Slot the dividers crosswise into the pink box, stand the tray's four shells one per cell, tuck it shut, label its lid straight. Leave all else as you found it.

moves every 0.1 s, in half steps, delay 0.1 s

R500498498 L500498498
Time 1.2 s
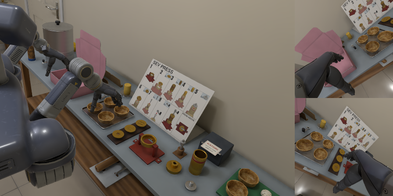C532 R473650463500600500576500565096t515488623i521606624m504606625r487607622l472604602e415652408 L404650528500600500424500435096t515512623i521394624m504394625r487393622l472396602e340654481

R500494498 L500494496
R500484496e500486500 L500484496e500486500
R500470496e500472498 L500470496e500472498
R500458496e500460498 L498456498e500460498
R500450496e500452502 L498448498e500452502
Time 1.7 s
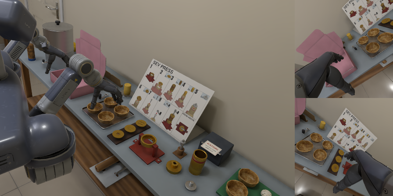C532 R474645463500600500576500565096t515488623i521606624m504606625r487607622l472604602e415648408 L404646528500600500424500435096t515512623i521394624m504394625r487393622l472396602e340650481

R500446498e500450504 L500446496e500450504
R498450498e500452504 L500450496e500454504
R498458498e500460500 L500458498e500460500
R498458496e500460500 L500458498e500460500
R500458496e500460500 L500456496e500460500
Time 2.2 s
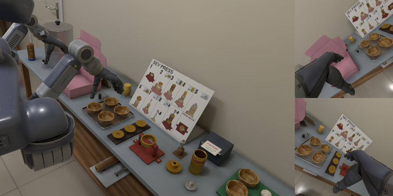C532 R473631463500600500576500565096t515488623i521606624m504606625r487607622l472604602e415634408 L404631528500600500424500435096t515512623i521394624m504394625r487393622l472396602e340635482

R500460496e500460500 L500458496e500462500
R500462498e500462500 L500460498e500464498
R500460498e500462500 L498460498e500462498
R500460496e500460500 L498458496e500462498
R498464496e498464496 L500464496e500466496
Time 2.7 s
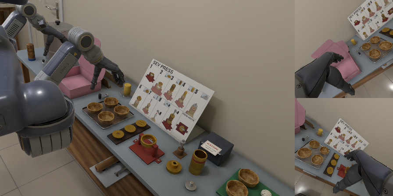C532 R474621463500600500576500565096t515488623i521606624m504606625r487607622l472604602e415625408 L404622528500600500424500435096t515512623i521394624m504394625r487393622l472396602e340627482

R498476496e499474494 L500476496e501476494
Le499490494
hold
hold
R500498498
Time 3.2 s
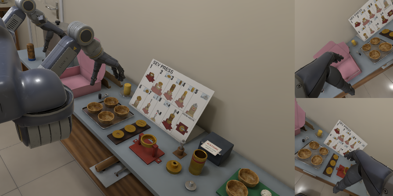C532 R473617463500600500576500565096t515488623i521606624m504606625r487607622l472604602e414619408 L404618528500600500424500435096t515512623i521394624m504394625r487393622l472396602e340621480

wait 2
R502496496502500500500
R508492499504502500500 L500498498
R516486500506504501500e517502512
R522482502508506499500e523504514
R528478503510506499500e525506515
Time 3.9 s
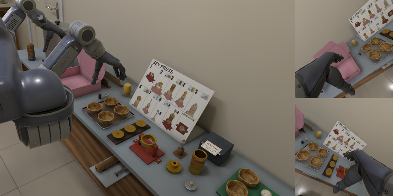C532 R476615464500600503577498564096t515488623i521606624m504606625r487607622l472604602e417620410 L404618528500600500424500435096t515512623i521394624m504394625r487393622l472396602e340621481

R534470502514508499500e532502519
R542464500516510500500e540504522
R548460499518510498500e546504523
R553456498521510496500e554506522
R557454496521510496500e560506522
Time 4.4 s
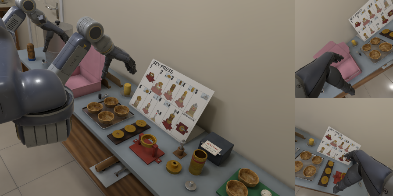C532 R486608466502599515581490557096t515488623i521606624m504606625r487607622l472604602e426620414 L404618528500600500424500435096t515512623i521394624m504394625r487393622l472396602e340621481

R559450492523510494500e568506521
R562446488523512492500e575506518
R562444484523512490500e581506515
R562444480523510490500e586506509
R561446478521508488500e590506503
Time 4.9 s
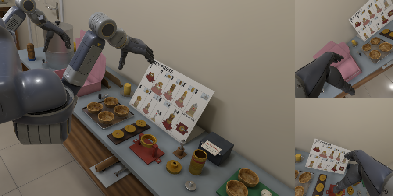C532 R504592465511593536586472544096t515488623i521606624m504606625r487607622l472604602e450622420 L404618528500600500424500435096t515512623i521394624m504394625r487393622l472396602e340621481

R559448474517508488500e593506498
R555450472516506486500e600506490
R551452471514504485500e603504481
R547458471512500485500e601504473
R543464470508498485500e600504464
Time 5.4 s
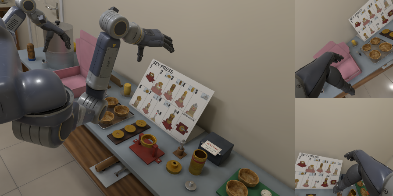C532 R520579459525584548583456534096t515488623i521606624m504606625r487607622l472604602e477623416 L404618528500600500424500435096t515512623i521394624m504394625r487393622l472396602e340621481

R539470472504494482500e597500458
R535474476500490484500e596494450
R531480475496488485500e595488442
R529490473490486485500e587490435
R527500473487486487500e580490428
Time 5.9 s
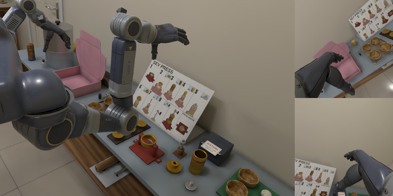C532 R530572453534580550573444540096t515488623i521606624m504606625r487607622l472604602e502621402 L404618528500600500424500435096t515512623i521394624m504394625r487393622l472396602e340621481

R525510470485486490500e575488421
R524520466481486494500e567488417
R522530462478486498500e560486412
R521536458478488500500e550486411
R519542454477490504500e542488408
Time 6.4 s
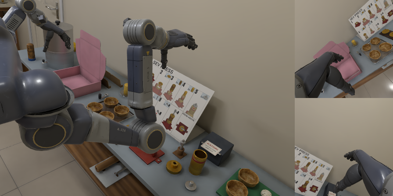C532 R537578444534586539563449559096t515488623i521606624m504606625r487607622l472604602e520618379 L404618528500600500424500435096t515512623i521394624m504394625r487393622l472396602e340621481

R517548452475490507500e534486407
R516550447477492510500e526486408
R512550445479494512500e517488413
R508552445478494514500e511488417
R506550444478496514500e506488422
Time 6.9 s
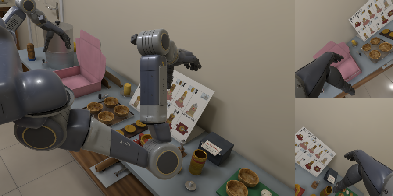C532 R541591430524595522561468572096t515488623i521606624m504606625r487607622l472604602e526614355 L404618528500600500424500435096t515512623i521394624m504394625r487393622l472396602e340621481

R504546446482498516500e502488428
R501542448484498516500e497490435
R499538450486498517500e494490441
R497532455488498515500e493492449
R494528459491500513500e492492457
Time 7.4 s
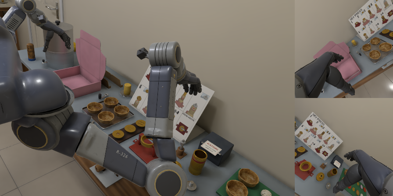C532 R541604416510599507562489577096t515488623i521606624m504606625r487607622l472604602e525612337 L404618528500600500424500435096t515512623i521394624m504394625r487393622l472396602e340621481

R494524465491500511500e494492465
R495518471493500509500e493494471
R496512479495500508500e494496477
R497508486497502506500e497496488
R497504492e499498494
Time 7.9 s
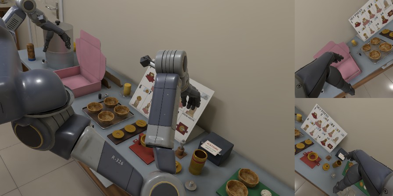C532 R539609408501600500563499578096t515488623i521606624m504606625r487607622l472604602e524611330 L404618528500600500424500435096t515512623i521394624m504394625r487393622l472396602e340621481

R498500496
hold
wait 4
R498498496
hold
hold
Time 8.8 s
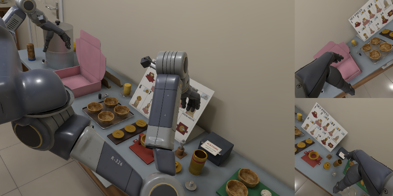C532 R539610408500600500563500577096t515488623i521606624m504606625r487607622l472604602e524610329 L404618528500600500424500435096t515512623i521394624m504394625r487393622l472396602e340621480

hold
B505497496
B517490487
B530481477
B540474469
B545470465
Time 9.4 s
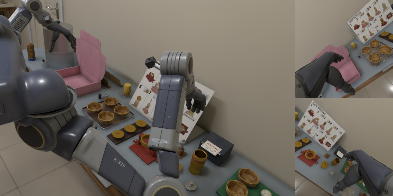C532 R545608404501600500566499575096t515488623i521606624m504606625r487607622l472604602e529610326 L415618529501600500422501437096t515512623i521394624m504394625r487393622l472396602e351621484

R508504497 B547469464
B543472466
B535478472
B523485481
hold
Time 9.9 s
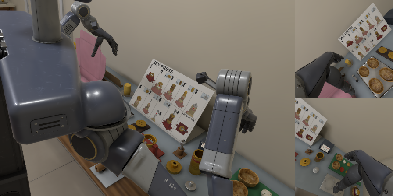C532 R579610389499600500575500566096t515488623i521606624m504606625r487607622l472604602e549611314 L465618529499600500415499448096t515512623i521394624m504394625r487393622l472396602e392621493

hold
hold
hold
hold
hold
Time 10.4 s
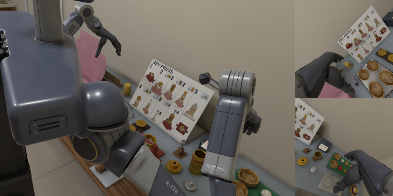C532 R579609387501600500576500565096t515488623i521606624m504606625r487607622l472604602e551610313 L466618529500600500414500449096t515512623i521394624m504394625r487393622l472396602e396621494

hold
hold
hold
hold
L511528527505498509500t500497501i500503501m500503500r500503500l500502501
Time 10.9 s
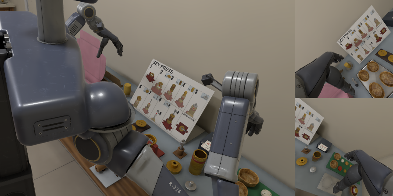C532 R580609387500600500576500565096t515488623i521606624m504606625r487607622l472604602e551611313 L468618529500600500414500449096t515512623i521394624m504394625r487393622l472396602e396621494

L524556557512498517500t500489501i500511501m500512500r500512500l500509504
L527566567514498522500t500488501i500511501m500512500r500512500
L525566569514498522500t500487500i500512500m500512500r500512500
L523566569516498522500t500489500i500511500m500512500r500512500l501506503e526496517
L523566567516496522500t500488500i500511500m500512500r500512500l501513503e528492519
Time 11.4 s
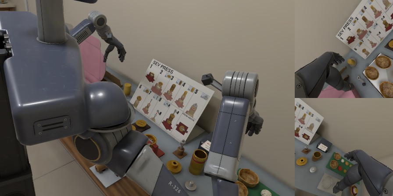C532 R580610387500600500576500565096t515488623i521606624m504606625r487607622l472604602e551611313 L473633545483598509416491447075t515498624i521408625m504408625r488407622l472404606e403622497

L525566567516496520500t500487500i500511500m500512500r500512500
L527566567516498520500t500495500i500501500m500501500r500504500l500507501
L525566569516498522500t501484498i500507499m500503499r500504500l500504500
L521566571516498522500t500498500i500504500m500504500r500503500l500503500
L515566570516498520500t500489498i500508499m500506499
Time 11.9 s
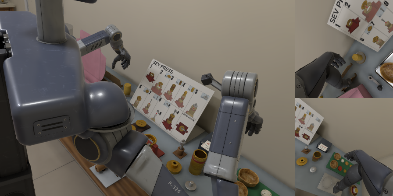C532 R580610387500600500576500565096t515488623i521606624m504606625r487607622l472604602e551611313 L479649562466592519420482443052t515485624i521418625m504418625r488419622l473417609e411621502

L509564571514498518500t499504500i500501500m500502500
L500562574510500515500t500504500m500501500e545490515
L492558578507502511500t500506501
L484554577507502509500t500503501
L480550570507502509500
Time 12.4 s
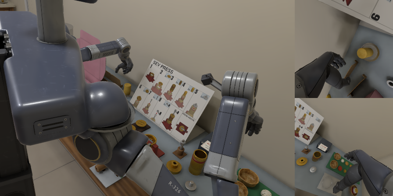C532 R580610387500600500576500565096t515488623i521606624m504606625r487607622l472604602e551611312 L480666583451583527424475440045t515483624i521423625m504423625r488422622l473420609e424619506

L485530545
L494510515
hold
L498498498
hold
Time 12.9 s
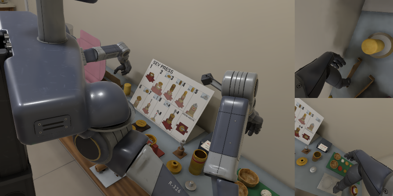C532 R580610387500600500576500565096t515488623i521606624m504606625r487607622l472604602e551611312 L477673593448580530424474440046t515484624i521423625m504423625r488422622l473420609e430619507

hold
hold
hold
L498496498
L498496496
hold
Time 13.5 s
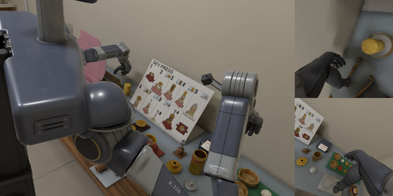C532 R580610387500600500576500565096t515488623i521606624m504606625r487607622l472604602e551611312 L477674593448580530424474440046t515484624i521423625m504423625r488422622l473420609e430619507

hold
hold
L500498498500502500500
Le513516493
Le520530486
Le524532486
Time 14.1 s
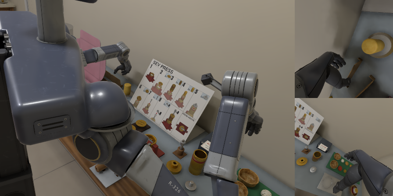C532 R580610387500600500576500565096t515488623i521606624m504606625r487607622l472604602e551610312 L477673593449580530424474441046t515484624i521423625m504423625r488422622l473420609e432622505

L498498498e524528486
Le526526485
Le528524485
Le530522485
Le530520485
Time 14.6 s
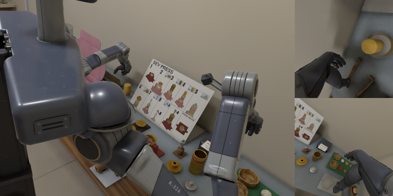C532 R580610387500600500576500565096t515488623i521606624m504606625r487607622l472604602e551610312 L477673593449580530424474441046t515484625i521423625m504423625r488422622l473420609e438629501

Le530518487
Le530514487
hold
L498498498
hold
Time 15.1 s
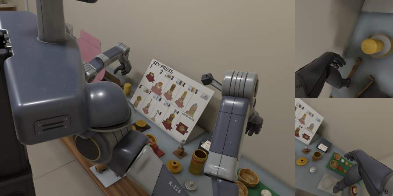C532 R580610387500600500576500565096t515488623i521606624m504606625r487607622l472604602e551610312 L477673593449580530424474441046t515484625i521423625m504423625r488422622l473420609e443632498

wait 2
L493522505500498500500t500495500i500504500m500504500r500505500l500505500
L489546513
L489550513500498500500t500495500i500504500m500504500r500505500l500505500
L491542509i500501500m500500501l500503500
L493536505t500492499i500503500m500501500
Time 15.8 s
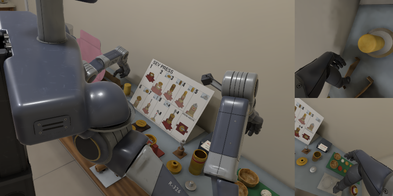C532 R580610387500600500576500565096t515488623i521606624m504606625r487607622l472604602e551611312 L475681595448580529425473440038t515479625i521427625m504427625r488427622l473425609e444632499

L494530501t500498499i500501500
L496516500t500492498i500504499m500503499
Lt500503500i500500501m500501500
L500498498i500500501
Lt500500501i500502500m500503500r500504500l500504500
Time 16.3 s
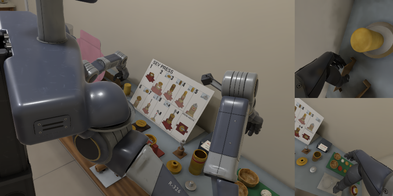C532 R580610387500600500576500565096t515488623i521606624m504606625r487607622l472604602e551611312 L474688596448580529425473440030t515474623i521429625m504429625r488428622l473426609e445631499

Li500506500m500504500r500505500l500505500
Lm500505500r500505500
Lt500497500i500505500m500504500r500505500l500505500
Lt500497500i500506500m500504500r500505500l500505500
Lt500497500i500506500m500504500r500505500l500505500
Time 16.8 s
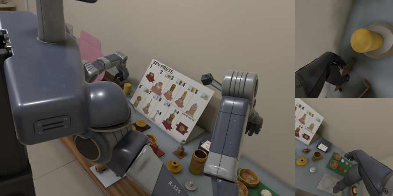C532 R580610387500600500576500565096t515488623i521606624m504606625r487607622l472604602e551610312 L474688596448580529425474440024t515473624i521435626m504433625r488434622l473432609e445631499

Lt500497500i500505500m500504500r500505500l500505500
Lt500496500i500506500m500504500r500505500l500505500
Li500506500m500504500r500505500l500505500
Lt499496500i500506500m500504500r500505500l500505500
Lt499496500i500506499m500505500r500505500l500505500
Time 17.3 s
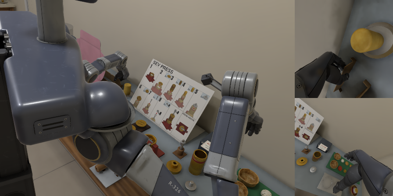C532 R580610387500600500576500565096t515488623i521606624m504606625r487607622l472604602e551610312 L474688596448580529425473440010t516468624i521445626m504440625r488442622l472440609e445631499

Lt500496500m500505500r500505500l500505500
Lt500496500m500505500r500505500l500504500
Lt500501500i500501500m500505500
Lt500498500m499500500r500503500l500503500
Lt501492497i500505498m500500499r500503500l500504500
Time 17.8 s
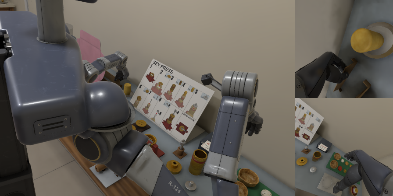C532 R580610387500600500576500565096t515488623i521606624m504606625r487607622l472604602e551610312 L474688596448580530425474440003t515466625i521447626m504447625r488449622l472447609e445631499

Lt502485495i499508497m500501498
Lt502482493i499510496m501503498
Lt502485495
Li499512495r500503498
Lr501504498
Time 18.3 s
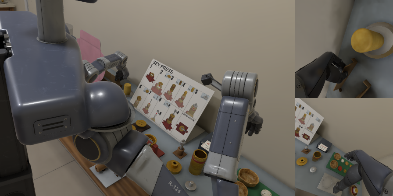C532 R580610387500600500576500565096t515488623i521606624m504606625r487607622l472604602e551610312 L474688596448580530425474440000t515462623i521447626m505448623r487451622l472450609e445631499

hold
Lr501502499
L498496498
L498482498
L498464498
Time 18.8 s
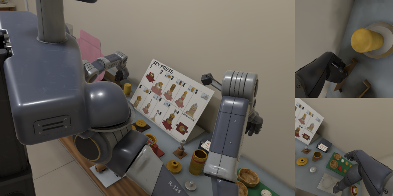C532 R580610387500600500576500565096t515488623i521606624m504606625r487607622l472604602e551611312 L474688596448580529425474440000t515462624i521448626m505448623r488453621l472450609e445631499

L501442494502500500500
L503428488502500498500
L505420486502500496500
L507422487504500496500
L505448490
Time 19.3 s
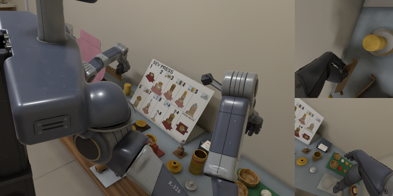C532 R580610387500600500576500565096t515488623i521606624m504606625r487607622l472604602e551610312 L475672595449581531424476440000t515462624i521448626m505448623r488452621l472450609e442632498

L501480494
Lt501486495r500501499
L498498500
hold
hold
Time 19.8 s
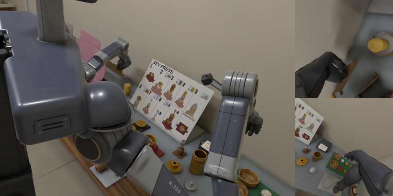C532 R580610387500600500576500565096t515488623i521606624m504606625r487607622l472604602e551610312 L476666594450580532424477439000t515461624i521448626m505448624r488451621l472450609e442632499

L515488457500514498500
L529480417502528496500
L535478399504532496500
L533480399504532496500
L533484401502530496500
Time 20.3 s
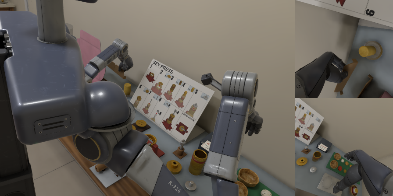C532 R580610387500600500576500565096t515488623i521606624m504606625r487607622l472604602e551610312 L483662578459581543413480454000t515461624i521448626m505448624r488451621l472450609e437644488

L531488401501530494500
L529492398501528494500
L523496398503526494500
L511498397503522494500e482536438
L499498395501516494500
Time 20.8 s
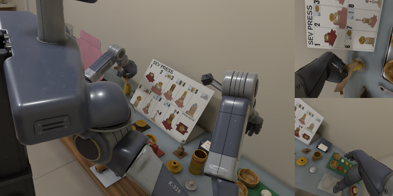C532 R580610387500600500576500565096t515488623i521606624m504606625r487607622l472604602e551611313 L491660551476581554404486478000t515461624i521448626m505448624r488451621l472450609e433655472

L483500398501504494500t502487495m500503499r500501500
L472502401500494496500
L464502402500488496500
L456502405500486496500r501503499
L447504412500486496500
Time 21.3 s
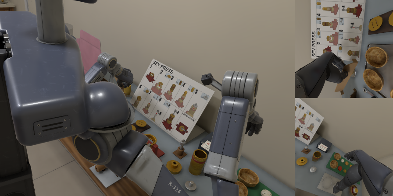C532 R580610387500600500576500565096t515488623i521606624m504606625r487607622l472604602e551610313 L486660527480581555403491478000t515461624i521448626m505448624r487451622l472450609e432662451

L440504423500484496500
L433506467500476496500
L426506514500470498500
L426508553500468500500
L428508571500468502500
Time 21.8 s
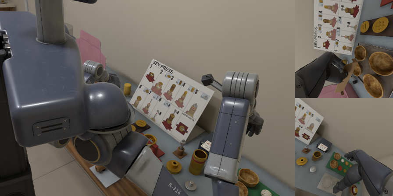C532 R580610386500600500576500565096t515488623i521606624m504606625r487607622l472604602e551611313 L468661515471582550410495457000t515462624i521448626m505449624r488452622l472450609e434662426

L430506577500474502500
L430504577500482500500
L430504577500488500500
L432504577
L432504577502496500500
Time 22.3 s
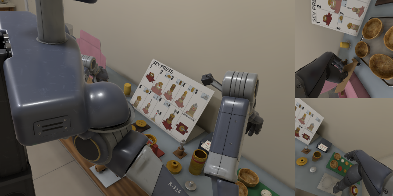C532 R580610387500600500576500565096t515488623i521606624m504606625r487607622l472604602e551611313 L449663536462582543419494441000t515462624i521448626m505449624r488452622l472450609e432663443

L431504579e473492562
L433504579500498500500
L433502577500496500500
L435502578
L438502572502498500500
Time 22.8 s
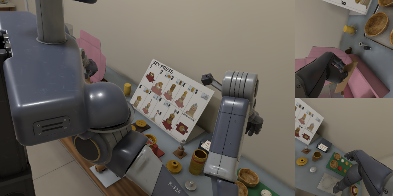C532 R580610387500600500576500565096t515488623i521606624m504606625r487607622l472604602e551611313 L431664558461582542421494439000t515462624i521448626m505449624r488452622l472450609e425659460

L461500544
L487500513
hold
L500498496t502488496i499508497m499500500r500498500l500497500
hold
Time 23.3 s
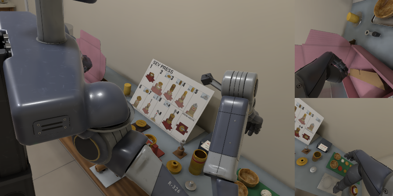C532 R580610387500600500576500565096t515488623i521606624m504606625r487607622l472604602e551611313 L424665566460581542422494438000t515458622i521450625m505450623r488454621l472450609e423658464

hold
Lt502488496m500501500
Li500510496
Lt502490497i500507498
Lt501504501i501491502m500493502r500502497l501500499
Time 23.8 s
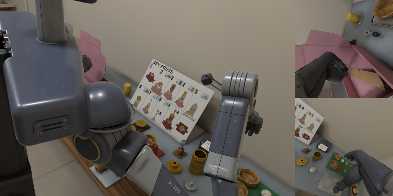C532 R580610387500600500576500565096t515488623i521606624m504606625r487607622l472604602e551611313 L424665566460581543422494438000t514456623i521449626m504449624r488452621l472447609e423658464

Lt500526505i502470504m500477505r502512482l506508493
Lt499544503i503456501m499457504r503514462l510517475
Lt501544500i502455497m503456500r502506454l507514460
Lt501533496i501473496r500496466l501504460
Lt501519496i500485496m503485497r499494483l499496476
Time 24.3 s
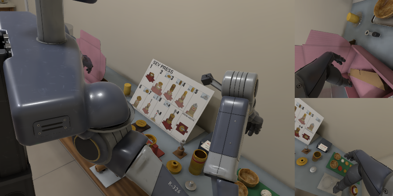C532 R580610387500600500576500565096t515488623i521606624m504606625r487607622l472604602e551611313 L424665566460581543422494438087t515503625i524400626m505401627r491463572l480464570e423658464

Lm501493498l499497491
Li500497499l500499497
Lt500499500i500501500m500499499
L496502498494502499500t500490501i500509501m500509500
L490506495484506500500t500486501i500513501m500512500
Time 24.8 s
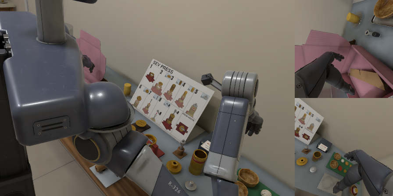C532 R580610387500600500576500565096t515488623i521606624m504606625r487607622l472604602e551611313 L424665565460581542421494438096t515511623i524396625m506395625r490460567l479460560e423658464

L486510495478508502500t500485501i500513500m500512500
L486512497478508502500t500487500i500512500m500512500
L488512497478508502500t500487500i500512500m500512500
L488510495478508502500t500487500i500512500m500512500
L488510495478508502500t500488500i500512500m500512500
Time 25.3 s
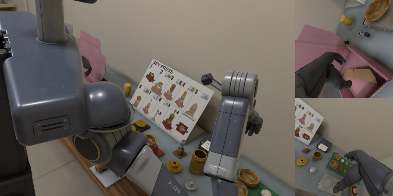C532 R580610387500600500576500565096t515488623i521606624m504606625r487607622l472604602e551611313 L421668564462588528418481447059t515489624i524416625m506415625r490460567l479460560e420654471

L488512495476508501500t500499500i500501500m500501500r500499499
L488512495476510501500t500494499i500503499m500503499r500499498l500500498
L488510497478510502500t500498500i500503500m500505500r500500499l500501500
L488510497478508500500m500505500
L488512495478508502500m500504500r500500501
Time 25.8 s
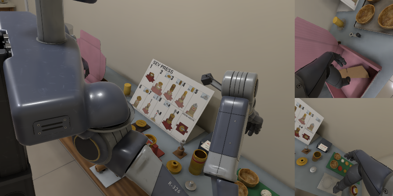C532 R580610387500600500576500565096t515488623i521606624m504606625r487607622l472604602e551611313 L418672563462592510414469461040t515480624i524426625m506425625r490460565l479461559e416647481

L488512495478508502500t500494499i500502499r499500500l500500499
L488512495478508502500t500499500i500501500l500499500
L488512495478508502500
L490512495478508502500r500500501
L492508497484506500500i500499500
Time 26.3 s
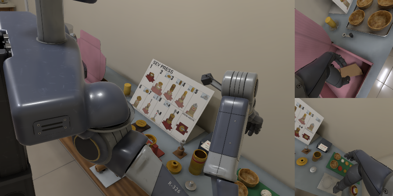C532 R580610387500600500576500565096t515488623i521606624m504606625r487607622l472604602e551611313 L415676561461592493412460475037t515479624i524427625m506426625r490460566l479461560e414639489

Lt500501500
L498500498498502500500
hold
Ll500501500
hold
Lt500499500
L502508498500504502500t500495500i500505500m500504500
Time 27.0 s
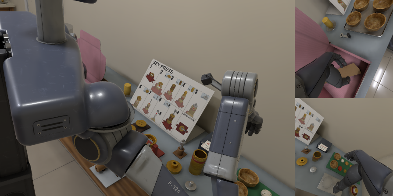C532 R580610387500600500576500565096t515488623i521606624m504606625r487607622l472604602e551611313 L415677561461591490411459479038t515480624i524426625m506426625r490460566l478461560e414638491

L506522497499512508500
L509532495499516510500t500496500m500504500
L511536495499516508500t500499500i500501500m500500501
L508532497499510506500t500494499i500502500m500502500r500500498l501499499
L504528498t500499500m500502500r500500499l501500500
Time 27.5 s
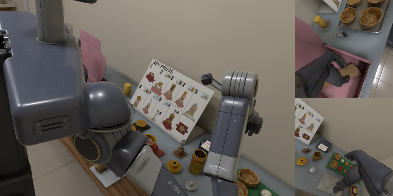C532 R580610387500600500576500565096t515488623i521606624m504606625r487607622l472604602e551611313 L417684560454588494412453489029t515475624i524431625m506430625r490460566l478461560e416639490

L502524498t500495499i500503500m500503499l501500499
L502520498t500501500i501500500m500501500r500500501l500500501
L500516498t500502500i500499500
L498514498i500499500
L496508498
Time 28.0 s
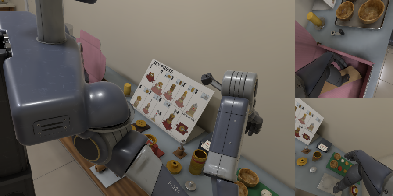C532 R580610387500600500576500565096t515488623i521606624m504606625r487607622l472604602e551611313 L417690561453588494413453489025t515472624i524433625m506432625r490460566l479461560e417640489

L492502499
L490498499
L488498499
L490498497
L492496497
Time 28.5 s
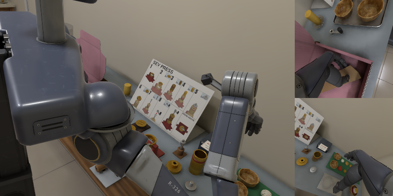C532 R580610387500600500576500565096t515488623i521606624m504606625r487607622l472604602e551611313 L416691561453588494413453489027t515474624i524432625m506432625r490460566l478461560e416640489

L492494497
L492490499
L492486499500504500500
L490484499500508500500
L488484497500508500500
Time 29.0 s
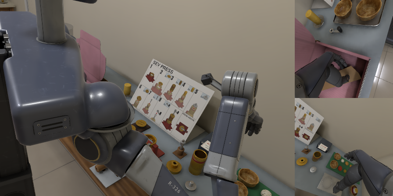C532 R580610387500600500576500565096t515488623i521606624m504606625r487607622l472604602e551611313 L414689561453588495412453490027t515474624i524432625m506432625r490460566l478461560e415640489

L486484497500508500500
L486486499500510500500
L484492498500510500500
L484498498500508500500
L484500498500508500500
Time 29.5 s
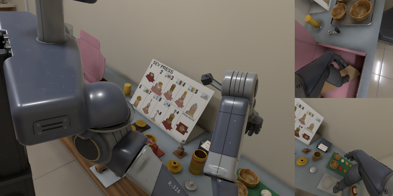C532 R580610387500600500576500565096t515488623i521606624m504606625r487607622l472604602e551611313 L410686561453588499412453498027t515474624i524432625m506432625r490460566l478461560e413638490

L486500499500506500500
hold
L498498498
hold
Lt500496500i500505500m500505500
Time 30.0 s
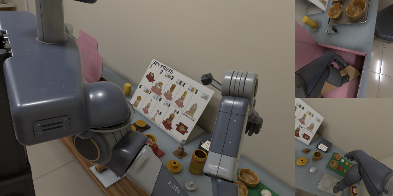C532 R580610387500600500576500565096t515488623i521606624m504606625r487607622l472604602e551611313 L408686561453588500412453502027t515474624i524432625m506432625r490460566l478461560e413638490

hold
Li500505500m500505500
Lt500497500i500505500m500505500
Lt500497500i500505500m500505500
Li500505500m500505500
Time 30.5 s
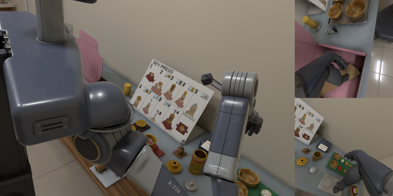C532 R580610387500600500576500565096t515488623i521606624m504606625r487607622l472604602e551611313 L408686561453588500412453501016t515469624i524439625m506439625r490460566l478461560e413638490

Lt500497500i500505500m500505500
Lt500497500i500505500m500505500
Lt500497500i500505500m500505500
Lt500497501i500505500m500505500
Lt500496501
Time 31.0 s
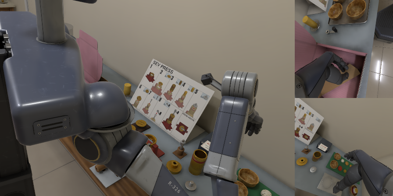C532 R580610387500600500576500565096t515488623i521606624m504606625r487607622l472604602e551611313 L408686561453588500412453501005t515466624i524446626m506446625r490460566l478461560e413638490

Lt500496500
Lt500494500
Lt500497499i499502499m500501499l500500499
Lt500492497i499504498m500504498r500500498l500500498
Lt501486494i498507497m499507496r500500497l501500497
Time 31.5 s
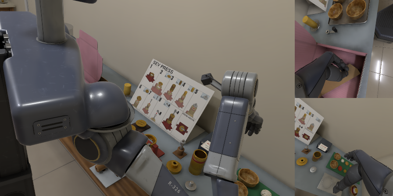C532 R580610387500600500576500565096t515488623i521606624m504606625r487607622l472604602e551611313 L408686561453588500412453501000t515460625i524450625m506450625r490460566l478461560e413638490

Lt501487495m499506497r500500498
L498498498502500496500t501493498i499501500m500500499r500500499
L496498500505502490500t500511501i503486502m501486502r500500501l500500501
L494496501505502486500t500528502i501472502m501468503r500500502l500500502
L494496501503500486500t500532501i502469500m501466501
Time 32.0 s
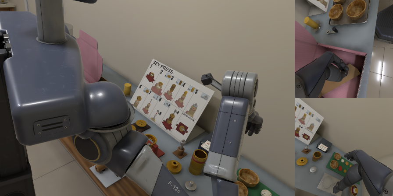C532 R580610387500600500576500565096t515488623i521606624m504606625r487607622l472604602e551611313 L408686561457590503410457501002t515461624i525444626m506444625r490460564l479461558e412638489

L494496501503500486500t500525500i499481499m500477499
L494498501503502486500i498488498
L494498501505502486500
L494496499505500486500
L494498499503500486500
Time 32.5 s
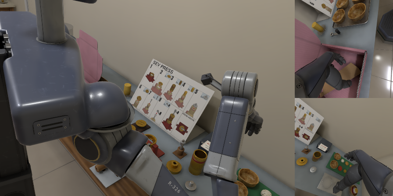C532 R580610387500600500576500565096t515488623i521606624m504606625r487607622l472604602e551611313 L407686562468594506405467501061t515491625i524416625m507415625r490460566l479461559e410638489

L494498499503500486500
L494496501503502486500
L494496499503502486500
L494496501505500486500
L494498501505500486500
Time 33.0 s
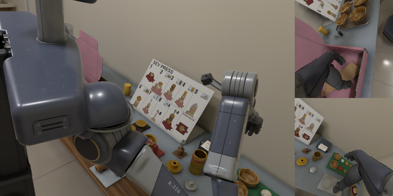C532 R580610387500600500576500565096t515488623i521606624m504606625r487607622l472604602e551611313 L406686563481598510402481500062t515492624i523415625m507415625r490460566l479461559e408636489

L494498501503500486500
L494498499503502486500
L494498499505502486500
L494498499505500486500
L496506500503500490500
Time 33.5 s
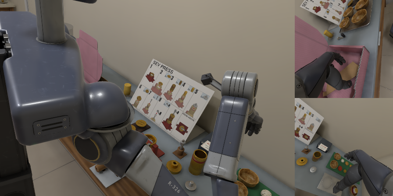C532 R580610387500600500576500565096t515488623i521606624m504606625r487607622l472604602e551611313 L405686564494599514400494501062t515492624i523415625m507415625r490460566l479461559e406635490

L498522500
L498524498
hold
hold
L500498498
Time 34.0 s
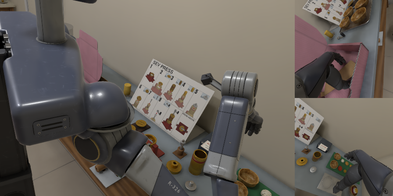C532 R580610387500600500576500565096t515488623i521606624m504606625r487607622l472604602e551611313 L404690564497599515400497501062t515492624i523415625m507415625r490460566l479461559e406634490

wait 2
L500500498
L498508498
L498516498
L500514498
L500508498
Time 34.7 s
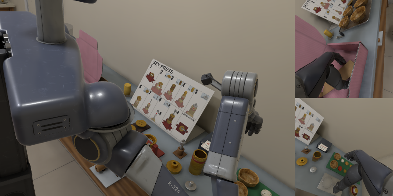C532 R580610387500600500576500565096t515488623i521606624m504606625r487607622l472604602e551611313 L404692564497599515400497501062t515492624i523415625m507415625r490460566l479461559e407634491

hold
L498500498
Lt500495500i500505500m500504500
Lt500487500i500513500m500512500
Lm500512500
Lt500489500i500512500m500511500
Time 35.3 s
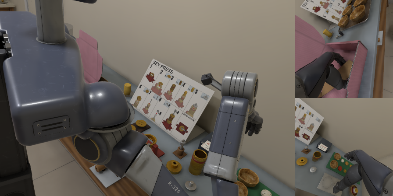C532 R580610387500600500576500565096t515488623i521606624m504606625r487607622l472604602e551611313 L405693564497599515400497501054t515487625i523418625m507419625r490460566l479461559e407634491

Lt500498499i500498500m499500499
Lt500493499i500498500m499501499r500499498l500500498
Lt500491498i500499500m499502498r500500497l501500497
Lt500489499i500503500m500507499
Li500504500r500500497l501499497
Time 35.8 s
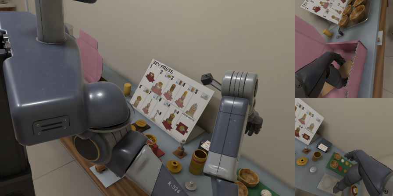C532 R580610387500600500576500565096t515488623i521606624m504606625r487607622l472604602e551611313 L404693564497599515400497501044t515482624i523423625m506422625r490460563l479461557e406634491

Li500505500m500508499r500500497
Ll500500498
L500500498m500507498r500500497l500500498
L502494498
L506486499i500503499r500499497l500499498
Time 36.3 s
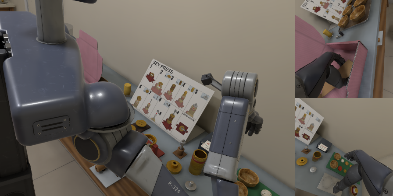C532 R580610387500600500576500565096t515488623i521606624m504606625r487607622l472604602e551611313 L405693564497599515400497501043t515482625i523425626m506424626r490460560l479460554e407634491

L508478499
L508474497502500500500e497508490
L507460495508500499500t501490498i500504500m500506499r500499499l500499499
L505448490512500499500t501495499i500505500m500503500
L503442490514500499500t500497500r500499499
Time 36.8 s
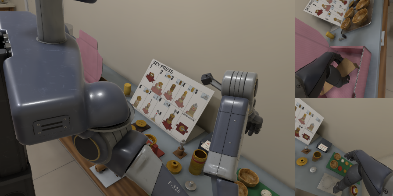C532 R580610387500600500576500565096t515488623i521606624m504606625r487607622l472604602e551611313 L407684563497598520400497500033t515476624i524427625m506430624r490459557l478459552e407638487

L505442490514500499500r499498499
L505444488514502499500r499499500
L503450490514502499500t501494499
L501468494t501497499i500501500m500499500r500500501l501500501
L500486496m500499501r500500502l501501502
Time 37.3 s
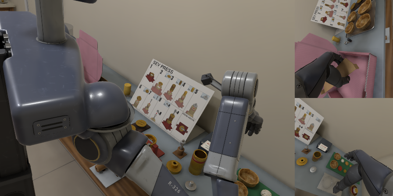C532 R580610387500600500576500565096t515488623i521606624m504606625r487607622l472604602e551611313 L408671562497595531400497501032t515477624i524429625m506431624r490458557l478458551e407642483

Lt501498500r500501502
Lt501498500r500501502l500501502
Lt501496500i499503500m500501500
L498498500502500500500
hold
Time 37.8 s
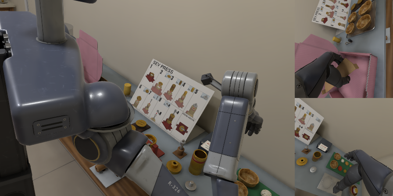C532 R580610387500600500576500565096t515488623i521606624m504606625r487607622l472604602e551611313 L408670562497595532400497501034t515478624i523428625m506431625r490459560l478460554e407642483

R498500502502498500500t500504501i500496501m500496500r500496500l500497502 L501498492502498500500
R488506519506490499500t500512501i500488501m500488500r500488500l500491505 L516490463508496499500
R476512536510482497500t500511501i500488501m500488500r500488500 L531484433514492499500
R471516543510476497500t500513500i500488500m500488500r500488500l501491504 L539482418518490500500
R471516545512476497500t500512500i500489500m500488500r500488500l501490503 L543482416518492500500
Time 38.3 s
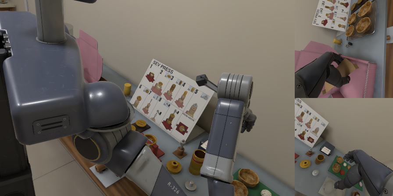C532 R577611393501600505570496572081t515499624i521594626m504595625r488595622l472596607e551614314 L413668553496592539400497496033t515478625i523428625m506431625r490459560l478460554e411649475

R471516545513476495500t500512500i500489500m500488500r500488500l501491502 L546484422516494502500r500500501l501500501
R471516545513476495500t500513500i500489500m500488500r500488500l500487501 L552488427512496501500m500501500
R471516547512476497500t500512500i500489500m500488500r500488500l500487500e492528515 L556492431510498499500
R471516547512476497500t500501500i500497500m500496500r500494500l500494500e491530513 L559494434508500499500r500500501
R471516545514476497500t500508499i500495499m500497499r500495500l500496500e488532517 L561496434508502501500t500497500i500502500
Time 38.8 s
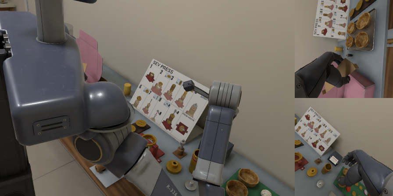C532 R569616406502599516551485585045t515517624i521577626m504577625r488577622l473578609e549622319 L427664533493586550400497491033t515478625i523428625m506431625r490459561l479460555e424661454

R471516547514476497500t500501500i500496500m500497500r500497500l500498500 L563496436508502501500l500500501
R471516547512476497500t500503500m500495500 L563496438508502499500t500498500m500499500r500501501
R473514547513478495500t500505500i500497500m500499500 L562494442506504497500i500501500l500501501
R473514547513478495500t501519496i500491498m500496499 L556496450501512490500r500501502l501501501
R471516547512476497500t500503500i500498500m500499500 L549496457498520484500l501501502
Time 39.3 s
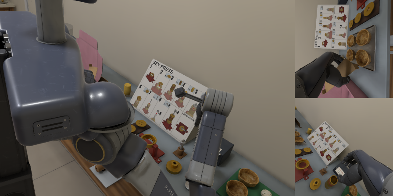C532 R562620420500596528531473591036t515522624i521572625m504573625r488573622l473575609e546630325 L444663517496583556400499494034t515478625i523428626m506430625r490460562l478460556e436663434

R471516547512476497500t500496500i500502500 L544496460496524481500t501498499
R471514547512476497500t499490502i500505501e492520519 L546496463496526481500r500500501
R471516547513476495500t500495501e492516519 L550496463494526479500
R471516547515476496500 L550496463494526479500t500496500m500501500
R473516547514478497500 L550496463496526481500t500494499i500503499r500499499l500499499
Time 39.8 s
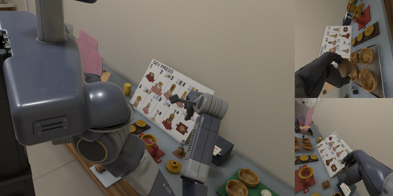C532 R554625434495592538508462592036t515521624i521572625m504572625r488573622l473575609e544636331 L459662506522583551403516516035t515479624i523428626m506430625r490460564l479461558e439662428

R473516547512476497500 L550496463496524481500r500499498l500499498
R473516547512476497500 L550494463494524481500m500502499
R471516547512476497500 L550494465494526481500r500500498l500500498
R471516547513476495500 L548496469492526485500
R473516547513476495500 L545496471489526489500
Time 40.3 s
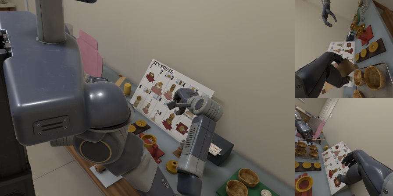C532 R546630449487587547484451586036t515521625i521572625m504572625r488573622l473575609e542640341 L475661495549579537414534539032t515477624i524429625m506432624r490459561l478460555e439662425

R473514547512478497500 L545494473487526491500
R473514547512478497500e502500534 L545494473485528492500t501494499i500504500m500501500r500499499
R473516549512476497500e504498537 L543494472485528492500r500499498l501499499
R473516549512476497500e502498540 L543494474487528493500
R473514547515476496500e499498544 L545494475487526493500t501495499
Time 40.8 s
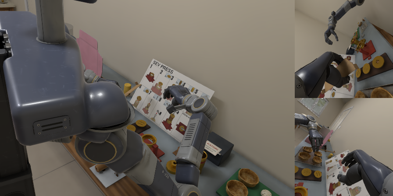C532 R539634463478582553465443574036t515521625i521572625m504572625r488573622l473575609e542640351 L489659487561579512430546554032t515477624i524429625m506432625r490458560l479460554e435663432

R473514547515476496500e499496546 L545494475487526493500i499503499
R473516547512476497500 L545494475487526493500t501496500m500500501
R473516547512478497500 L545494475487528493500i499502500r500500501
R473516547513478495500 L545494475487528493500
R475514544513478495500 L543494476487524493500m500500499
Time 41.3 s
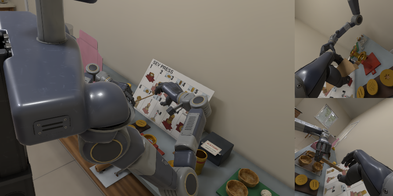C532 R531639476469576557448436557036t515521625i521572625m504572625r488573622l473575609e542638365 L502658480565575485448558563033t515478625i523429625m506431626r490458560l479459554e432663442

R483508526508486499500 L526496485492514495500l500501501
Lt500497499r500501501
L498496496500500498500i500502499l500501502
Lt500498500i500501500r500501502
Lt501497500i500501500
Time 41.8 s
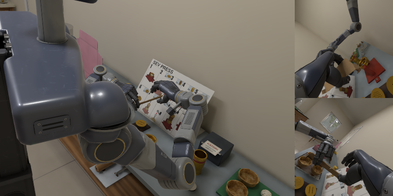C532 R529640480465574557445434551036t515521625i521572625m504572625r488573622l473575609e541637369 L505657477566572478454561564033t515478624i523429625m506431625r490459561l479461556e432663445

Lt501495499i500502500m500501500
Lr499500499l500500499
Li500503499
Lr500499499
R500500496
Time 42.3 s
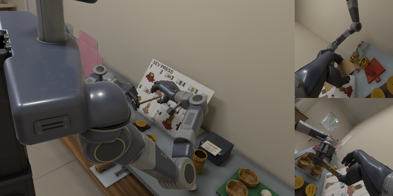C532 R529640480465574557445435551036t515521625i521572625m504572625r488573622l473575609e541637369 L505657478566572478454561564032t515477624i524429625m506432625r490459561l478461556e432663445

hold
Lt500495499i500503500m500501500r500500499l501499499
hold
hold
R493512509t500503500i500499500r500497500l500497500 Li499503500r500500499
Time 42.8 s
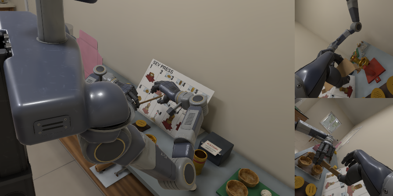C532 R530640480465574557445435551036t515521625i521572625m504572625r488573622l473575609e541638369 L505657478566572478454561564032t515477624i524429625m506432625r490459560l479460555e432663445

R486524521t500509499i500496500m500498500 Lt501495500
R483530524t500503500i500499500m500499500 Lt501496500
R485530525t500508498i500495499m500497499
R486528521t500497500i500499500m500498500 Li500502500
R488522515 Lr500500501l500500501
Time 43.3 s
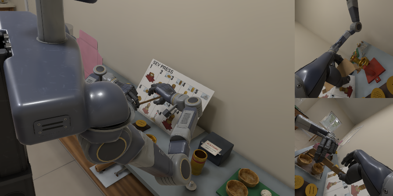C532 R526647486465574557445435551026t515529624i521568625m504570625r488570622l473572609e539638373 L505657478566572478454561564032t515478625i523429625m506432625r490459560l479460554e432663445

R491520513m500500501 Lt500497499m500499500
R491518513i500501500 Li500501499r500500502l500501502
R493512507 Lt500498500i500501500
R496502500500500500500 Lr500501502l500501502
Lt500495500i500503500m500501500l500500501
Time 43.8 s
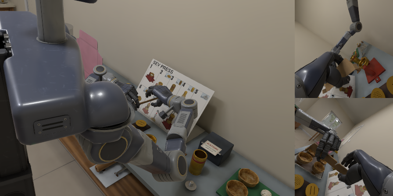C532 R524652489465574557445434551030t515524624i521569625m504570626r488570622l473572609e536639376 L505657478566572478454561564034t515478625i524428626m506431625r490459562l479461556e432663445

Rt500503500i500496500m500495500r500496500l500496500 Lr499500500l500500499
Rt500504500r500495500l500495500 Lm500502500r499499498
Ri500495500m500494499r500495500l500495500 Lt501496499m500501500
Rt500504500i500495500m500494499r500495500l500495500 Lt501497499i499502500r500500499
Ri500495500m500495500r500495500l500495500 Lm500499500r500500501l501500501
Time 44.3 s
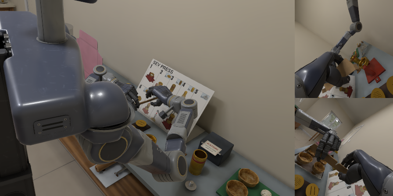C532 R524651489465574557445435552020t515528624i521564625m504563625r488564622l472567609e536639376 L505657478566572478454561564032t515478625i524429625m506432625r490459561l478461556e432663445

Rt500503500i500495500m500496500r500495500l500495500
Rt500503500i500495500m500496500r500495500l500495500 Lt500497500i500501500r500500502l501500502
Rt500504500i500495500m500495500r500495500l500495500
Rt500504500i500495500r500495500l500495500 Lt500498500r500501502
Rt500504500i500495500m500495500r500494500l500495500 Ll500500501
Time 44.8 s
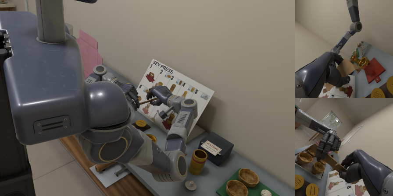C532 R524651489465574557445435552008t515533624i521556625m504556625r488557622l472559609e536639376 L505657478566572478454561564033t515478625i524429626m507431625r490459564l479461557e432663445

Rt500504500i500495500m500495500r500494500l500495500
Rt500504500i500495500l500496500
Rt500504500m500497500
Rt500503499i500497499m500500499r500496500l500495500
Rt501509497i499494497m500498499
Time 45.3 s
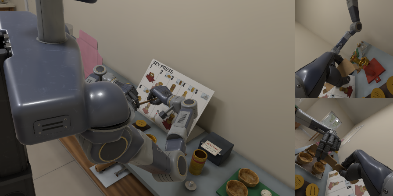C532 R524651489465574557445435552000t515536625i521552626m504551626r488551622l472553609e536639376 L505657478566572478454561564034t515478625i524429626m507431625r490460564l479461558e432663445

Rt501515494i499491496m500497498
Rt501517494i499491496
Ri499490496m500496498r501496498
hold
hold
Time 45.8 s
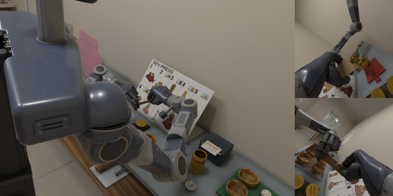C532 R524651489465574557445435551000t515538624i520552626m504550625r488548622l472549609e536639376 L505657478566572478454561564033t515478625i524429626m507431625r490460564l479461558e432663445

Rr500497499 Lt500499500
L500498496t500501500i500499500
Lt500502500i500498500m500498500
Lt500503500i500496500m500497500
Lt500504500i500495500m500495500
Lt500507500i500493500m500491500
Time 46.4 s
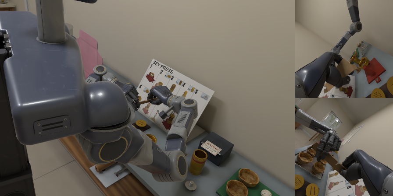C532 R524651489465574557445435551000t515538624i520552626m504550624r487547622l472549609e536639376 L505657478566572478454561564038t515480625i524426626m507429625r490460564l479461558e432663445

Lt500514500i500487500m500485501r500500501l500500501
Lt500512500
Lt500508500m500492500r500500501
Lr500500501
hold
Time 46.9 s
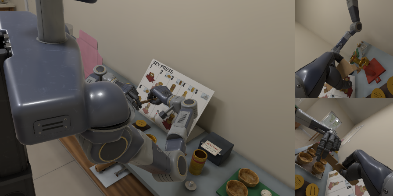C532 R524651489465574557445435552000t515538624i520552626m504550624r487547622l472549609e536639376 L505657478566572478454561564066t515494625i524413626m507413625r490460566l478461559e432663445

hold
L500496496
hold
L500496496
hold
L498498496
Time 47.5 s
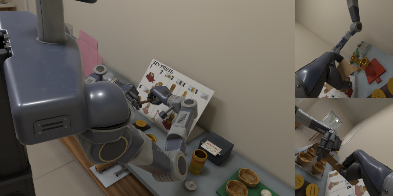C532 R524651489465574557445435552000t515538624i520552626m504550624r487547622l472549609e536639376 L505657477566572478454561564067t515494625i524413626m507413625r490460566l478461559e432663445

hold
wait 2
L495492506
L486478517
L479470526t500493500i500507500m500508500
L477470530t500490500i500510500m500512500e488494539
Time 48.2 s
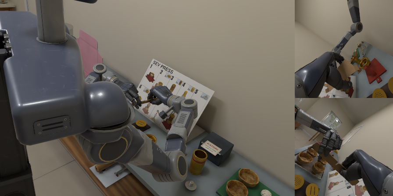C532 R524651489465574557445434552000t515538624i520552626m504550624r487547622l472549609e536639376 L504654480566572478454561564067t515494625i524413626m507413625r490460566l478461559e431662449

R500480484t500515495i500489496e511496487 L481476532504492504500t500490500i500511500m500512500
R500446458e522498464 L484486537509478511500t500490500i500512500m500511500
R506432442498504502500 L490492539512472515500t500490500i500500499m500505500
R514446443494514503500 L490496539512470517500t500499500i500502500m500501500
R519466456489522505500 L491498543512468517500t501496499i500505499m500504499r500500499
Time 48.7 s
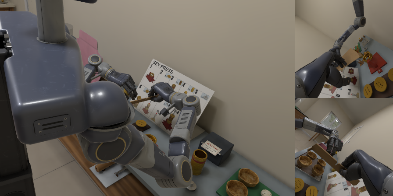C532 R525641481466575557447435554000t515538624i521552626m504550624r487547622l472549609e540639367 L499650491561579493439553559037t515479625i524425625m507429625r490460566l478461559e429662453

R520480466487528505500 L491500545512468517500t500497500i500504500m500502500r500499500
R519486468485532504500 L491500545512470517500t500499500i500501500m500501500r500500501
R521488468485532506500 L491500543512470515500t500495499i500501500m500502500r500500499
R526488467485532506500e510496461 L492500541512468515500t500499500i500502500m499500500r500501500
R526490467483532506500 L492500541512468517500t500495499m500502500r500500499
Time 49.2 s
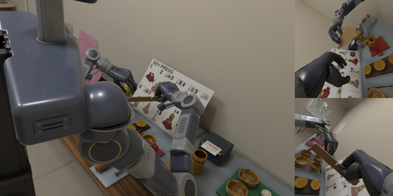C532 R531637473477580555465440572000t515538624i521552626m504550624r487547622l472549609e541641357 L497651503548586516419537545033t515477625i524428625m507431625r490460566l478461559e429661455

R526490467483532506500 L491502543512470517500t500501500m500499500r500500501
R525490469485534506500 L491504543512470517500t500501500
R525490469485534504500 L491504545512470517500
R526490467485532504500 L489506549510470519500
R528490467483532506500 L489508551508470521500
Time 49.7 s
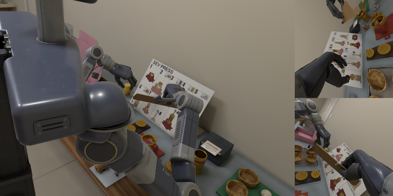C532 R540635463490587548496452588000t515538624i521552626m504550624r487547622l472549609e543640348 L493652518523590538403517519030t515476624i524431625m506431625r490460566l478461559e429660459

R527490469483532506500 L488510553506470523500
R527490469485534506500 L486512553506472523500
R525490469485534504500t499516494m501497499e514484497 L484512553506472523500
R525490469483532504500 L484514553506472523500
R525488469485532506500 L484514553504470523500e502482540
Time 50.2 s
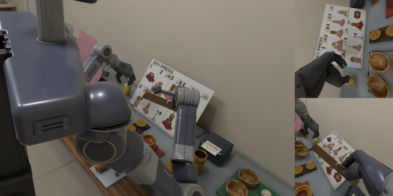C532 R547633455498593538523464590000t515538624i521552626m504550624r487547622l472549609e545638347 L489655532495590544400497495030t515476624i524431625m506431625r490460566l478461559e430658467

R527488469485534506500 L486516553504470523500
R527490469485532504500 L486516555506472523500
R527492469483532504500 L486516553506472523500
R527492469483532506500 L484514553506472523500
R527490469485532506500 L482516552506472523500
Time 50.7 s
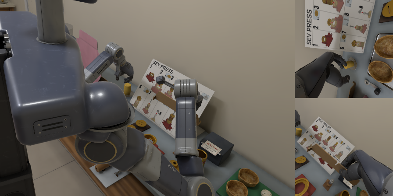C532 R555631447502597524552478583000t515538624i521552626m505550625r487547622l472549609e549632349 L484660547464584541408477467030t515476624i524431625m506431625r490460566l478461559e432652477

R527490469485532504500 L480518552506472523500
R527490469483534504500 L474520558504474521500
R527490469483532504500 L465524565501478514500
R527490469483532504500e519466512 L452530571499482510500
R527492469485532506500 L442534576497486508500
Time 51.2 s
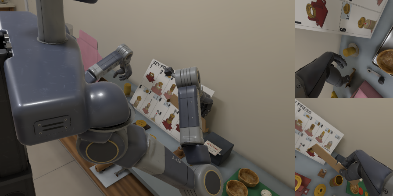C532 R563628438502600509576493565000t515538624i521552626m505550625r487547622l472549609e554625354 L477665563440573531425462446030t515476624i524431625m506431625r490460566l478461559e436646486

R521494476487526505500 L438538576495486506500
R509496487 L438538574495488506500
L452528557498492504500
L475512526500496502500
hold
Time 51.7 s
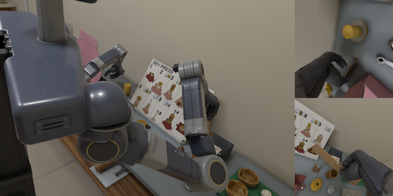C532 R568627433500600500586500551000t515538624i521552626m505550625r487547622l472549609e556620356 L460675583431570519436454438030t515476624i524431625m506431625r490460566l478461559e437637495

hold
hold
hold
L489520511
L480542522t500495499i500502499m500502499r500500499
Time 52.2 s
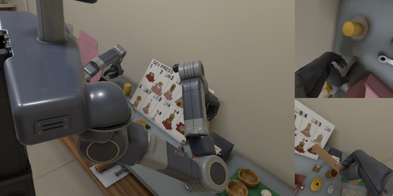C532 R568627433500600500586500551000t515538624i521552626m505550625r487547622l472549609e556620356 L460676583431570520436455438030t515476624i524431625m506431625r490460566l478461559e437637495

Rt499515494i499488495r501497498 L482544518t500500501i500499500m499500500r500500499
L489538511t500496500i500502500m500502500
L491532505t501493499i499504500m500504500r500500497l501500498
L494528503t500501500i500501500m501500500r500500501l501500500
L498516500m500499500r500500501
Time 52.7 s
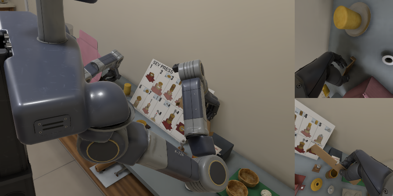C532 R568627433500600500586500551000t515538624i522552626m505550625r487547622l472549609e556620356 L457686588431570520436454438024t515472624i524433625m506433625r490460565l478461559e438637495

L498504498
Lt500502500l500500501
Lt500495500i500503500m500504500
Li500504500
Lt500495500i500504500m500504500
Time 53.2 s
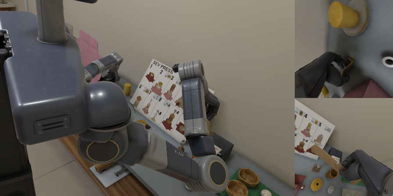C532 R568627433500600500586500551000t515538624i522551626m505550625r487547622l472549609e556620356 L456689588431570520436455438022t515471624i524434625m506435625r490460566l479461560e438637495

Lt500496500i500504500m500504500
Lt500496500i500504500m500504500
Lt500496500i500504500m500504500
Lt500496500i500504500m500504500
Lt500496500i500504500m500504500
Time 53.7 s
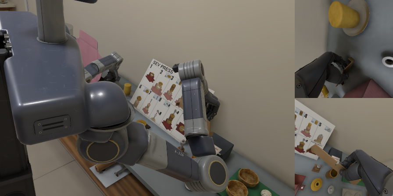C532 R568627433500600500586500551000t515538624i522551626m505550625r487547622l472549609e556620356 L456689588431570520436454438010t515465624i524440625m506440625r490460566l479461560e438637495

Lt500496500i500504500m500504500
Lt500495500i500505500m500505500
Lt499500500i499500500m500505500
Rt500516494m500498499 Li500499500m500505500
Lt500495498i499503499m500500499
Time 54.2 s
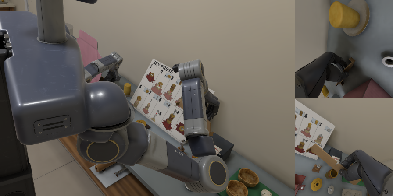C532 R568627433500600500586500551000t515538624i522552626m505550625r487547622l472549609e556620356 L456689588431570520436455438004t515463625i524443626m506447625r490460566l479461560e438637495

Lt501488496i499507498m500502498r500500498l500500498
Lt502482494i499510497m499504497r500500497
Lt502482494i498510497m499507497l501500497
Lt502484494r500500497
Lr500500497l501499497
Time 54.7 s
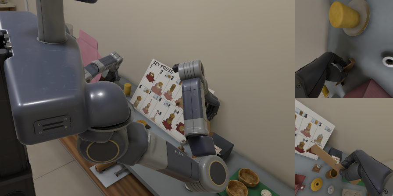C532 R568627433500600500586500551000t516538624i522552626m504550625r487547622l472549609e556620356 L456689588431570520436455438000t515460624i524444626m506447624r490460563l479461557e438637495

hold
Li499509496r500500497l500500498
Lt503484494l500500498
L498496498r500499497l500500498
L498482498
L500464496r500499498l500499498
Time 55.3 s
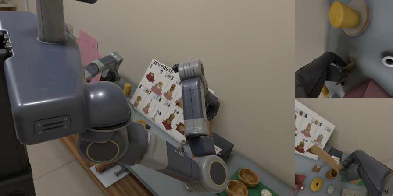C532 R568627433500600500586500551000t516538624i522552626m504550625r487547622l472549609e556620356 L456688588431570520436454438000t515459624i524445625m506447625r490460558l479460553e438637495

L505444490502500496500e486498503
L510430481505500494500
L515420473507500493500m500507496r499499499l500499499
L517420472509500491500
L510448481
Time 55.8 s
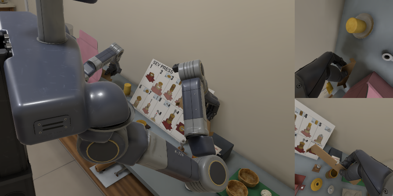C532 R567627433500600500586500551000t516538624i522552626m504550625r487547622l472549609e556620356 L459672584435572523434460437000t515459624i524445625m506447625r490459557l478459551e434638495

L503480492t503486495m499508496r500498499
L500496498
hold
hold
hold
L526484461500514496500
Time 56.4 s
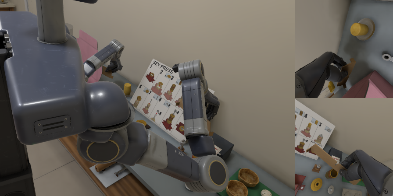C532 R568627433500600500586500551000t516538624i522552626m504550625r487547622l472549609e556620356 L460667583436573524433462436000t515459624i524445625m505447625r490457556l478458551e434639494

L552470427501528494500
L560466410503532494500
L556468409501532492500
L547474414499534492500
L534478421501536494500e485522468
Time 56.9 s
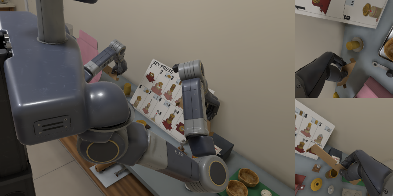C532 R568627433500600500586500551000t516538624i522552626m504550625r487547622l472549609e556620356 L472661567447576538419467452000t515459624i524445625m505447625r490457556l478458551e432646486

L526482424501538492500
L520484426499538492500
L518486425499538492500
L518486425501538492500
L520484424501536492500
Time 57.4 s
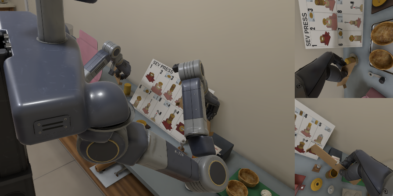C532 R568627433500600500586500551000t516538624i522552626m504550625r487547622l472549609e556620356 L481656545471579555404474487000t515459624i524445625m505447625r490457556l478458551e428654473

L520484426501536494500
L518484425499536494500
L520482426499538492500
Rt501516494i498488495m500497499 L520480426501538492500
L522480424501536492500
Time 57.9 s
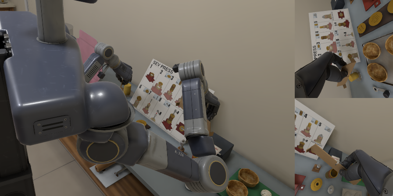C532 R568627433500600500586500551000t516538624i522552626m504550625r487547622l472549609e556620356 L487652527494579561404480517000t515459624i524445625m505447625r490457556l478458551e427658466

L522478424499536492500
L524478424499536492500t504486495i497509496m500508495
L524478424501536492500e496502496
L524478424501538492500e496500500
L524476426499538492500e502498504
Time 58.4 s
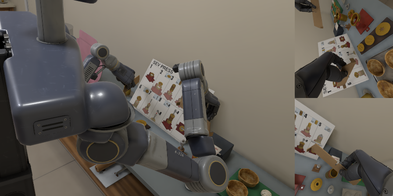C532 R568627433500600500586500551000t516538624i521552626m504550625r487547622l472549609e556621356 L496646505524578558416487552000t515459624i523445625m506447624r490457556l478458551e427660461

L524476426499538494500
L524476426501536492500
L524478426501536492500
L524478426499536492500
L523478434501534492500
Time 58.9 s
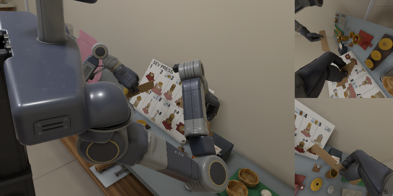C532 R568627433500600500586500551000t516538624i521552626m504550625r487547622l472549609e556620356 L503640486545575548435491576000t515459624i523445625m506447624r490457556l478458551e429659462

L515486457500522496500
L506494483
hold
hold
L498500500500500498500
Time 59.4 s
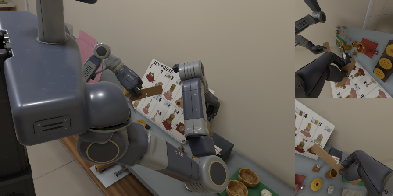C532 R568627433500600500586500551000t516538624i521552626m504550625r487547622l472549609e556620356 L507637477555574539448493585000t515459624i523445625m506447624r490457556l478458551e430658464

hold
B499502500
B496508501
L496498500 B492518502
B487528503
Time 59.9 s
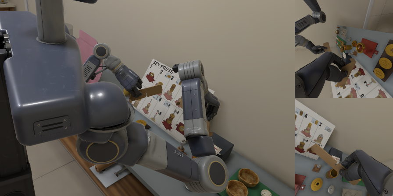C532 R566627434500600500586500551000t516538624i521552626m504550625r487547622l472549609e553620358 L506637477555573540448493585000t515459624i523445625m506447624r490457556l478458551e426659466

B482536504
B479543506
B476550506
B474555506
B472558507
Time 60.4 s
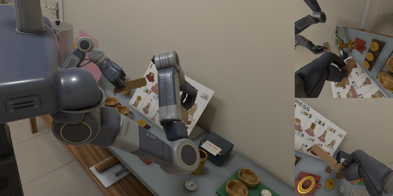C532 R546627448500600500585500553000t516538624i521552626m504550625r487547622l472549609e536620371 L485637491555573540447493584000t515459624i523445625m506447624r490457556l478458551e408659477

B471560508
Lt502486495i499509497 B470561508
B471560507
B472557507
B474553506
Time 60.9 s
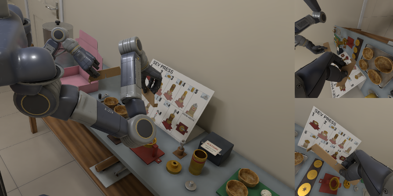C532 R514627471500600500583500555000t516538624i521552626m504550625r487547622l472549609e506620393 L451637512554573542444494583000t515459624i523446625m506447624r490457556l478458551e375659495

B476548506
B480542505
B483535504
B487526503
B492517502
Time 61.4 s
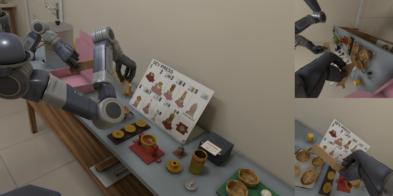C532 R489627488500600500582500557000t516538624i521552626m504550625r487547622l472549609e483620410 L425637528553573543443494582000t515460624i523446625m506447624r490457556l478458551e350659509

B497508501
B498506501
B497511502
B495522503
B493533504
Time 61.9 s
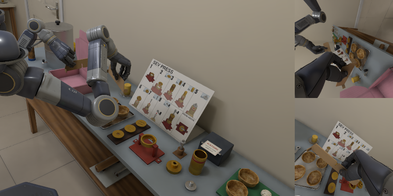C532 R484628492499600500582500557000t516538624i521552626m504550625r487547622l472549609e477621414 L420637531552573543442493581000t515460624i523446625m506447624r490457556l478458551e343659513

B490543506
B488550507
Rt500516494m500497498r501498499 B487556508
B486560508
B485563509
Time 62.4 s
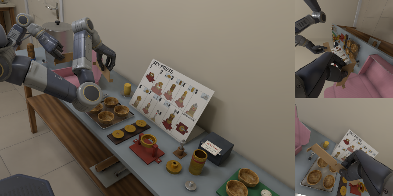C532 R461627514500600500580500559000t516538624i521552626m504550625r488547622l472549609e454620438 L396637551551573545440493580000t515460624i523446625m506447624r490457556l478458551e318659533

B484564509
B485564509
B485561509
Lt504486495i498509496m500507496 B486557508
B488552507
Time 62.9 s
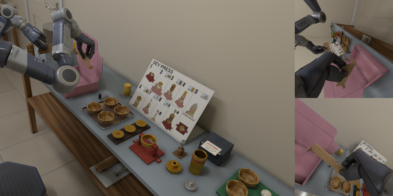C532 R434627538500600500579500562000t516538624i521552626m504550624r488547622l472549609e432620460 L368637574550573546438494578000t515460624i523446625m506447624r490457556l478458551e294659550

B490545506
B491537506
B493528504
B496518503
B498508501
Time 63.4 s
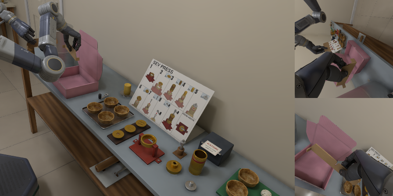C532 R413627556500600500577500564000t516538624i521552626m504550624r488547622l472549609e413621478 L346637590549573547436494576000t515460624i523446625m507447624r490457556l478458551e272659566

hold
hold
hold
hold
hold
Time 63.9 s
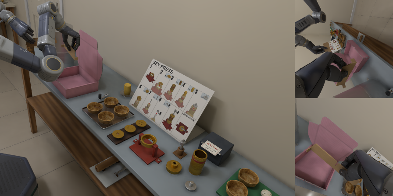C532 R413627556500600500577500564000t516538624i521552626m504550624r488547622l472549609e412620478 L346637590549573547436493576000t515460624i523446625m507447624r490457556l478458551e271659565

hold
hold
hold
hold
R498506498i498487494r500499500e500506500 L498506498e500506502
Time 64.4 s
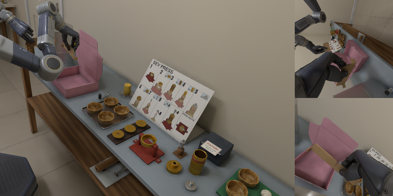C532 R412627556500600500577500564000t516538624i521552626m504550624r488547622l472549609e412620478 L346637590549573547436493576000t515460624i523446625m507447624r490457556l478458551e271659566

R498518498e500518500 L498518498e500518502
R498530498e500534500 L498530498e500532502
R498542498i500489495r501498499e498542500 L498542498e500542496
R498552498e496550498 L498552500e502548484
R500548498e498546498 L500548500e501544490
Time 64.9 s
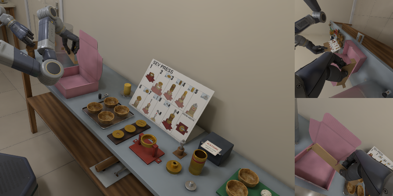C532 R412634556500600500577500564000t515538624i519552625m504550625r488547622l472549609e412627478 L345644590549573547436493576000t515460624i523446625m507447624r490457556l478458551e271665565

R500540498e500540500 L500540498e500540500
R498538498e500538500 L498538498e500540502
R498538500e500540502 L498538498e500540502
R498538500e500540502 L498538498e500540504
R498538498e500540500 L498540498e500540502
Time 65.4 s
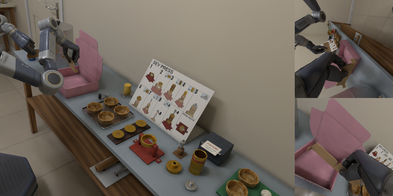C532 R412647557500600500577500564000t515538624i520552625m504550625r488547622l472549609e412641478 L345657590549573547436493576000t515460624i523446625m507447624r490457556l478458551e272679563

R498538498e500540500 L498540498e500540502
R500538498e500540500 L498538498e502540502
R500536498e500538500 L498536498e501540506
R498532498e502536502 L500532498e499536514
R498522498e504526504 L500522498e498528522
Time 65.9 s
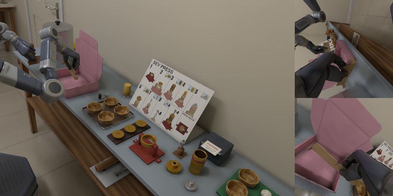C532 R412657556500600500577500564000t515538624i520552625m504550625r488547622l472549609e412650478 L345667590549573547436493576000t515460624i523446625m507447624r490457556l478458551e272688563

hold
hold
hold
hold
L498500500
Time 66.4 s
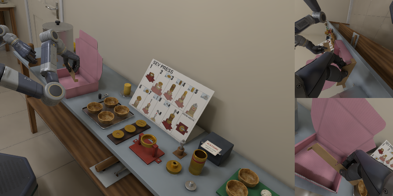C532 R412660556500600500577500564000t515538624i520552625m504550625r488547622l472549609e412653478 L345670590549573547436493576000t515460624i523446625m507447624r490457556l478458551e271691566

R499502506500496500500
R502514536504486498500
R503526565508474497500
R503534571509470495500
R502540559506474497500
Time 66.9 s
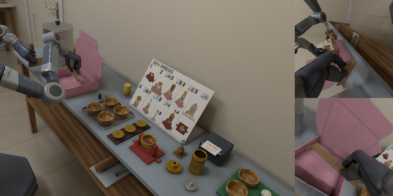C532 R413663564501600503570498571000t515538624i520552625m504550625r488547622l472549609e411654480 L345670590549573547436493576000t515460624i523446625m507447624r490457556l478458551e271691566

R500548536504486498500
R501556514
R500556502
R500554498e488526481
R498552498e490522481
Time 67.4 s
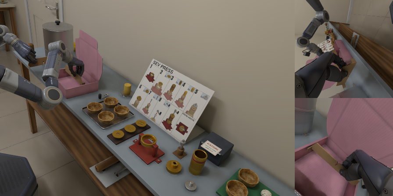C532 R413678573502600506561495579000t515538624i520552625m504550625r488547622l472549609e407662478 L345670590549573547436493576000t515460624i523446625m507447624r490457556l478458551e271691566

R500546498
R498536498502500500500
R498524498t500511496i500492497m500498499r500499499
R498510498t500503499i500498499m500499500r500499500
Rt500499500i500501500m500501500r500501500l500501500
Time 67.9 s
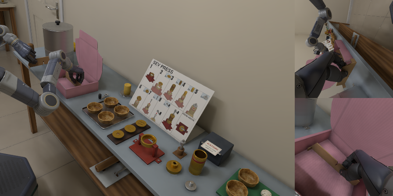C532 R413688573502600506561494579000t515538624i520552625m504550625r488548622l472549609e405666475 L345670590549573547436493576000t515460624i523446625m507447624r490457556l478458551e271691565

Rt500498500i500502500m500502500r500502500l500503500
Rt500497500i500503500m500504500r500504500l500504500
Rt500496500i500505500m500506500r500506500l499505500
Rt500489500i500512500m500512500r500517500l500516500 Lt505486495m498508496
Rt500493500i501511500m500512500
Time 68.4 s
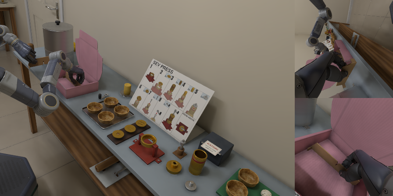C532 R413688573502600506561494579008t515534624i520557625m504555625r488553622l472554609e405666475 L345670590549573547436493576000t515460624i523446625m507447624r490457556l478458551e271691565

Rr500511500
Rr500504500l501505500
hold
hold
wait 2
R500454498
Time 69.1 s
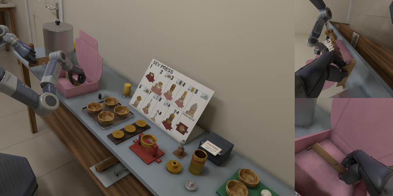C532 R413688573502600506561494579024t515527624i521567625m504566625r488566622l472569609e405666475 L345670590549573547436493576000t515460624i523446625m505447624r490457556l478458551e271691565

R500410496
R499392486e532446519 Lt504486495m500507497
R501400468498496500500 L504498496
R510424439498490500500 L538488484
R515448415496486500500 L575480472500498500500
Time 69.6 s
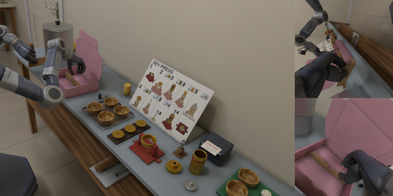C532 R414667570502600506560494579024t515527624i521567625m504566625r488566622l472569609e411657478 L346670590549573547436494576000t515460624i523446625m506447625r490457556l478458551e271691566

R519464399496484502500 L594476466500498502500
R517472395496484502500e506504422 L594474466
R517474395496484502500 L592474465498498500500
R517474395496484502500 L590478463
R517474395496484502500 L588488463
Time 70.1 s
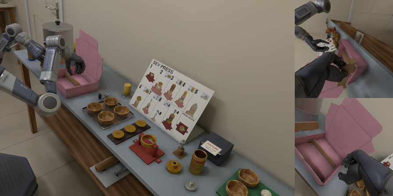C532 R418657544501600503549496587024t515527624i521567625m504566625r488566622l472569609e413657460 L369664582547575547435493575000t515460624i523446625m506447625r490457556l478458551e284682584

R517474395496484502500 L582498464
R515476395496484502500e490490421 L570510465
R514478403496484500500e492472407 L562520466
R508484441498490500500e495474435 L558526466t503487495m500507496
R500494480 L552526467
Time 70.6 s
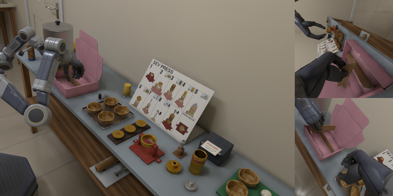C532 R424650515501600500534499594024t515527624i521567625m504566625r488566622l472569609e410654436 L392666572547575547434493575000t515460624i523446625m506447625r490457556l478458551e302676588

L530518481
L509506495
R498498502
hold
hold
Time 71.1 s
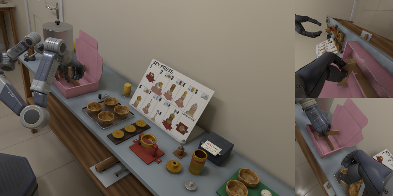C532 R424650514500600500534500594024t515527624i521567625m504566625r488566622l472569609e410654436 L398669568547575547434494575000t515460624i523446625m507447625r490457556l478458551e304676586

hold
hold
hold
R496498502 L496500502
hold
R496498502
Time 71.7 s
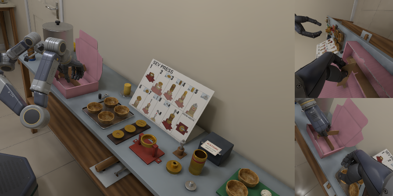C532 R423650514500600500534500594024t515527624i521567625m504566625r488566622l472569609e410654436 L398669569547575547434494575000t515460624i523446625m507447625r490457556l478458551e304676586

hold
hold
hold
L498516502
L500534504
L500536502500502498500
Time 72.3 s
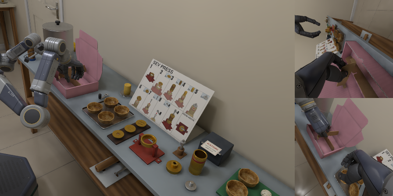C532 R423650514500600500534500594024t515527624i521567625m504566625r488566622l472569609e410654436 L398673569547575547434494575000t515460624i523446625m507447625r490457556l478458551e302678585

L500526500
L498522500
L498522500
L498524500
L498524502
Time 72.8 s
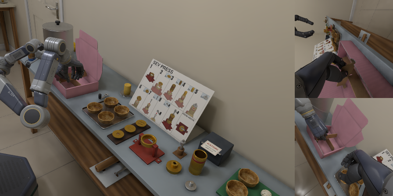C532 R423650514500600500534500594024t515527624i521567625m504566625r488566622l472569609e410654436 L398679569548574547435494576000t515460624i523446625m507447625r490457556l478458551e299681582

L498526502
L500526502m499508496
L500526500
L500522500
L498516500
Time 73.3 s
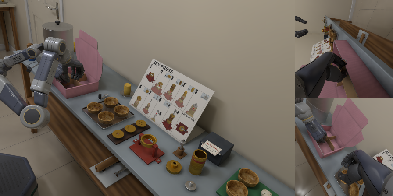C532 R423650514500600500534500594024t515527624i521567625m504566625r488566622l472569609e410654436 L399687569548574547435494576000t515460624i523446625m507447625r490457556l478458551e295685578

L498512502t502490497i499506498m499506497
Lt501497499i500502499m500502499
L498502500t500501500i500499500m500499500
Lt500502500i500498500m500498500
Lt500503500i500497500m500497500
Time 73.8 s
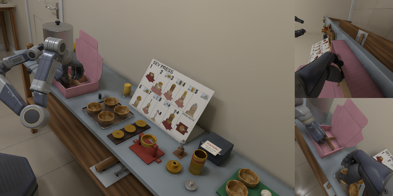C532 R423650514500600500534500594024t515527624i521567625m504566625r488566622l472569609e410654436 L399688570548574547435494576002t515462624i524445625m507446625r490457556l478458551e294686577

Lt501504500i500495500m500496500
Lt501509500i500489500m500490500r500502504l500502504
Lt500508500i500488500l500501503
Li500489500r500502507l501502506
Lr500500504
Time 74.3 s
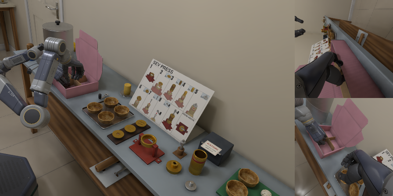C532 R423650514500600500534500594024t515527624i521567625m504566625r488566622l472569609e410654436 L399689570548574547435494576022t515471624i524432625m507436625r490459560l478460554e294686577

Lr500500502l500500503
Lr500500502l500500502
Li500501500r500500502l500500502
Li500502500l501501502
Li500503500r500500502
R504502502500498500500t500495500i500504500m500505500r499505500l500505500 L496492500t500506500i500496500m500493500
R535516514499492494500t500487500i500513500m500513500r499513500l500512500 L494454497t500515500i500485500m500485500r500501501
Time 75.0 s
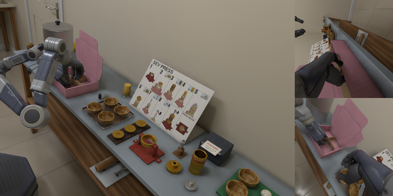C532 R424650514500600500533500594026t515527624i521567625m504567625r488567622l472570609e410654436 L399688570548574547435494576025t515473624i524431625m507434625r490459565l479461559e294685577

R568532527497486488500t500479500i500520500m500517501r500521500l499520500 L490416497t500505500i500495500m500494500e536462544
R585540533497482486500t500475500i500525500m500521501r500519501l500521498 L478404500500498500500t500509500i500493500m500491500
R587540533497480486500t500477500i500524499m500526500r500521500l501519494 L465414504498496502500t500513500i500490500m500487500
R585540533499482486500t500484500i500515500m500521500r500516499l500514494 L463440510490486503500t500522500i500480500m500478500
R585540533500482484500t500489499m500513499r500513499l500510495e511492525 L464464520482476502500t501523499i500476499m500475500
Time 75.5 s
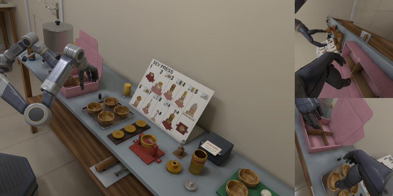C532 R446660523511599499518499598091t515495625i521601625m504600626r487597623l473597606e411655442 L393667570545576547431496573065t515493625i524412625m507413625r490460566l479461559e301677586

R587540533498482484500i500503499r500508499e513486528 L461476528477472504500t501519499i500483499m500481500
R587538533498482484500e516484536 L458478534477470504500t500512499i500491499
R587538533498480484500e516484542 L456480536477470504500
R581536531499482486500i500502500e515482544 L454482537477472504500
R550520519501490490500 L452482537479472506500
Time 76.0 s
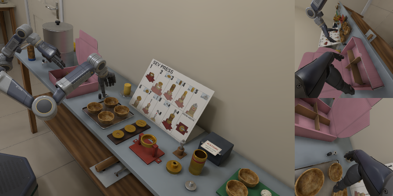C532 R470671532524597500501500600096t515489624i521604624m504604625r487605622l473602604e415650451 L381662579531586539415507551096t515512623i524394624m507394625r490460566l479461559e298677587

L452482537479472506500
R500496500 L452480537477472504500
L452480539477470504500
L454482539477470504500
L454482539477472504500
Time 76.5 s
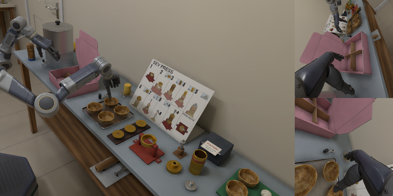C532 R472672532526597500500500600096t515489624i521604625m504604625r487605622l473602604e416650452 L369658588519594528404511527096t515512623i524394624m507394625r490460566l479461559e296677589

L454482539479472506500e484486520
L452482539479472506500e470476533
L452482539477472504500e458472538
L452484539477472504500e450470537
L452484537479472504500e446468533
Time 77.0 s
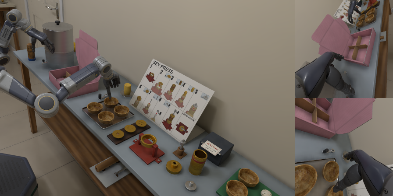C532 R472672533526597500500500600096t515489624i521604625m504604625r487605622l473602604e416650452 L355653599510599510401510496096t515512623i524394624m507394625r490460566l479461559e286671597

L456484534479474504500e449468529
L472488521488484503500e462474520
L489496509496494502500e479484512
hold
hold
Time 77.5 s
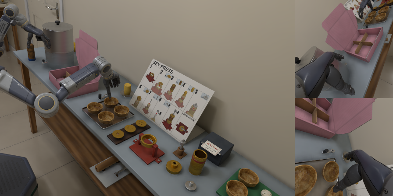C532 R472672533526597500500500600096t515489624i521604625m504604625r487605622l473602604e416650452 L349651604507600501402507482096t515512623i524394624m507394625r490460566l479461559e277666601

L498498498500500500500
L498498498
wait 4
L498500498
hold
hold
L500498498
hold
hold
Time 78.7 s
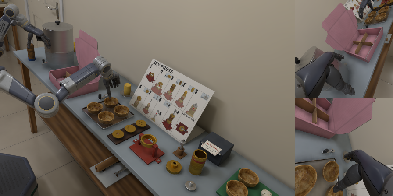C532 R472672533526597500500500600096t515489624i521604625m504604625r487605622l473602604e416650452 L349651604507600501402507482096t515512623i524394624m507394625r490460566l479461559e277665602

Rm500499500
Ri498500500m500485499r500492501l499500500
Rt500499500i496501500m501454484r500463495l501481506
Ri495501499m502446465r502438469l505450497
Rt500499499m502458453r503446450l507440470
Rt500499500m502482465r502472454l505459450
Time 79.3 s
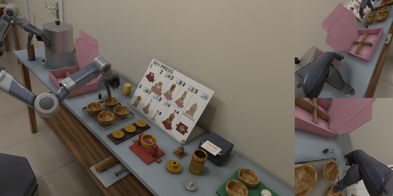C532 R472672533526597500500500600075t515489623i516603625m505553601r488554606l476565610e416650452 L349651604507600501402507482096t515512623i524394624m507394625r490460566l479461559e277665602

Rl502487460
Rm500499494r500500493l500500483
Rm500500498r501500498l500501496
Rr501500498l500501497
Rr500500498
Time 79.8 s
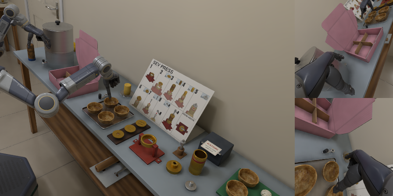C532 R472672533526597500500500600070t515488623i516602625m506544574r490539568l479539560e416650452 L349651604507600501402507482096t515512623i524394624m507394625r490460566l479461559e277665602

Rr500501497
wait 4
R498532498t500502501i499502500
R498564496
R498564496i500501500
R498544498
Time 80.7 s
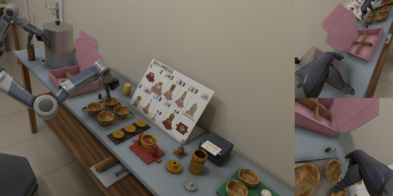C532 R472679532526597500500500600070t515489623i515603624m506544574r490540566l479539560e414654452 L349651604507600501402507482096t515512623i524394624m507394625r490460566l479461559e277665602

R498536500
R498532500
R498520500
hold
hold
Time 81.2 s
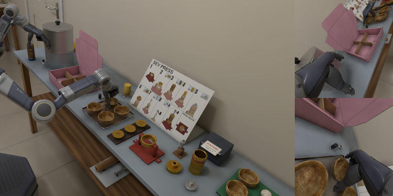C532 R472689532526597500499500600069t515490624i515604624m506544574r490540566l479539560e411659452 L349651604507600501402507482096t515512623i524394624m507394625r490460566l479461559e277665602

Rt500506501i500493501
Rt500514501i500485501
Rt500506502i500494502m500500499r500500499l500500499
Rt500501500i500498500m500500499
Rt500501499i500497499
Rt500507499i500495499m500500501
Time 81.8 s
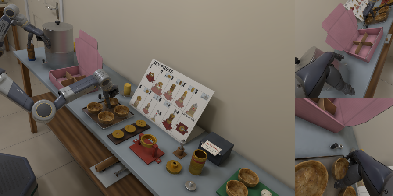C532 R473689532526597500500500600057t515498625i515594626m506544574r490540566l479539559e411659452 L349651604507600501402507482096t515512623i524394624m507394625r490460566l479461559e277665602

Rt500503499m500500501
Rt500499500i500498500
Rt500502501i500493501m500500498r500500498l500500499
Ri500494501m500500497r500500497l501500497
Rt500507500i500494500m500500497
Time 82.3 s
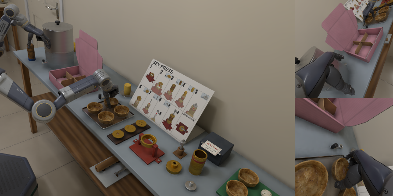C532 R473689532526597500500500600052t515499625i515589626m506544573r490540565l478539559e411659452 L349651604507600501402507482096t515512623i524394624m507394625r490460566l479461559e277665602

Rt500507500m500500497r500500497
Rm500500497r500500497l500500498
Rm500500497
Rm500500497r499501498l500501498
hold
hold
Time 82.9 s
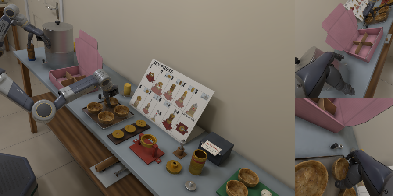C532 R473689532526597500500500600050t515502624i515589625m506544568r490540560l479540554e411659452 L349651604507600501402507482096t515512623i524394624m507394625r490460566l479461559e277665602

R498488498t500506500i500493500m500500499r500501499
R496472498
R483446486e510478485
R467424474t500503500i500496500
R452414479m500500501r500500501l500500501
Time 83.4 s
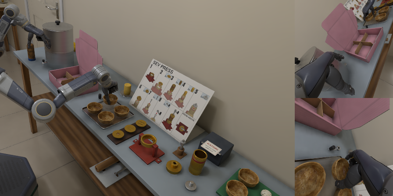C532 R469678530526597500500500600048t515503624i515588625m506544567r490541559l479540554e413656448 L349651604507600501402507482096t515512623i524394624m507394625r490460566l479461559e277665602

R440418494t500502500i500498500m500500502r500500502
R433442525m500500503r500500503l500499502
R430470557t499501500m500500503l501499502
R428490577m500500503r500499502l501499502e510492539 L498500500
R429498581i500499500r500499502e509492545
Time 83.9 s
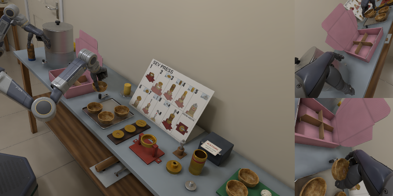C532 R454666537526597500500500600049t515502624i515588625m506544570r490541562l479539556e414654449 L349651604507600501402507482096t515512623i524394624m507394625r490460566l479461559e277665602

R431498579500498500500m500500502l500500501e509492551
R431498579l500500501
R431498579t500501500r500500501l500500501
R431500579m500500501
R431500579
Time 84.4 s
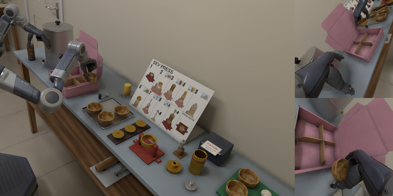C532 R433666561526597500499500600049t514502624i515588625m506544572r490540564l479539558e415651467 L349651604507600501402507482096t515512623i524394624m507394625r490460566l479461559e277665602

R431498579r500500501e497482568
R431498579t501501501l500500501e495476570
R433498579
R437502578
R442504576t500501500
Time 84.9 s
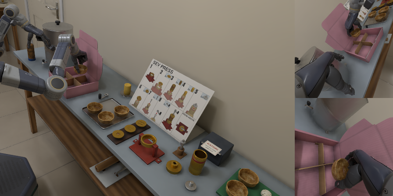C532 R415666583526597500499500600049t515501625i515588625m506544573r490540565l478539559e413646486 L349651604507600501402507482096t515512623i524394624m507394625r490460566l479461559e277665602

R452510571t500504500i501497501
R463514562t500506500i501495500m500500498r500500498l501500498
R478510540t500505500m500500497r500500497
R492504515m500500497l501500497
Rt500502500i500497500r500501498l500501498
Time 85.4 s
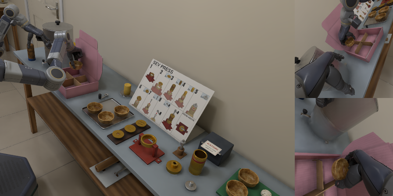C532 R407669597526597500499500600048t515503624i516587625m506544571r490540563l479539557e407644498 L349651604507600501402507482096t515512623i524394624m507394625r490460566l479461559e277665601

R500498496i500498500
Rt500501500l500500501
Ri499499500m500500501r500500501
Rm500500502r500500502
Rl500500501
R500498496t499501500l500500501
R501498494m500500501r500500501
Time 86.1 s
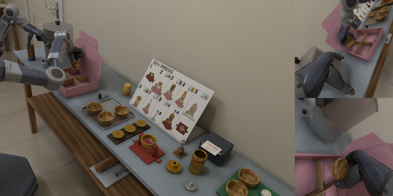C532 R407669597526597500499500600048t515502624i515587625m506544571r490541563l479539557e407644498 L349651604507600501402507482096t515512623i524394624m507394625r490460566l479461559e277665601

hold
Rm500500501
Rl500500501
hold
Rr500499501
hold
hold
hold
hold
hold
Ri500499500m500500501
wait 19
R500526498
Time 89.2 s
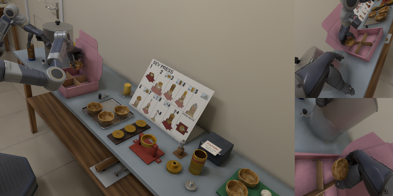C532 R407669597526597500499500600049t515502624i515588625m506544573r491540565l478539559e407645498 L349651604507600501402507482096t515512623i524394624m507394625r490460566l479461559e277665601

R500554498e497522492
R500560498t500501500
R500554498
R500552496
R498548496
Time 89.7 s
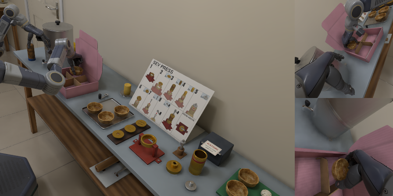C532 R407682597526597500499500600049t515502624i515588625m506544573r491540565l478539559e406652496 L349651604507600501402507482096t515512623i524394624m507394625r490460566l479461559e277665602

R500538498
R500524498t500501500
R498512498t500501500i500499500
Rt500499500i500501500
Rt500498500i500503500
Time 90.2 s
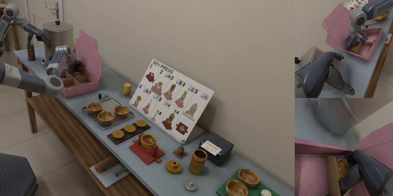C532 R407690597526597500499500600049t514502624i515588625m506544573r491540565l478539559e404655495 L349651604507600501402507482096t515512623i524394624m507394625r490460566l479461559e277665602

R500498496t500496500i500504500
Rt500495500i500505500
Rt500491500i500511500
Rt500495500m500500501r500500501l500500501
Rt501497500
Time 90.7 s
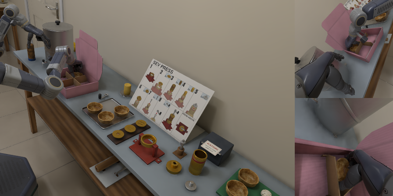C532 R407690597526597500499500600063t514493624i514598625m506544573r491540565l478539559e405655495 L349651604507600501402507482096t515512623i524394624m507394625r490460566l479461559e277666602

hold
hold
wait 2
R498472498
R497442494t500498500i501502500
R498420484t500497499i501503499e518464502
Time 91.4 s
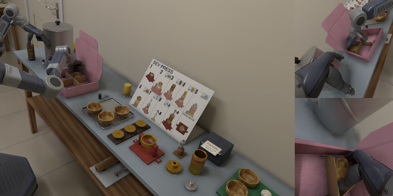C532 R407686597526597500499500600065t515492624i515601625m506544574r491540566l478539560e405652495 L349651604507600501402507482096t515512623i524394624m507394625r490460566l479461559e277665602

R501416468e523462490
R520438442i500501500
R541470418
R552492407
R554498407e519520420
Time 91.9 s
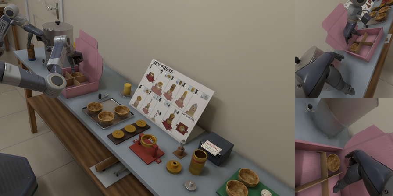C532 R413671583526597501499500600070t515489623i515604624m506544574r491540566l478539560e412651483 L349651604507600501402507482096t515512623i524394624m507394625r490460566l479461559e277665601

R552502407e515516419
R552502407
R552500409
R552500409
R552500407
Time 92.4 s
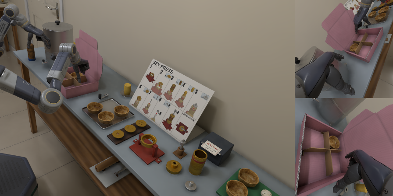C532 R427671558526597501499499600070t515489623i515604624m506544574r491540566l478539560e413657461 L349651604507600501402507482096t515512623i524394624m507394625r490460566l479461559e277666602

R554500407e489510428
R554500409e487508432
R552500409e484508440
R552500409e482508444
R552502409e481504448
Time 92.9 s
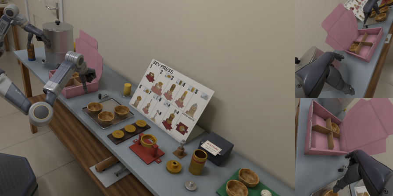C532 R441672536526597501499500600070t515489623i515604624m506544574r491540566l478539560e410659446 L349651604507600501402507482096t515512623i524394624m507394625r490460566l479461559e277666601

R552502411e483502454
R547500418e486500460
R530498447
R510498479
hold
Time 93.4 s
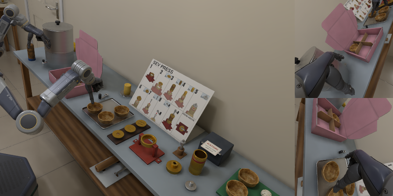C532 R454672514526597501499499600070t515489623i515604624m506544574r491540566l478539560e405660434 L349651603507600501402507482096t515512623i524394624m507394625r490460566l479461559e277666602

hold
hold
hold
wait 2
R498498502
hold
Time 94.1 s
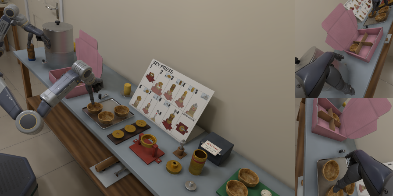C532 R454672514526597500499500600070t515489623i515604624m506544574r491540566l478539560e406660434 L349651604507600501402507482096t515512623i524394624m507394625r490460566l479461559e277666602

hold
hold
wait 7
R498532500
R496564500
R496562498
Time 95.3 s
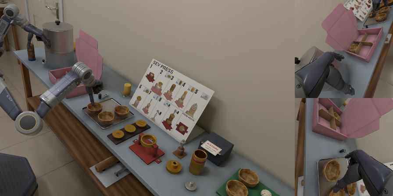C532 R453677515526597500499500600070t515489623i515604624m506544574r491540566l478539560e405661434 L349651604507600501402507482096t515512623i524394624m507394625r490460566l479461559e277665602

R498544498
R498536500
R498532500
R498520498
hold
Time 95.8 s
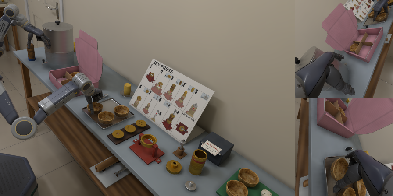C532 R453689515526597500499500600070t515489623i515604624m506544574r491540566l478539560e399669434 L349651604507600501402507482096t515512623i524394624m507394625r490460566l479461559e277666602

hold
R498498500t500506501i500493501
Rt500514501i500486501
Ri500487501
Ri500496500
Rt500497500i500498501
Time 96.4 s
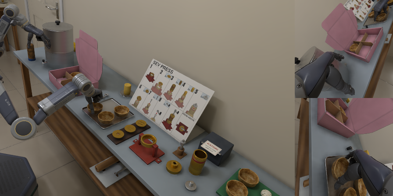C532 R453689515526597500499500600054t515499626i515593625m506544574r491540566l478539560e398669434 L349651604507600501402507482096t515512623i524394624m507394625r490460566l479461559e277666602

Rt500496499i500495501m500500497r500500497l501500498
hold
Rt500505501i500494500m500500497l501500497
Rm500500497r500500497
Rm500500497l500500498
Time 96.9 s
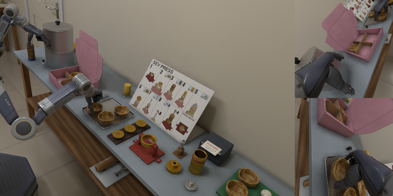C532 R453689515526597500499500600054t515497625i515589626m506544571r491540563l479539557e398669434 L349651604507600501402507482096t515512623i524394624m507394625r490460566l479461559e277666602

Rm500500497r500500497l500500498
Rt500504500m500500497r499501498l500501498
hold
R498490500l500501499
R498476500
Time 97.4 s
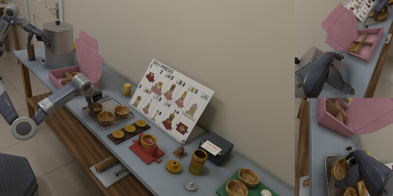C532 R453688515526597500499500600052t515499625i515589626m506544567r490541560l479540554e399669434 L349651604507600501402507482096t515512623i524394624m507394625r490460566l479461559e277666602

R498450500i500495500r500501499l500500499e523472496
R498420498t500503500e534456498
R487408511t500504500e538452506
R471416529t500505500e537456516
R453442549i500495500e530470525
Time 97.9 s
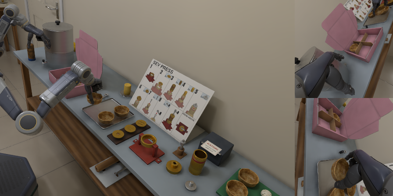C532 R451669517526597501499500600051t515500625i515588626m506544567r490541559l478541553e407659435 L349651603507600501402507482096t515512623i524394624m507394625r490460566l479461559e277665601

R435472564t500505501e521488534
R428490573e516498540
R426498575e515498546
R426498573t500506500i501495500e515498552
R426498573e514496556
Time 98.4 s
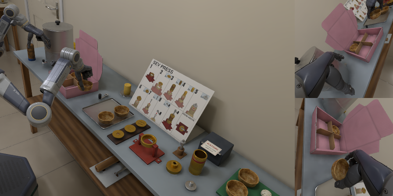C532 R432666537526597500499500600050t515500625i515587626m506544567r490541559l478541553e412657446 L349651604507600501402507482096t515512623i524394624m507394625r490460566l479461559e277665602

R428500573e514492562
R428498573e513488566
R426498573e511486572
R426498575e506484575
R428500573t500503500i499496500e502482579
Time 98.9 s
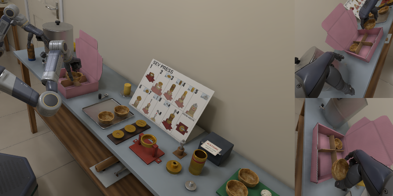C532 R414666555526597500499500600049t515501624i516586626m506544567r490541559l478541553e414654461 L349651604507600501402507482096t515512623i524394624m507394625r490460566l479461559e277666602

R428500573r500500501
R430500571t500502500i499497500m500500501l501500501
R432502569t500501500i500498500r500500502
R439510562i501499500m500500502l501499502
R448514555i501500500m500500503r500500502l500499502
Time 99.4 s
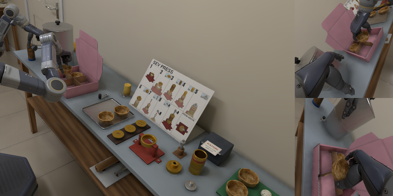C532 R394667576526597500499500600049t515501624i515586625m506544568r490541561l479540555e411650486 L349651604507600501402507482096t515512623i524394624m507394625r490460566l479461559e277665602

R464512536t500500501r500499502l500499502e486492537
R484506514m500500503r500499502l500500502
R498500502
Rt500504500i500497500m500500501
Rt500506500i500495500m500500498r500501499l500500499
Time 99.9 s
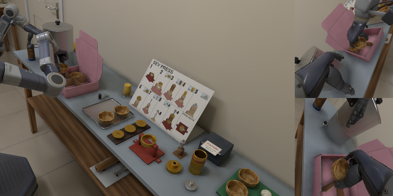C532 R389669582526597500499500600051t515500625i516587625m506544571r490540563l478540557e409649491 L349651604507600501402507482096t515512623i524394624m507394625r490460566l479461559e277665601

Rm500500497r500501498l500501498
Rt500505500i500494500m500500497r500500497
Rt500505500i500493500m500500497r500500497l501501498
Ri500494500
R501500494t500504500i500496500m500500499r500501499
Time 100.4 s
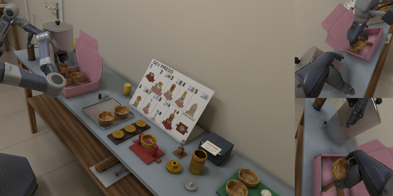C532 R389669582526597500499500600048t515501624i515586625m506544567r490541560l479541554e409649491 L349651604507600501402507482096t515512623i524394624m507394625r490460566l479461559e277665601

Rt500503500i500498500m500500501r500500501l500499500
Rt500502500m500500502r500500502l500499501
Ri500499500m500500503l500499502
Rt500501500m500500503r500500502
Rr500500502l500500502
Ri500499500m500500502r500500502
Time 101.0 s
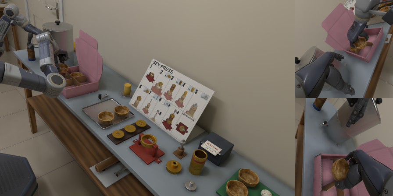C532 R389669582526597500499500600049t515501624i515586625m506544571r490541563l478540557e409649491 L349651604507600501402507482096t515512623i524394624m507394625r490460566l479461559e277665601

hold
Rr500499502l501500501
Rt500501500m500500501
R498514498
R498542500m500500501
R500558500i500499500l500500501
R500556498
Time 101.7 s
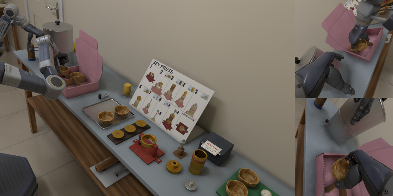C532 R389675582526597500499500600050t515501624i515586625m506543572r490540565l479540558e409651490 L349651604507600501402507482096t515512623i524394624m507394625r490460566l479461559e277665601

R500552496
R498552498
R498542498e495518489
R498530498e499508494
R500516498t500501500i500499500
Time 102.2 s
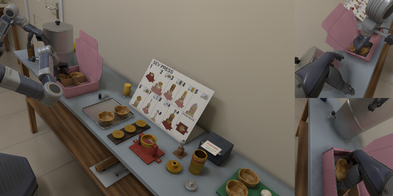C532 R389689582526597500499500600050t515501624i515587625m506543573r490540565l479540559e406659486 L349651604507600501402507482096t515512623i524394624m507394625r490460566l479461559e277666602

Rt500499500i500501500
Rt500498500i500502500
Rt500497500i500503500
Rt500496500i500504500
Rt500493500i500511500
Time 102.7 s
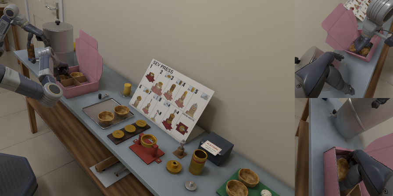C532 R389690582526597500499500600055t515497624i515590625m506543573r490540565l479540559e406659486 L349651604507600501402507482096t515512623i524394624m507394625r490460566l479461559e277665602

Ri500511500m500500501r500500501
Rt500497500
Rm500500501l500499501
Rm500500501
Rt500501500
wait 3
R498472496
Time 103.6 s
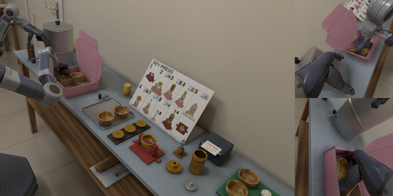C532 R389690582526597500499500600064t515493624i515601625m506543574r490540566l479539560e406659486 L349651604507600501402507482096t515512623i524394624m507394625r490460566l479461559e277665602

R499442494t500497500i500502500
R502418484i500503499
R511412469
R539438450e526476467
R567470435e525494434
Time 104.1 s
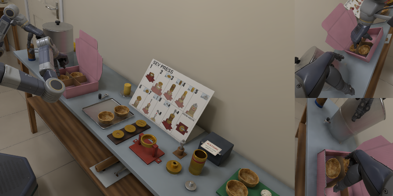C532 R393672576526597501499500600067t515490624i515600625m506543574r490540566l479539560e411652484 L349651604507600501402507482096t515512623i524394624m507394625r490460566l479461559e277666602

R582488428e518508421
R584494428e512512421
R584494428e506512422
R584494428e502508426
R582494428e499506432
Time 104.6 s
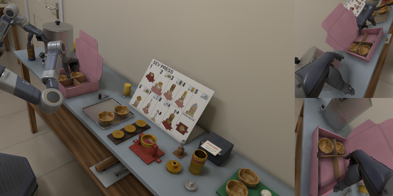C532 R416669557526597501499500600067t515490624i515600625m506543574r490540566l479539560e414655462 L349651604507600501402507482096t515512623i524394624m507394625r490460566l479461559e277665602

R582496428e497504437
R584496430e494502443
R586496433e493498451
R587498437e494496459
R591500441e497494468
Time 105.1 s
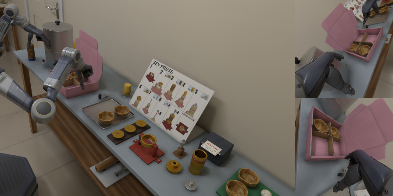C532 R437669540526597501499500600067t515490624i515600625m506543574r490540566l479539560e413656449 L349651604507600501402507482096t515512623i524394624m507394625r490460566l479461559e277665602

R594504446e500490478
R596504448e503486486
R596506452e507484495
R596506452e510480501
R595506454e514474505
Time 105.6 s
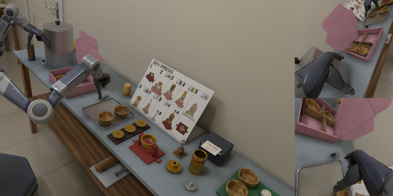C532 R466670525525597501499500600067t515490624i515600625m506543574r490540566l479539560e413652443 L349651604507600501402507482096t515512623i524394624m507394625r490460566l479461559e277665601

R595504454
R595506454
R587506457
R553504473
R519500490
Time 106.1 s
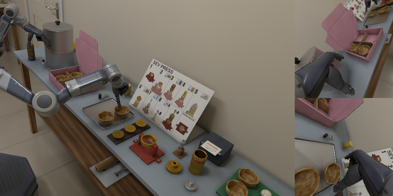C532 R489672514525597501498500600067t515490624i515600626m506543574r490540566l479539560e418644448 L349651604507600501402507482096t515512623i524394624m507394625r490460566l479461559e277665602

hold
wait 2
R498500498
hold
hold
R496498500
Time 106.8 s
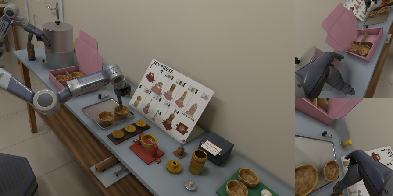C532 R489672514526597500499500600067t515490624i515600626m506543574r490540566l479539560e418644448 L349651603507600501402507482096t515512623i524394624m507394625r490460566l479461559e277665602

R496498502
hold
hold
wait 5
R498530498
R500562498
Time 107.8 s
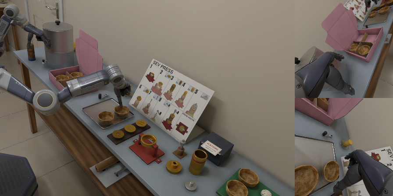C532 R489673514526597501499500600067t515490624i515600626m506543574r490540566l479539560e417645448 L349651604507600501402507482096t515512623i524394624m507394625r490460566l479461559e277665602

R500564498
R498544498
R496536498
R498532500e494510501
R498518500e500502500
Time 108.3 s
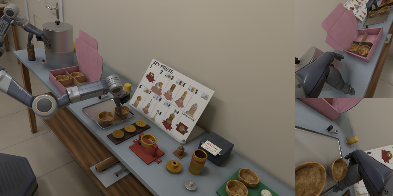C532 R489686514526597500499500600067t515490624i515600626m506543574r490540566l479539560e415651449 L349651604507600501402507482096t515512623i524394624m507394625r490460566l479461559e277665602

hold
hold
R498498500t501506501i500498500
Rt501514501i500490500
Rt500513500
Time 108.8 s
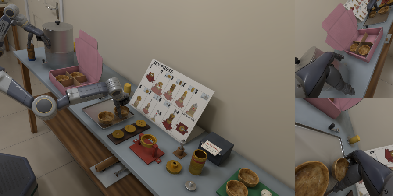C532 R489689514526597500499500600062t515493624i515597626m506543574r490540566l479539560e415651449 L349651603507600501402507482096t515512623i524394624m507394625r490460566l479461559e277666602

Rt500505500
Rt500499500i500504500
Rt500501501i500500501m500500497r500501498l500501498
Rt500503501i500500501r500500497l501500497
Rt500507500i500494500m500500497l501500497
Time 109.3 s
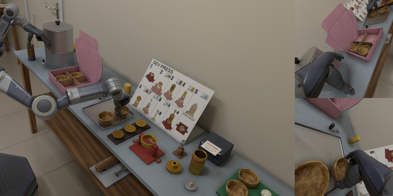C532 R489689514526597500499500600055t515500625i515595626m506543574r490540565l479539559e415651449 L349651604507600501402507482096t515512623i524394624m507394625r490460566l479461559e277666602

Rm500500497r500500497l501500497
Rm500500497r500500497
Rm500500497l500501498
Rt499505500i500495500m500500497r499501498
Ri500494500l500501499
R496488498
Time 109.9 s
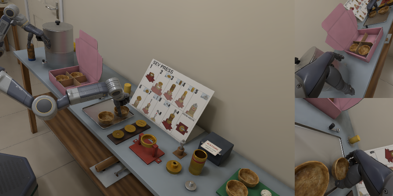C532 R489689514526597500499500600050t515503624i515592625m506544567r490541560l479540554e415651449 L349651604507600501402507482096t515512623i524394624m507394625r490460566l479461559e277666602

R496474498t500506501r500501499
R485450488
R470430475
R455420473
R443420484e494488461
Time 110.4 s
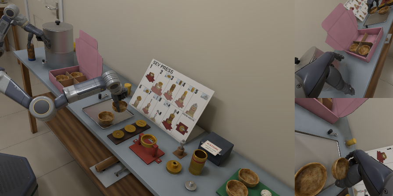C532 R484675510526596501499500600048t515505625i515591625m506544567r490541559l479540554e414649442 L349651603507600501402507482096t515512623i524394624m507394625r490460566l479461559e277666602

R436438513
R431464545
R428484569
R432494577
R433498579e505504529
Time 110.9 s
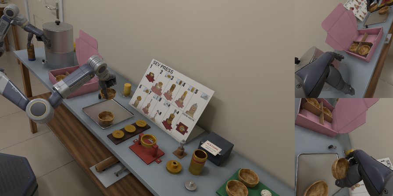C532 R468666520526597500499500600047t515505625i515591625m506544567r490541559l479540554e414650441 L349651604507600501402507482096t515512623i524394624m507394625r490460566l479461559e277666602

R433498577e507500531
R432498577e508500537
R432498577e508500543
R433498579e507498547
R433498579t501503500i500495501e508494553
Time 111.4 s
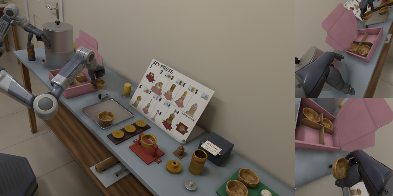C532 R448666544526597500499500600047t515505625i515591625m506544567r490541559l479540554e416650452 L349651604507600501402507482096t515512623i524394624m507394625r490460566l479461559e277665602

R433498577e506494555
R434498575e504492559
R438502576e501490562
R444506575e499490562
R454510570
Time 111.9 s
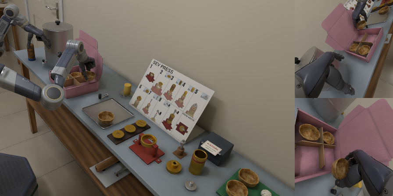C532 R431666565526597500499500600047t516505625i515589626m506544567r490541559l479540554e417648468 L349651604507600501402507482096t515512623i524394624m507394625r490460566l479461559e277665601

R465514563
R477510542
R490504517
hold
hold
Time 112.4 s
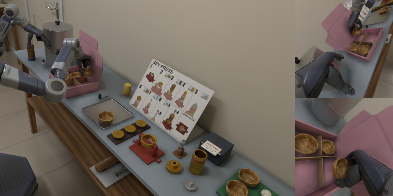C532 R426669575526597500499500600046t516505625i515589626m506544567r490541559l479540554e415647477 L349651604507600501402507482096t515512623i524394624m507394625r490460566l479461559e277665602

hold
R498498498
Rt499504500
hold
hold
hold
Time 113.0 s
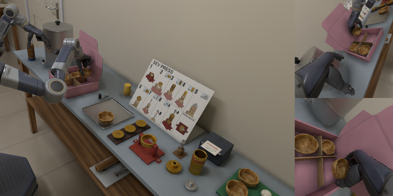C532 R426669575526597500499500600046t515506625i515589626m506544567r490541559l479540554e415647477 L349651604507600501402507482096t515512623i524394624m507394625r490460566l479461559e277665602

hold
R500526498
R500554500
R500560498
R500554498
R498552498e491522491
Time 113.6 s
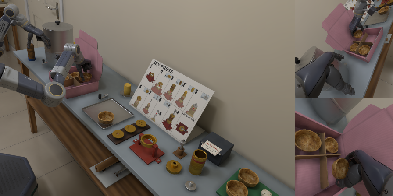C532 R426678575526597500499500600046t515506625i515589626m506544567r490541559l479540554e414652475 L349651604507600501402507482096t515512623i524394624m507394625r490460566l479461559e277665602

R498548498e493518493
R498538498
R498524498t500502500i500497500
R500512498t500501500i500499500
Rt500499500i500501500
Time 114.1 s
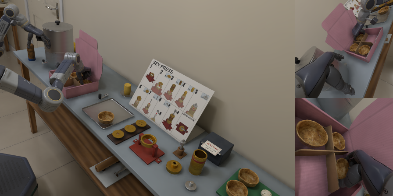C532 R426690575526597500499500600046t515506625i515589626m506544567r490541559l479540554e411658473 L349651604507600501402507482096t515512623i524394624m507394625r490460566l479461559e277665602

Rt500498500i500503500
Rt500496500i500504500
Rt500495500i500505500
Rt500490500i500507500m500500503r500500502l500500502
Ri500506500m500500505
Rt500494499i500504499m500500506
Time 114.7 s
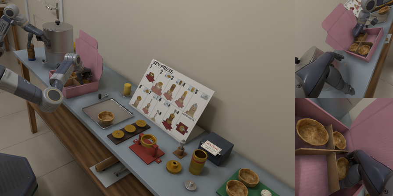C532 R426690575526597500499500600059t515497625i515598626m506543568r490541560l479540555e411658473 L349651604507600501402507482096t515512623i524394624m507394625r490460566l479461559e277666602

Rm500500505r500500502l500500502
Rt500499500
R498498498t500499500r500500502
Rr500500502l500500502
Rr500500502
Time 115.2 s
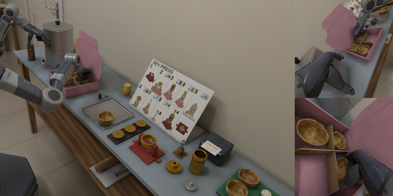C532 R426690575526597500499500600064t515493625i515600625m506543574r490541563l478540558e411658473 L349651604507600501402507482096t515512623i524394624m507394625r490460566l479461559e277666602

Ri500501500
Rr500499501l501499501
R498496498r500499501
R498476498
R498450496r500500501
R497428488
R497416476t500496499i500502499
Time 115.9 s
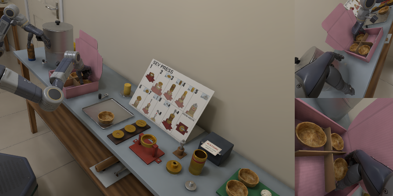C532 R426683574526597500499500600064t515493625i515601625m506543574r490540566l479539559e413654474 L349651604507600501402507482096t515512623i524394624m507394625r490460566l479461559e277666602

R513434449i500503499e517474470
R536464425e512490443
R549488413i501501500e503506430
R552498411e495514431
R551500413e493512433
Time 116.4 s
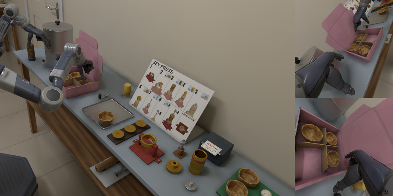C532 R432671560526597501499500600069t515490624i515604624m506543574r490541566l479539559e415652463 L349651604507600501402507482096t515512623i524394624m507394625r490460566l479461559e277665602

R551500413
R551502413
R552502411
R552500411
R551500413e485500450
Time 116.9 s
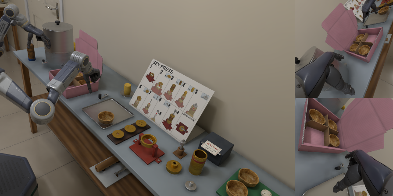C532 R448672534526597501499499600069t515489623i515604624m506543574r490541566l479539559e411656443 L349651604507600501402507482096t515512623i524394624m507394625r490460566l479461559e277666602

R551500413e487496454
R551500413e488498461
R551500413e488498465
R551498413e489494469
R549500415e491492473
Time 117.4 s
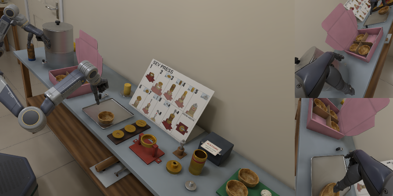C532 R461672513526597501499500600069t515489623i515604624m506543574r490541566l479539559e408656433 L349651604507600501402507482096t515512623i524394624m507394625r490460566l479461559e277666602

R545500420e494490477
R530500447
R512498479
R500498496
hold
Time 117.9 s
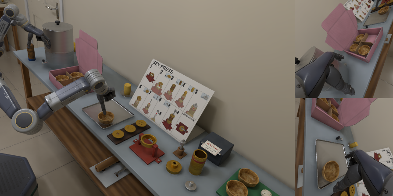C532 R471672496526597501499500600069t515489623i515604624m506543574r490541566l479539559e406654428 L349651603507600501402507482096t515512623i524394624m507394625r490460566l479461559e277666602

hold
hold
hold
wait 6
R498532498
R498562498
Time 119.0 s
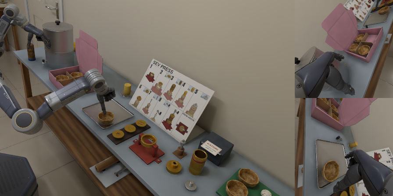C532 R471672496526597500499500600069t515489623i515604624m506543574r490541566l479539559e406654428 L349651603507600501402507482096t515512623i524394624m507394625r490460566l479461559e277665602

R498562498
R496544498
R496536498
R498532500
R498520500e496504500
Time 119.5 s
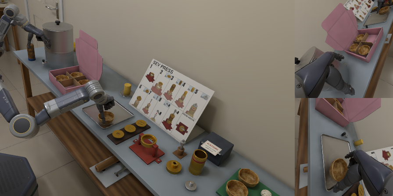C532 R471686496526597500499500600069t515489623i515604624m506543574r490541566l479539559e402662429 L349651603507600501402507482096t515512623i524394624m507394625r490460566l479461559e277665602

hold
hold
Rt500507501i499492501
Rt500514501i499486501
Rt501514501
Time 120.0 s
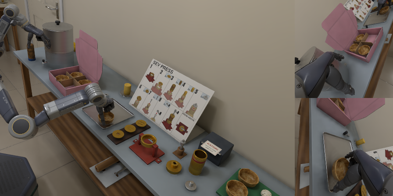C532 R471689496526597500499500600063t515493624i515599625m506543574r490541566l479539559e401662429 L349651603507600501402507482096t515512623i524394624m507394625r490460566l479461559e277665601

Rt500504501i500496501m500500499r500500499
Rt500503501i501496501m500500497r500500497l500500497
Rt500505500i501493500
Rm500500497r500500497
Ri500495500m500500497r500500497l500500498
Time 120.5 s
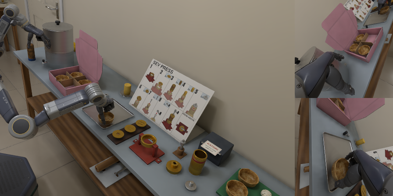C532 R471689496526597500499500600051t515501625i515590626m506543571r490540563l479539557e401662429 L349651603507600501402507482096t515512623i524394624m507394625r490460566l479461559e277665601

Rm500500497l500501498
Rt500507500i500494500m500500497r500501497l500501498
Rl500501498
hold
R498496500
R498486500t500503500i500496500
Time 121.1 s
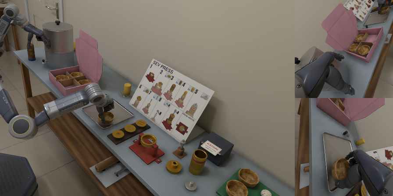C532 R471689496526597500499500600048t515503624i515589625m506543567r490541559l478541554e401662429 L349651603507600501402507482096t515512623i524394624m507394625r490460566l479461559e277665601

R498470500t500502500i500498500r500500501l501500501
R498444500t500501500m500500501l501499502
R496420502i500499500m500500502r500500502
R485410512t500501500m500500503r500500502l500499502
R469418531i500500501m500500503r500499503e522462500
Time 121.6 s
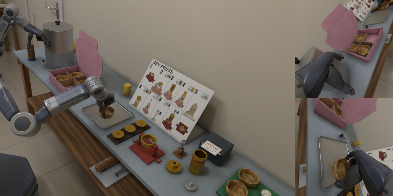C532 R471678496526597500499500600049t515503624i515589625m506543568r490541561l479540555e404657428 L349651603507600501402507482096t515512623i524394624m507394625r490460566l479461559e277665601

R449446549t500500501l500500502
R433476563m500500502
R428494571t500503500i500496500
R428500571t500506500i500495500m500500499r499501499l500500499e506508521
R426500569i500495500m500500497r499501498l500500498
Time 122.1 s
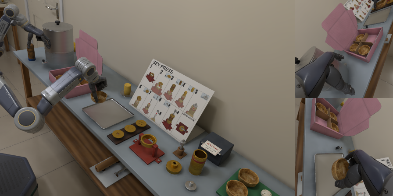C532 R455666512526597500499500600049t515503625i515589626m506543572r491540563l479540557e408655432 L349651604507600501402507482096t515512623i524394624m507394625r490460566l479461559e277665601

R426498571i500495500r500500497
R426498571t500505500m500500497r500500497l500501498
R426498571i500495500r500501498l500501498
R426500569t500506500m500501498r500501498e517494544
R428500569e519490548
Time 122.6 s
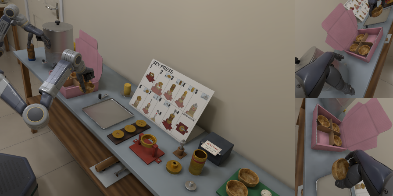C532 R435666531526597500499500600047t515504624i515588626m506543568r490541560l478541554e411655442 L349651604507600501402507482096t515512623i524394624m507394625r490460566l479461559e277665602

R428498571t500503500i501497500e518490556
R428498571t500502500i501498500m500500501r500500501l501499501e515490564
R431502567t500501500m500499502r500500502l501499502e511490564
R435504564t500501500i500499500m500499503r500499503
R442510558m500500503r500499503l500500502
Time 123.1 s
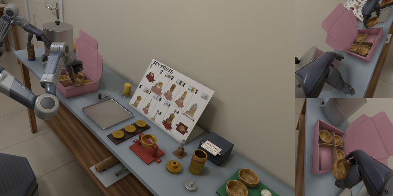C532 R416666550526597500499500600047t515504624i516588625m506544568r490541561l479540555e415652459 L349651604507600501402507482096t515512623i524394624m507394625r490460566l479461559e277665601

R453514549t500501500i499500500m500500503l500500502
R471512531r500500502
R489504511t500500501m500500502
Ri500499500l500500501
Rr500500501
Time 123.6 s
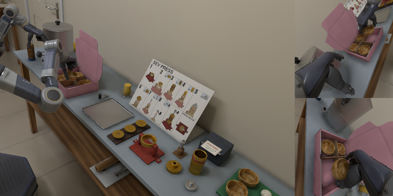C532 R408669560526597500499500600048t515503625i515589625m506544572r490541564l479540557e415653466 L349651604507600501402507482096t515512623i524394624m507394625r490460566l479461559e277665601

Rt500505500i501496500
Rt500506500i501494501m500500498r500500498l501500498
Rm500500497r500500497
Ri500494500m500500497
Rm500500497r500500497l500500498
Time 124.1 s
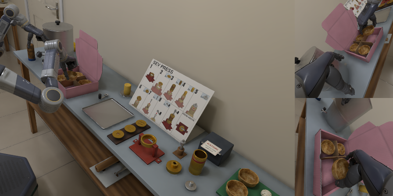C532 R408669560526597500499500600046t515505625i515588626m506544571r490541563l479540557e415653466 L349651604507600501402507482096t515512623i524394624m507394625r490460566l479461559e277665601

Rm500500497
Rt500505500i500496500r500501498l500501498
R498502498t500503500i500498500
R498522498t500502500i500499500m500500501r499501500
R498546498t500501500i500499500m500500502r499500501l500500501
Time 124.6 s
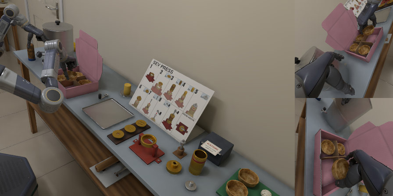C532 R408669559526597500499500600046t515505625i515587625m506544567r490541560l479541554e415653466 L349651604507600501402507482096t515512623i524394624m507394625r490460566l479461559e277665601

R498558498i500499500m500500503r500500502l500499502e486530482
R500556498t500500499r500499503l500499503e488526483
R500552498i500500501m500500502
R498550498m500500502r500500502
R498540498m500500502l501500501
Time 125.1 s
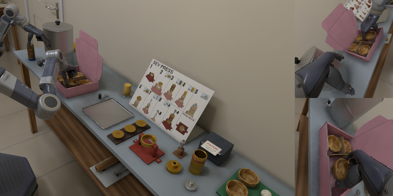C532 R408684559526597500499500600047t515504624i515588626m506544570r490540563l478540557e410662461 L349651604507600501402507482096t515512623i524394624m507394625r490460566l479461559e277666602

R500526498t500501501i500498500r500500501
R498514498t500501500i500499499m500500499l500500501
Rt500499500i500501500r500500499l499500499
Rt500498500i500503500r500500499
Rt500497500i500504501l500500499
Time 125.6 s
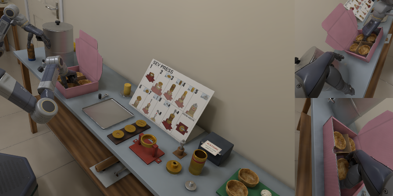C532 R408690559526597500499500600049t515503624i515589626m506544571r490541563l478540557e409664460 L349651604507600501402507482096t515512623i524394624m507394625r490460566l479461559e277665602

Rt500496500i500504500
Rt500490500i500509499m500500502r500500502l501500501
Rt500492500m500500503l501500502
Rm500500503r500500502
Ri500502500m500500502r500500502
Rl500500501
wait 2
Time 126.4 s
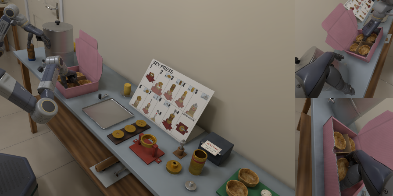C532 R408690559526597500499500600064t515493624i515600625m506544574r490540566l478540559e409664460 L349651604507600501402507482096t515512623i524394624m507394625r490460566l479461559e277666602

hold
hold
R500500498
R502500498
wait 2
R498498498
R498496498
R498476498
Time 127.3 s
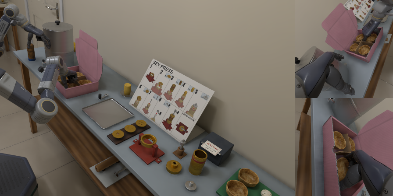C532 R408690559526597500499500600064t515493624i515600625m506544574r490540566l478540559e409664460 L349651604507600501402507482096t515512623i524394624m507394625r490460566l479461559e277666602

R496448496
R493422493e524458517
R487410489e528450519
R489432491
R494470495
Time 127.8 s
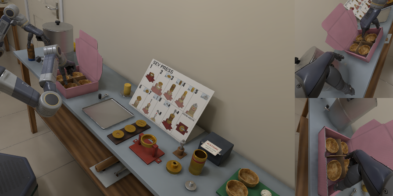C532 R406672558526597501499500600064t515493624i515600625m506544574r490540566l478540559e414655464 L349651604507600501402507482096t515512623i524394624m507394625r490460566l479461559e277666602

R498492498
hold
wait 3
Rt500498500i501504499m500501503
Rt500489496i502513494m499508519r499500509l500500502
Rt500480490i504521489m498538539r497517537l500502523
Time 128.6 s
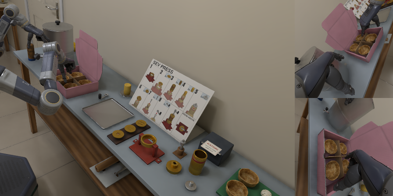C532 R406671558526597500499500600067t515491624i515603625m506544576r490540566l478540559e414654464 L349651604507600501402507482096t515512623i524394624m507394625r490460566l479461559e277666602

Rt499476486i505523485m497569535r495556548l496530545
Rt498482487i504517487m498578514r497580532l491572533
Rt500490491i503511490m501554495r499575503l490581503
Rt501496495m501524492r502542489l495554484
Rm501507497r502517491l500519486
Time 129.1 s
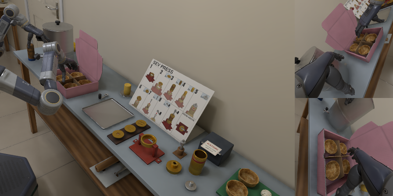C532 R406671558526597500499500600096t515465607i521629607m504628609r487626608l469617592e414654464 L349651604507600501402507482096t515512623i524394624m507394625r490460566l479461559e277666602

Rl500507493
Rl500505494
Lt500502500i500497499m500499500r500500501
Lt500509496i499489494m499493496r499500510l500501503
Lt500517491i498483490m498489493r498484536l500497524
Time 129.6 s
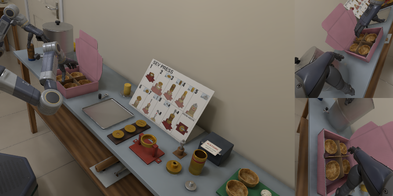C532 R406671558526597500499500600096t515464607i521630607m504631608r488631604l469625584e414654464 L349651604507600501402507482096t515513623i524393624m507393625r490460566l479461559e277666602

Lt503520486i497482487m498481486r495443547l495468544
Lt502516487i498483486m498486489r498416530l490427531
Lt499509492m499489492r500431507l490418501
Lt497503496i500495494m499493495l495446484
Lt499501499r501485492l500479484
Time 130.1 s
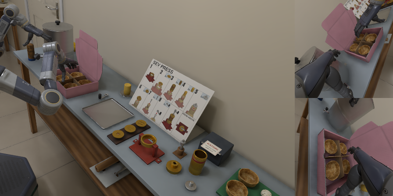C532 R406671558526597500499500600096t515464607i521630607m504631608r488631604l469625583e414654464 L349651604507600501402507482096t516536607i521371608m504373611r487381611l469387595e277666602

R500498498500502500500t500502502i500497502m500497502r500497502l501498502 Lt500498501i500504503m500502502r500497500l502500500
R504484504510508499500t500509508i500489509m500488509r500489509l502491510 Lt501491508i500512510m500512510r500508508l503509508
R506466515521516496500t500512510i500488510m500487510r500488510l502491510 L498498500t500488509l502509509e489492505
R508456519526522497500i500489509m500488509r500489509l502493508 Lt500489508i500512509m500512509r500512509l501510508e487492505
R506452519528522497500t500508505i500488508m500488508r500488508l501490508 Lt500492505i500513508m500513508r500513507l500510508
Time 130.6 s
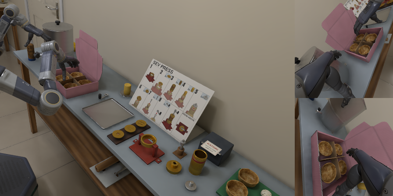C532 R408665561528596509509488599096t515474616i521619616m504618618r488619614l471616593e414655465 L349651604507600501402507482096t515526615i521382617m504382619r488384616l472387596e276664602

R508454519529522495500i500488507m500488507r500488507l501489509 Lt500495503i500513507m500513506r500513505l500510507
R508456519527522495500t500504502i500487507m500488505r500488505l500489508 Lt500496502i500513506m500513504r500513503l501510506
R508454519527522495500t500503502i500490505m500495503l500493505 Lt500495502i500512503m500512501r500509501l501505503
R508454519529522495500t500506503i500496502m500496501 Lt500493504m500506500l500504502
R508456519529522495500t500508504i500497501m500497500r499497501e494504517 Lt500492504m500504500
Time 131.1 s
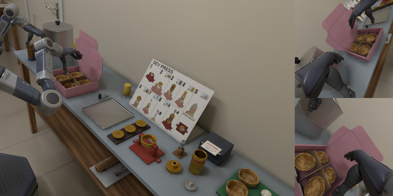C532 R410654566535590525527465590096t515481620i521603625m504605626r488605621l472603603e413657468 L349651604507600501402507482096t515518620i521400625m504400625r488400622l473401605e276664602

R506456519528522497500t500509504m500501500e496502522 Lt500490504
R506456519527522495500t500506501i500495501m500499500 Lt500490502
R508456521527522495500t500499500i500499500m500498500r500499500l500503498 Lt500497501i500503501m500502501
R510456521527522495500t500502501l500501500 Lt500496500i501500500m500501500
R508458519526522497500t500500501 Lt500498500i500499500
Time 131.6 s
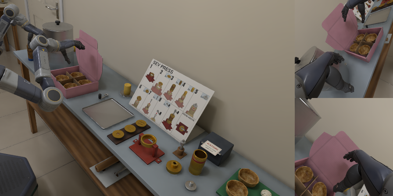C532 R413641573545580540542442570096t515488623i521600626m504602625r487602622l472602603e411658475 L349651604507600501402507482089t515507624i521404626m504403625r488401622l472402606e276664602

R508458521529522495500t500503501 Lm500499500
R510458523529522495500t500503501l500498501 Li500499500
R513462530527518491500l500499501
R518464538526512487500e495492526
R523472549524506480500e498492518
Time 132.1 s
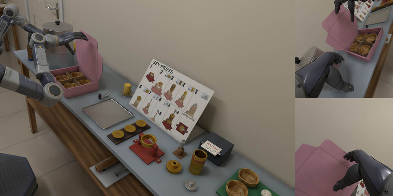C532 R417630581557566549549425544094t515492624i521601625m504601625r487602622l472602604e408658484 L349651604507600501402507482087t515504624i521402625m504402626r488401622l472402606e276664602

R528476555523502476500e496494516
R522486541516500482500
R508494517
L498498496
hold
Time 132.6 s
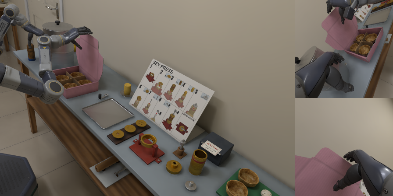C532 R422626592566550556538414533094t515492624i521601625m504601625r487602622l472600605e407657488 L349651604507600501402507482087t515504624i521402625m504402626r488401622l472402606e276664602

hold
hold
R513500507
R524500517
R528498521
R526498521502500498500t500503500i500496500m500496500r500496500l500496502
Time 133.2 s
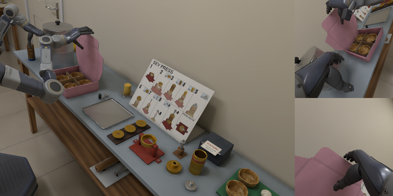C532 R425626594566550556538414533094t515492624i521601625m504601625r487602622l472600605e407656489 L349651604507600501402507482087t515504624i521402625m504402626r488401622l472402606e276664602

R511498509505500494500t500504500i500495500m500495500
R496500496507500493500t500508500i500492500m500492500r500492500l500493503
R491502489507500491500t500511500i500489500m500488500r500488500l500494503
R491502489509500491500t500511500i500489500m500488500r500488500l500493502e499510488
R491504489514500485500t500510500i500490500m500489500r500489500l500491501
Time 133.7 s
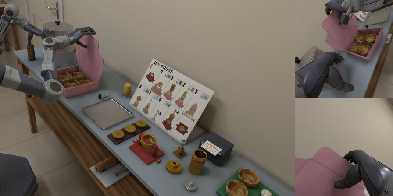C532 R427626596569544558533410528072t515503625i521590626m504590625r487591622l472593608e406658488 L349651604507600501402507482087t515504624i521402625m504402626r488401622l472402606e276664602

R489506487516500480500t500510500i500494500m500493500l500493500
R489510489518500478500t500509500i500495500m500495500r500495500l500492499
R491510491520500478500t500510500i500495500m500495500r500495500l500503500
R493512491518500478500t500503500i500500499m500495500r500495500
R495514493518500478500t500507500m500495500r500500499
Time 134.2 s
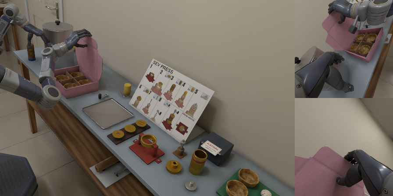C532 R424627593575520563515402513053t515513625i521582626m504579625r487582622l472587609e404664484 L349651604507600501402507482087t515504624i521402625m504402626r488401622l472402606e276664602

R497516494518500480500t500509500m500495500
R496516496518500480500t500504499i500496500m500499499r500499500
R498514496518500482500t501513497i500490500m500495498
R498514496516500484500t502523494i499484499m500492498r501496500l500499500
R498516496514502485500t502525494i499483499
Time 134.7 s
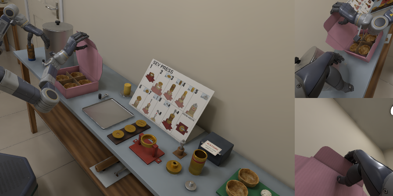C532 R423628592576496565497400497044t515521624i521583625m504577625r487584622l473589609e403666483 L349651604507600501402507482087t515504624i521402625m504402626r488401622l472402606e276664602

R500518498511500487500t502520495i499481498m500490499l500498500
R500520498507500493500t501511497i500481498m500489498r500496500
R502522498t500505499i500481498m500489499l500498500
R500520498t498478506i500495501m500501501r500492500l500490500
R498518496t498476507i500499501m500505501r500494500l499491500
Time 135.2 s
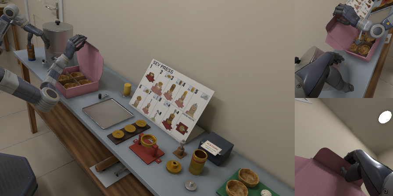C532 R422630591575485564489401490010t517545618i521571624m504568625r488579621l473586609e402666484 L349651604507600501402507482087t515504624i521402625m504402626r488401622l472402606e276664602

R497516494496500504500t498479505i500501501
R499514494495500506500t499491501i500499500m500504500r500499500l500495500
R498512496495502506500m500502500l500494500
R498514496495502508500t500498500m500500499
R498514496493500509500l500494500e501502494
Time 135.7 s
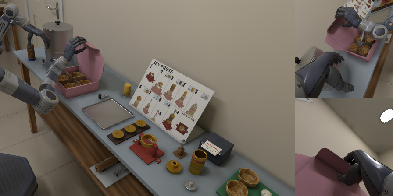C532 R421633590575489565491401493039t515521624i521574626m504575626r488575622l472579609e402667482 L349651604507600501402507482087t515504624i521402625m504402626r488401622l472402606e276664602

R498514496493500509500
R500512496493500509500m500499500l501495500
R500514496493500511500t500499500i500499499m500500501r499499500
R500514496493502511500i500499499
R500514496491502511500t500497500i500501499m500501500r499501500l500499500
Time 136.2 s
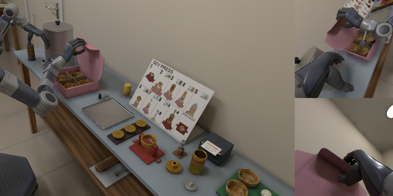C532 R420636589576499565499400500041t515520624i521575626m504576626r487575622l473576609e401669480 L349651604507600501402507482087t515504624i521402625m504402626r488401622l472402606e276664602

R500510496493500509500
R500502496495500508500t500496500i500502500m500503499r500504499l500504501
R502490498495500508500t500491500i500508500m500508499r501508499l500510501
R500482496495500510500t500496500i500504500m500505499r501506499l501507500
R499476494495500510500t500489500i500511499m499512499r501513499l500510499
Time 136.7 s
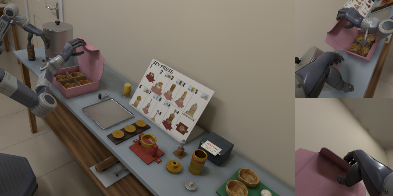C532 R419636589576508565506400506055t515513624i521582625m504583625r487583621l472584610e401670479 L349651604507600501402507482087t515504624i521402625m504402626r488401622l472402606e276664602

R497474494493500509500t500496500i500504500m500504500r500507500l501505499
R489474489491500511500t500489500i500510500m500509500r500510500l501511496
R480476480488500515500t500490500i500508501m500507501r500507501l501511495
R469480471486500517500r500505501l499507497
R461484466486500517500l499501500
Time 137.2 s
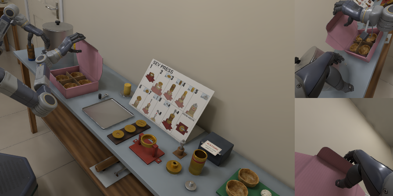C532 R416631586574523563517403515080t515500625i521595626m504594625r488596621l474599605e400670479 L349651604507600501402507482087t515504624i521402625m504402626r488401622l472402606e276664602

R459486466486500515500l499498501e497500508
R463488468489500513500e499496510
R478492478493500509500
hold
R498500496
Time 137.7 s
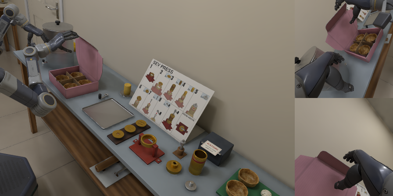C532 R408629579570537561528407524084t514497624i521596626m504596626r488597622l473595607e400671480 L349651604507600501402507482087t515504624i521402625m504402626r488401622l472402606e276664602

hold
R498498498
hold
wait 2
Re510490501
Re526472501
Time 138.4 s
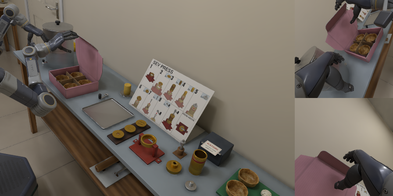C532 R407629579570537561528407524084t514497624i521596626m504596626r488597622l473595607e400670481 L349651604507600501402507482087t515504624i521402625m504402626r488401622l472402606e276664602

Re534458500
Re536450502
Rt500501500m500499500r500499500l499497501e534448502 Lt500497500i500501500m500501500r499502500l500494497
R507504491493496493500t500510500i500491500m500491500r500491500l499494502e532458479 L504500498497492494500t500489500i500510500m500510500r499510500l501500500e490504497
R514510481483488486500t500512500i500490500m500489500r500489500l499494502e530472447 L512500499494480485500t500487500i500512500m500512500r500512500l501506503e481508492
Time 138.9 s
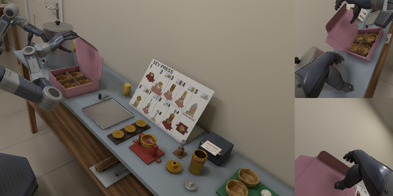C532 R408629579570537561528407524084t515498624i521596626m504596626r488597622l473594608e408660481 L349651604507600501402507482086t515504624i521402625m504402626r488402622l472401605e276664602

R517514476478482482500t500511500i500490500m500489500r500489500l499496500 L518498500490474481500t500489500i500511500m500512500r500512500e483516486
R517514474476482479500t500503500i500497500m500495500r500496500l499500499 L518498498490472479500i500504500m500505500r500505500l500508504e494524481
R519514476476482479500t500503500i500497500m500497500r500497500l499502499 L518500498490472479500t500499500i500501500m500501500r500504500l500510502e503530476
R518514478476482479500t501500500i500501500l499502498 L518500500488472481500t500492500i500504500m500502500l500508501
R517514476478482480500t501509499i500496499m500497499 L518500500488472481500t499500500i500500499m500501500l500503500
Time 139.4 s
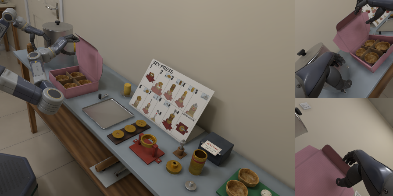C532 R413633573568537563505412547060t515510625i521585626m504584626r488585622l473583611e416650459 L354651604526597496412521457061t515490624i521415626m504415626r487416622l473414610e273671597

R517514476478480480500t500501500i500498500m500499500l500502498 L518500500490472479500t500493500i500504500m500503500l499500499
R519514476476480479500t500508500i500496500m500498500 L518500498490472479500t500502500i500501500m500501500
R519514476476482479500t500497500i500499500m500501500l500501500e506438440 L518500498490472481500t500502500
R516514478478482480500e504438446 L518502500490472481500e520532462
R516514478478482480500i500501500e497444451 L516502500490472479500
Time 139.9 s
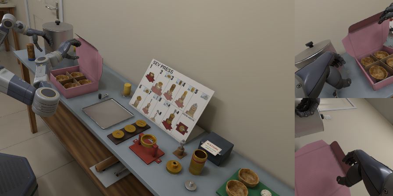C532 R417637568564538566482424562051t515515624i521582626m504581625r488584622l473586609e418639444 L360651604543590495430530435055t515487624i521418625m504417626r488417622l472415609e275678590

R518514478476482479500t500498500 L516502498490472479500
R518514478476482479500 L518502498490472481500
R516514478478482480500 L518502500490472481500
R516514478478482480500 L518502500490472481500
R518514478476482479500 L518502498490472479500
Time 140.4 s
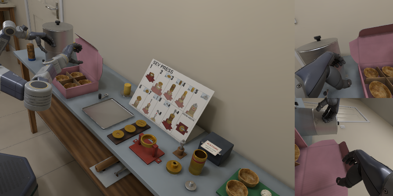C532 R422641562560541569455447571057t515511624i521583626m504583625r488584622l473586609e416623430 L366652605561579501459533415056t515489624i521418625m504417626r488417622l472415609e281686578

R516512478476482479500 L518502498488472479500
R516512478476482479500 L518502498488472481500
R516514480478482480500 L518502500490472481500
R518514480478482480500 L520502500490470481500
R518512480476482479500 L520502500488470479500e521504494
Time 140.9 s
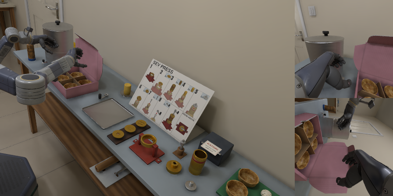C532 R427646556557544569434473571057t515511624i521583626m504583625r488584622l473585609e414615426 L372652605574567512489529405056t515489624i521418625m504417626r488417622l472415609e286689571

R518512486476482479500 L518500498490472479500
R517512492478482480500 L518502498490472481500
R530516501490486479500 L518502498488472481500
R547524513506490479500 L518502500490472479500
R559532528518494480500 L520502500490472479500
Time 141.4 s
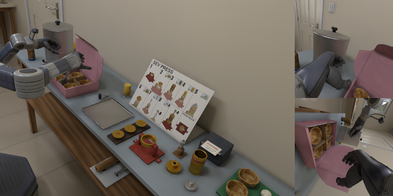C532 R435650554555544571422499562057t515511624i521583626m504583625r488584622l473586609e415618428 L378652605580554526520518404056t515489624i521418625m504417626r488417622l472415609e292689570

R566532541524496478500 L520502500488472481500
R547524533520498484500 L518502502488472481500
R519512514 L518504504490472479500
L529510513497480476500
L545516529505490472500
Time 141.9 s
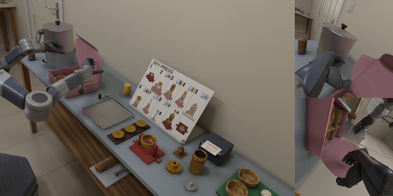C532 R447656561558526578420500560057t515511624i521583626m504583625r488584622l473585609e415639434 L385653607580541543546503411056t515489624i521418625m504417626r488417622l472415609e301687570

L556524544511496471500e492500503
L559530554513500469500e489498509
L544524543510502477500
L518512520505502490500
hold
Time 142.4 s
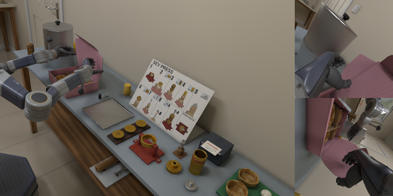C532 R447656561558526577420500560057t515511624i521583626m504583625r488584622l473585609e415638434 L399658618586518547548500412056t515489624i521418625m504417626r488417622l472415609e300687571

hold
hold
hold
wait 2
R496498502
R494496501 L496498502
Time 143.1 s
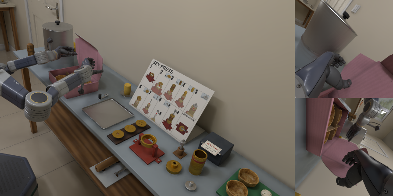C532 R447655561558526577420500560057t515511624i521583626m504583625r488584622l473585609e415638434 L398658618586518547548500412056t515489624i521418625m504417626r488417622l472415609e300687571

hold
R498498500
L498498500
R498498500500498500500
R507498509500490500500 L507498507500508498500
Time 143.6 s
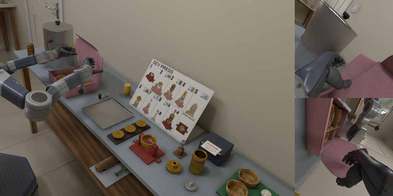C532 R446655562558526578420500560057t515511624i521583626m504583625r488584622l473585609e415638434 L398658618586518547548500412056t515489624i521418625m504417626r488417622l472415609e299687571

R518498518500476500500 L518500518500520498500
R518500524500470500500 L522500520500526500500
R507500525500470500500 L521500512502528500500
R498498522500476498500 L516498502502524500500
R492496515500486498500 L511496495500514500500
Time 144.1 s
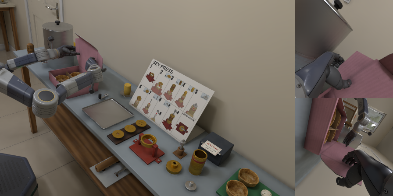C532 R449655567539526588408500540057t515511624i521583626m504583625r488584622l473585609e417642444 L404658621594517529530500405056t515489624i521418625m504417626r488417622l472415609e296687573

R489498507500506500500 L505496490500494500500
R486498501500526500500 L497500488500474500500
R480498498500536500500 L494500483500464500500
R480498498500536500500 L492496483500460500500
R480498500500538500500 L494498483500460500500
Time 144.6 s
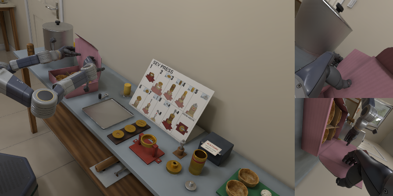C532 R447655568552526581416500554058t515509624i521583626m504583625r488584622l473585609e417640442 L404658619588518544545500410057t515489624i521417625m504417626r488417622l472415609e301686572

R478498502500540500500t500502500 L496498483500462498500
R476498503500536500500t500503500 L498498482500466498500e558472500
R477498506500532500500t500504500r499500500 L500498480500468500500
R483498504500522500500i500499500r499496500l500495500 L502498478500474500500i500503500
R490498501500510500500t501508500i500497500m500498500r500495500l500494500 L505498474500482500500t501502500
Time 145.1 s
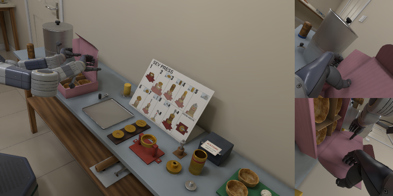C532 R443655568576526560438500578060t515508624i521583626m504583625r487582622l473584609e420613444 L403658615569517571572500430057t515488624i521415625m504417626r487416622l472415609e318679571

Rt501513500i500495500m500497500 L507498471500490500500i499504500
L508498467500496500500i499505500
Rt500502500i500502500m500501500r500503500l500502500 L507498469i499506500r500502500
Ri500504500r500506500l500504500 L507498473i500507500m500501499r500503500
R493500507r500505500l500504500 L508500477e512500479
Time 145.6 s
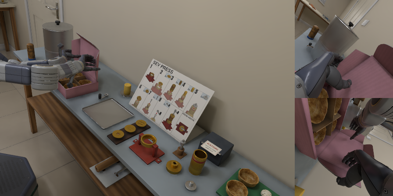C532 R443655567577526559439500579055t515511624i521580626m504581625r488579622l473581609e420612444 L404658608565517574575500434058t515489624i521416625m504417626r487415622l472415609e322677568

R493500505m500501500l500503500 L512500477i500505500r500504500e515500475
Rt501504500l500502500 L514500477m500502500
Rt501505500 L514500479
Rt501506500 L516500482
Rt501506500 L518500484e516492484
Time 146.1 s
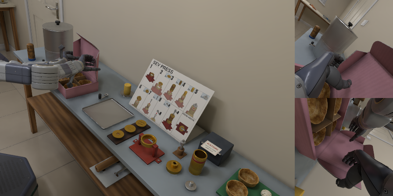C532 R443655568577526559439500579060t514508624i521582626m504582625r488583622l473585609e420612445 L408658603565517574575500434057t515489624i521418625m504417625r487418622l472415609e326676564

R496498504500496500500t501507500 L504500496500502500500e502504484
R498500502500492500500 L484498514500504500500i500503500r500500499e480518496
R504500500498488500500t501507501 L471500531500510500500r500499500
R506498501498482500500t501507501 L468500539500516500500r500498500
R508498499500476500500 L474500539500524500500t500499500m500499500
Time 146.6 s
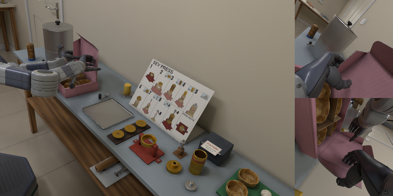C532 R443655568572526564434500575056t515511624i521582626m504582625r488583622l473585609e420617442 L406658606568517571572500431056t515490624i521419625m504418625r487418621l472415609e323679563

R512498497500474500500t501504500 L482500540500532500500i500501500
R511500495500482498500e486578499 L492498533500536500500
R502500498500490500500t501500500 L503498524500536500500i500499500
R498498500500496500500t500496500 L515498510500528498500i500498500
L522498498500516498500
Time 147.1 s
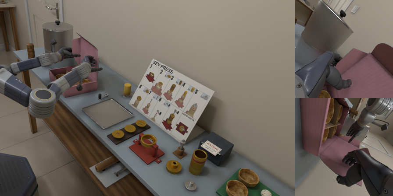C532 R445655568561526575422500563052t516516625i521582626m504582625r488583622l473585609e417638439 L405658614586518547548500412055t515489624i521420625m504417625r487417622l472415609e307686566

L519498494500508500500i500498500
Rt499498500 L511500495
hold
hold
R492498501500508500500t500500499 L504498500500504500500
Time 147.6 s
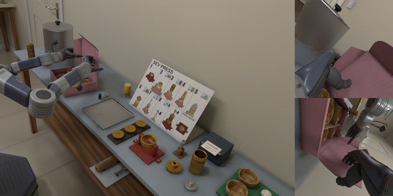C532 R445655568561526575422500563057t515511625i521582626m504582625r488583622l473585609e417638439 L409658613589518542543500410057t515489624i521417625m504417625r487417622l472415609e307686566

R488498503500518500500 L510498501500506500500
R483498504500524500500 L512498501500508498500
R481498504500524500500 L512498501500508498500i500501500l501501500
R475498505500520500500t499502500 L508498499500506500500
R476498503500518500500t499503500 L505498494
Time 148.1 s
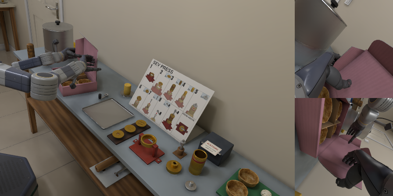C532 R442655568574526562436500577059t515508624i521582626m504582625r488583622l473585609e420614443 L412658613591517537538500407057t515489624i521417625m504416625r487416622l473414609e307686567

R478498502500514500500t499504501 L503498494m500501500
R477498504500508500500t499505501 Lr500501500
R475498507t500506501 Lm500502500r500502500
R475498509t500508500e500492518 Li500502500
R475500511e502498518 L500500496i500503500m500503500
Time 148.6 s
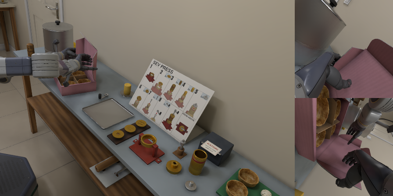C532 R438655568578526557441499581060t515507624i521582626m504582625r488583622l473585609e419603450 L412658613591517537538500407058t515489624i521416625m504416625r487416622l473415609e307686567

R474500515t500509500e501494524 Lr501502500
R478498518e501494526
R480498518t500508500 Li500504500m500504500
R480498520 Lr500502500
R482500522 Li500504500
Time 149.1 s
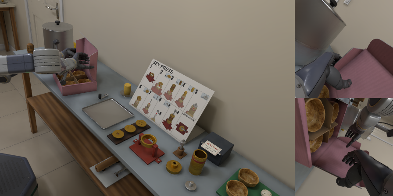C532 R433655572578526557442500581057t514510624i521582626m504582625r488583622l473585609e419601454 L412658613591517537538500407058t515489624i521416625m504416626r488417622l473415609e307686567

R484498522t501508500 Li500504500
R488498517 Lm500504499
R498498500 Li500504500
R508500483
R517500470500496500500t501506499 L501498494
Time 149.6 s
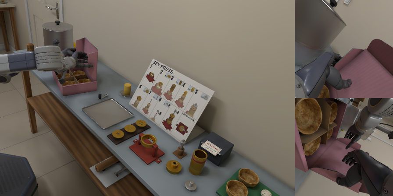C532 R432655573578526557441500581054t515513625i521582626m504582625r488583622l473585609e419601457 L412658613591517537538500407056t515489624i521417626m504418625r488418622l473415609e307686567

R522500466500492500500 Lr499500500
R522498464500488500500t501503499 L498498496r500499500
R518498462500486500500t501501500 L494498501r500499500
R505500456500484500500t500499500 L483498510i499502500m500501500
R491500453500482500500t500497501 L468498517500498500500i499499500
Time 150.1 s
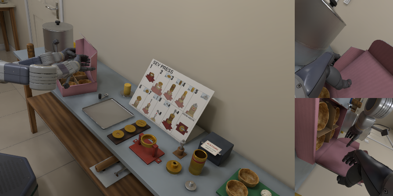C532 R437655565573526564434500575051t516516624i521582626m504582625r488583622l473585609e419611442 L412658613591517536537500407054t515489624i521420625m504420625r488417622l473415609e307686567

R482496462500488498500t499495500 L448498515500494500500i500498500m500498500
R481496474500494498500 L433500507500488500500i500497500m500498500
R478498482500494500500 L434500495500490500500m500498500
R482498482t500499500 L446500482500494500500i500499500
R489498489500498500500 L452498475500494498500
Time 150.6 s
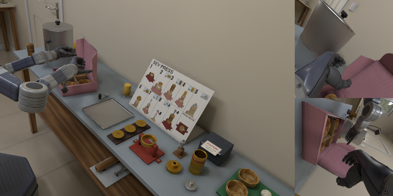C532 R432655556566526570427500569056t515511624i521582626m504582625r488583622l473585609e415625428 L398658614589518542543500410056t515489624i521418625m504418625r488417622l473415609e299690563

R494500495 L458498477
L473500487500498500500
L488500495
hold
hold
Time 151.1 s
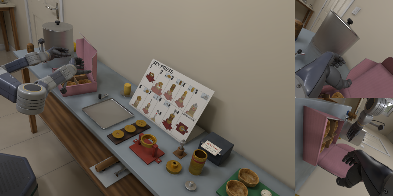C532 R432655555566526571427500568056t515511624i521582626m504582625r488583622l473585609e414625426 L391658610588518544545500411056t515489624i521418625m504418625r488417622l473415609e294693558

hold
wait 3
Re502496504
hold
Re502498504
Re502494502 Le502500502
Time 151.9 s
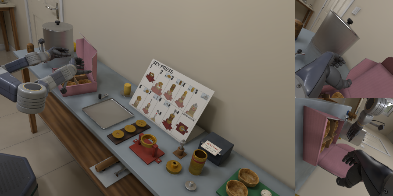C532 R432655555566526570427500568056t515511624i521582626m504582625r488583622l473585609e414624426 L391658610588517544545500411056t515489624i521418625m504418625r488417622l473415609e294693558

Rt500499500i500501500m500501500r500501500 Lt500501500i500499500m500499500r500499500l500499500
R496488500503506506500t500497500i500503500m500503500r500503500l500501500 L498492500506504505500t500503500i500497500m500497500r500497500l500498500
R496472498506514517500 L498484500517510514500
R494460497509520525500l500501500e502472502 L498478500524514519500l500498500e494500499
R492458497509522527500l500502500e502478502 L498476500526516521500e485500506
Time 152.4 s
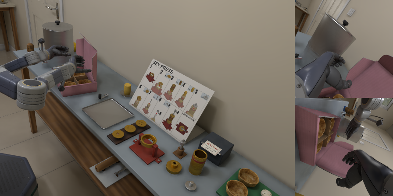C532 R432651555568529567432492573061t515509624i521585626m504585625r488585622l473586609e414621426 L391656610589520542540510409061t515491624i521415625m504415625r488415622l473413609e293693558

R494460497509522525500e501474506 L498476498526516521500
R496460498509522525500e502472504 L500476500524516521500
R494458497509522525500e501472508 L500476498524516521500
R494460497509522525500e501468508 L500476498526516521500
R494458497511522525500 L500476498526516521500
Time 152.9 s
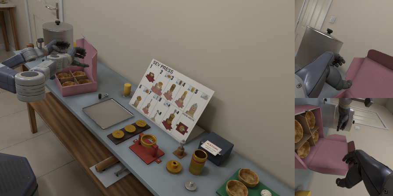C532 R431640554573543554456469584062t515508624i521585626m504585625r488586622l473588609e414611428 L392649609589530533519541411062t515491624i521415625m504415625r488414622l473412609e289693560

R494458499511522525500 L500474500524516521500
R496460498509522525500e503484512 L500474500524516521500
R496460498509522525500e505496513 L500476498526516521500
R496458498509522525500e508506515 L500476498526516521500
R496458498509522525500e510508519 L500474498524516521500
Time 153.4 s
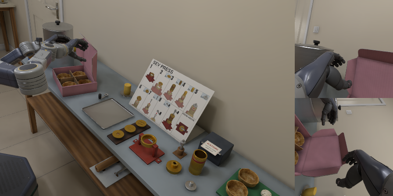C532 R430630553570556543484453587062t515508624i521585626m504585625r488586622l473588609e415608431 L392643609587541528496562422062t515491624i521415625m504415625r488414622l473412609e288692565

R496462498509522525500e512514523 L500476496524516521500
R498468500509522525500e513514528 L500478498524516523500
R507466507510518523500e513510532 L502476498526516523500
R520466516508516519500e514512536 L502474498526516521500
R535490528503510510500e516526542 L500476496524516521500
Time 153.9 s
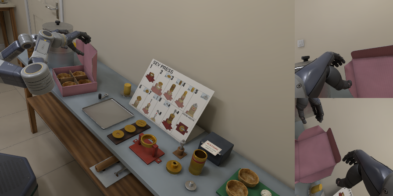C532 R432621554564568536511445583062t515508624i521585626m504585625r488586622l473588609e418611438 L393637608581552526471575440062t515491624i521415625m504415625r488414622l473412609e287686578

R550526541502504504500e514534542 L500476498524516521500
R556556544 L502476498524516521500
R551574536 L502476496524516521500
R532558521 L500474496526516521500
R511526507 L501476494526516521500e484436555
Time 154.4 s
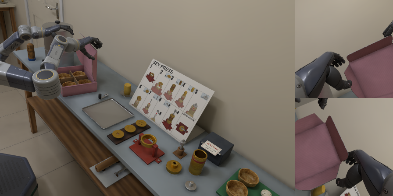C532 R445634564563569535514445583062t515508624i521585626m504585625r488586622l473588609e421623446 L394632608574561528448578465062t515491624i521415625m504415625r488414622l473412609e285674595

L500476496524516521500
L500476496524516521500
L502478496524516521500
R500500500 L502478496524516521500
L502478498524516521500
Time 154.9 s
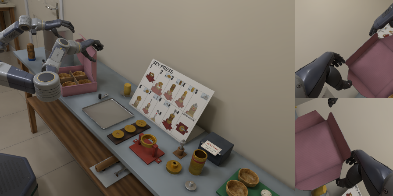C532 R445635564563569536514445583062t515508624i521585626m504585625r488586622l473588609e421623446 L394627607566568532432572489062t515491624i521415625m504415625r488414622l473412609e282659606

L502478498526516521500
L504482500526516521500e491426527
L504484500524516521500
Ri500500499 L511482513520512518500
L521478532515510512500
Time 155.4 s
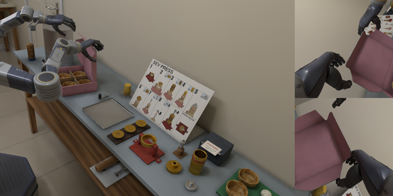C532 R445635564563569536514445583062t515508624i521585625m504585625r488586622l473588609e421623446 L396621609556572540418555516062t515491624i521415625m504415625r488414622l473412609e280636615

L533498548507506507500
L545530553
L551560548e529528493
L548578537e523536490
Ri500500501 L532564519
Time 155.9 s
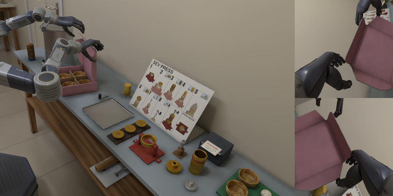C532 R445635564563569536514445583062t515508624i521585625m504585625r488586622l473588609e421623446 L408632622555573541417552520062t515491624i521415625m504415625r488414622l473412609e286637614

L512528505
Ri500500501
hold
L498498498
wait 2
R500498496 L500498498
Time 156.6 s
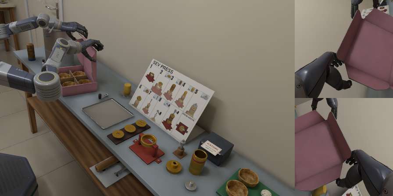C532 R445635564563569536514445583062t515508624i521586626m504585625r488586622l473588609e421623446 L410635623555573541417552520062t515491624i521415625m504415625r488414622l473412609e287640613

hold
hold
R496498502 L500498496
R491498513498504502500 L505498486
R483500524498506504500 L511498475
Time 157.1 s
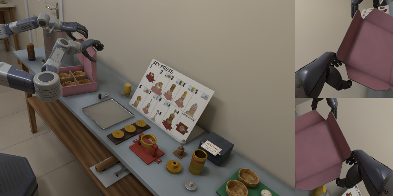C532 R445635564563569535514445583062t515508624i521586626m504585625r488586622l473588609e421623448 L410635622555573541417552520062t515491624i521415625m504415625r488414622l473412609e288640613

R481500530498504504500 L515500469502502498500
R479500528i500500499 L515500469502506496500
R476500520502494496500 L505500470503512494500
R471504507505486494500e499506492 L493504471503516492500
R463508492503480494500t502503501 L477508469503520494500
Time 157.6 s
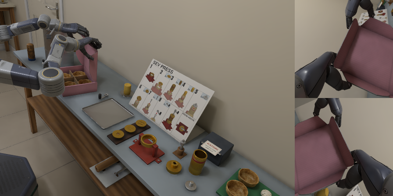C532 R441635570562570534516446583065t514506624i521586625m504585625r488586622l473588609e422623455 L413635615559571540419553525064t514493624i520414625m504415625r488414622l473412609e290641613

R456512481500476496500 L463512468502522498500i501501500
R452516477498476500500t502504501 L459516470502524500500t501498501e451496505
R454520477496478502500i501498500 L461520470502522504500t502497501
R456524479496480504500t502503500i501497501r500498500l500497500 L461524472501518508500t502496501
R458528479493484505500t501506500i500495501m500499500r500494500l500493500 L463528472497516510500t501495500i501502500m500501500r500505500l500505500
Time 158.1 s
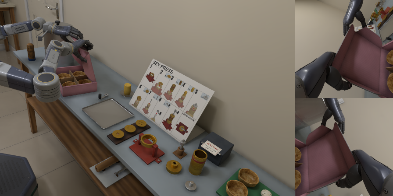C532 R428639566555570546496447585065t514506625i521586625m504585625r488586622l473588609e420624443 L404639607566569528427553542066t514495625i520414625m504415625r488414622l473412609e278642613

R460532478493486507500t501511500i500494501m500497500l500494500 L463532474497516510500t501489500i500505500m500502500
R462534478493486507500t502514500i500493500 L464534476497514510500t502483499i500508500m500504500
R464536480493484507500t502512500i500495500e494486477 L466536478497514510500t502482499i500509500m500504500
R466538482493484507500t502508500i501496500m500498500r500497500l500498500e494486479 L468538481497514510500t502487499i500507500m500504500r500502500l500501500e481520490
R471538485495486508500t501504500e494492483 L472536481497514508500t501492499m500504500r500505500l500505500e485518490
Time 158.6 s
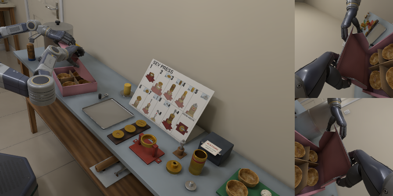C532 R418648561544575549488451586056t514511625i520581625m504582625r488580622l473581609e418622436 L394648600564575517429549550052t515486625i520419625m504419625r488419622l473417609e271648611

R475534487495488506500t501502500i501499500 L478534484497512506500t500497500i501504500m500502500r500505500e489520489
R477534488495488506500t501501500m500501500 L481536486497512506500t500498500i501502500e493522489
R481534490495488506500t501501500i500501500 L483534488497512508500t500498500i501501500
R483534490498490504500t502501500 L485534488497512508500t500498500i501500500m500499500
R487530493498492504500 L487530491497510506500t500498500i501499500
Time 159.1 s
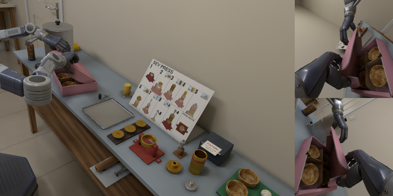C532 R412657557535579550480454586059t514508625i521581625m504582625r488577622l473580609e417621433 L388657596561579508432547557052t515488625i520421625m504421625r488424622l473422609e268654608

R488528495498492504500t502502500 L489530493500508504500
R490526495498492504500t502502500 L491528493500508504500t500497500
R493522493498494502500 L492524495500506504500t500497500
R497514492500496502500 L494518499500504504500
R504510484t501502500 L489512509t501497500
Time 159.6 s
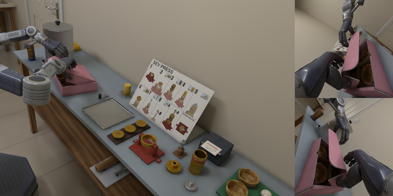C532 R410664556529581551476455586061t514507624i521582625m504582625r488577622l473580609e417620432 L386664595559580503435546561055t514490625i521419625m504421625r488424622l473422609e267657606

R510506477 L486508519
R508504481i500503500m500503500r500509500l500507500 L488504517
Ri501503500l500506500 L493502507500500500500t500504500i500497500m500494500r500490500l500491500
R500500498i501503500 Li500497500
Rl500502500 Lt500504500i500497500
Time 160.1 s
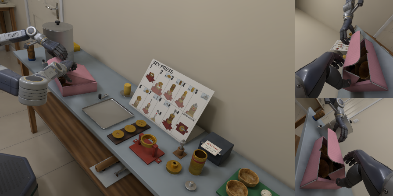C532 R411666552528581551476454586061t515509624i521585625m504584625r488584622l473585609e415618429 L384666597559581501435546561055t515488625i521416625m504420625r488422622l473420609e266659604

Rl500502500 Ll500497500
Rt500499500i500499500l500502500
R498492500498502500500t500496500i500503500m500504500r500504500l500502500
R496460502495512508500t500488500i500511500m500512500r500511500l500508498 Li500501500
R491428505491524513500l500508497
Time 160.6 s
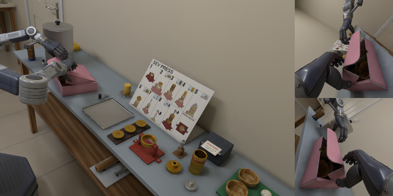C532 R411662553528583549480455587070t515504625i521590626m504589625r488590622l473591609e415615429 L384666598558581502435545561063t515492625i521414625m504415625r488414622l473412609e266659604

R485434504488530517500l500507497e505450529
R479456504488532517500e510472537 Le500494504
R481472506488532517500e517506544
R481480506488530519500e517508550
R479488508488530519500e514492558
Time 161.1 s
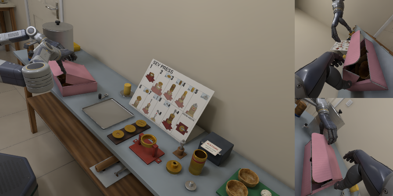C532 R407651554525592531513465593086t515496624i521597626m504597625r488597622l473595607e418610439 L384666598558581502435545561063t515492625i521414625m504415625r488414622l473412609e266658605

R479490512486532517500
R480494518486532517500
R482498522488530517500
R483502526488530517500
R483506528488530517500 Li500501500
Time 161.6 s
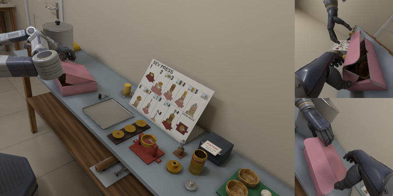C532 R401650558516598513544481588086t515496624i521597626m504597625r488597622l473595607e420604459 L383666598558581502435545561063t515492625i521414625m504415625r488414622l473412609e266658605

R483508530488530517500
R483510530488532517500e490488577
R483510532488532517500e486490575
R485510531488530517500e485498569
R485510531488530517500e483504567
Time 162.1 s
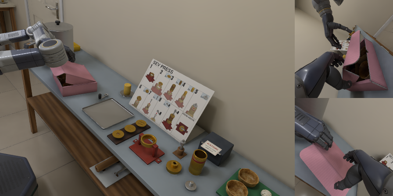C532 R397653566503600501568498574086t515496624i521597626m504597625r488597622l473595607e418602476 L383666598558581502435546561063t515492625i521414625m504415625r488414622l473412609e266658605

R487514529488530517500e481506562
R491528527488530519500
R497536524488528517500 L500492500502500502500
R499526512493518509500 L508460503507506509500
R500508502 L517428506512510517500
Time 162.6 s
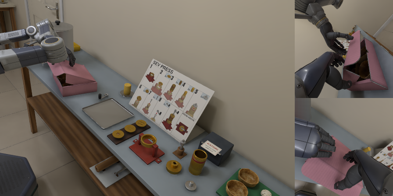C532 R394660573485598491584518552086t515496624i521597626m504597625r488597622l473595607e413605492 L383665598557582502435544562062t515492625i521415625m504415625r488414622l473412609e266657605

L536436504516512522500
L552464501518514524500e585410533
L566486501518514524500e599422518
L574498502518514522500e608436503
L583512499512510517500e608456489
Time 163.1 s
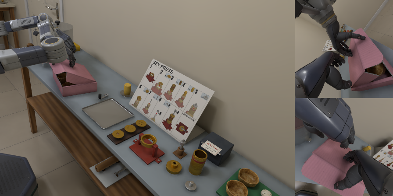C532 R394660574485598491584518551086t515496624i521597626m504597625r488597622l473595607e413606493 L396654600539591509437520575062t515492625i521415625m504415625r488414622l473412609e285635615

L591520500509506511500
L593524498507504509500
L591528498507504509500
L587530499507504507500
L580532500507504507500
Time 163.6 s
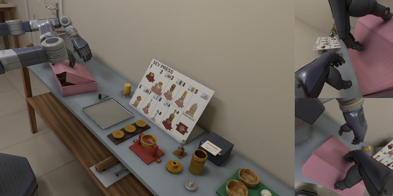C532 R394660573485598491584518551086t515496624i521597626m504597625r488597622l473595607e413606493 L423661601529595514440506580062t515492625i521415625m504415625r488414622l473412609e320626604

L563548497506504505500
L543570492504502502500
L517582492
L497580490e496538496
L489554491
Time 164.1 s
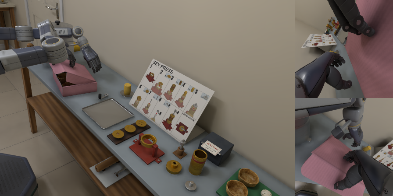C532 R394660573485598491584518551086t515496624i521597626m504597625r488597622l473595607e413606493 L433677599526595516442502581062t515492625i521415625m504415625r488414622l473412609e334629593

L490522495
R498500498 L496504496
hold
hold
hold
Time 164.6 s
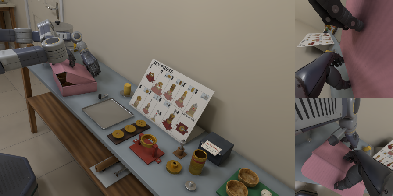C532 R394660573485598491584517551086t515496624i521597626m504597625r488597622l473595607e413606493 L432682598526595516442503581062t515492625i521415625m504415625r488414622l473412609e332633595

hold
hold
L494498497
hold
L496498500
Rm500499501
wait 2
R498506500505500494500
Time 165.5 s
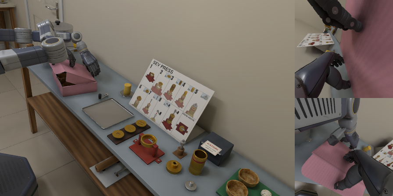C532 R394660573485598491584517551086t515496624i521597626m504597626r488597622l473595607e413605493 L431682598526595516442503581062t515492625i521415625m504415625r488414622l473412609e331633595

R500514500510500483500
R504518500512500477500
R506520503515500475500e498496502
R508518503512500481500t500503501
R510514505507500491500t500505501m500501499
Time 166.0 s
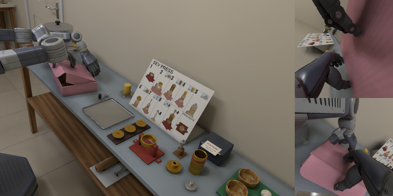C532 R395664574502600501585498552089t515493624i521597626m504596626r488597622l473595607e413605493 L431682599526595516442503581062t514492625i521415625m504415625r488414622l473412609e331633595

R512512505503500494500t500507501
R514510505t500509502 Li500499500
R513510507502500498500t500510502
R515510508t500511502 Lt502500499
R517510508500502500500t501512502
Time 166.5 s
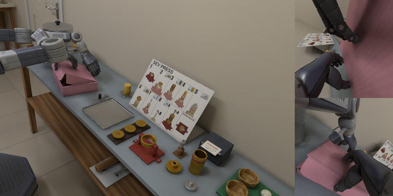C532 R398667576505600503585494552091t514491623i521597626m504597625r488597622l473596607e413607493 L431682599526595516442503581062t513492625i520414625m504415625r488414622l473412609e331633595

R517508508498502502500t501513502
R515508508t501514502l499502499 Lt503501500i501500500
R515508506502500498500t501514502
R512510503502500496500t501515502 Lt504501501
R508512501503502494500t502517502
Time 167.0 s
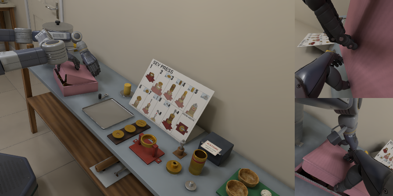C532 R401669578503600502585496552091t514492623i521597626m504597625r488597622l473595607e413608493 L432682599527595516442503581062t513491624i520414625m504415625r488414622l473412609e331633595

R506514501503502494500t502518503 Lt506501501i502500500
R506514501502502496500 Li503500501
R506514499502502496500t502518503i499499500e500502502 Lt507501500
R506514499503502494500t502519503m500499501
R506514499503502494500t502520503m500498501 Lt508501500
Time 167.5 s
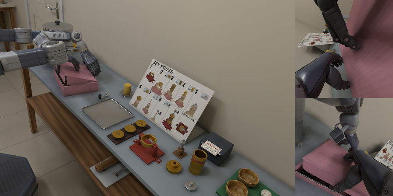C532 R400671578508600505585490552090t515493623i521598625m504598625r488597622l473595607e413609494 L432682599527595516441503581063t513492624i520414626m504415625r488414622l473412609e332633594

R506514499502502496500t502521503
R504516498502502496500 Li503501499
R502516496t503519503i500501500m501499501r500503500l499504498 Lt508501500
R502514496498502504500t503516504i500502501m501501501r500505500l499506497 Lt509501500
R502510498495502510500t502517503m501499501r500503500l499504498
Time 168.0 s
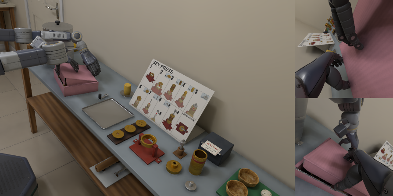C532 R399674577513599508584485552090t515495624i521599625m504601625r488598622l473596607e413610495 L432682599527595516441503581062t513492624i521415625m504415625r488414622l473412609e332633594

R502510498493502513500t502510503i500504500m501505502r500507500l500507497
R502512498491502513500t502509502i500505498m501504501l500506497 Lt509501500
R500514496491502513500t502508502i500505498m501504502l499506497
R498516496490502515500t502507502i500504498l499504498 Lt510501500
R497516494490502515500t502506502m500498502 Lt510501501
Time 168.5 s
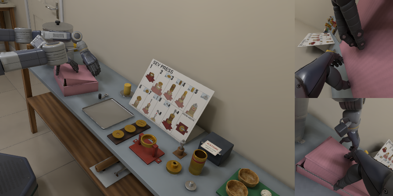C532 R398674576509599505585490552096t516494625i521605624m504609625r488606622l472602603e413610495 L432682599527595516441503581062t514492624i521415625m504415625r488414622l473412609e332633594

R495516491490502515500t501504501i500503499m500495502 Li503500501
R497514494490502517500t500502501m500494502 Li502499501
R498512496490500519500t499500500m499493501e502506496 Lt508499500
R498512496490500519500t499498500i501500500m499493501
R498512498490500517500t499496499i500498501m499493501 Lt505499500
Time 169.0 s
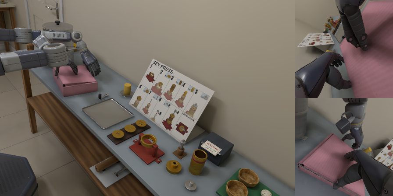C532 R396676575499600500585501552096t517496625i521608623m504609626r488606622l472604603e413611494 L432682599527595516442503581064t518493625i523414626m504415625r488414622l473412609e331633595

R496510498491500513500t499493498m499494500 L500492500t503499500i499500500
Rt499494498 L508476503t502499500
R496488496m500493501 L508452503t500499499i498500499
R495464493 L502430500t495499499
R493436493m500499500 L482420500t494500500
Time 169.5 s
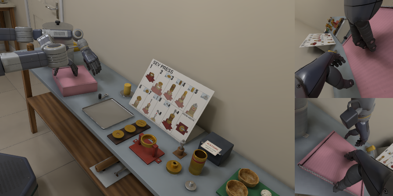C532 R396675575492599494585510552096t515489623i521606624m504603626r488606622l472604603e414611493 L433675600526595516442503581062t521492624i522414625m504415625r488414622l473412609e334628593

R485420490t500499500m500503499e494460495 L462420500e464468536
R485436492m500504499 L464444502
R490470497 L480474500t499500500
R498494498m500502500
hold
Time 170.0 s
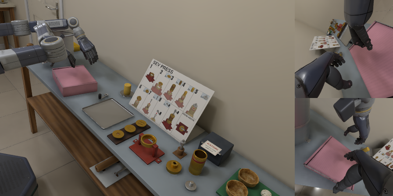C532 R394662573491599494585511552096t515488623i521606624m504605625r488606622l472604603e413605492 L427661600527595516442503581063t516492625i521414625m504415625r488414622l473412609e327623600

hold
hold
hold
hold
hold
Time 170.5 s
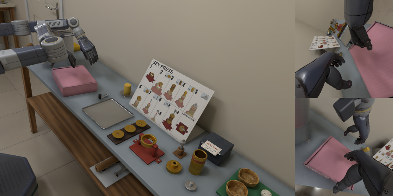C532 R394662573491599494585511552096t515488623i521606624m504606625r488606622l472604603e413605492 L427661600526595516442503581063t515492625i521414625m504415625r488414622l473412609e327623600

hold
L498498498
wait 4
Ri499500500m500490500r500496501
Ri497500500m500466493r500476499l501488505
Ri495500500m501445471r501442480l504457503
Rm502450457r502440455l507437481
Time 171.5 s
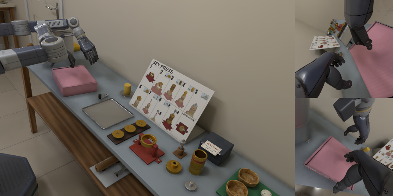C532 R394662573491599494585511552086t515488623i518605624m505572617r487578620l473588608e413605492 L428661600526595516442503581063t515492625i521414625m504415625r488414622l473412609e327623600

Rm501472461r503461448l506450455
Rm500491476r501489463
Rr501499485
Rm500499495
R505498492502498498500t500505501i499494501r500500499l500501495 L492498499500498502500t500495500i500505500m500504500r500504500l500503500
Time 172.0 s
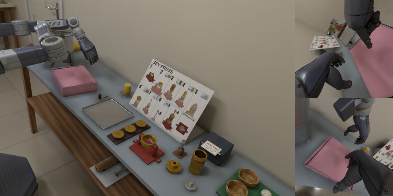C532 R394662573491599494585511552071t515488623i516603625m505544576r490540567l479538564e413605492 L428661600526595516442503581063t515492625i521414625m504415625r488414622l473412609e327623600

R524492478511490491500t500511501i499488501 L476492501497494506500t500493500m500502500l500505500
R544488462520482484500t499514501i499488500 L459486504495490512500t499500500i500502500m500501500r500501500l500503500
R551486455524478482500t500513500e530498403 L453484503493490513500t500495499i500504500m500502500r500502500l500502500
R553486455524476482500t500512500i500493499e525502396 L453486503493490513500t501484498i500509500m500505500r500501500
R553488457524476482500t500513500i500488500e517510395 L453486503493488513500t500499500i500501500m500501500
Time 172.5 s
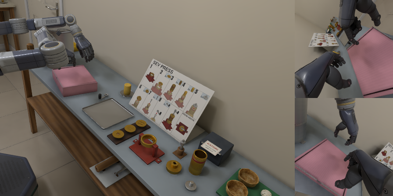C532 R406659565503599510575491565046t515505624i515589625m506543575r490540567l478539559e419604472 L418658601516598513435501576048t516483624i521421625m504419625r488418622l473416610e321622604

R551488459524478482500t500513500i500487500e512518391 L453486505493488513500m500501500
R553488457522478482500t500511500i500488500e504526390 L453486505493490513500m500499500
R553488457522476482500t500509500i500488500e493528391 L453486505493490513500
R553488457524476482500t500508500i500490500e485536390 L453486505493488513500
R553488457524478482500t500508500i500495500e477536397 L453486505493488513500
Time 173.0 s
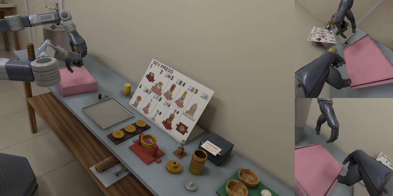C532 R421656555515593533556464575020t515521624i515570626m506543574r490540567l478539559e419611442 L405655603503600507428497569052t515487624i521420625m504419625r488418622l473417610e313620609

R553490459524478482500t500501500i500497500m500501500r500500499 L453486505493490513500e479490510
R553490459522478482500t501510498i502487497m500501498r500500498l501500499 L453486505493490513500e479488510
R555490460524478482500t500502500i500498500m500501500r500500499l501500500 L453484507493488513500e479488510
R553492459524478482500t501509498i501492498m500500499r500500499l500500499 L453486505493488513500e475488509
R555494458522478484500t500498501i499506501 L453488505493490513500
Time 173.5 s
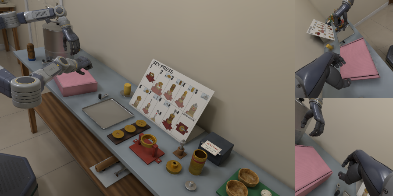C532 R436653545520580556532441574009t516529624i516563625m506544573r490540565l479539559e410617420 L392651604490599500421492561053t515487624i521420625m504419625r488418622l473417610e305617612

R557494458518482486500t499498501i499504501m500500501r500500501l500500501 L459488506493492511500
R561496456t499496501 L476494503495494508500
R565494455
R567494453
R567498453
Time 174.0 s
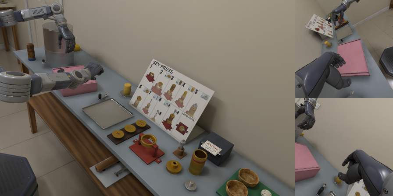C532 R454652533520574564523433571013t515527624i515566626m506544574r490540566l479539560e406606416 L387650605484599496419490558053t515487624i521420625m504419625r488418622l473417610e302616613

R567500455
R567500455e507498513
R569500453e509510511
R570502451500500500500e512508515
R567500453e516508520
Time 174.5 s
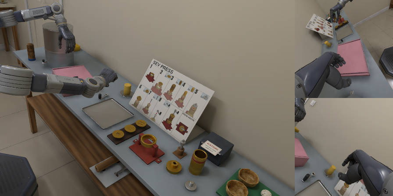C532 R473652520520574564523433571013t515527624i515566626m506544574r490540566l479539560e408604419 L387650604484599496419490558053t515487624i521420625m504419625r488418622l473417610e302616613

R567502455e518510524
R567502455e521514528
R559500460e521516528
R531500477
R507498493
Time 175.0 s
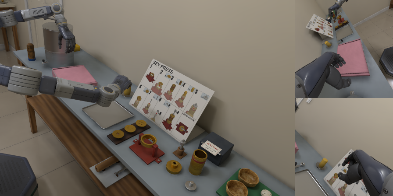C532 R489653510520574564523433571013t515527624i515566626m506544574r490540566l479539560e412607425 L387650604484599496419490558053t515487624i521420625m504419625r488418622l473417610e302616613

hold
hold
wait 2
R498498502
L498500502
R498496502
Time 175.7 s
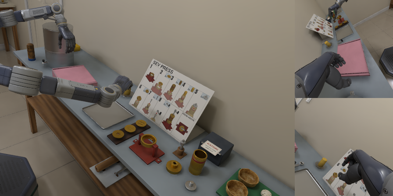C532 R489653510520574564523433571013t515527624i515566626m506544574r490540566l479539560e412607425 L387650604484599496419490558053t515487624i521420625m504419625r488418622l473417610e302616613

hold
hold
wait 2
Re501520494
Re499534488
Re499530490
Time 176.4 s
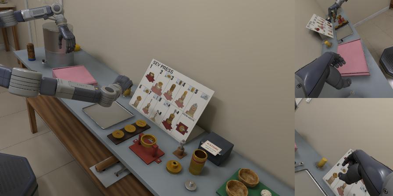C532 R489653510520574564523433571013t515527624i515566626m506544574r490540566l479539560e411610423 L387650605484599496419490558053t515487624i521420625m504419625r488418622l473417610e302616613

hold
hold
L496500500
hold
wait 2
B500497500
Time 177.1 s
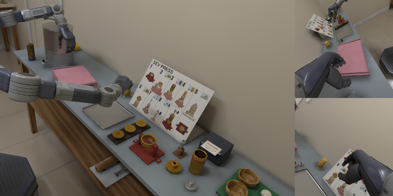C532 R489653510520574564523433571013t515527624i515566626m506544574r490540566l479539560e411612422 L387650605484599496419490558053t515487624i521420625m504419625r488418622l473417610e302616613

B501491501
B502484501
B503477502
B503470502
B504463503
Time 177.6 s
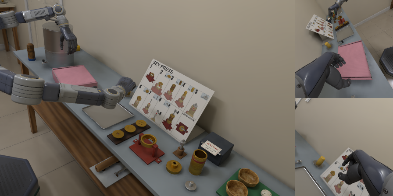C532 R496653505520575564522433571013t515527624i515566626m506544574r490540566l479539560e419612416 L393650599484599495419490557053t515487624i521420625m504419625r488418622l473417610e309616606

B505458503
B505453503
B505448503
B506444504
B507440505
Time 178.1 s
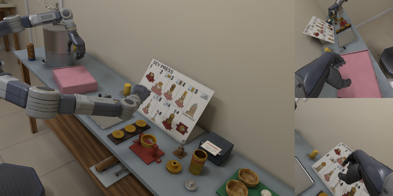C532 R515653488519574564521433571013t515527624i515566626m506544574r490540566l479539560e439612399 L411650581484599495418490556053t515487624i521420625m504419625r488418622l473417610e326616588

B507437505
B508434505
B508432505
B508431505
B507431505
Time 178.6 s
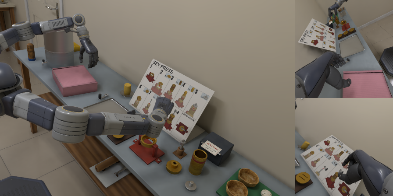C532 R542653467518574564520433572013t515527624i515566626m506544574r490540566l479539560e467612377 L436650558484599495417490555053t515487624i521420625m504419625r488418622l473417610e351616563

R496498500 B507432505
B507433505
B508434504
B507436504
B507440504
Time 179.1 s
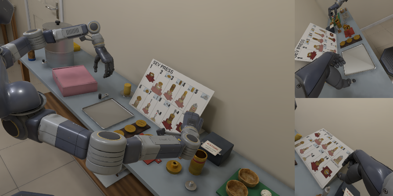C532 R566653448517574565519433572013t515527624i515566626m506544574r490540566l479539560e490612358 L458650537485599495416490554053t515487624i521420625m504419625r488418622l473417610e371616543

B506444504
B506448504
B505453504
B505459503
B504465502
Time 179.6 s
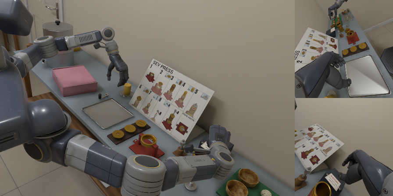C532 R587653432516574565518433572013t515527624i515566626m506544574r490540566l479539560e513612341 L479650519485599495415489552053t515487624i521420625m504419625r488418622l473417610e392616523

B503470502
B502477502
B502484501
B501491501
hold
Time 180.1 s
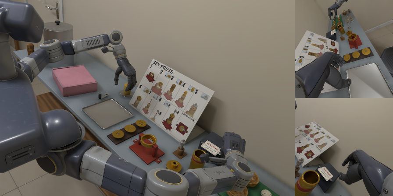C532 R597653424515574565518433572013t515527624i515566626m506544574r490540566l479539560e526612331 L488650511485599495415489552053t515487624i521420625m504419625r488418622l473417610e403616513

hold
hold
hold
hold
R495540508
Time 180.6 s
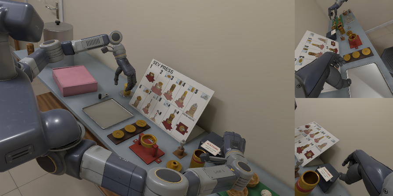C532 R597653425515574565517433572013t515527624i515566626m506544574r490540566l479539560e526612331 L488650511485599495415490552053t515487624i521420625m504419625r488418622l473417610e403616513

R492580519
R492596523
R494588521500502500500
R495554514
R496518504
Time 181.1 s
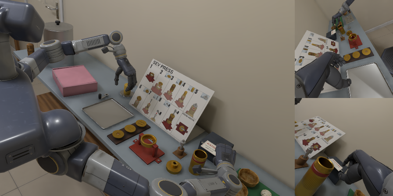C532 R596674430515574565518433572013t515527624i515566626m506544574r490540566l479539560e528626335 L488650511485599495415490552053t515487624i521420625m504419625r488418622l473417610e403616513

R496500500
hold
hold
hold
R501508512
R505516525
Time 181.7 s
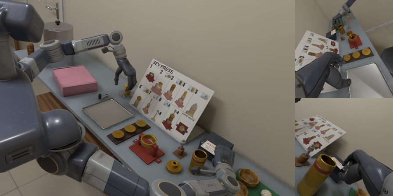C532 R596674430516574565518433572013t515527624i515566626m506544574r490540566l479539560e528627335 L488650511485599495415490552053t515487624i521420625m504419625r488418622l473417610e403616513

R507516529
R505510527
R504504523
R502498520t500505500i500495500
R501496512i500494500 L496498500
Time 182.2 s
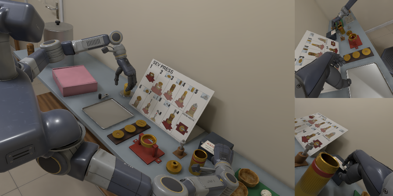C532 R598678437516575565518433572013t515527624i515566626m506544574r490540566l479539560e530630343 L488650511485599495415490552053t515487624i521420625m504419625r488418622l473417610e403616513

R498494504t500505500i501494500
R498492500t500504500i501493500
R498492498t500504500i501494500
R498494498t500504500i501494500
R496494500t500504500i501493499
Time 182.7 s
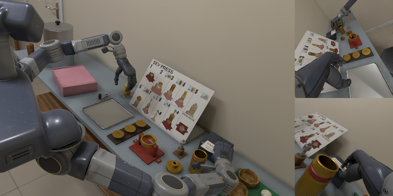C532 R598677438516575565518433572002t515534624i516557626m506544574r490540566l479539560e530630343 L488650512485599495415490552053t515487624i521420625m504419625r488418622l473417610e402616513

R496494500t500504500
R498494500t500505500i500499500
Rt500502499i500497499
Rt500505498i501493497m500500498r500501498l500500499
R496498500t501507497i502489496m500500497r500500497l501500497
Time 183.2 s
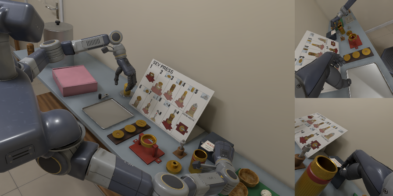C532 R598676438516574565518433572000t515538625i517554626m506544574r490540566l479539560e530629343 L488650512485599495415490552053t515487624i521420625m504419625r488418622l473417610e402616513

Rm500500497
Ri501491497m500500497r500500497
R498496500m500500497r500500497l501500497
R498494500m500500497
R496492502m500500497r500500497
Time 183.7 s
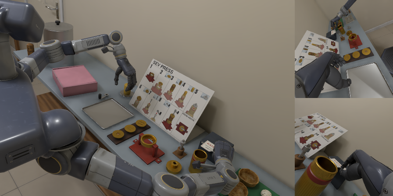C532 R598676438516574565518433572000t515539624i517552625m506544570r490540562l479539556e530629343 L488650512485599495415490552053t515487624i521420625m504419625r488418622l473417610e402616513

R496490504t500506498m500500497r500500497l500500498
R496486504t500503499i501494498m500500497
R493484507t500502500i501496499r500501499l500501499
R493484507m501500500r500502500
R493484509t500503499i500498499m500500501l500501501
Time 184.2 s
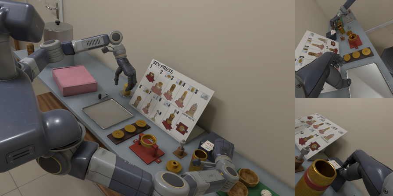C532 R598674440516575565518433572000t515538624i517551625m506544566r490540559l479540553e530627343 L488650512485599495415490552053t515487624i521420625m504419625r488418622l473417610e402616513

R493484511m500500502r499501501
R491484513t500506498
R491484513t500508497i500498499
R490482515t501510497i500497499m500500499r500500499
R488482517t501509497i501495498l500500499
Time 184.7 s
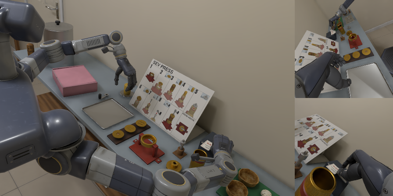C532 R596670443516574565518433572000t515538624i517551625m506544567r490541560l478541554e531625343 L488650511485599495415490552053t515487624i521420625m504419625r488418622l473417610e402616513

R486480519t501504499m500500498r500501498e503480508
R482472516t501502500i501497500m500500499r500501499
R481464508i500498500m500500501r500500501l501500500
R480460502l501500501
R480458498m500500502
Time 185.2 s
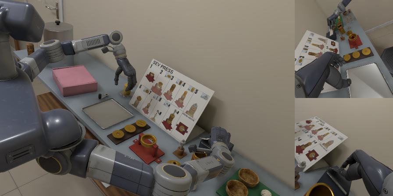C532 R593664447516575565518433572000t515539624i517551625m506544566r490542559l478541553e531620343 L488650512485599495415490552053t515487624i521420625m504419625r488418622l473417610e402616513

R482462500
R490476501
R494490499
hold
hold
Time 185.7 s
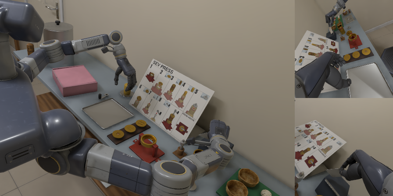C532 R590657447516575565518433572000t515539624i517551625m506544568r490541560l479541554e530614340 L488650512485599495415490552053t515487624i521420625m504419625r488418622l473417610e402616513

hold
hold
hold
R496498500
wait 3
R468486501500498498500 L472510519
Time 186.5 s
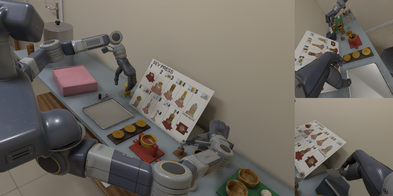C532 R590657447516574565518433572000t515539624i517551625m506544568r490541560l479541554e530614340 L488650512485599495415490552053t515487624i521420625m504419625r488418622l473417610e402616513

R438474501 L447520541
R423470504500498500500 L434522549
R421472510500496500500 L437522548e459514506
R418480519500496500500t501503499 L439522548e459512506
R414486529500496500500 L441522548e462510502
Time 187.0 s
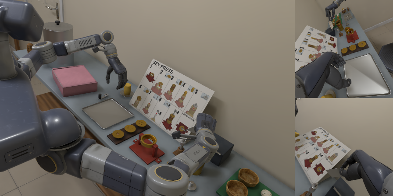C532 R573651448515574565516433573000t515539624i517551625m506544568r490541560l479541554e526610332 L474655522485599495415490552053t515487624i521420625m504419625r488418622l473417610e393620515

R409494541500496502500r500500501 L441522546500498500500e462514500
R406498548500496502500 L441522546e466508500
R404502550502496500500 L439524548
R406502550 L439522548
R408502551500496500500 L441520546
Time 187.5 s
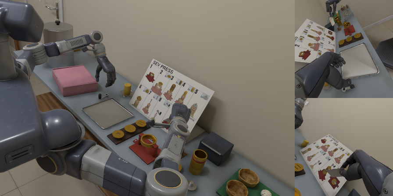C532 R548650460512574566514433573000t515539624i517551625m506544568r490541561l479541554e526613332 L458662536485599494414490551053t515487624i521420625m504419625r488418622l473417610e382623515

R408504551 L445520542
R408504553500496500500 L465512526
R408504553
R410502553 L498498498502500500500
R410504553e512550580
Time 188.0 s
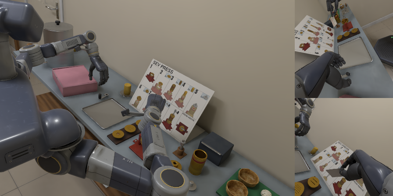C532 R521651477510574566512433573000t515539624i517551625m506544568r490541561l479541554e532628347 L449665543485599495414490551053t515487624i521420625m504419625r488418622l473417610e378625515

R410506555e509544587
R412504557502498500500e502540593
R413506559
R414504557
R412506557e481526605
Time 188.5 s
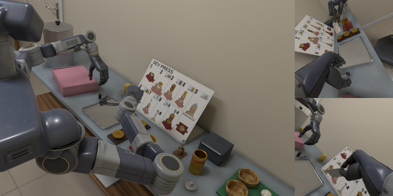C532 R499653491509574566512433573000t515539624i517551625m506544568r490541561l479541554e532637367 L449665543485599495414490551053t515487624i521420625m504419625r488418622l473417610e378625515

R412506557e473518606
R412506557e465516603
R414504555e457514598
R414504555e450512595
R414506557e444506593
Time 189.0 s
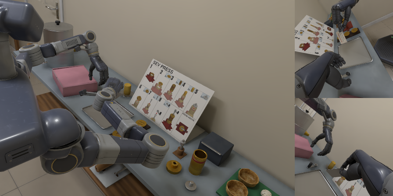C532 R473655509509574566512433573000t515539624i517551625m506544568r490541561l479541554e521643400 L449665543485599495414490551053t515487624i521420625m504419625r488418622l473417610e377625515

R414506557e438502588
R418502552e438500576
R449500529t501504499i500497499
R483500506t501503499i500498499r500500499
hold
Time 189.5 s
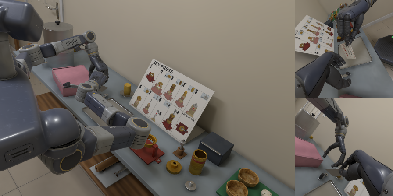C532 R457656520510574566512433573000t515539624i517551625m506544568r490541560l479541554e509643415 L449665543485599495414490551053t515487624i521420625m504419625r488418622l473417610e378625515

R502498496500500500500
hold
hold
hold
hold
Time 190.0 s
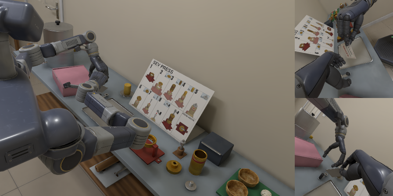C532 R457656520510574566512433573000t515539624i517551625m506544568r490541560l479540554e509643415 L449665543485599495414490551053t515487624i521420625m504419625r488418622l473417610e378625515

R503498494 L502498496
R503498494 L503498494
hold
R500498496
hold
hold
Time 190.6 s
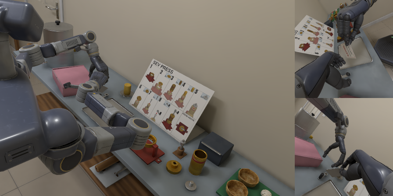C532 R457656519510574566512433573000t515539624i517551625m506544568r490541560l479540554e510643415 L449665543485599495414490551053t515487624i521420625m504419625r488418622l473417610e378625515

B500502500
B500508499
B499518498
B499528496
B498536495
B498544494
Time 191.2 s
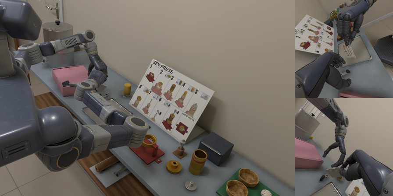C532 R454656523510574566512433573000t515539624i517551625m506544568r490541560l479540554e505643419 L446665547485599495415489551053t515487624i521420625m504419625r488418622l473417610e373625520

B498551493
L498498498 B498556492
B498559492
B497561492
B497561492
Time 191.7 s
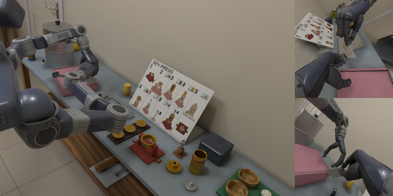C532 R435656544512574566514433573000t515539624i517551625m506544568r490541560l479540554e481643440 L427665568485599495416490554053t515487624i521420625m504419625r488418622l473417610e353625545

B498560492
B498558492
B498553493
B498547494
B498540495
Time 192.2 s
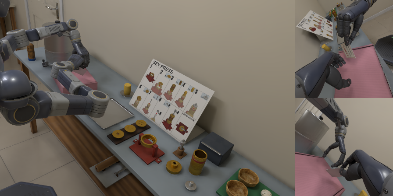C532 R418656564514574565516433573000t515539624i517551625m506544568r490541560l479540554e464643456 L411665588485599496418490556053t515487624i521420625m504419625r488418622l473417610e339625564

B499533495
B499524497
B499514498
hold
hold
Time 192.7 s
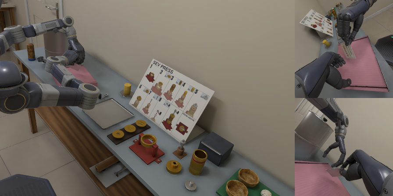C532 R409656575515574565517433572000t515539624i517551625m506544568r490541560l479540554e454643466 L403665599485599496419490557053t515487624i521420625m504419625r488418622l473417610e329625576

hold
hold
L496500502
hold
hold
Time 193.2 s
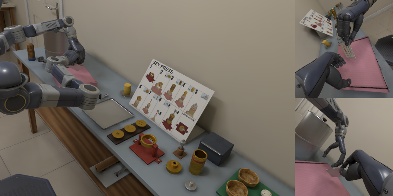C532 R410656574515574565517433572000t515539624i517551625m506544568r490541560l479540554e454643466 L403665598485599496419490557053t515487624i521420625m504419625r488418622l473417610e330625576

hold
hold
hold
R502504504505506507500
R503508510509510513500
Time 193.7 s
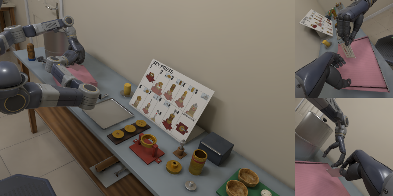C532 R409656574515574565517433572000t515539624i517551625m506544568r490541560l479540554e454643466 L403665598485599496419490557053t515487624i521420625m504419625r488418622l473417610e330625576

R503510514510512517500
R503510514510514517500
R503510512512514517500
R503510510510512515500
R501516506507508509500
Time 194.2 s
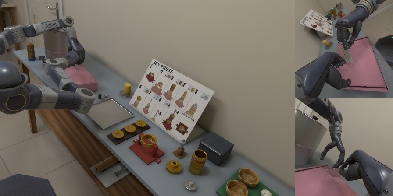C532 R410659579512570570535431563000t515539624i517551625m506544568r490541560l479540554e448651468 L403665599485599496419490557053t515487624i521420625m504419625r488418622l473417610e330625576

R500520500e492510501
R497520492e498508496
R494516483502500502500e501510492
R492516479
R492516479500500500500
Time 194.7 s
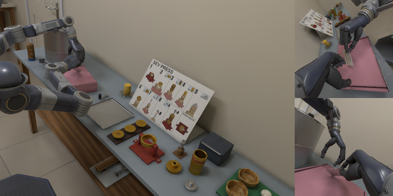C532 R410664579511568572541431559000t515539624i517551625m506544568r490541560l479540554e446655467 L403665599485599496419490557053t515487624i521420625m504419625r488418622l473417610e330625576

R492518481
R494520485
R496522485
R496522485
R495522487
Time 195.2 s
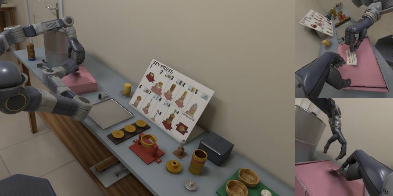C532 R408670574511568572541431559000t515539624i517551625m506544568r490541560l479540554e446660464 L403665599485599496419490557053t515487624i521420625m504419625r488418622l473417610e330625576

R497520492
R499512494
hold
hold
R500500498
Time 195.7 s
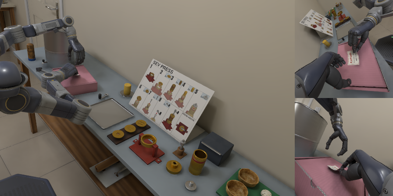C532 R407674573511568572541431559000t515539624i517551625m506544568r490541560l479540554e445661462 L403665599485599496419490557053t515487624i521420625m504419625r488418622l473417610e330625576

hold
hold
R502498496500498500500 L488508481493500505500
R504498496500496500500 L478518463489502509500
R504498496500494500500 L474528459491502507500
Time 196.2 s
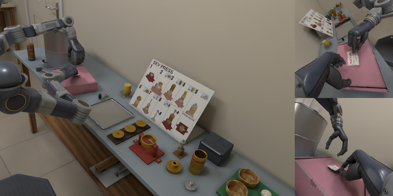C532 R408674573511568572541431560000t515539624i517551625m506544568r490541560l479540554e445662462 L402666597483598494419490557053t515487624i521420625m504419625r488418622l473417610e329626576

R502498496500494500500 L476534465496500504500
R502498496500496500500e510492497 L482532478
L489526487
R500498498 L497520494
L500516496e502502500
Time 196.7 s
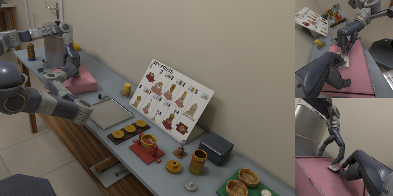C532 R408674573508569572538431561000t515539624i517551625m506544568r490541560l479540554e448660461 L397675590480597490419489558053t515487624i521420625m504419625r488418622l473417610e323633574

L500512498
L498508498
L496508496507500495500
R498500498 L495508493515502490500
R498510496 L495508493519502488500
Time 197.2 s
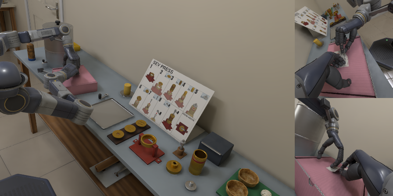C532 R408674573508569572538431561000t515539624i517551625m506544568r490541560l479540554e448660461 L397677590483598493419490558052t515487624i521420625m504420624r488419621l473417610e319634574

R498518496i500499499 L495506493519502488500m500499501
R498514496t500501500i500499500 L496506498509502495500
Rt500499500i500501500 L500504500497500506500m500498502
R500498498t501497500i500502500 L502504502491498511500
R500494498t501496500i500503500 L500504502489498509500m499498502
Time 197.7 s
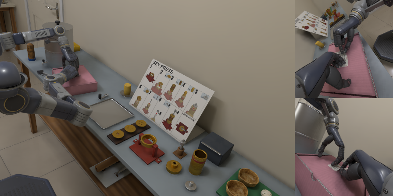C532 R408677572508569572538431561000t515538624i517552625m506544568r490541560l479540554e447662460 L397677589489599501419490558053t515487624i521419625m504420624r488419622l473417610e316636573

R500492498t500495500i499505500 Lm499497502
R498492498t500494500i499508500m500500502r500500502l500500502 Lm499497502
R495492491t501494500i499507500l500498503 L498506498500500504500
R494494485t501495500m500501503 Lm499496502
R492496479m500500502r500500502l501499503
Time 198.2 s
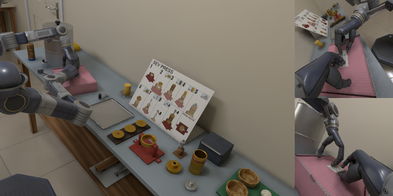C532 R408676572508569572538431561007t514530624i516560625m506544570r490541562l478539556e447662460 L397677589486599495420491559052t515487624i521419625m505421625r488419622l473417610e319635573

R491496473m500500502r500500502
R493494469t501498500i500501500m500500502
R496492465m500500502r500500502l500500501e512500483 Lm498496502
R496488461t501499500
R496482459500502498500t500494499i499506500m500500501l500500501
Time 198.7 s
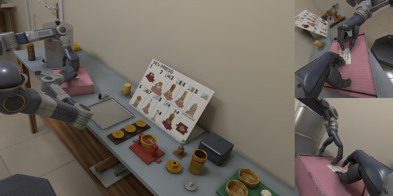C532 R407675565508568573538431561010t516528624i516562625m506544573r490541564l479539559e449663456 L397677589486599495420492559054t515487624i521419625m504418626r488419622l473417610e319635573

R499476456497510494500t499483499i499514500m500499501r500499501 L498508502
R503466450493522489500t499472498i500522500 Lm498500501
R505462448491528489500t498471497i500518500r500499501 Lm498501501
R505464448491528487500t498477497i500511500e485492529 Lm498502501
R507468452491528487500t499487498e484488533 Lm498503501
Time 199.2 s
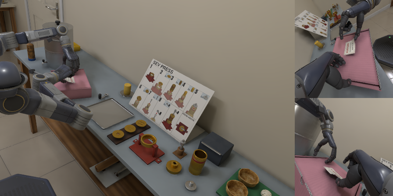C532 R408668553524570567543430558048t516500623i515583625m506543574r490540566l479539560e447663459 L397677589486599495420492559055t515487624i521419625m504415626r488419622l473417610e319635573

R507468454491528487500t501497499e480488536 Lm499504501
R507468456489528487500t501501500
R508470461491528487500t502504501 Lm499504500
R505482474495518491500t501506501 Lm499505500
R501492488t500509501
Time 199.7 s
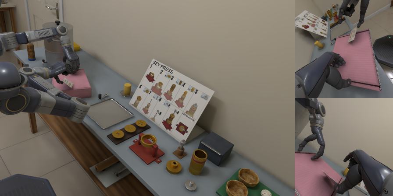C532 R410660542547571553548429552054t516495622i515585625m506543574r490540566l479539560e442660467 L397677589486599495420492559054t515487624i521419625m504417626r488419622l473417610e319635573

Rt499510501 Lm499505500
Rt499508501
Rt498504501
Lm500504501
Rt499501500
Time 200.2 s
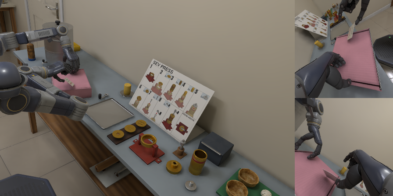C532 R411659541548571552548429552043t515506623i515585625m506543574r490540566l479539560e442660467 L397677589486599495420492559053t515487624i521419625m503419625r488419622l473417610e319635573

Rt500502500
R500500500
R500502500
hold
hold
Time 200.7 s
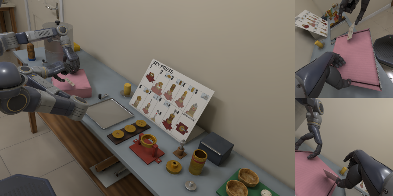C532 R411660541548571552548429552041t515508623i515585625m506543574r490540566l479539560e442660467 L397677589486599495420492559053t515487624i521419625m504419625r488419622l473417610e319635573

hold
hold
Lm500503500
R498492498t500502501i500493500 L494510501504498500500
R498478498t500501501i500488500 L494514501507500495500
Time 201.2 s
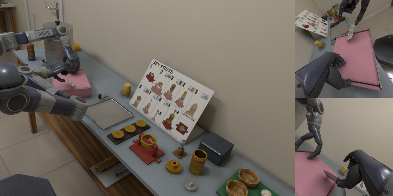C532 R411660541548571552548429552041t515508624i515585625m506543574r490540566l479539560e442660467 L397677589487599496420492559053t515487624i521419625m504419625r488419622l473417610e318636573

R498466498i500488500 L492516501509500489500e473512491
R500462500i500488500 L492518501509500487500
R500462500t500504500i500499500l500500499 L492518501507500491500
R500464500t501509500i501498499m500500497r500500497l500500498
R500470500t501509500i501499499l501500497 L499516506502496502500m500502501
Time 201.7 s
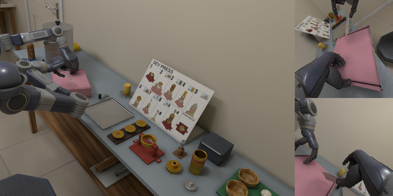C532 R410650541548571552548429552032t515511624i515571626m506543574r490540566l479539559e441656470 L397678589498600502419497559052t515487624i521419625m504420625r488419622l473417610e313639571

Rt501511499i501493499m500500497r500500497 L509516513500490502500
Rt500508499i500493499m500500497r500500497l501501497 L516516520500484502500
R502500500t500507499i500493499m500500497r500500497 L522516520500482502500
Rt500506499i500494499m500500497r500500497l500500498 L524516521502482500500t496499500i499499501m499498502
Rt500505499m500500497r500500497l500500498 L524516521502482500500t495499500m499496502
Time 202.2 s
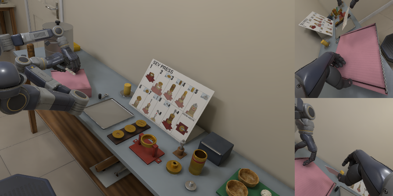C532 R410647541548570552548429552014t515524623i516564624m507543569r490540561l479540555e441656471 L400678592497600501413497550052t518489624i522421625m505424625r488419622l473417610e315639572

Rt500504500i500496500m500500497l500500498 L524516521502482502500t495498500m499494502
Rt500503500i500497500m500500497r500501497l500501498 L526516521502482502500i499496501m499493502
Rt500503500i500496500m500501497l500501498 L518512518502486502500t500499500i498495501m499492502
Rt499497502i499508502m500500509r500500508l500499507 L505504507t501500500i498493501m499491502e500492502
L500490498t502500500m499491501e498484504
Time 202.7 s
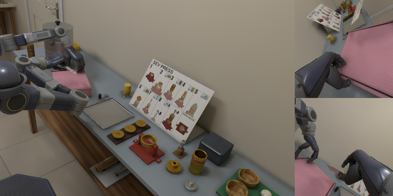C532 R410648541548571552548429552007t516530623i516558624m507544564r491541557l479540552e441656471 L405678596498600500408498538050t513487624i521422626m504422625r488419622l473417610e317638573

Rt499495501i499508501 L503472490i499495500m499492501e500480504
Rt500498500m500500502r499500502l500500502 L510454483502498502500i500500499m500498500e507474507
Rm499501501 L514446477i501502499m500503499e511472507
L516454478i501503499m501505499
L509474487
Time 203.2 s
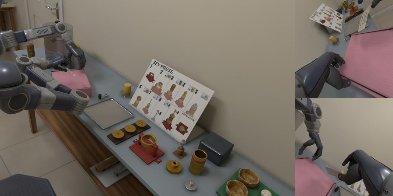C532 R411647541548571552548429552016t515525625i515567625m506543574r490540566l479539560e441655471 L408668593497600501407497537055t515487624i520418625m503416626r488419622l473417610e318632574

hold
Rt500501500
hold
hold
Rt500501500
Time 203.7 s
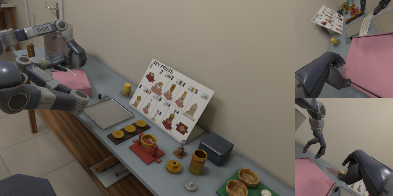C532 R411648541548571552548429552015t515526625i515568625m506544574r490540566l479539560e441655471 L408667592497600501407497537053t515487624i521419625m504419625r488419622l473417610e319631574

hold
R499504506498494498500 L499498494500506502500
R495510526492482495500e519492490 L495496489497520506500
R494516540489472493500e528490485 L492492485495532510500
R493518544487468491500 L490492481495536512500
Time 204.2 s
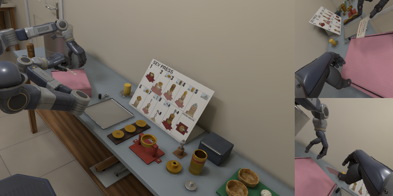C532 R410649545545571553541430558015t515526625i515568625m506544574r490540566l479539560e444654469 L407666591494600500411495546053t515487624i521419625m504419625r488419622l473417610e322630575

R493518544487466491500 L490492481495534512500
R493516544487466493500 L490494483495534512500
R494516542489466493500 L492494485495528510500
R492514539491468493500
R490516539492476495500e510482499 L498498496
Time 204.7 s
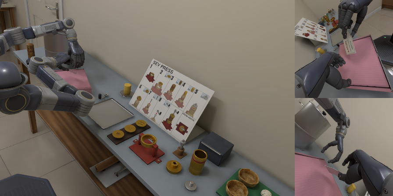C532 R408655558534575557515436575015t515526625i515568625m506544574r490540566l479539560e450651465 L405665587484599498429490570053t515487624i521419625m504419625r488419622l473417610e330628576

R486518541496488498500 L498500498500500500500
R484520535 L498500498
R490524519
R496524502
R497520488
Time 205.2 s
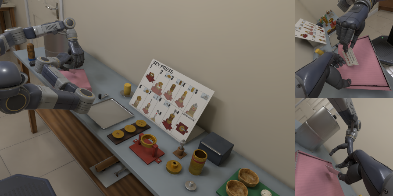C532 R405661567531576557508438578015t515526625i515568625m506544574r490540566l479539560e448652467 L404665587484599498429490570053t515487624i521419625m504419625r488419622l473417610e330628576

R496518481
R496518481
R496520483
R497518486e503506492
R497520488t500500499
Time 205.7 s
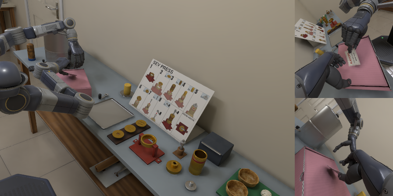C532 R404666563531576557508438578015t515526625i515568625m506544574r490540566l479539560e448655465 L405665587484599498429490570053t515487624i521419625m504419625r488419622l473417610e330628576

R497520488
R497520490
R499520492
R501516494
R500508496t500500501
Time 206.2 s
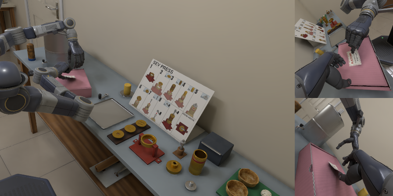C532 R403672561531576557508438578015t515526624i515568625m506544574r490540566l479539560e448658462 L405665587484599498429490570053t515487624i521419625m504419625r488419622l473417610e330628576

hold
hold
hold
hold
hold
hold
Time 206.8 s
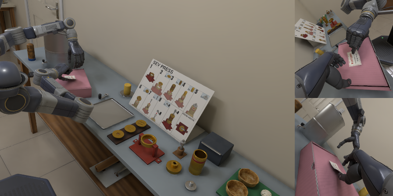C532 R404673561531576557508438578015t515526625i515568625m506544574r490540566l479539560e448659462 L405665587484599498429490570053t515487624i521419625m504419625r488419622l473417610e330628576

R500496496
hold
hold
hold
R496498498500504500500 L482510484495500506500e488502499
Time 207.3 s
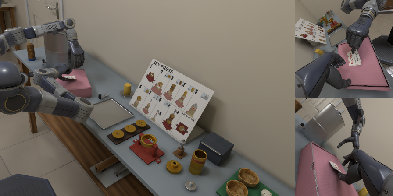C532 R404672561531576557508438578015t515526625i515568625m506544574r490540566l479539560e448659462 L405665587484599498429490570053t515487624i521419625m504419625r488419622l473417610e330628576

R494498497500506500500 L465520472491500509500e476512497
R492500499500506500500 L459528470491500509500e468520495
R492500499500506500500 L463532472495498506500e468524495
L476530477e478522496
R498500498500502500500 L490526485e490516497
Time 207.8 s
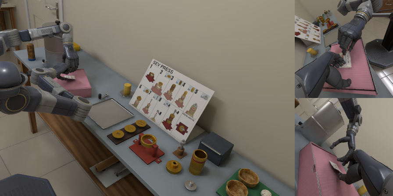C532 R402672561534576555512438578015t515526625i515568625m506544574r490540566l479539560e445659465 L396672581478597493429489570053t515487624i521419625m504419625r488419622l473417610e323631575

R502502496 L499520492
R500504496 L500516496
R498506496t499500499 L498512498
R498508496 L498510498
R498508496 L496508498507502495500
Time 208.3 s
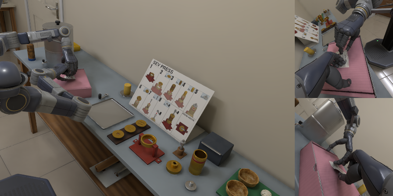C532 R402674561534576555512438578014t515527624i515568625m506544574r490540566l479539560e445660465 L395677580479597493429490570053t515487624i521419625m504419625r488419622l473417610e321634574

R500506496 L494508495513502489500
R500504496 L492510497513502487500
Rt500499501 L492510499509502487500m499499501
L492512501503500490500
L494514503501500494500
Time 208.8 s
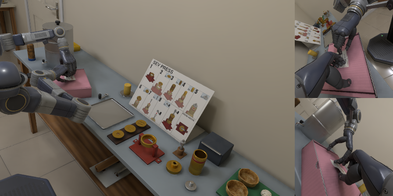C532 R402675560534576555512438578015t514526624i515568625m506544574r490540566l479539560e445660464 L395678580491600501430493571053t515487624i521419625m504419624r488419622l473417610e314638572

L493516505498500498500
L493516505498500500500m499500502
Rt501499500
Lm499500503
hold
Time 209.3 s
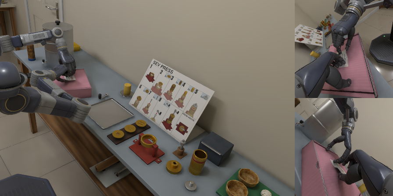C532 R402675560534576555512438578015t515526625i515568625m506544574r490540566l479539560e445660464 L394678580495600498430498571054t515487624i521419625m504418624r488419622l473417610e313640571

Lm500501503
L496516504
Lm500501503
hold
R500500502t499500500 Lm499502503
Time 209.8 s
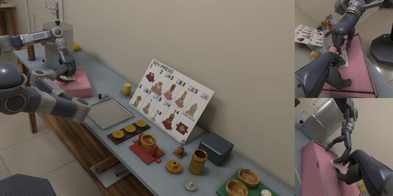C532 R402675560534576555512438578015t515526624i515568625m506544574r490540566l479539560e445660464 L394678580496600498430498571054t515487624i521419625m504418625r488419622l473417610e313640571

hold
hold
Rt500501500
hold
R500500498
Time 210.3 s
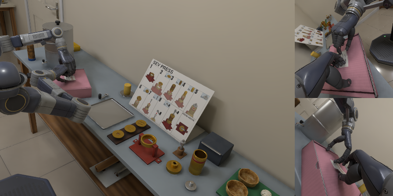C532 R402675560534576555512438578015t515526624i515568625m506544574r490540566l479539560e445660464 L394678580496600498430499571053t515487624i521419625m504418625r488419622l473417610e313640571

R499500494 Lm500502502
R499500490e504496498 L496518504503498506500
R499498488
R499498488
R501500490
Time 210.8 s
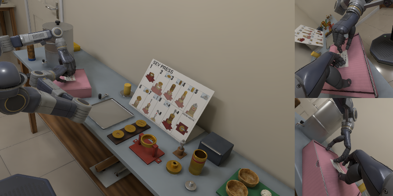C532 R402675558534576555512438578014t515527624i515568625m506544574r490540566l479539560e446660463 L395678580496600499430499571053t515487624i521419625m504419625r488419622l473417610e313641571

R501500492
R501500492 Lm499502502
R501500492
R501500490
R499500492
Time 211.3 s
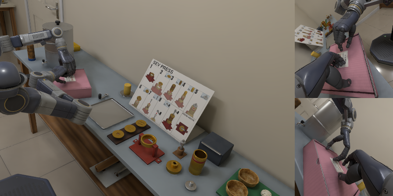C532 R402675556534576555512438578014t515527624i515568625m506544574r490540566l479539560e446661462 L394678580496600498430499571053t515487624i521419625m504419625r488419622l473417610e313641571

hold
hold
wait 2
R494482481 L498508500507498513500
R486466464498500500500 L499498494512498515500e507472509
R479470455490492503500 L499490492
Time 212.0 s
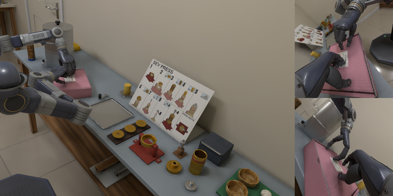C532 R402674554534576555512438578014t515527624i515568625m506544574r490540566l479539560e446661461 L394678580495600500430496571053t515487624i521419625m504419626r488419622l473417610e313640571

R473482453483484508500e517488492 L499486492505500507500m500502500
R469490450479480510500e519486492 L504484478506500499500
R467494450475478509500 L510488465511502493500m501499498
R467496450475478509500 L510500467509502493500
R467498454477478512500 L509512475
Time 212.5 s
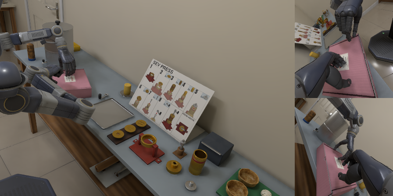C532 R393669540520587544503454589014t515527624i515568625m506544574r490540566l479539560e450658460 L396675575493599508430489571052t515487624i521419625m504420626r488419622l473417610e312637571

R470510459477480510500 L505518486498500502500m500499500
R476528465479482508500e509500487 L503516494495498506500
R480558476487490505500e503520476 L504508500487498513500
R487578487496496504500e496536465 L504504504480498522500
R495556493 L505504507477496526500m500498501
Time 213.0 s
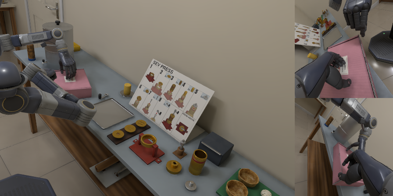C532 R386676531509594532492469595014t515527624i515568625m506544574r490540566l479539560e452659456 L397677573490599504430490570052t515487624i521420625m504420625r488419622l473417610e314638572

L506502505479496524500
L502496502488498517500
R498500500 L500488498m500497501e515482506
R498500498 L504484484m500499500
L509482473
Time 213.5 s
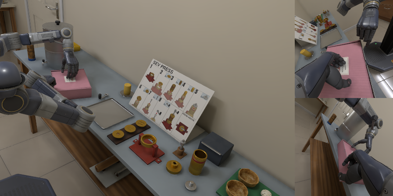C532 R385683531508595531492469595014t515527624i515568625m506544574r490540566l479539560e451663453 L398675573475596489430490571053t515487624i521420625m504418626r488418622l473417610e324634574

L509496471500500500500m500501500
L509512475m500501500
L506520485500500498500
L501516494505500494500
L494512495513502487500
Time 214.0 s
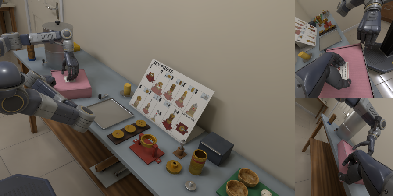C532 R385683531508595531492469595014t515527624i515568625m506544574r490540566l479539560e451663453 L400676568475596489430490571053t515487624i521420625m504419626r488419621l473417610e324636574

L491510493522502480500e457510491
L491510493524502478500e451510489
L490508495522504480500
L494496497513502489500m499498501
L496482502t500504500i500495500m500494501r500496500l500496500
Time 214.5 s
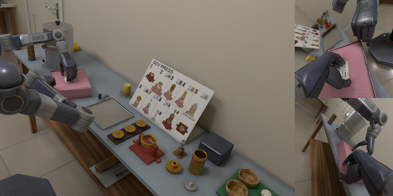C532 R385683531508595531492469595014t515527624i515568625m506544574r490540566l479539560e451663453 L399678567493600506430490571053t515487624i521420625m504420625r488419622l473417610e314639571

L495454512500500504500t500513500i500487500m500486500r500487500l499488497
L491430525495500506500t500515500i500485500m500486500r500485500l499487496e511458511
L484430541495500506500l500491497e513452511
L478440556498500504500i500496500e511458509
L475446562498500504500e511462507
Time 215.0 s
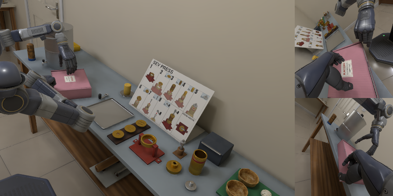C532 R385683531508595531492469595014t515527624i515568625m506544574r490540566l479539560e451663453 L396664574491599505430489571083t515502625i521404625m504404625r488404622l472403606e315629573

L478450558
L486470535498500502500
L495488510
hold
hold
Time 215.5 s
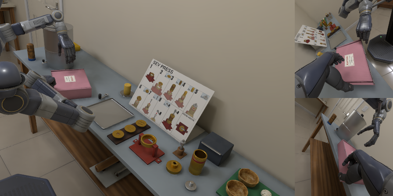C532 R385683531508595531492469595014t515527624i515568625m506544574r490540566l479539560e451663453 L393656585489599503430490571084t515503624i521404625m504404625r488403622l472403606e316625574

hold
hold
R508502501
R519504506
R525506507 L500498498
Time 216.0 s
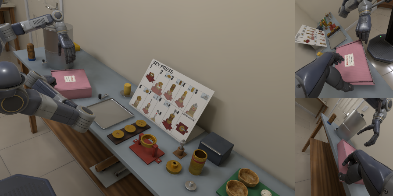C532 R387684531507595531492469595014t515527624i515568625m506544574r490540566l479539560e451663453 L393656585489599503430490571084t515503624i521404625m504404625r488403622l472403606e316625574

R528504505500496500500
R530500505500494500500
R532498505502494498500
R534498506502492500500e525480474
R534498506500492500500
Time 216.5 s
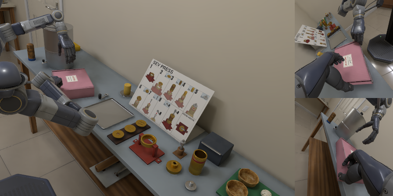C532 R395684534506594532487469594014t515527624i515567625m506544574r490540566l479539560e457661445 L393656585489599503430490571084t515503624i521404625m504404625r488403622l472403606e316625574

R534500506500492500500
R532500505500492500500
R531498507500492500500
R531498507500492500500
R531500507500492500500
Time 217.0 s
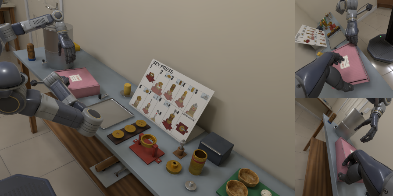C532 R403684536504595532480469593014t515527624i515567625m506544574r490540566l479539560e462657440 L393656585489599503430490571084t515503624i521404625m504404625r488403622l472403606e316625574

R527500507500494500500i499500501
R518500504
R506498499502498500500i499500500
hold
R498500498500500500500
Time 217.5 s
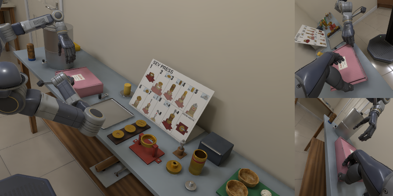C532 R408684537503594533476469592014t515527625i515567626m506544574r490540566l479539560e464653437 L393656585489599503430490571084t515503624i521404625m504404625r488403622l472403606e316625574

hold
hold
R485488474e503496494 L478486484505500494500t500504500i500496500m500496500r500496500l500497498
R471476453t500496500i500504500e503498486 L457474471507500491500t500511498i500488498m500487499r500488499l499490494
R470460439t500488500i500512500e508494481 L445468466509498489500t500518493i500480492m500483495r500484496l500486491
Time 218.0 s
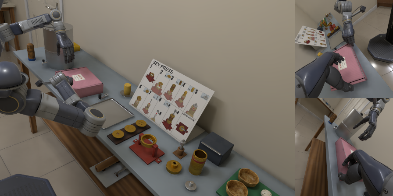C532 R405682533502595532476469592015t515526625i515568625m506544574r490540566l479539560e465653436 L388653582492600506430490570093t515507624i521399625m504399625r488399622l473402605e310625573

R481446434t500480500i500520500e512482477 L447470464509500489500t501522490i500479489m500478489r500478489l498478484
R491432431t500475500i500525500e519468476 L449470466507500489500t502523485i500481487m500480487r500479486l497479481
R495424431t500477500i500522500e520458478 L449470468507500489500t499516489i500487490
R497422431t500481499i500519498e520454478 L449472468507500491500t499508491i500491492m500490492r500492493
R497428435t500487498e518454480 L453474469507500491500r500495496
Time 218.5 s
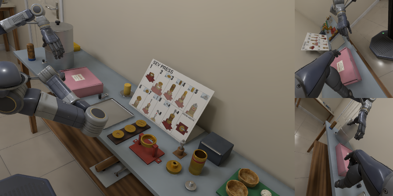C532 R402666517503594533476469592059t515497625i515598626m506544575r490540566l479539560e468647431 L376646575502599514429492570096t516535609i521374610m504374612r488373608l471379588e296627567

R496454457 L470482479t500501498l499497496
R500482482t500497499 Ll499497496
R502496498 L500500500500500500500
L502500500l499497496
R498498498
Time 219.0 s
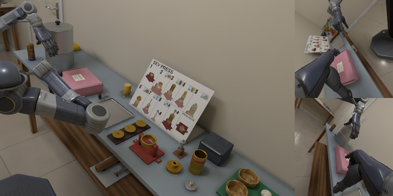C532 R402658510503595532476469592072t515488623i515604624m506544575r490540566l479539560e471641428 L371643572506599516428493569096t515536607i521371607m504370608r488369605l470378587e290628562

hold
L498498496
hold
hold
hold
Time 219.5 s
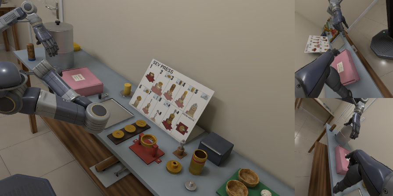C532 R402658510503595532476469592072t515488623i515604624m506544575r490540566l479539560e471641428 L371643572506599516428493569096t515536607i521371607m504370608r488369605l470377586e289628562

hold
hold
hold
hold
hold
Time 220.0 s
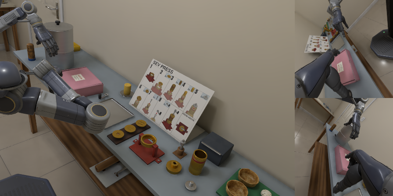C532 R402658510503595532476469592072t515488623i515604624m506544575r490540566l479539560e471641428 L371643572506599516428493569096t515536607i521371607m504370608r488369605l470377586e289628562

hold
hold
hold
hold
hold
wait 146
done
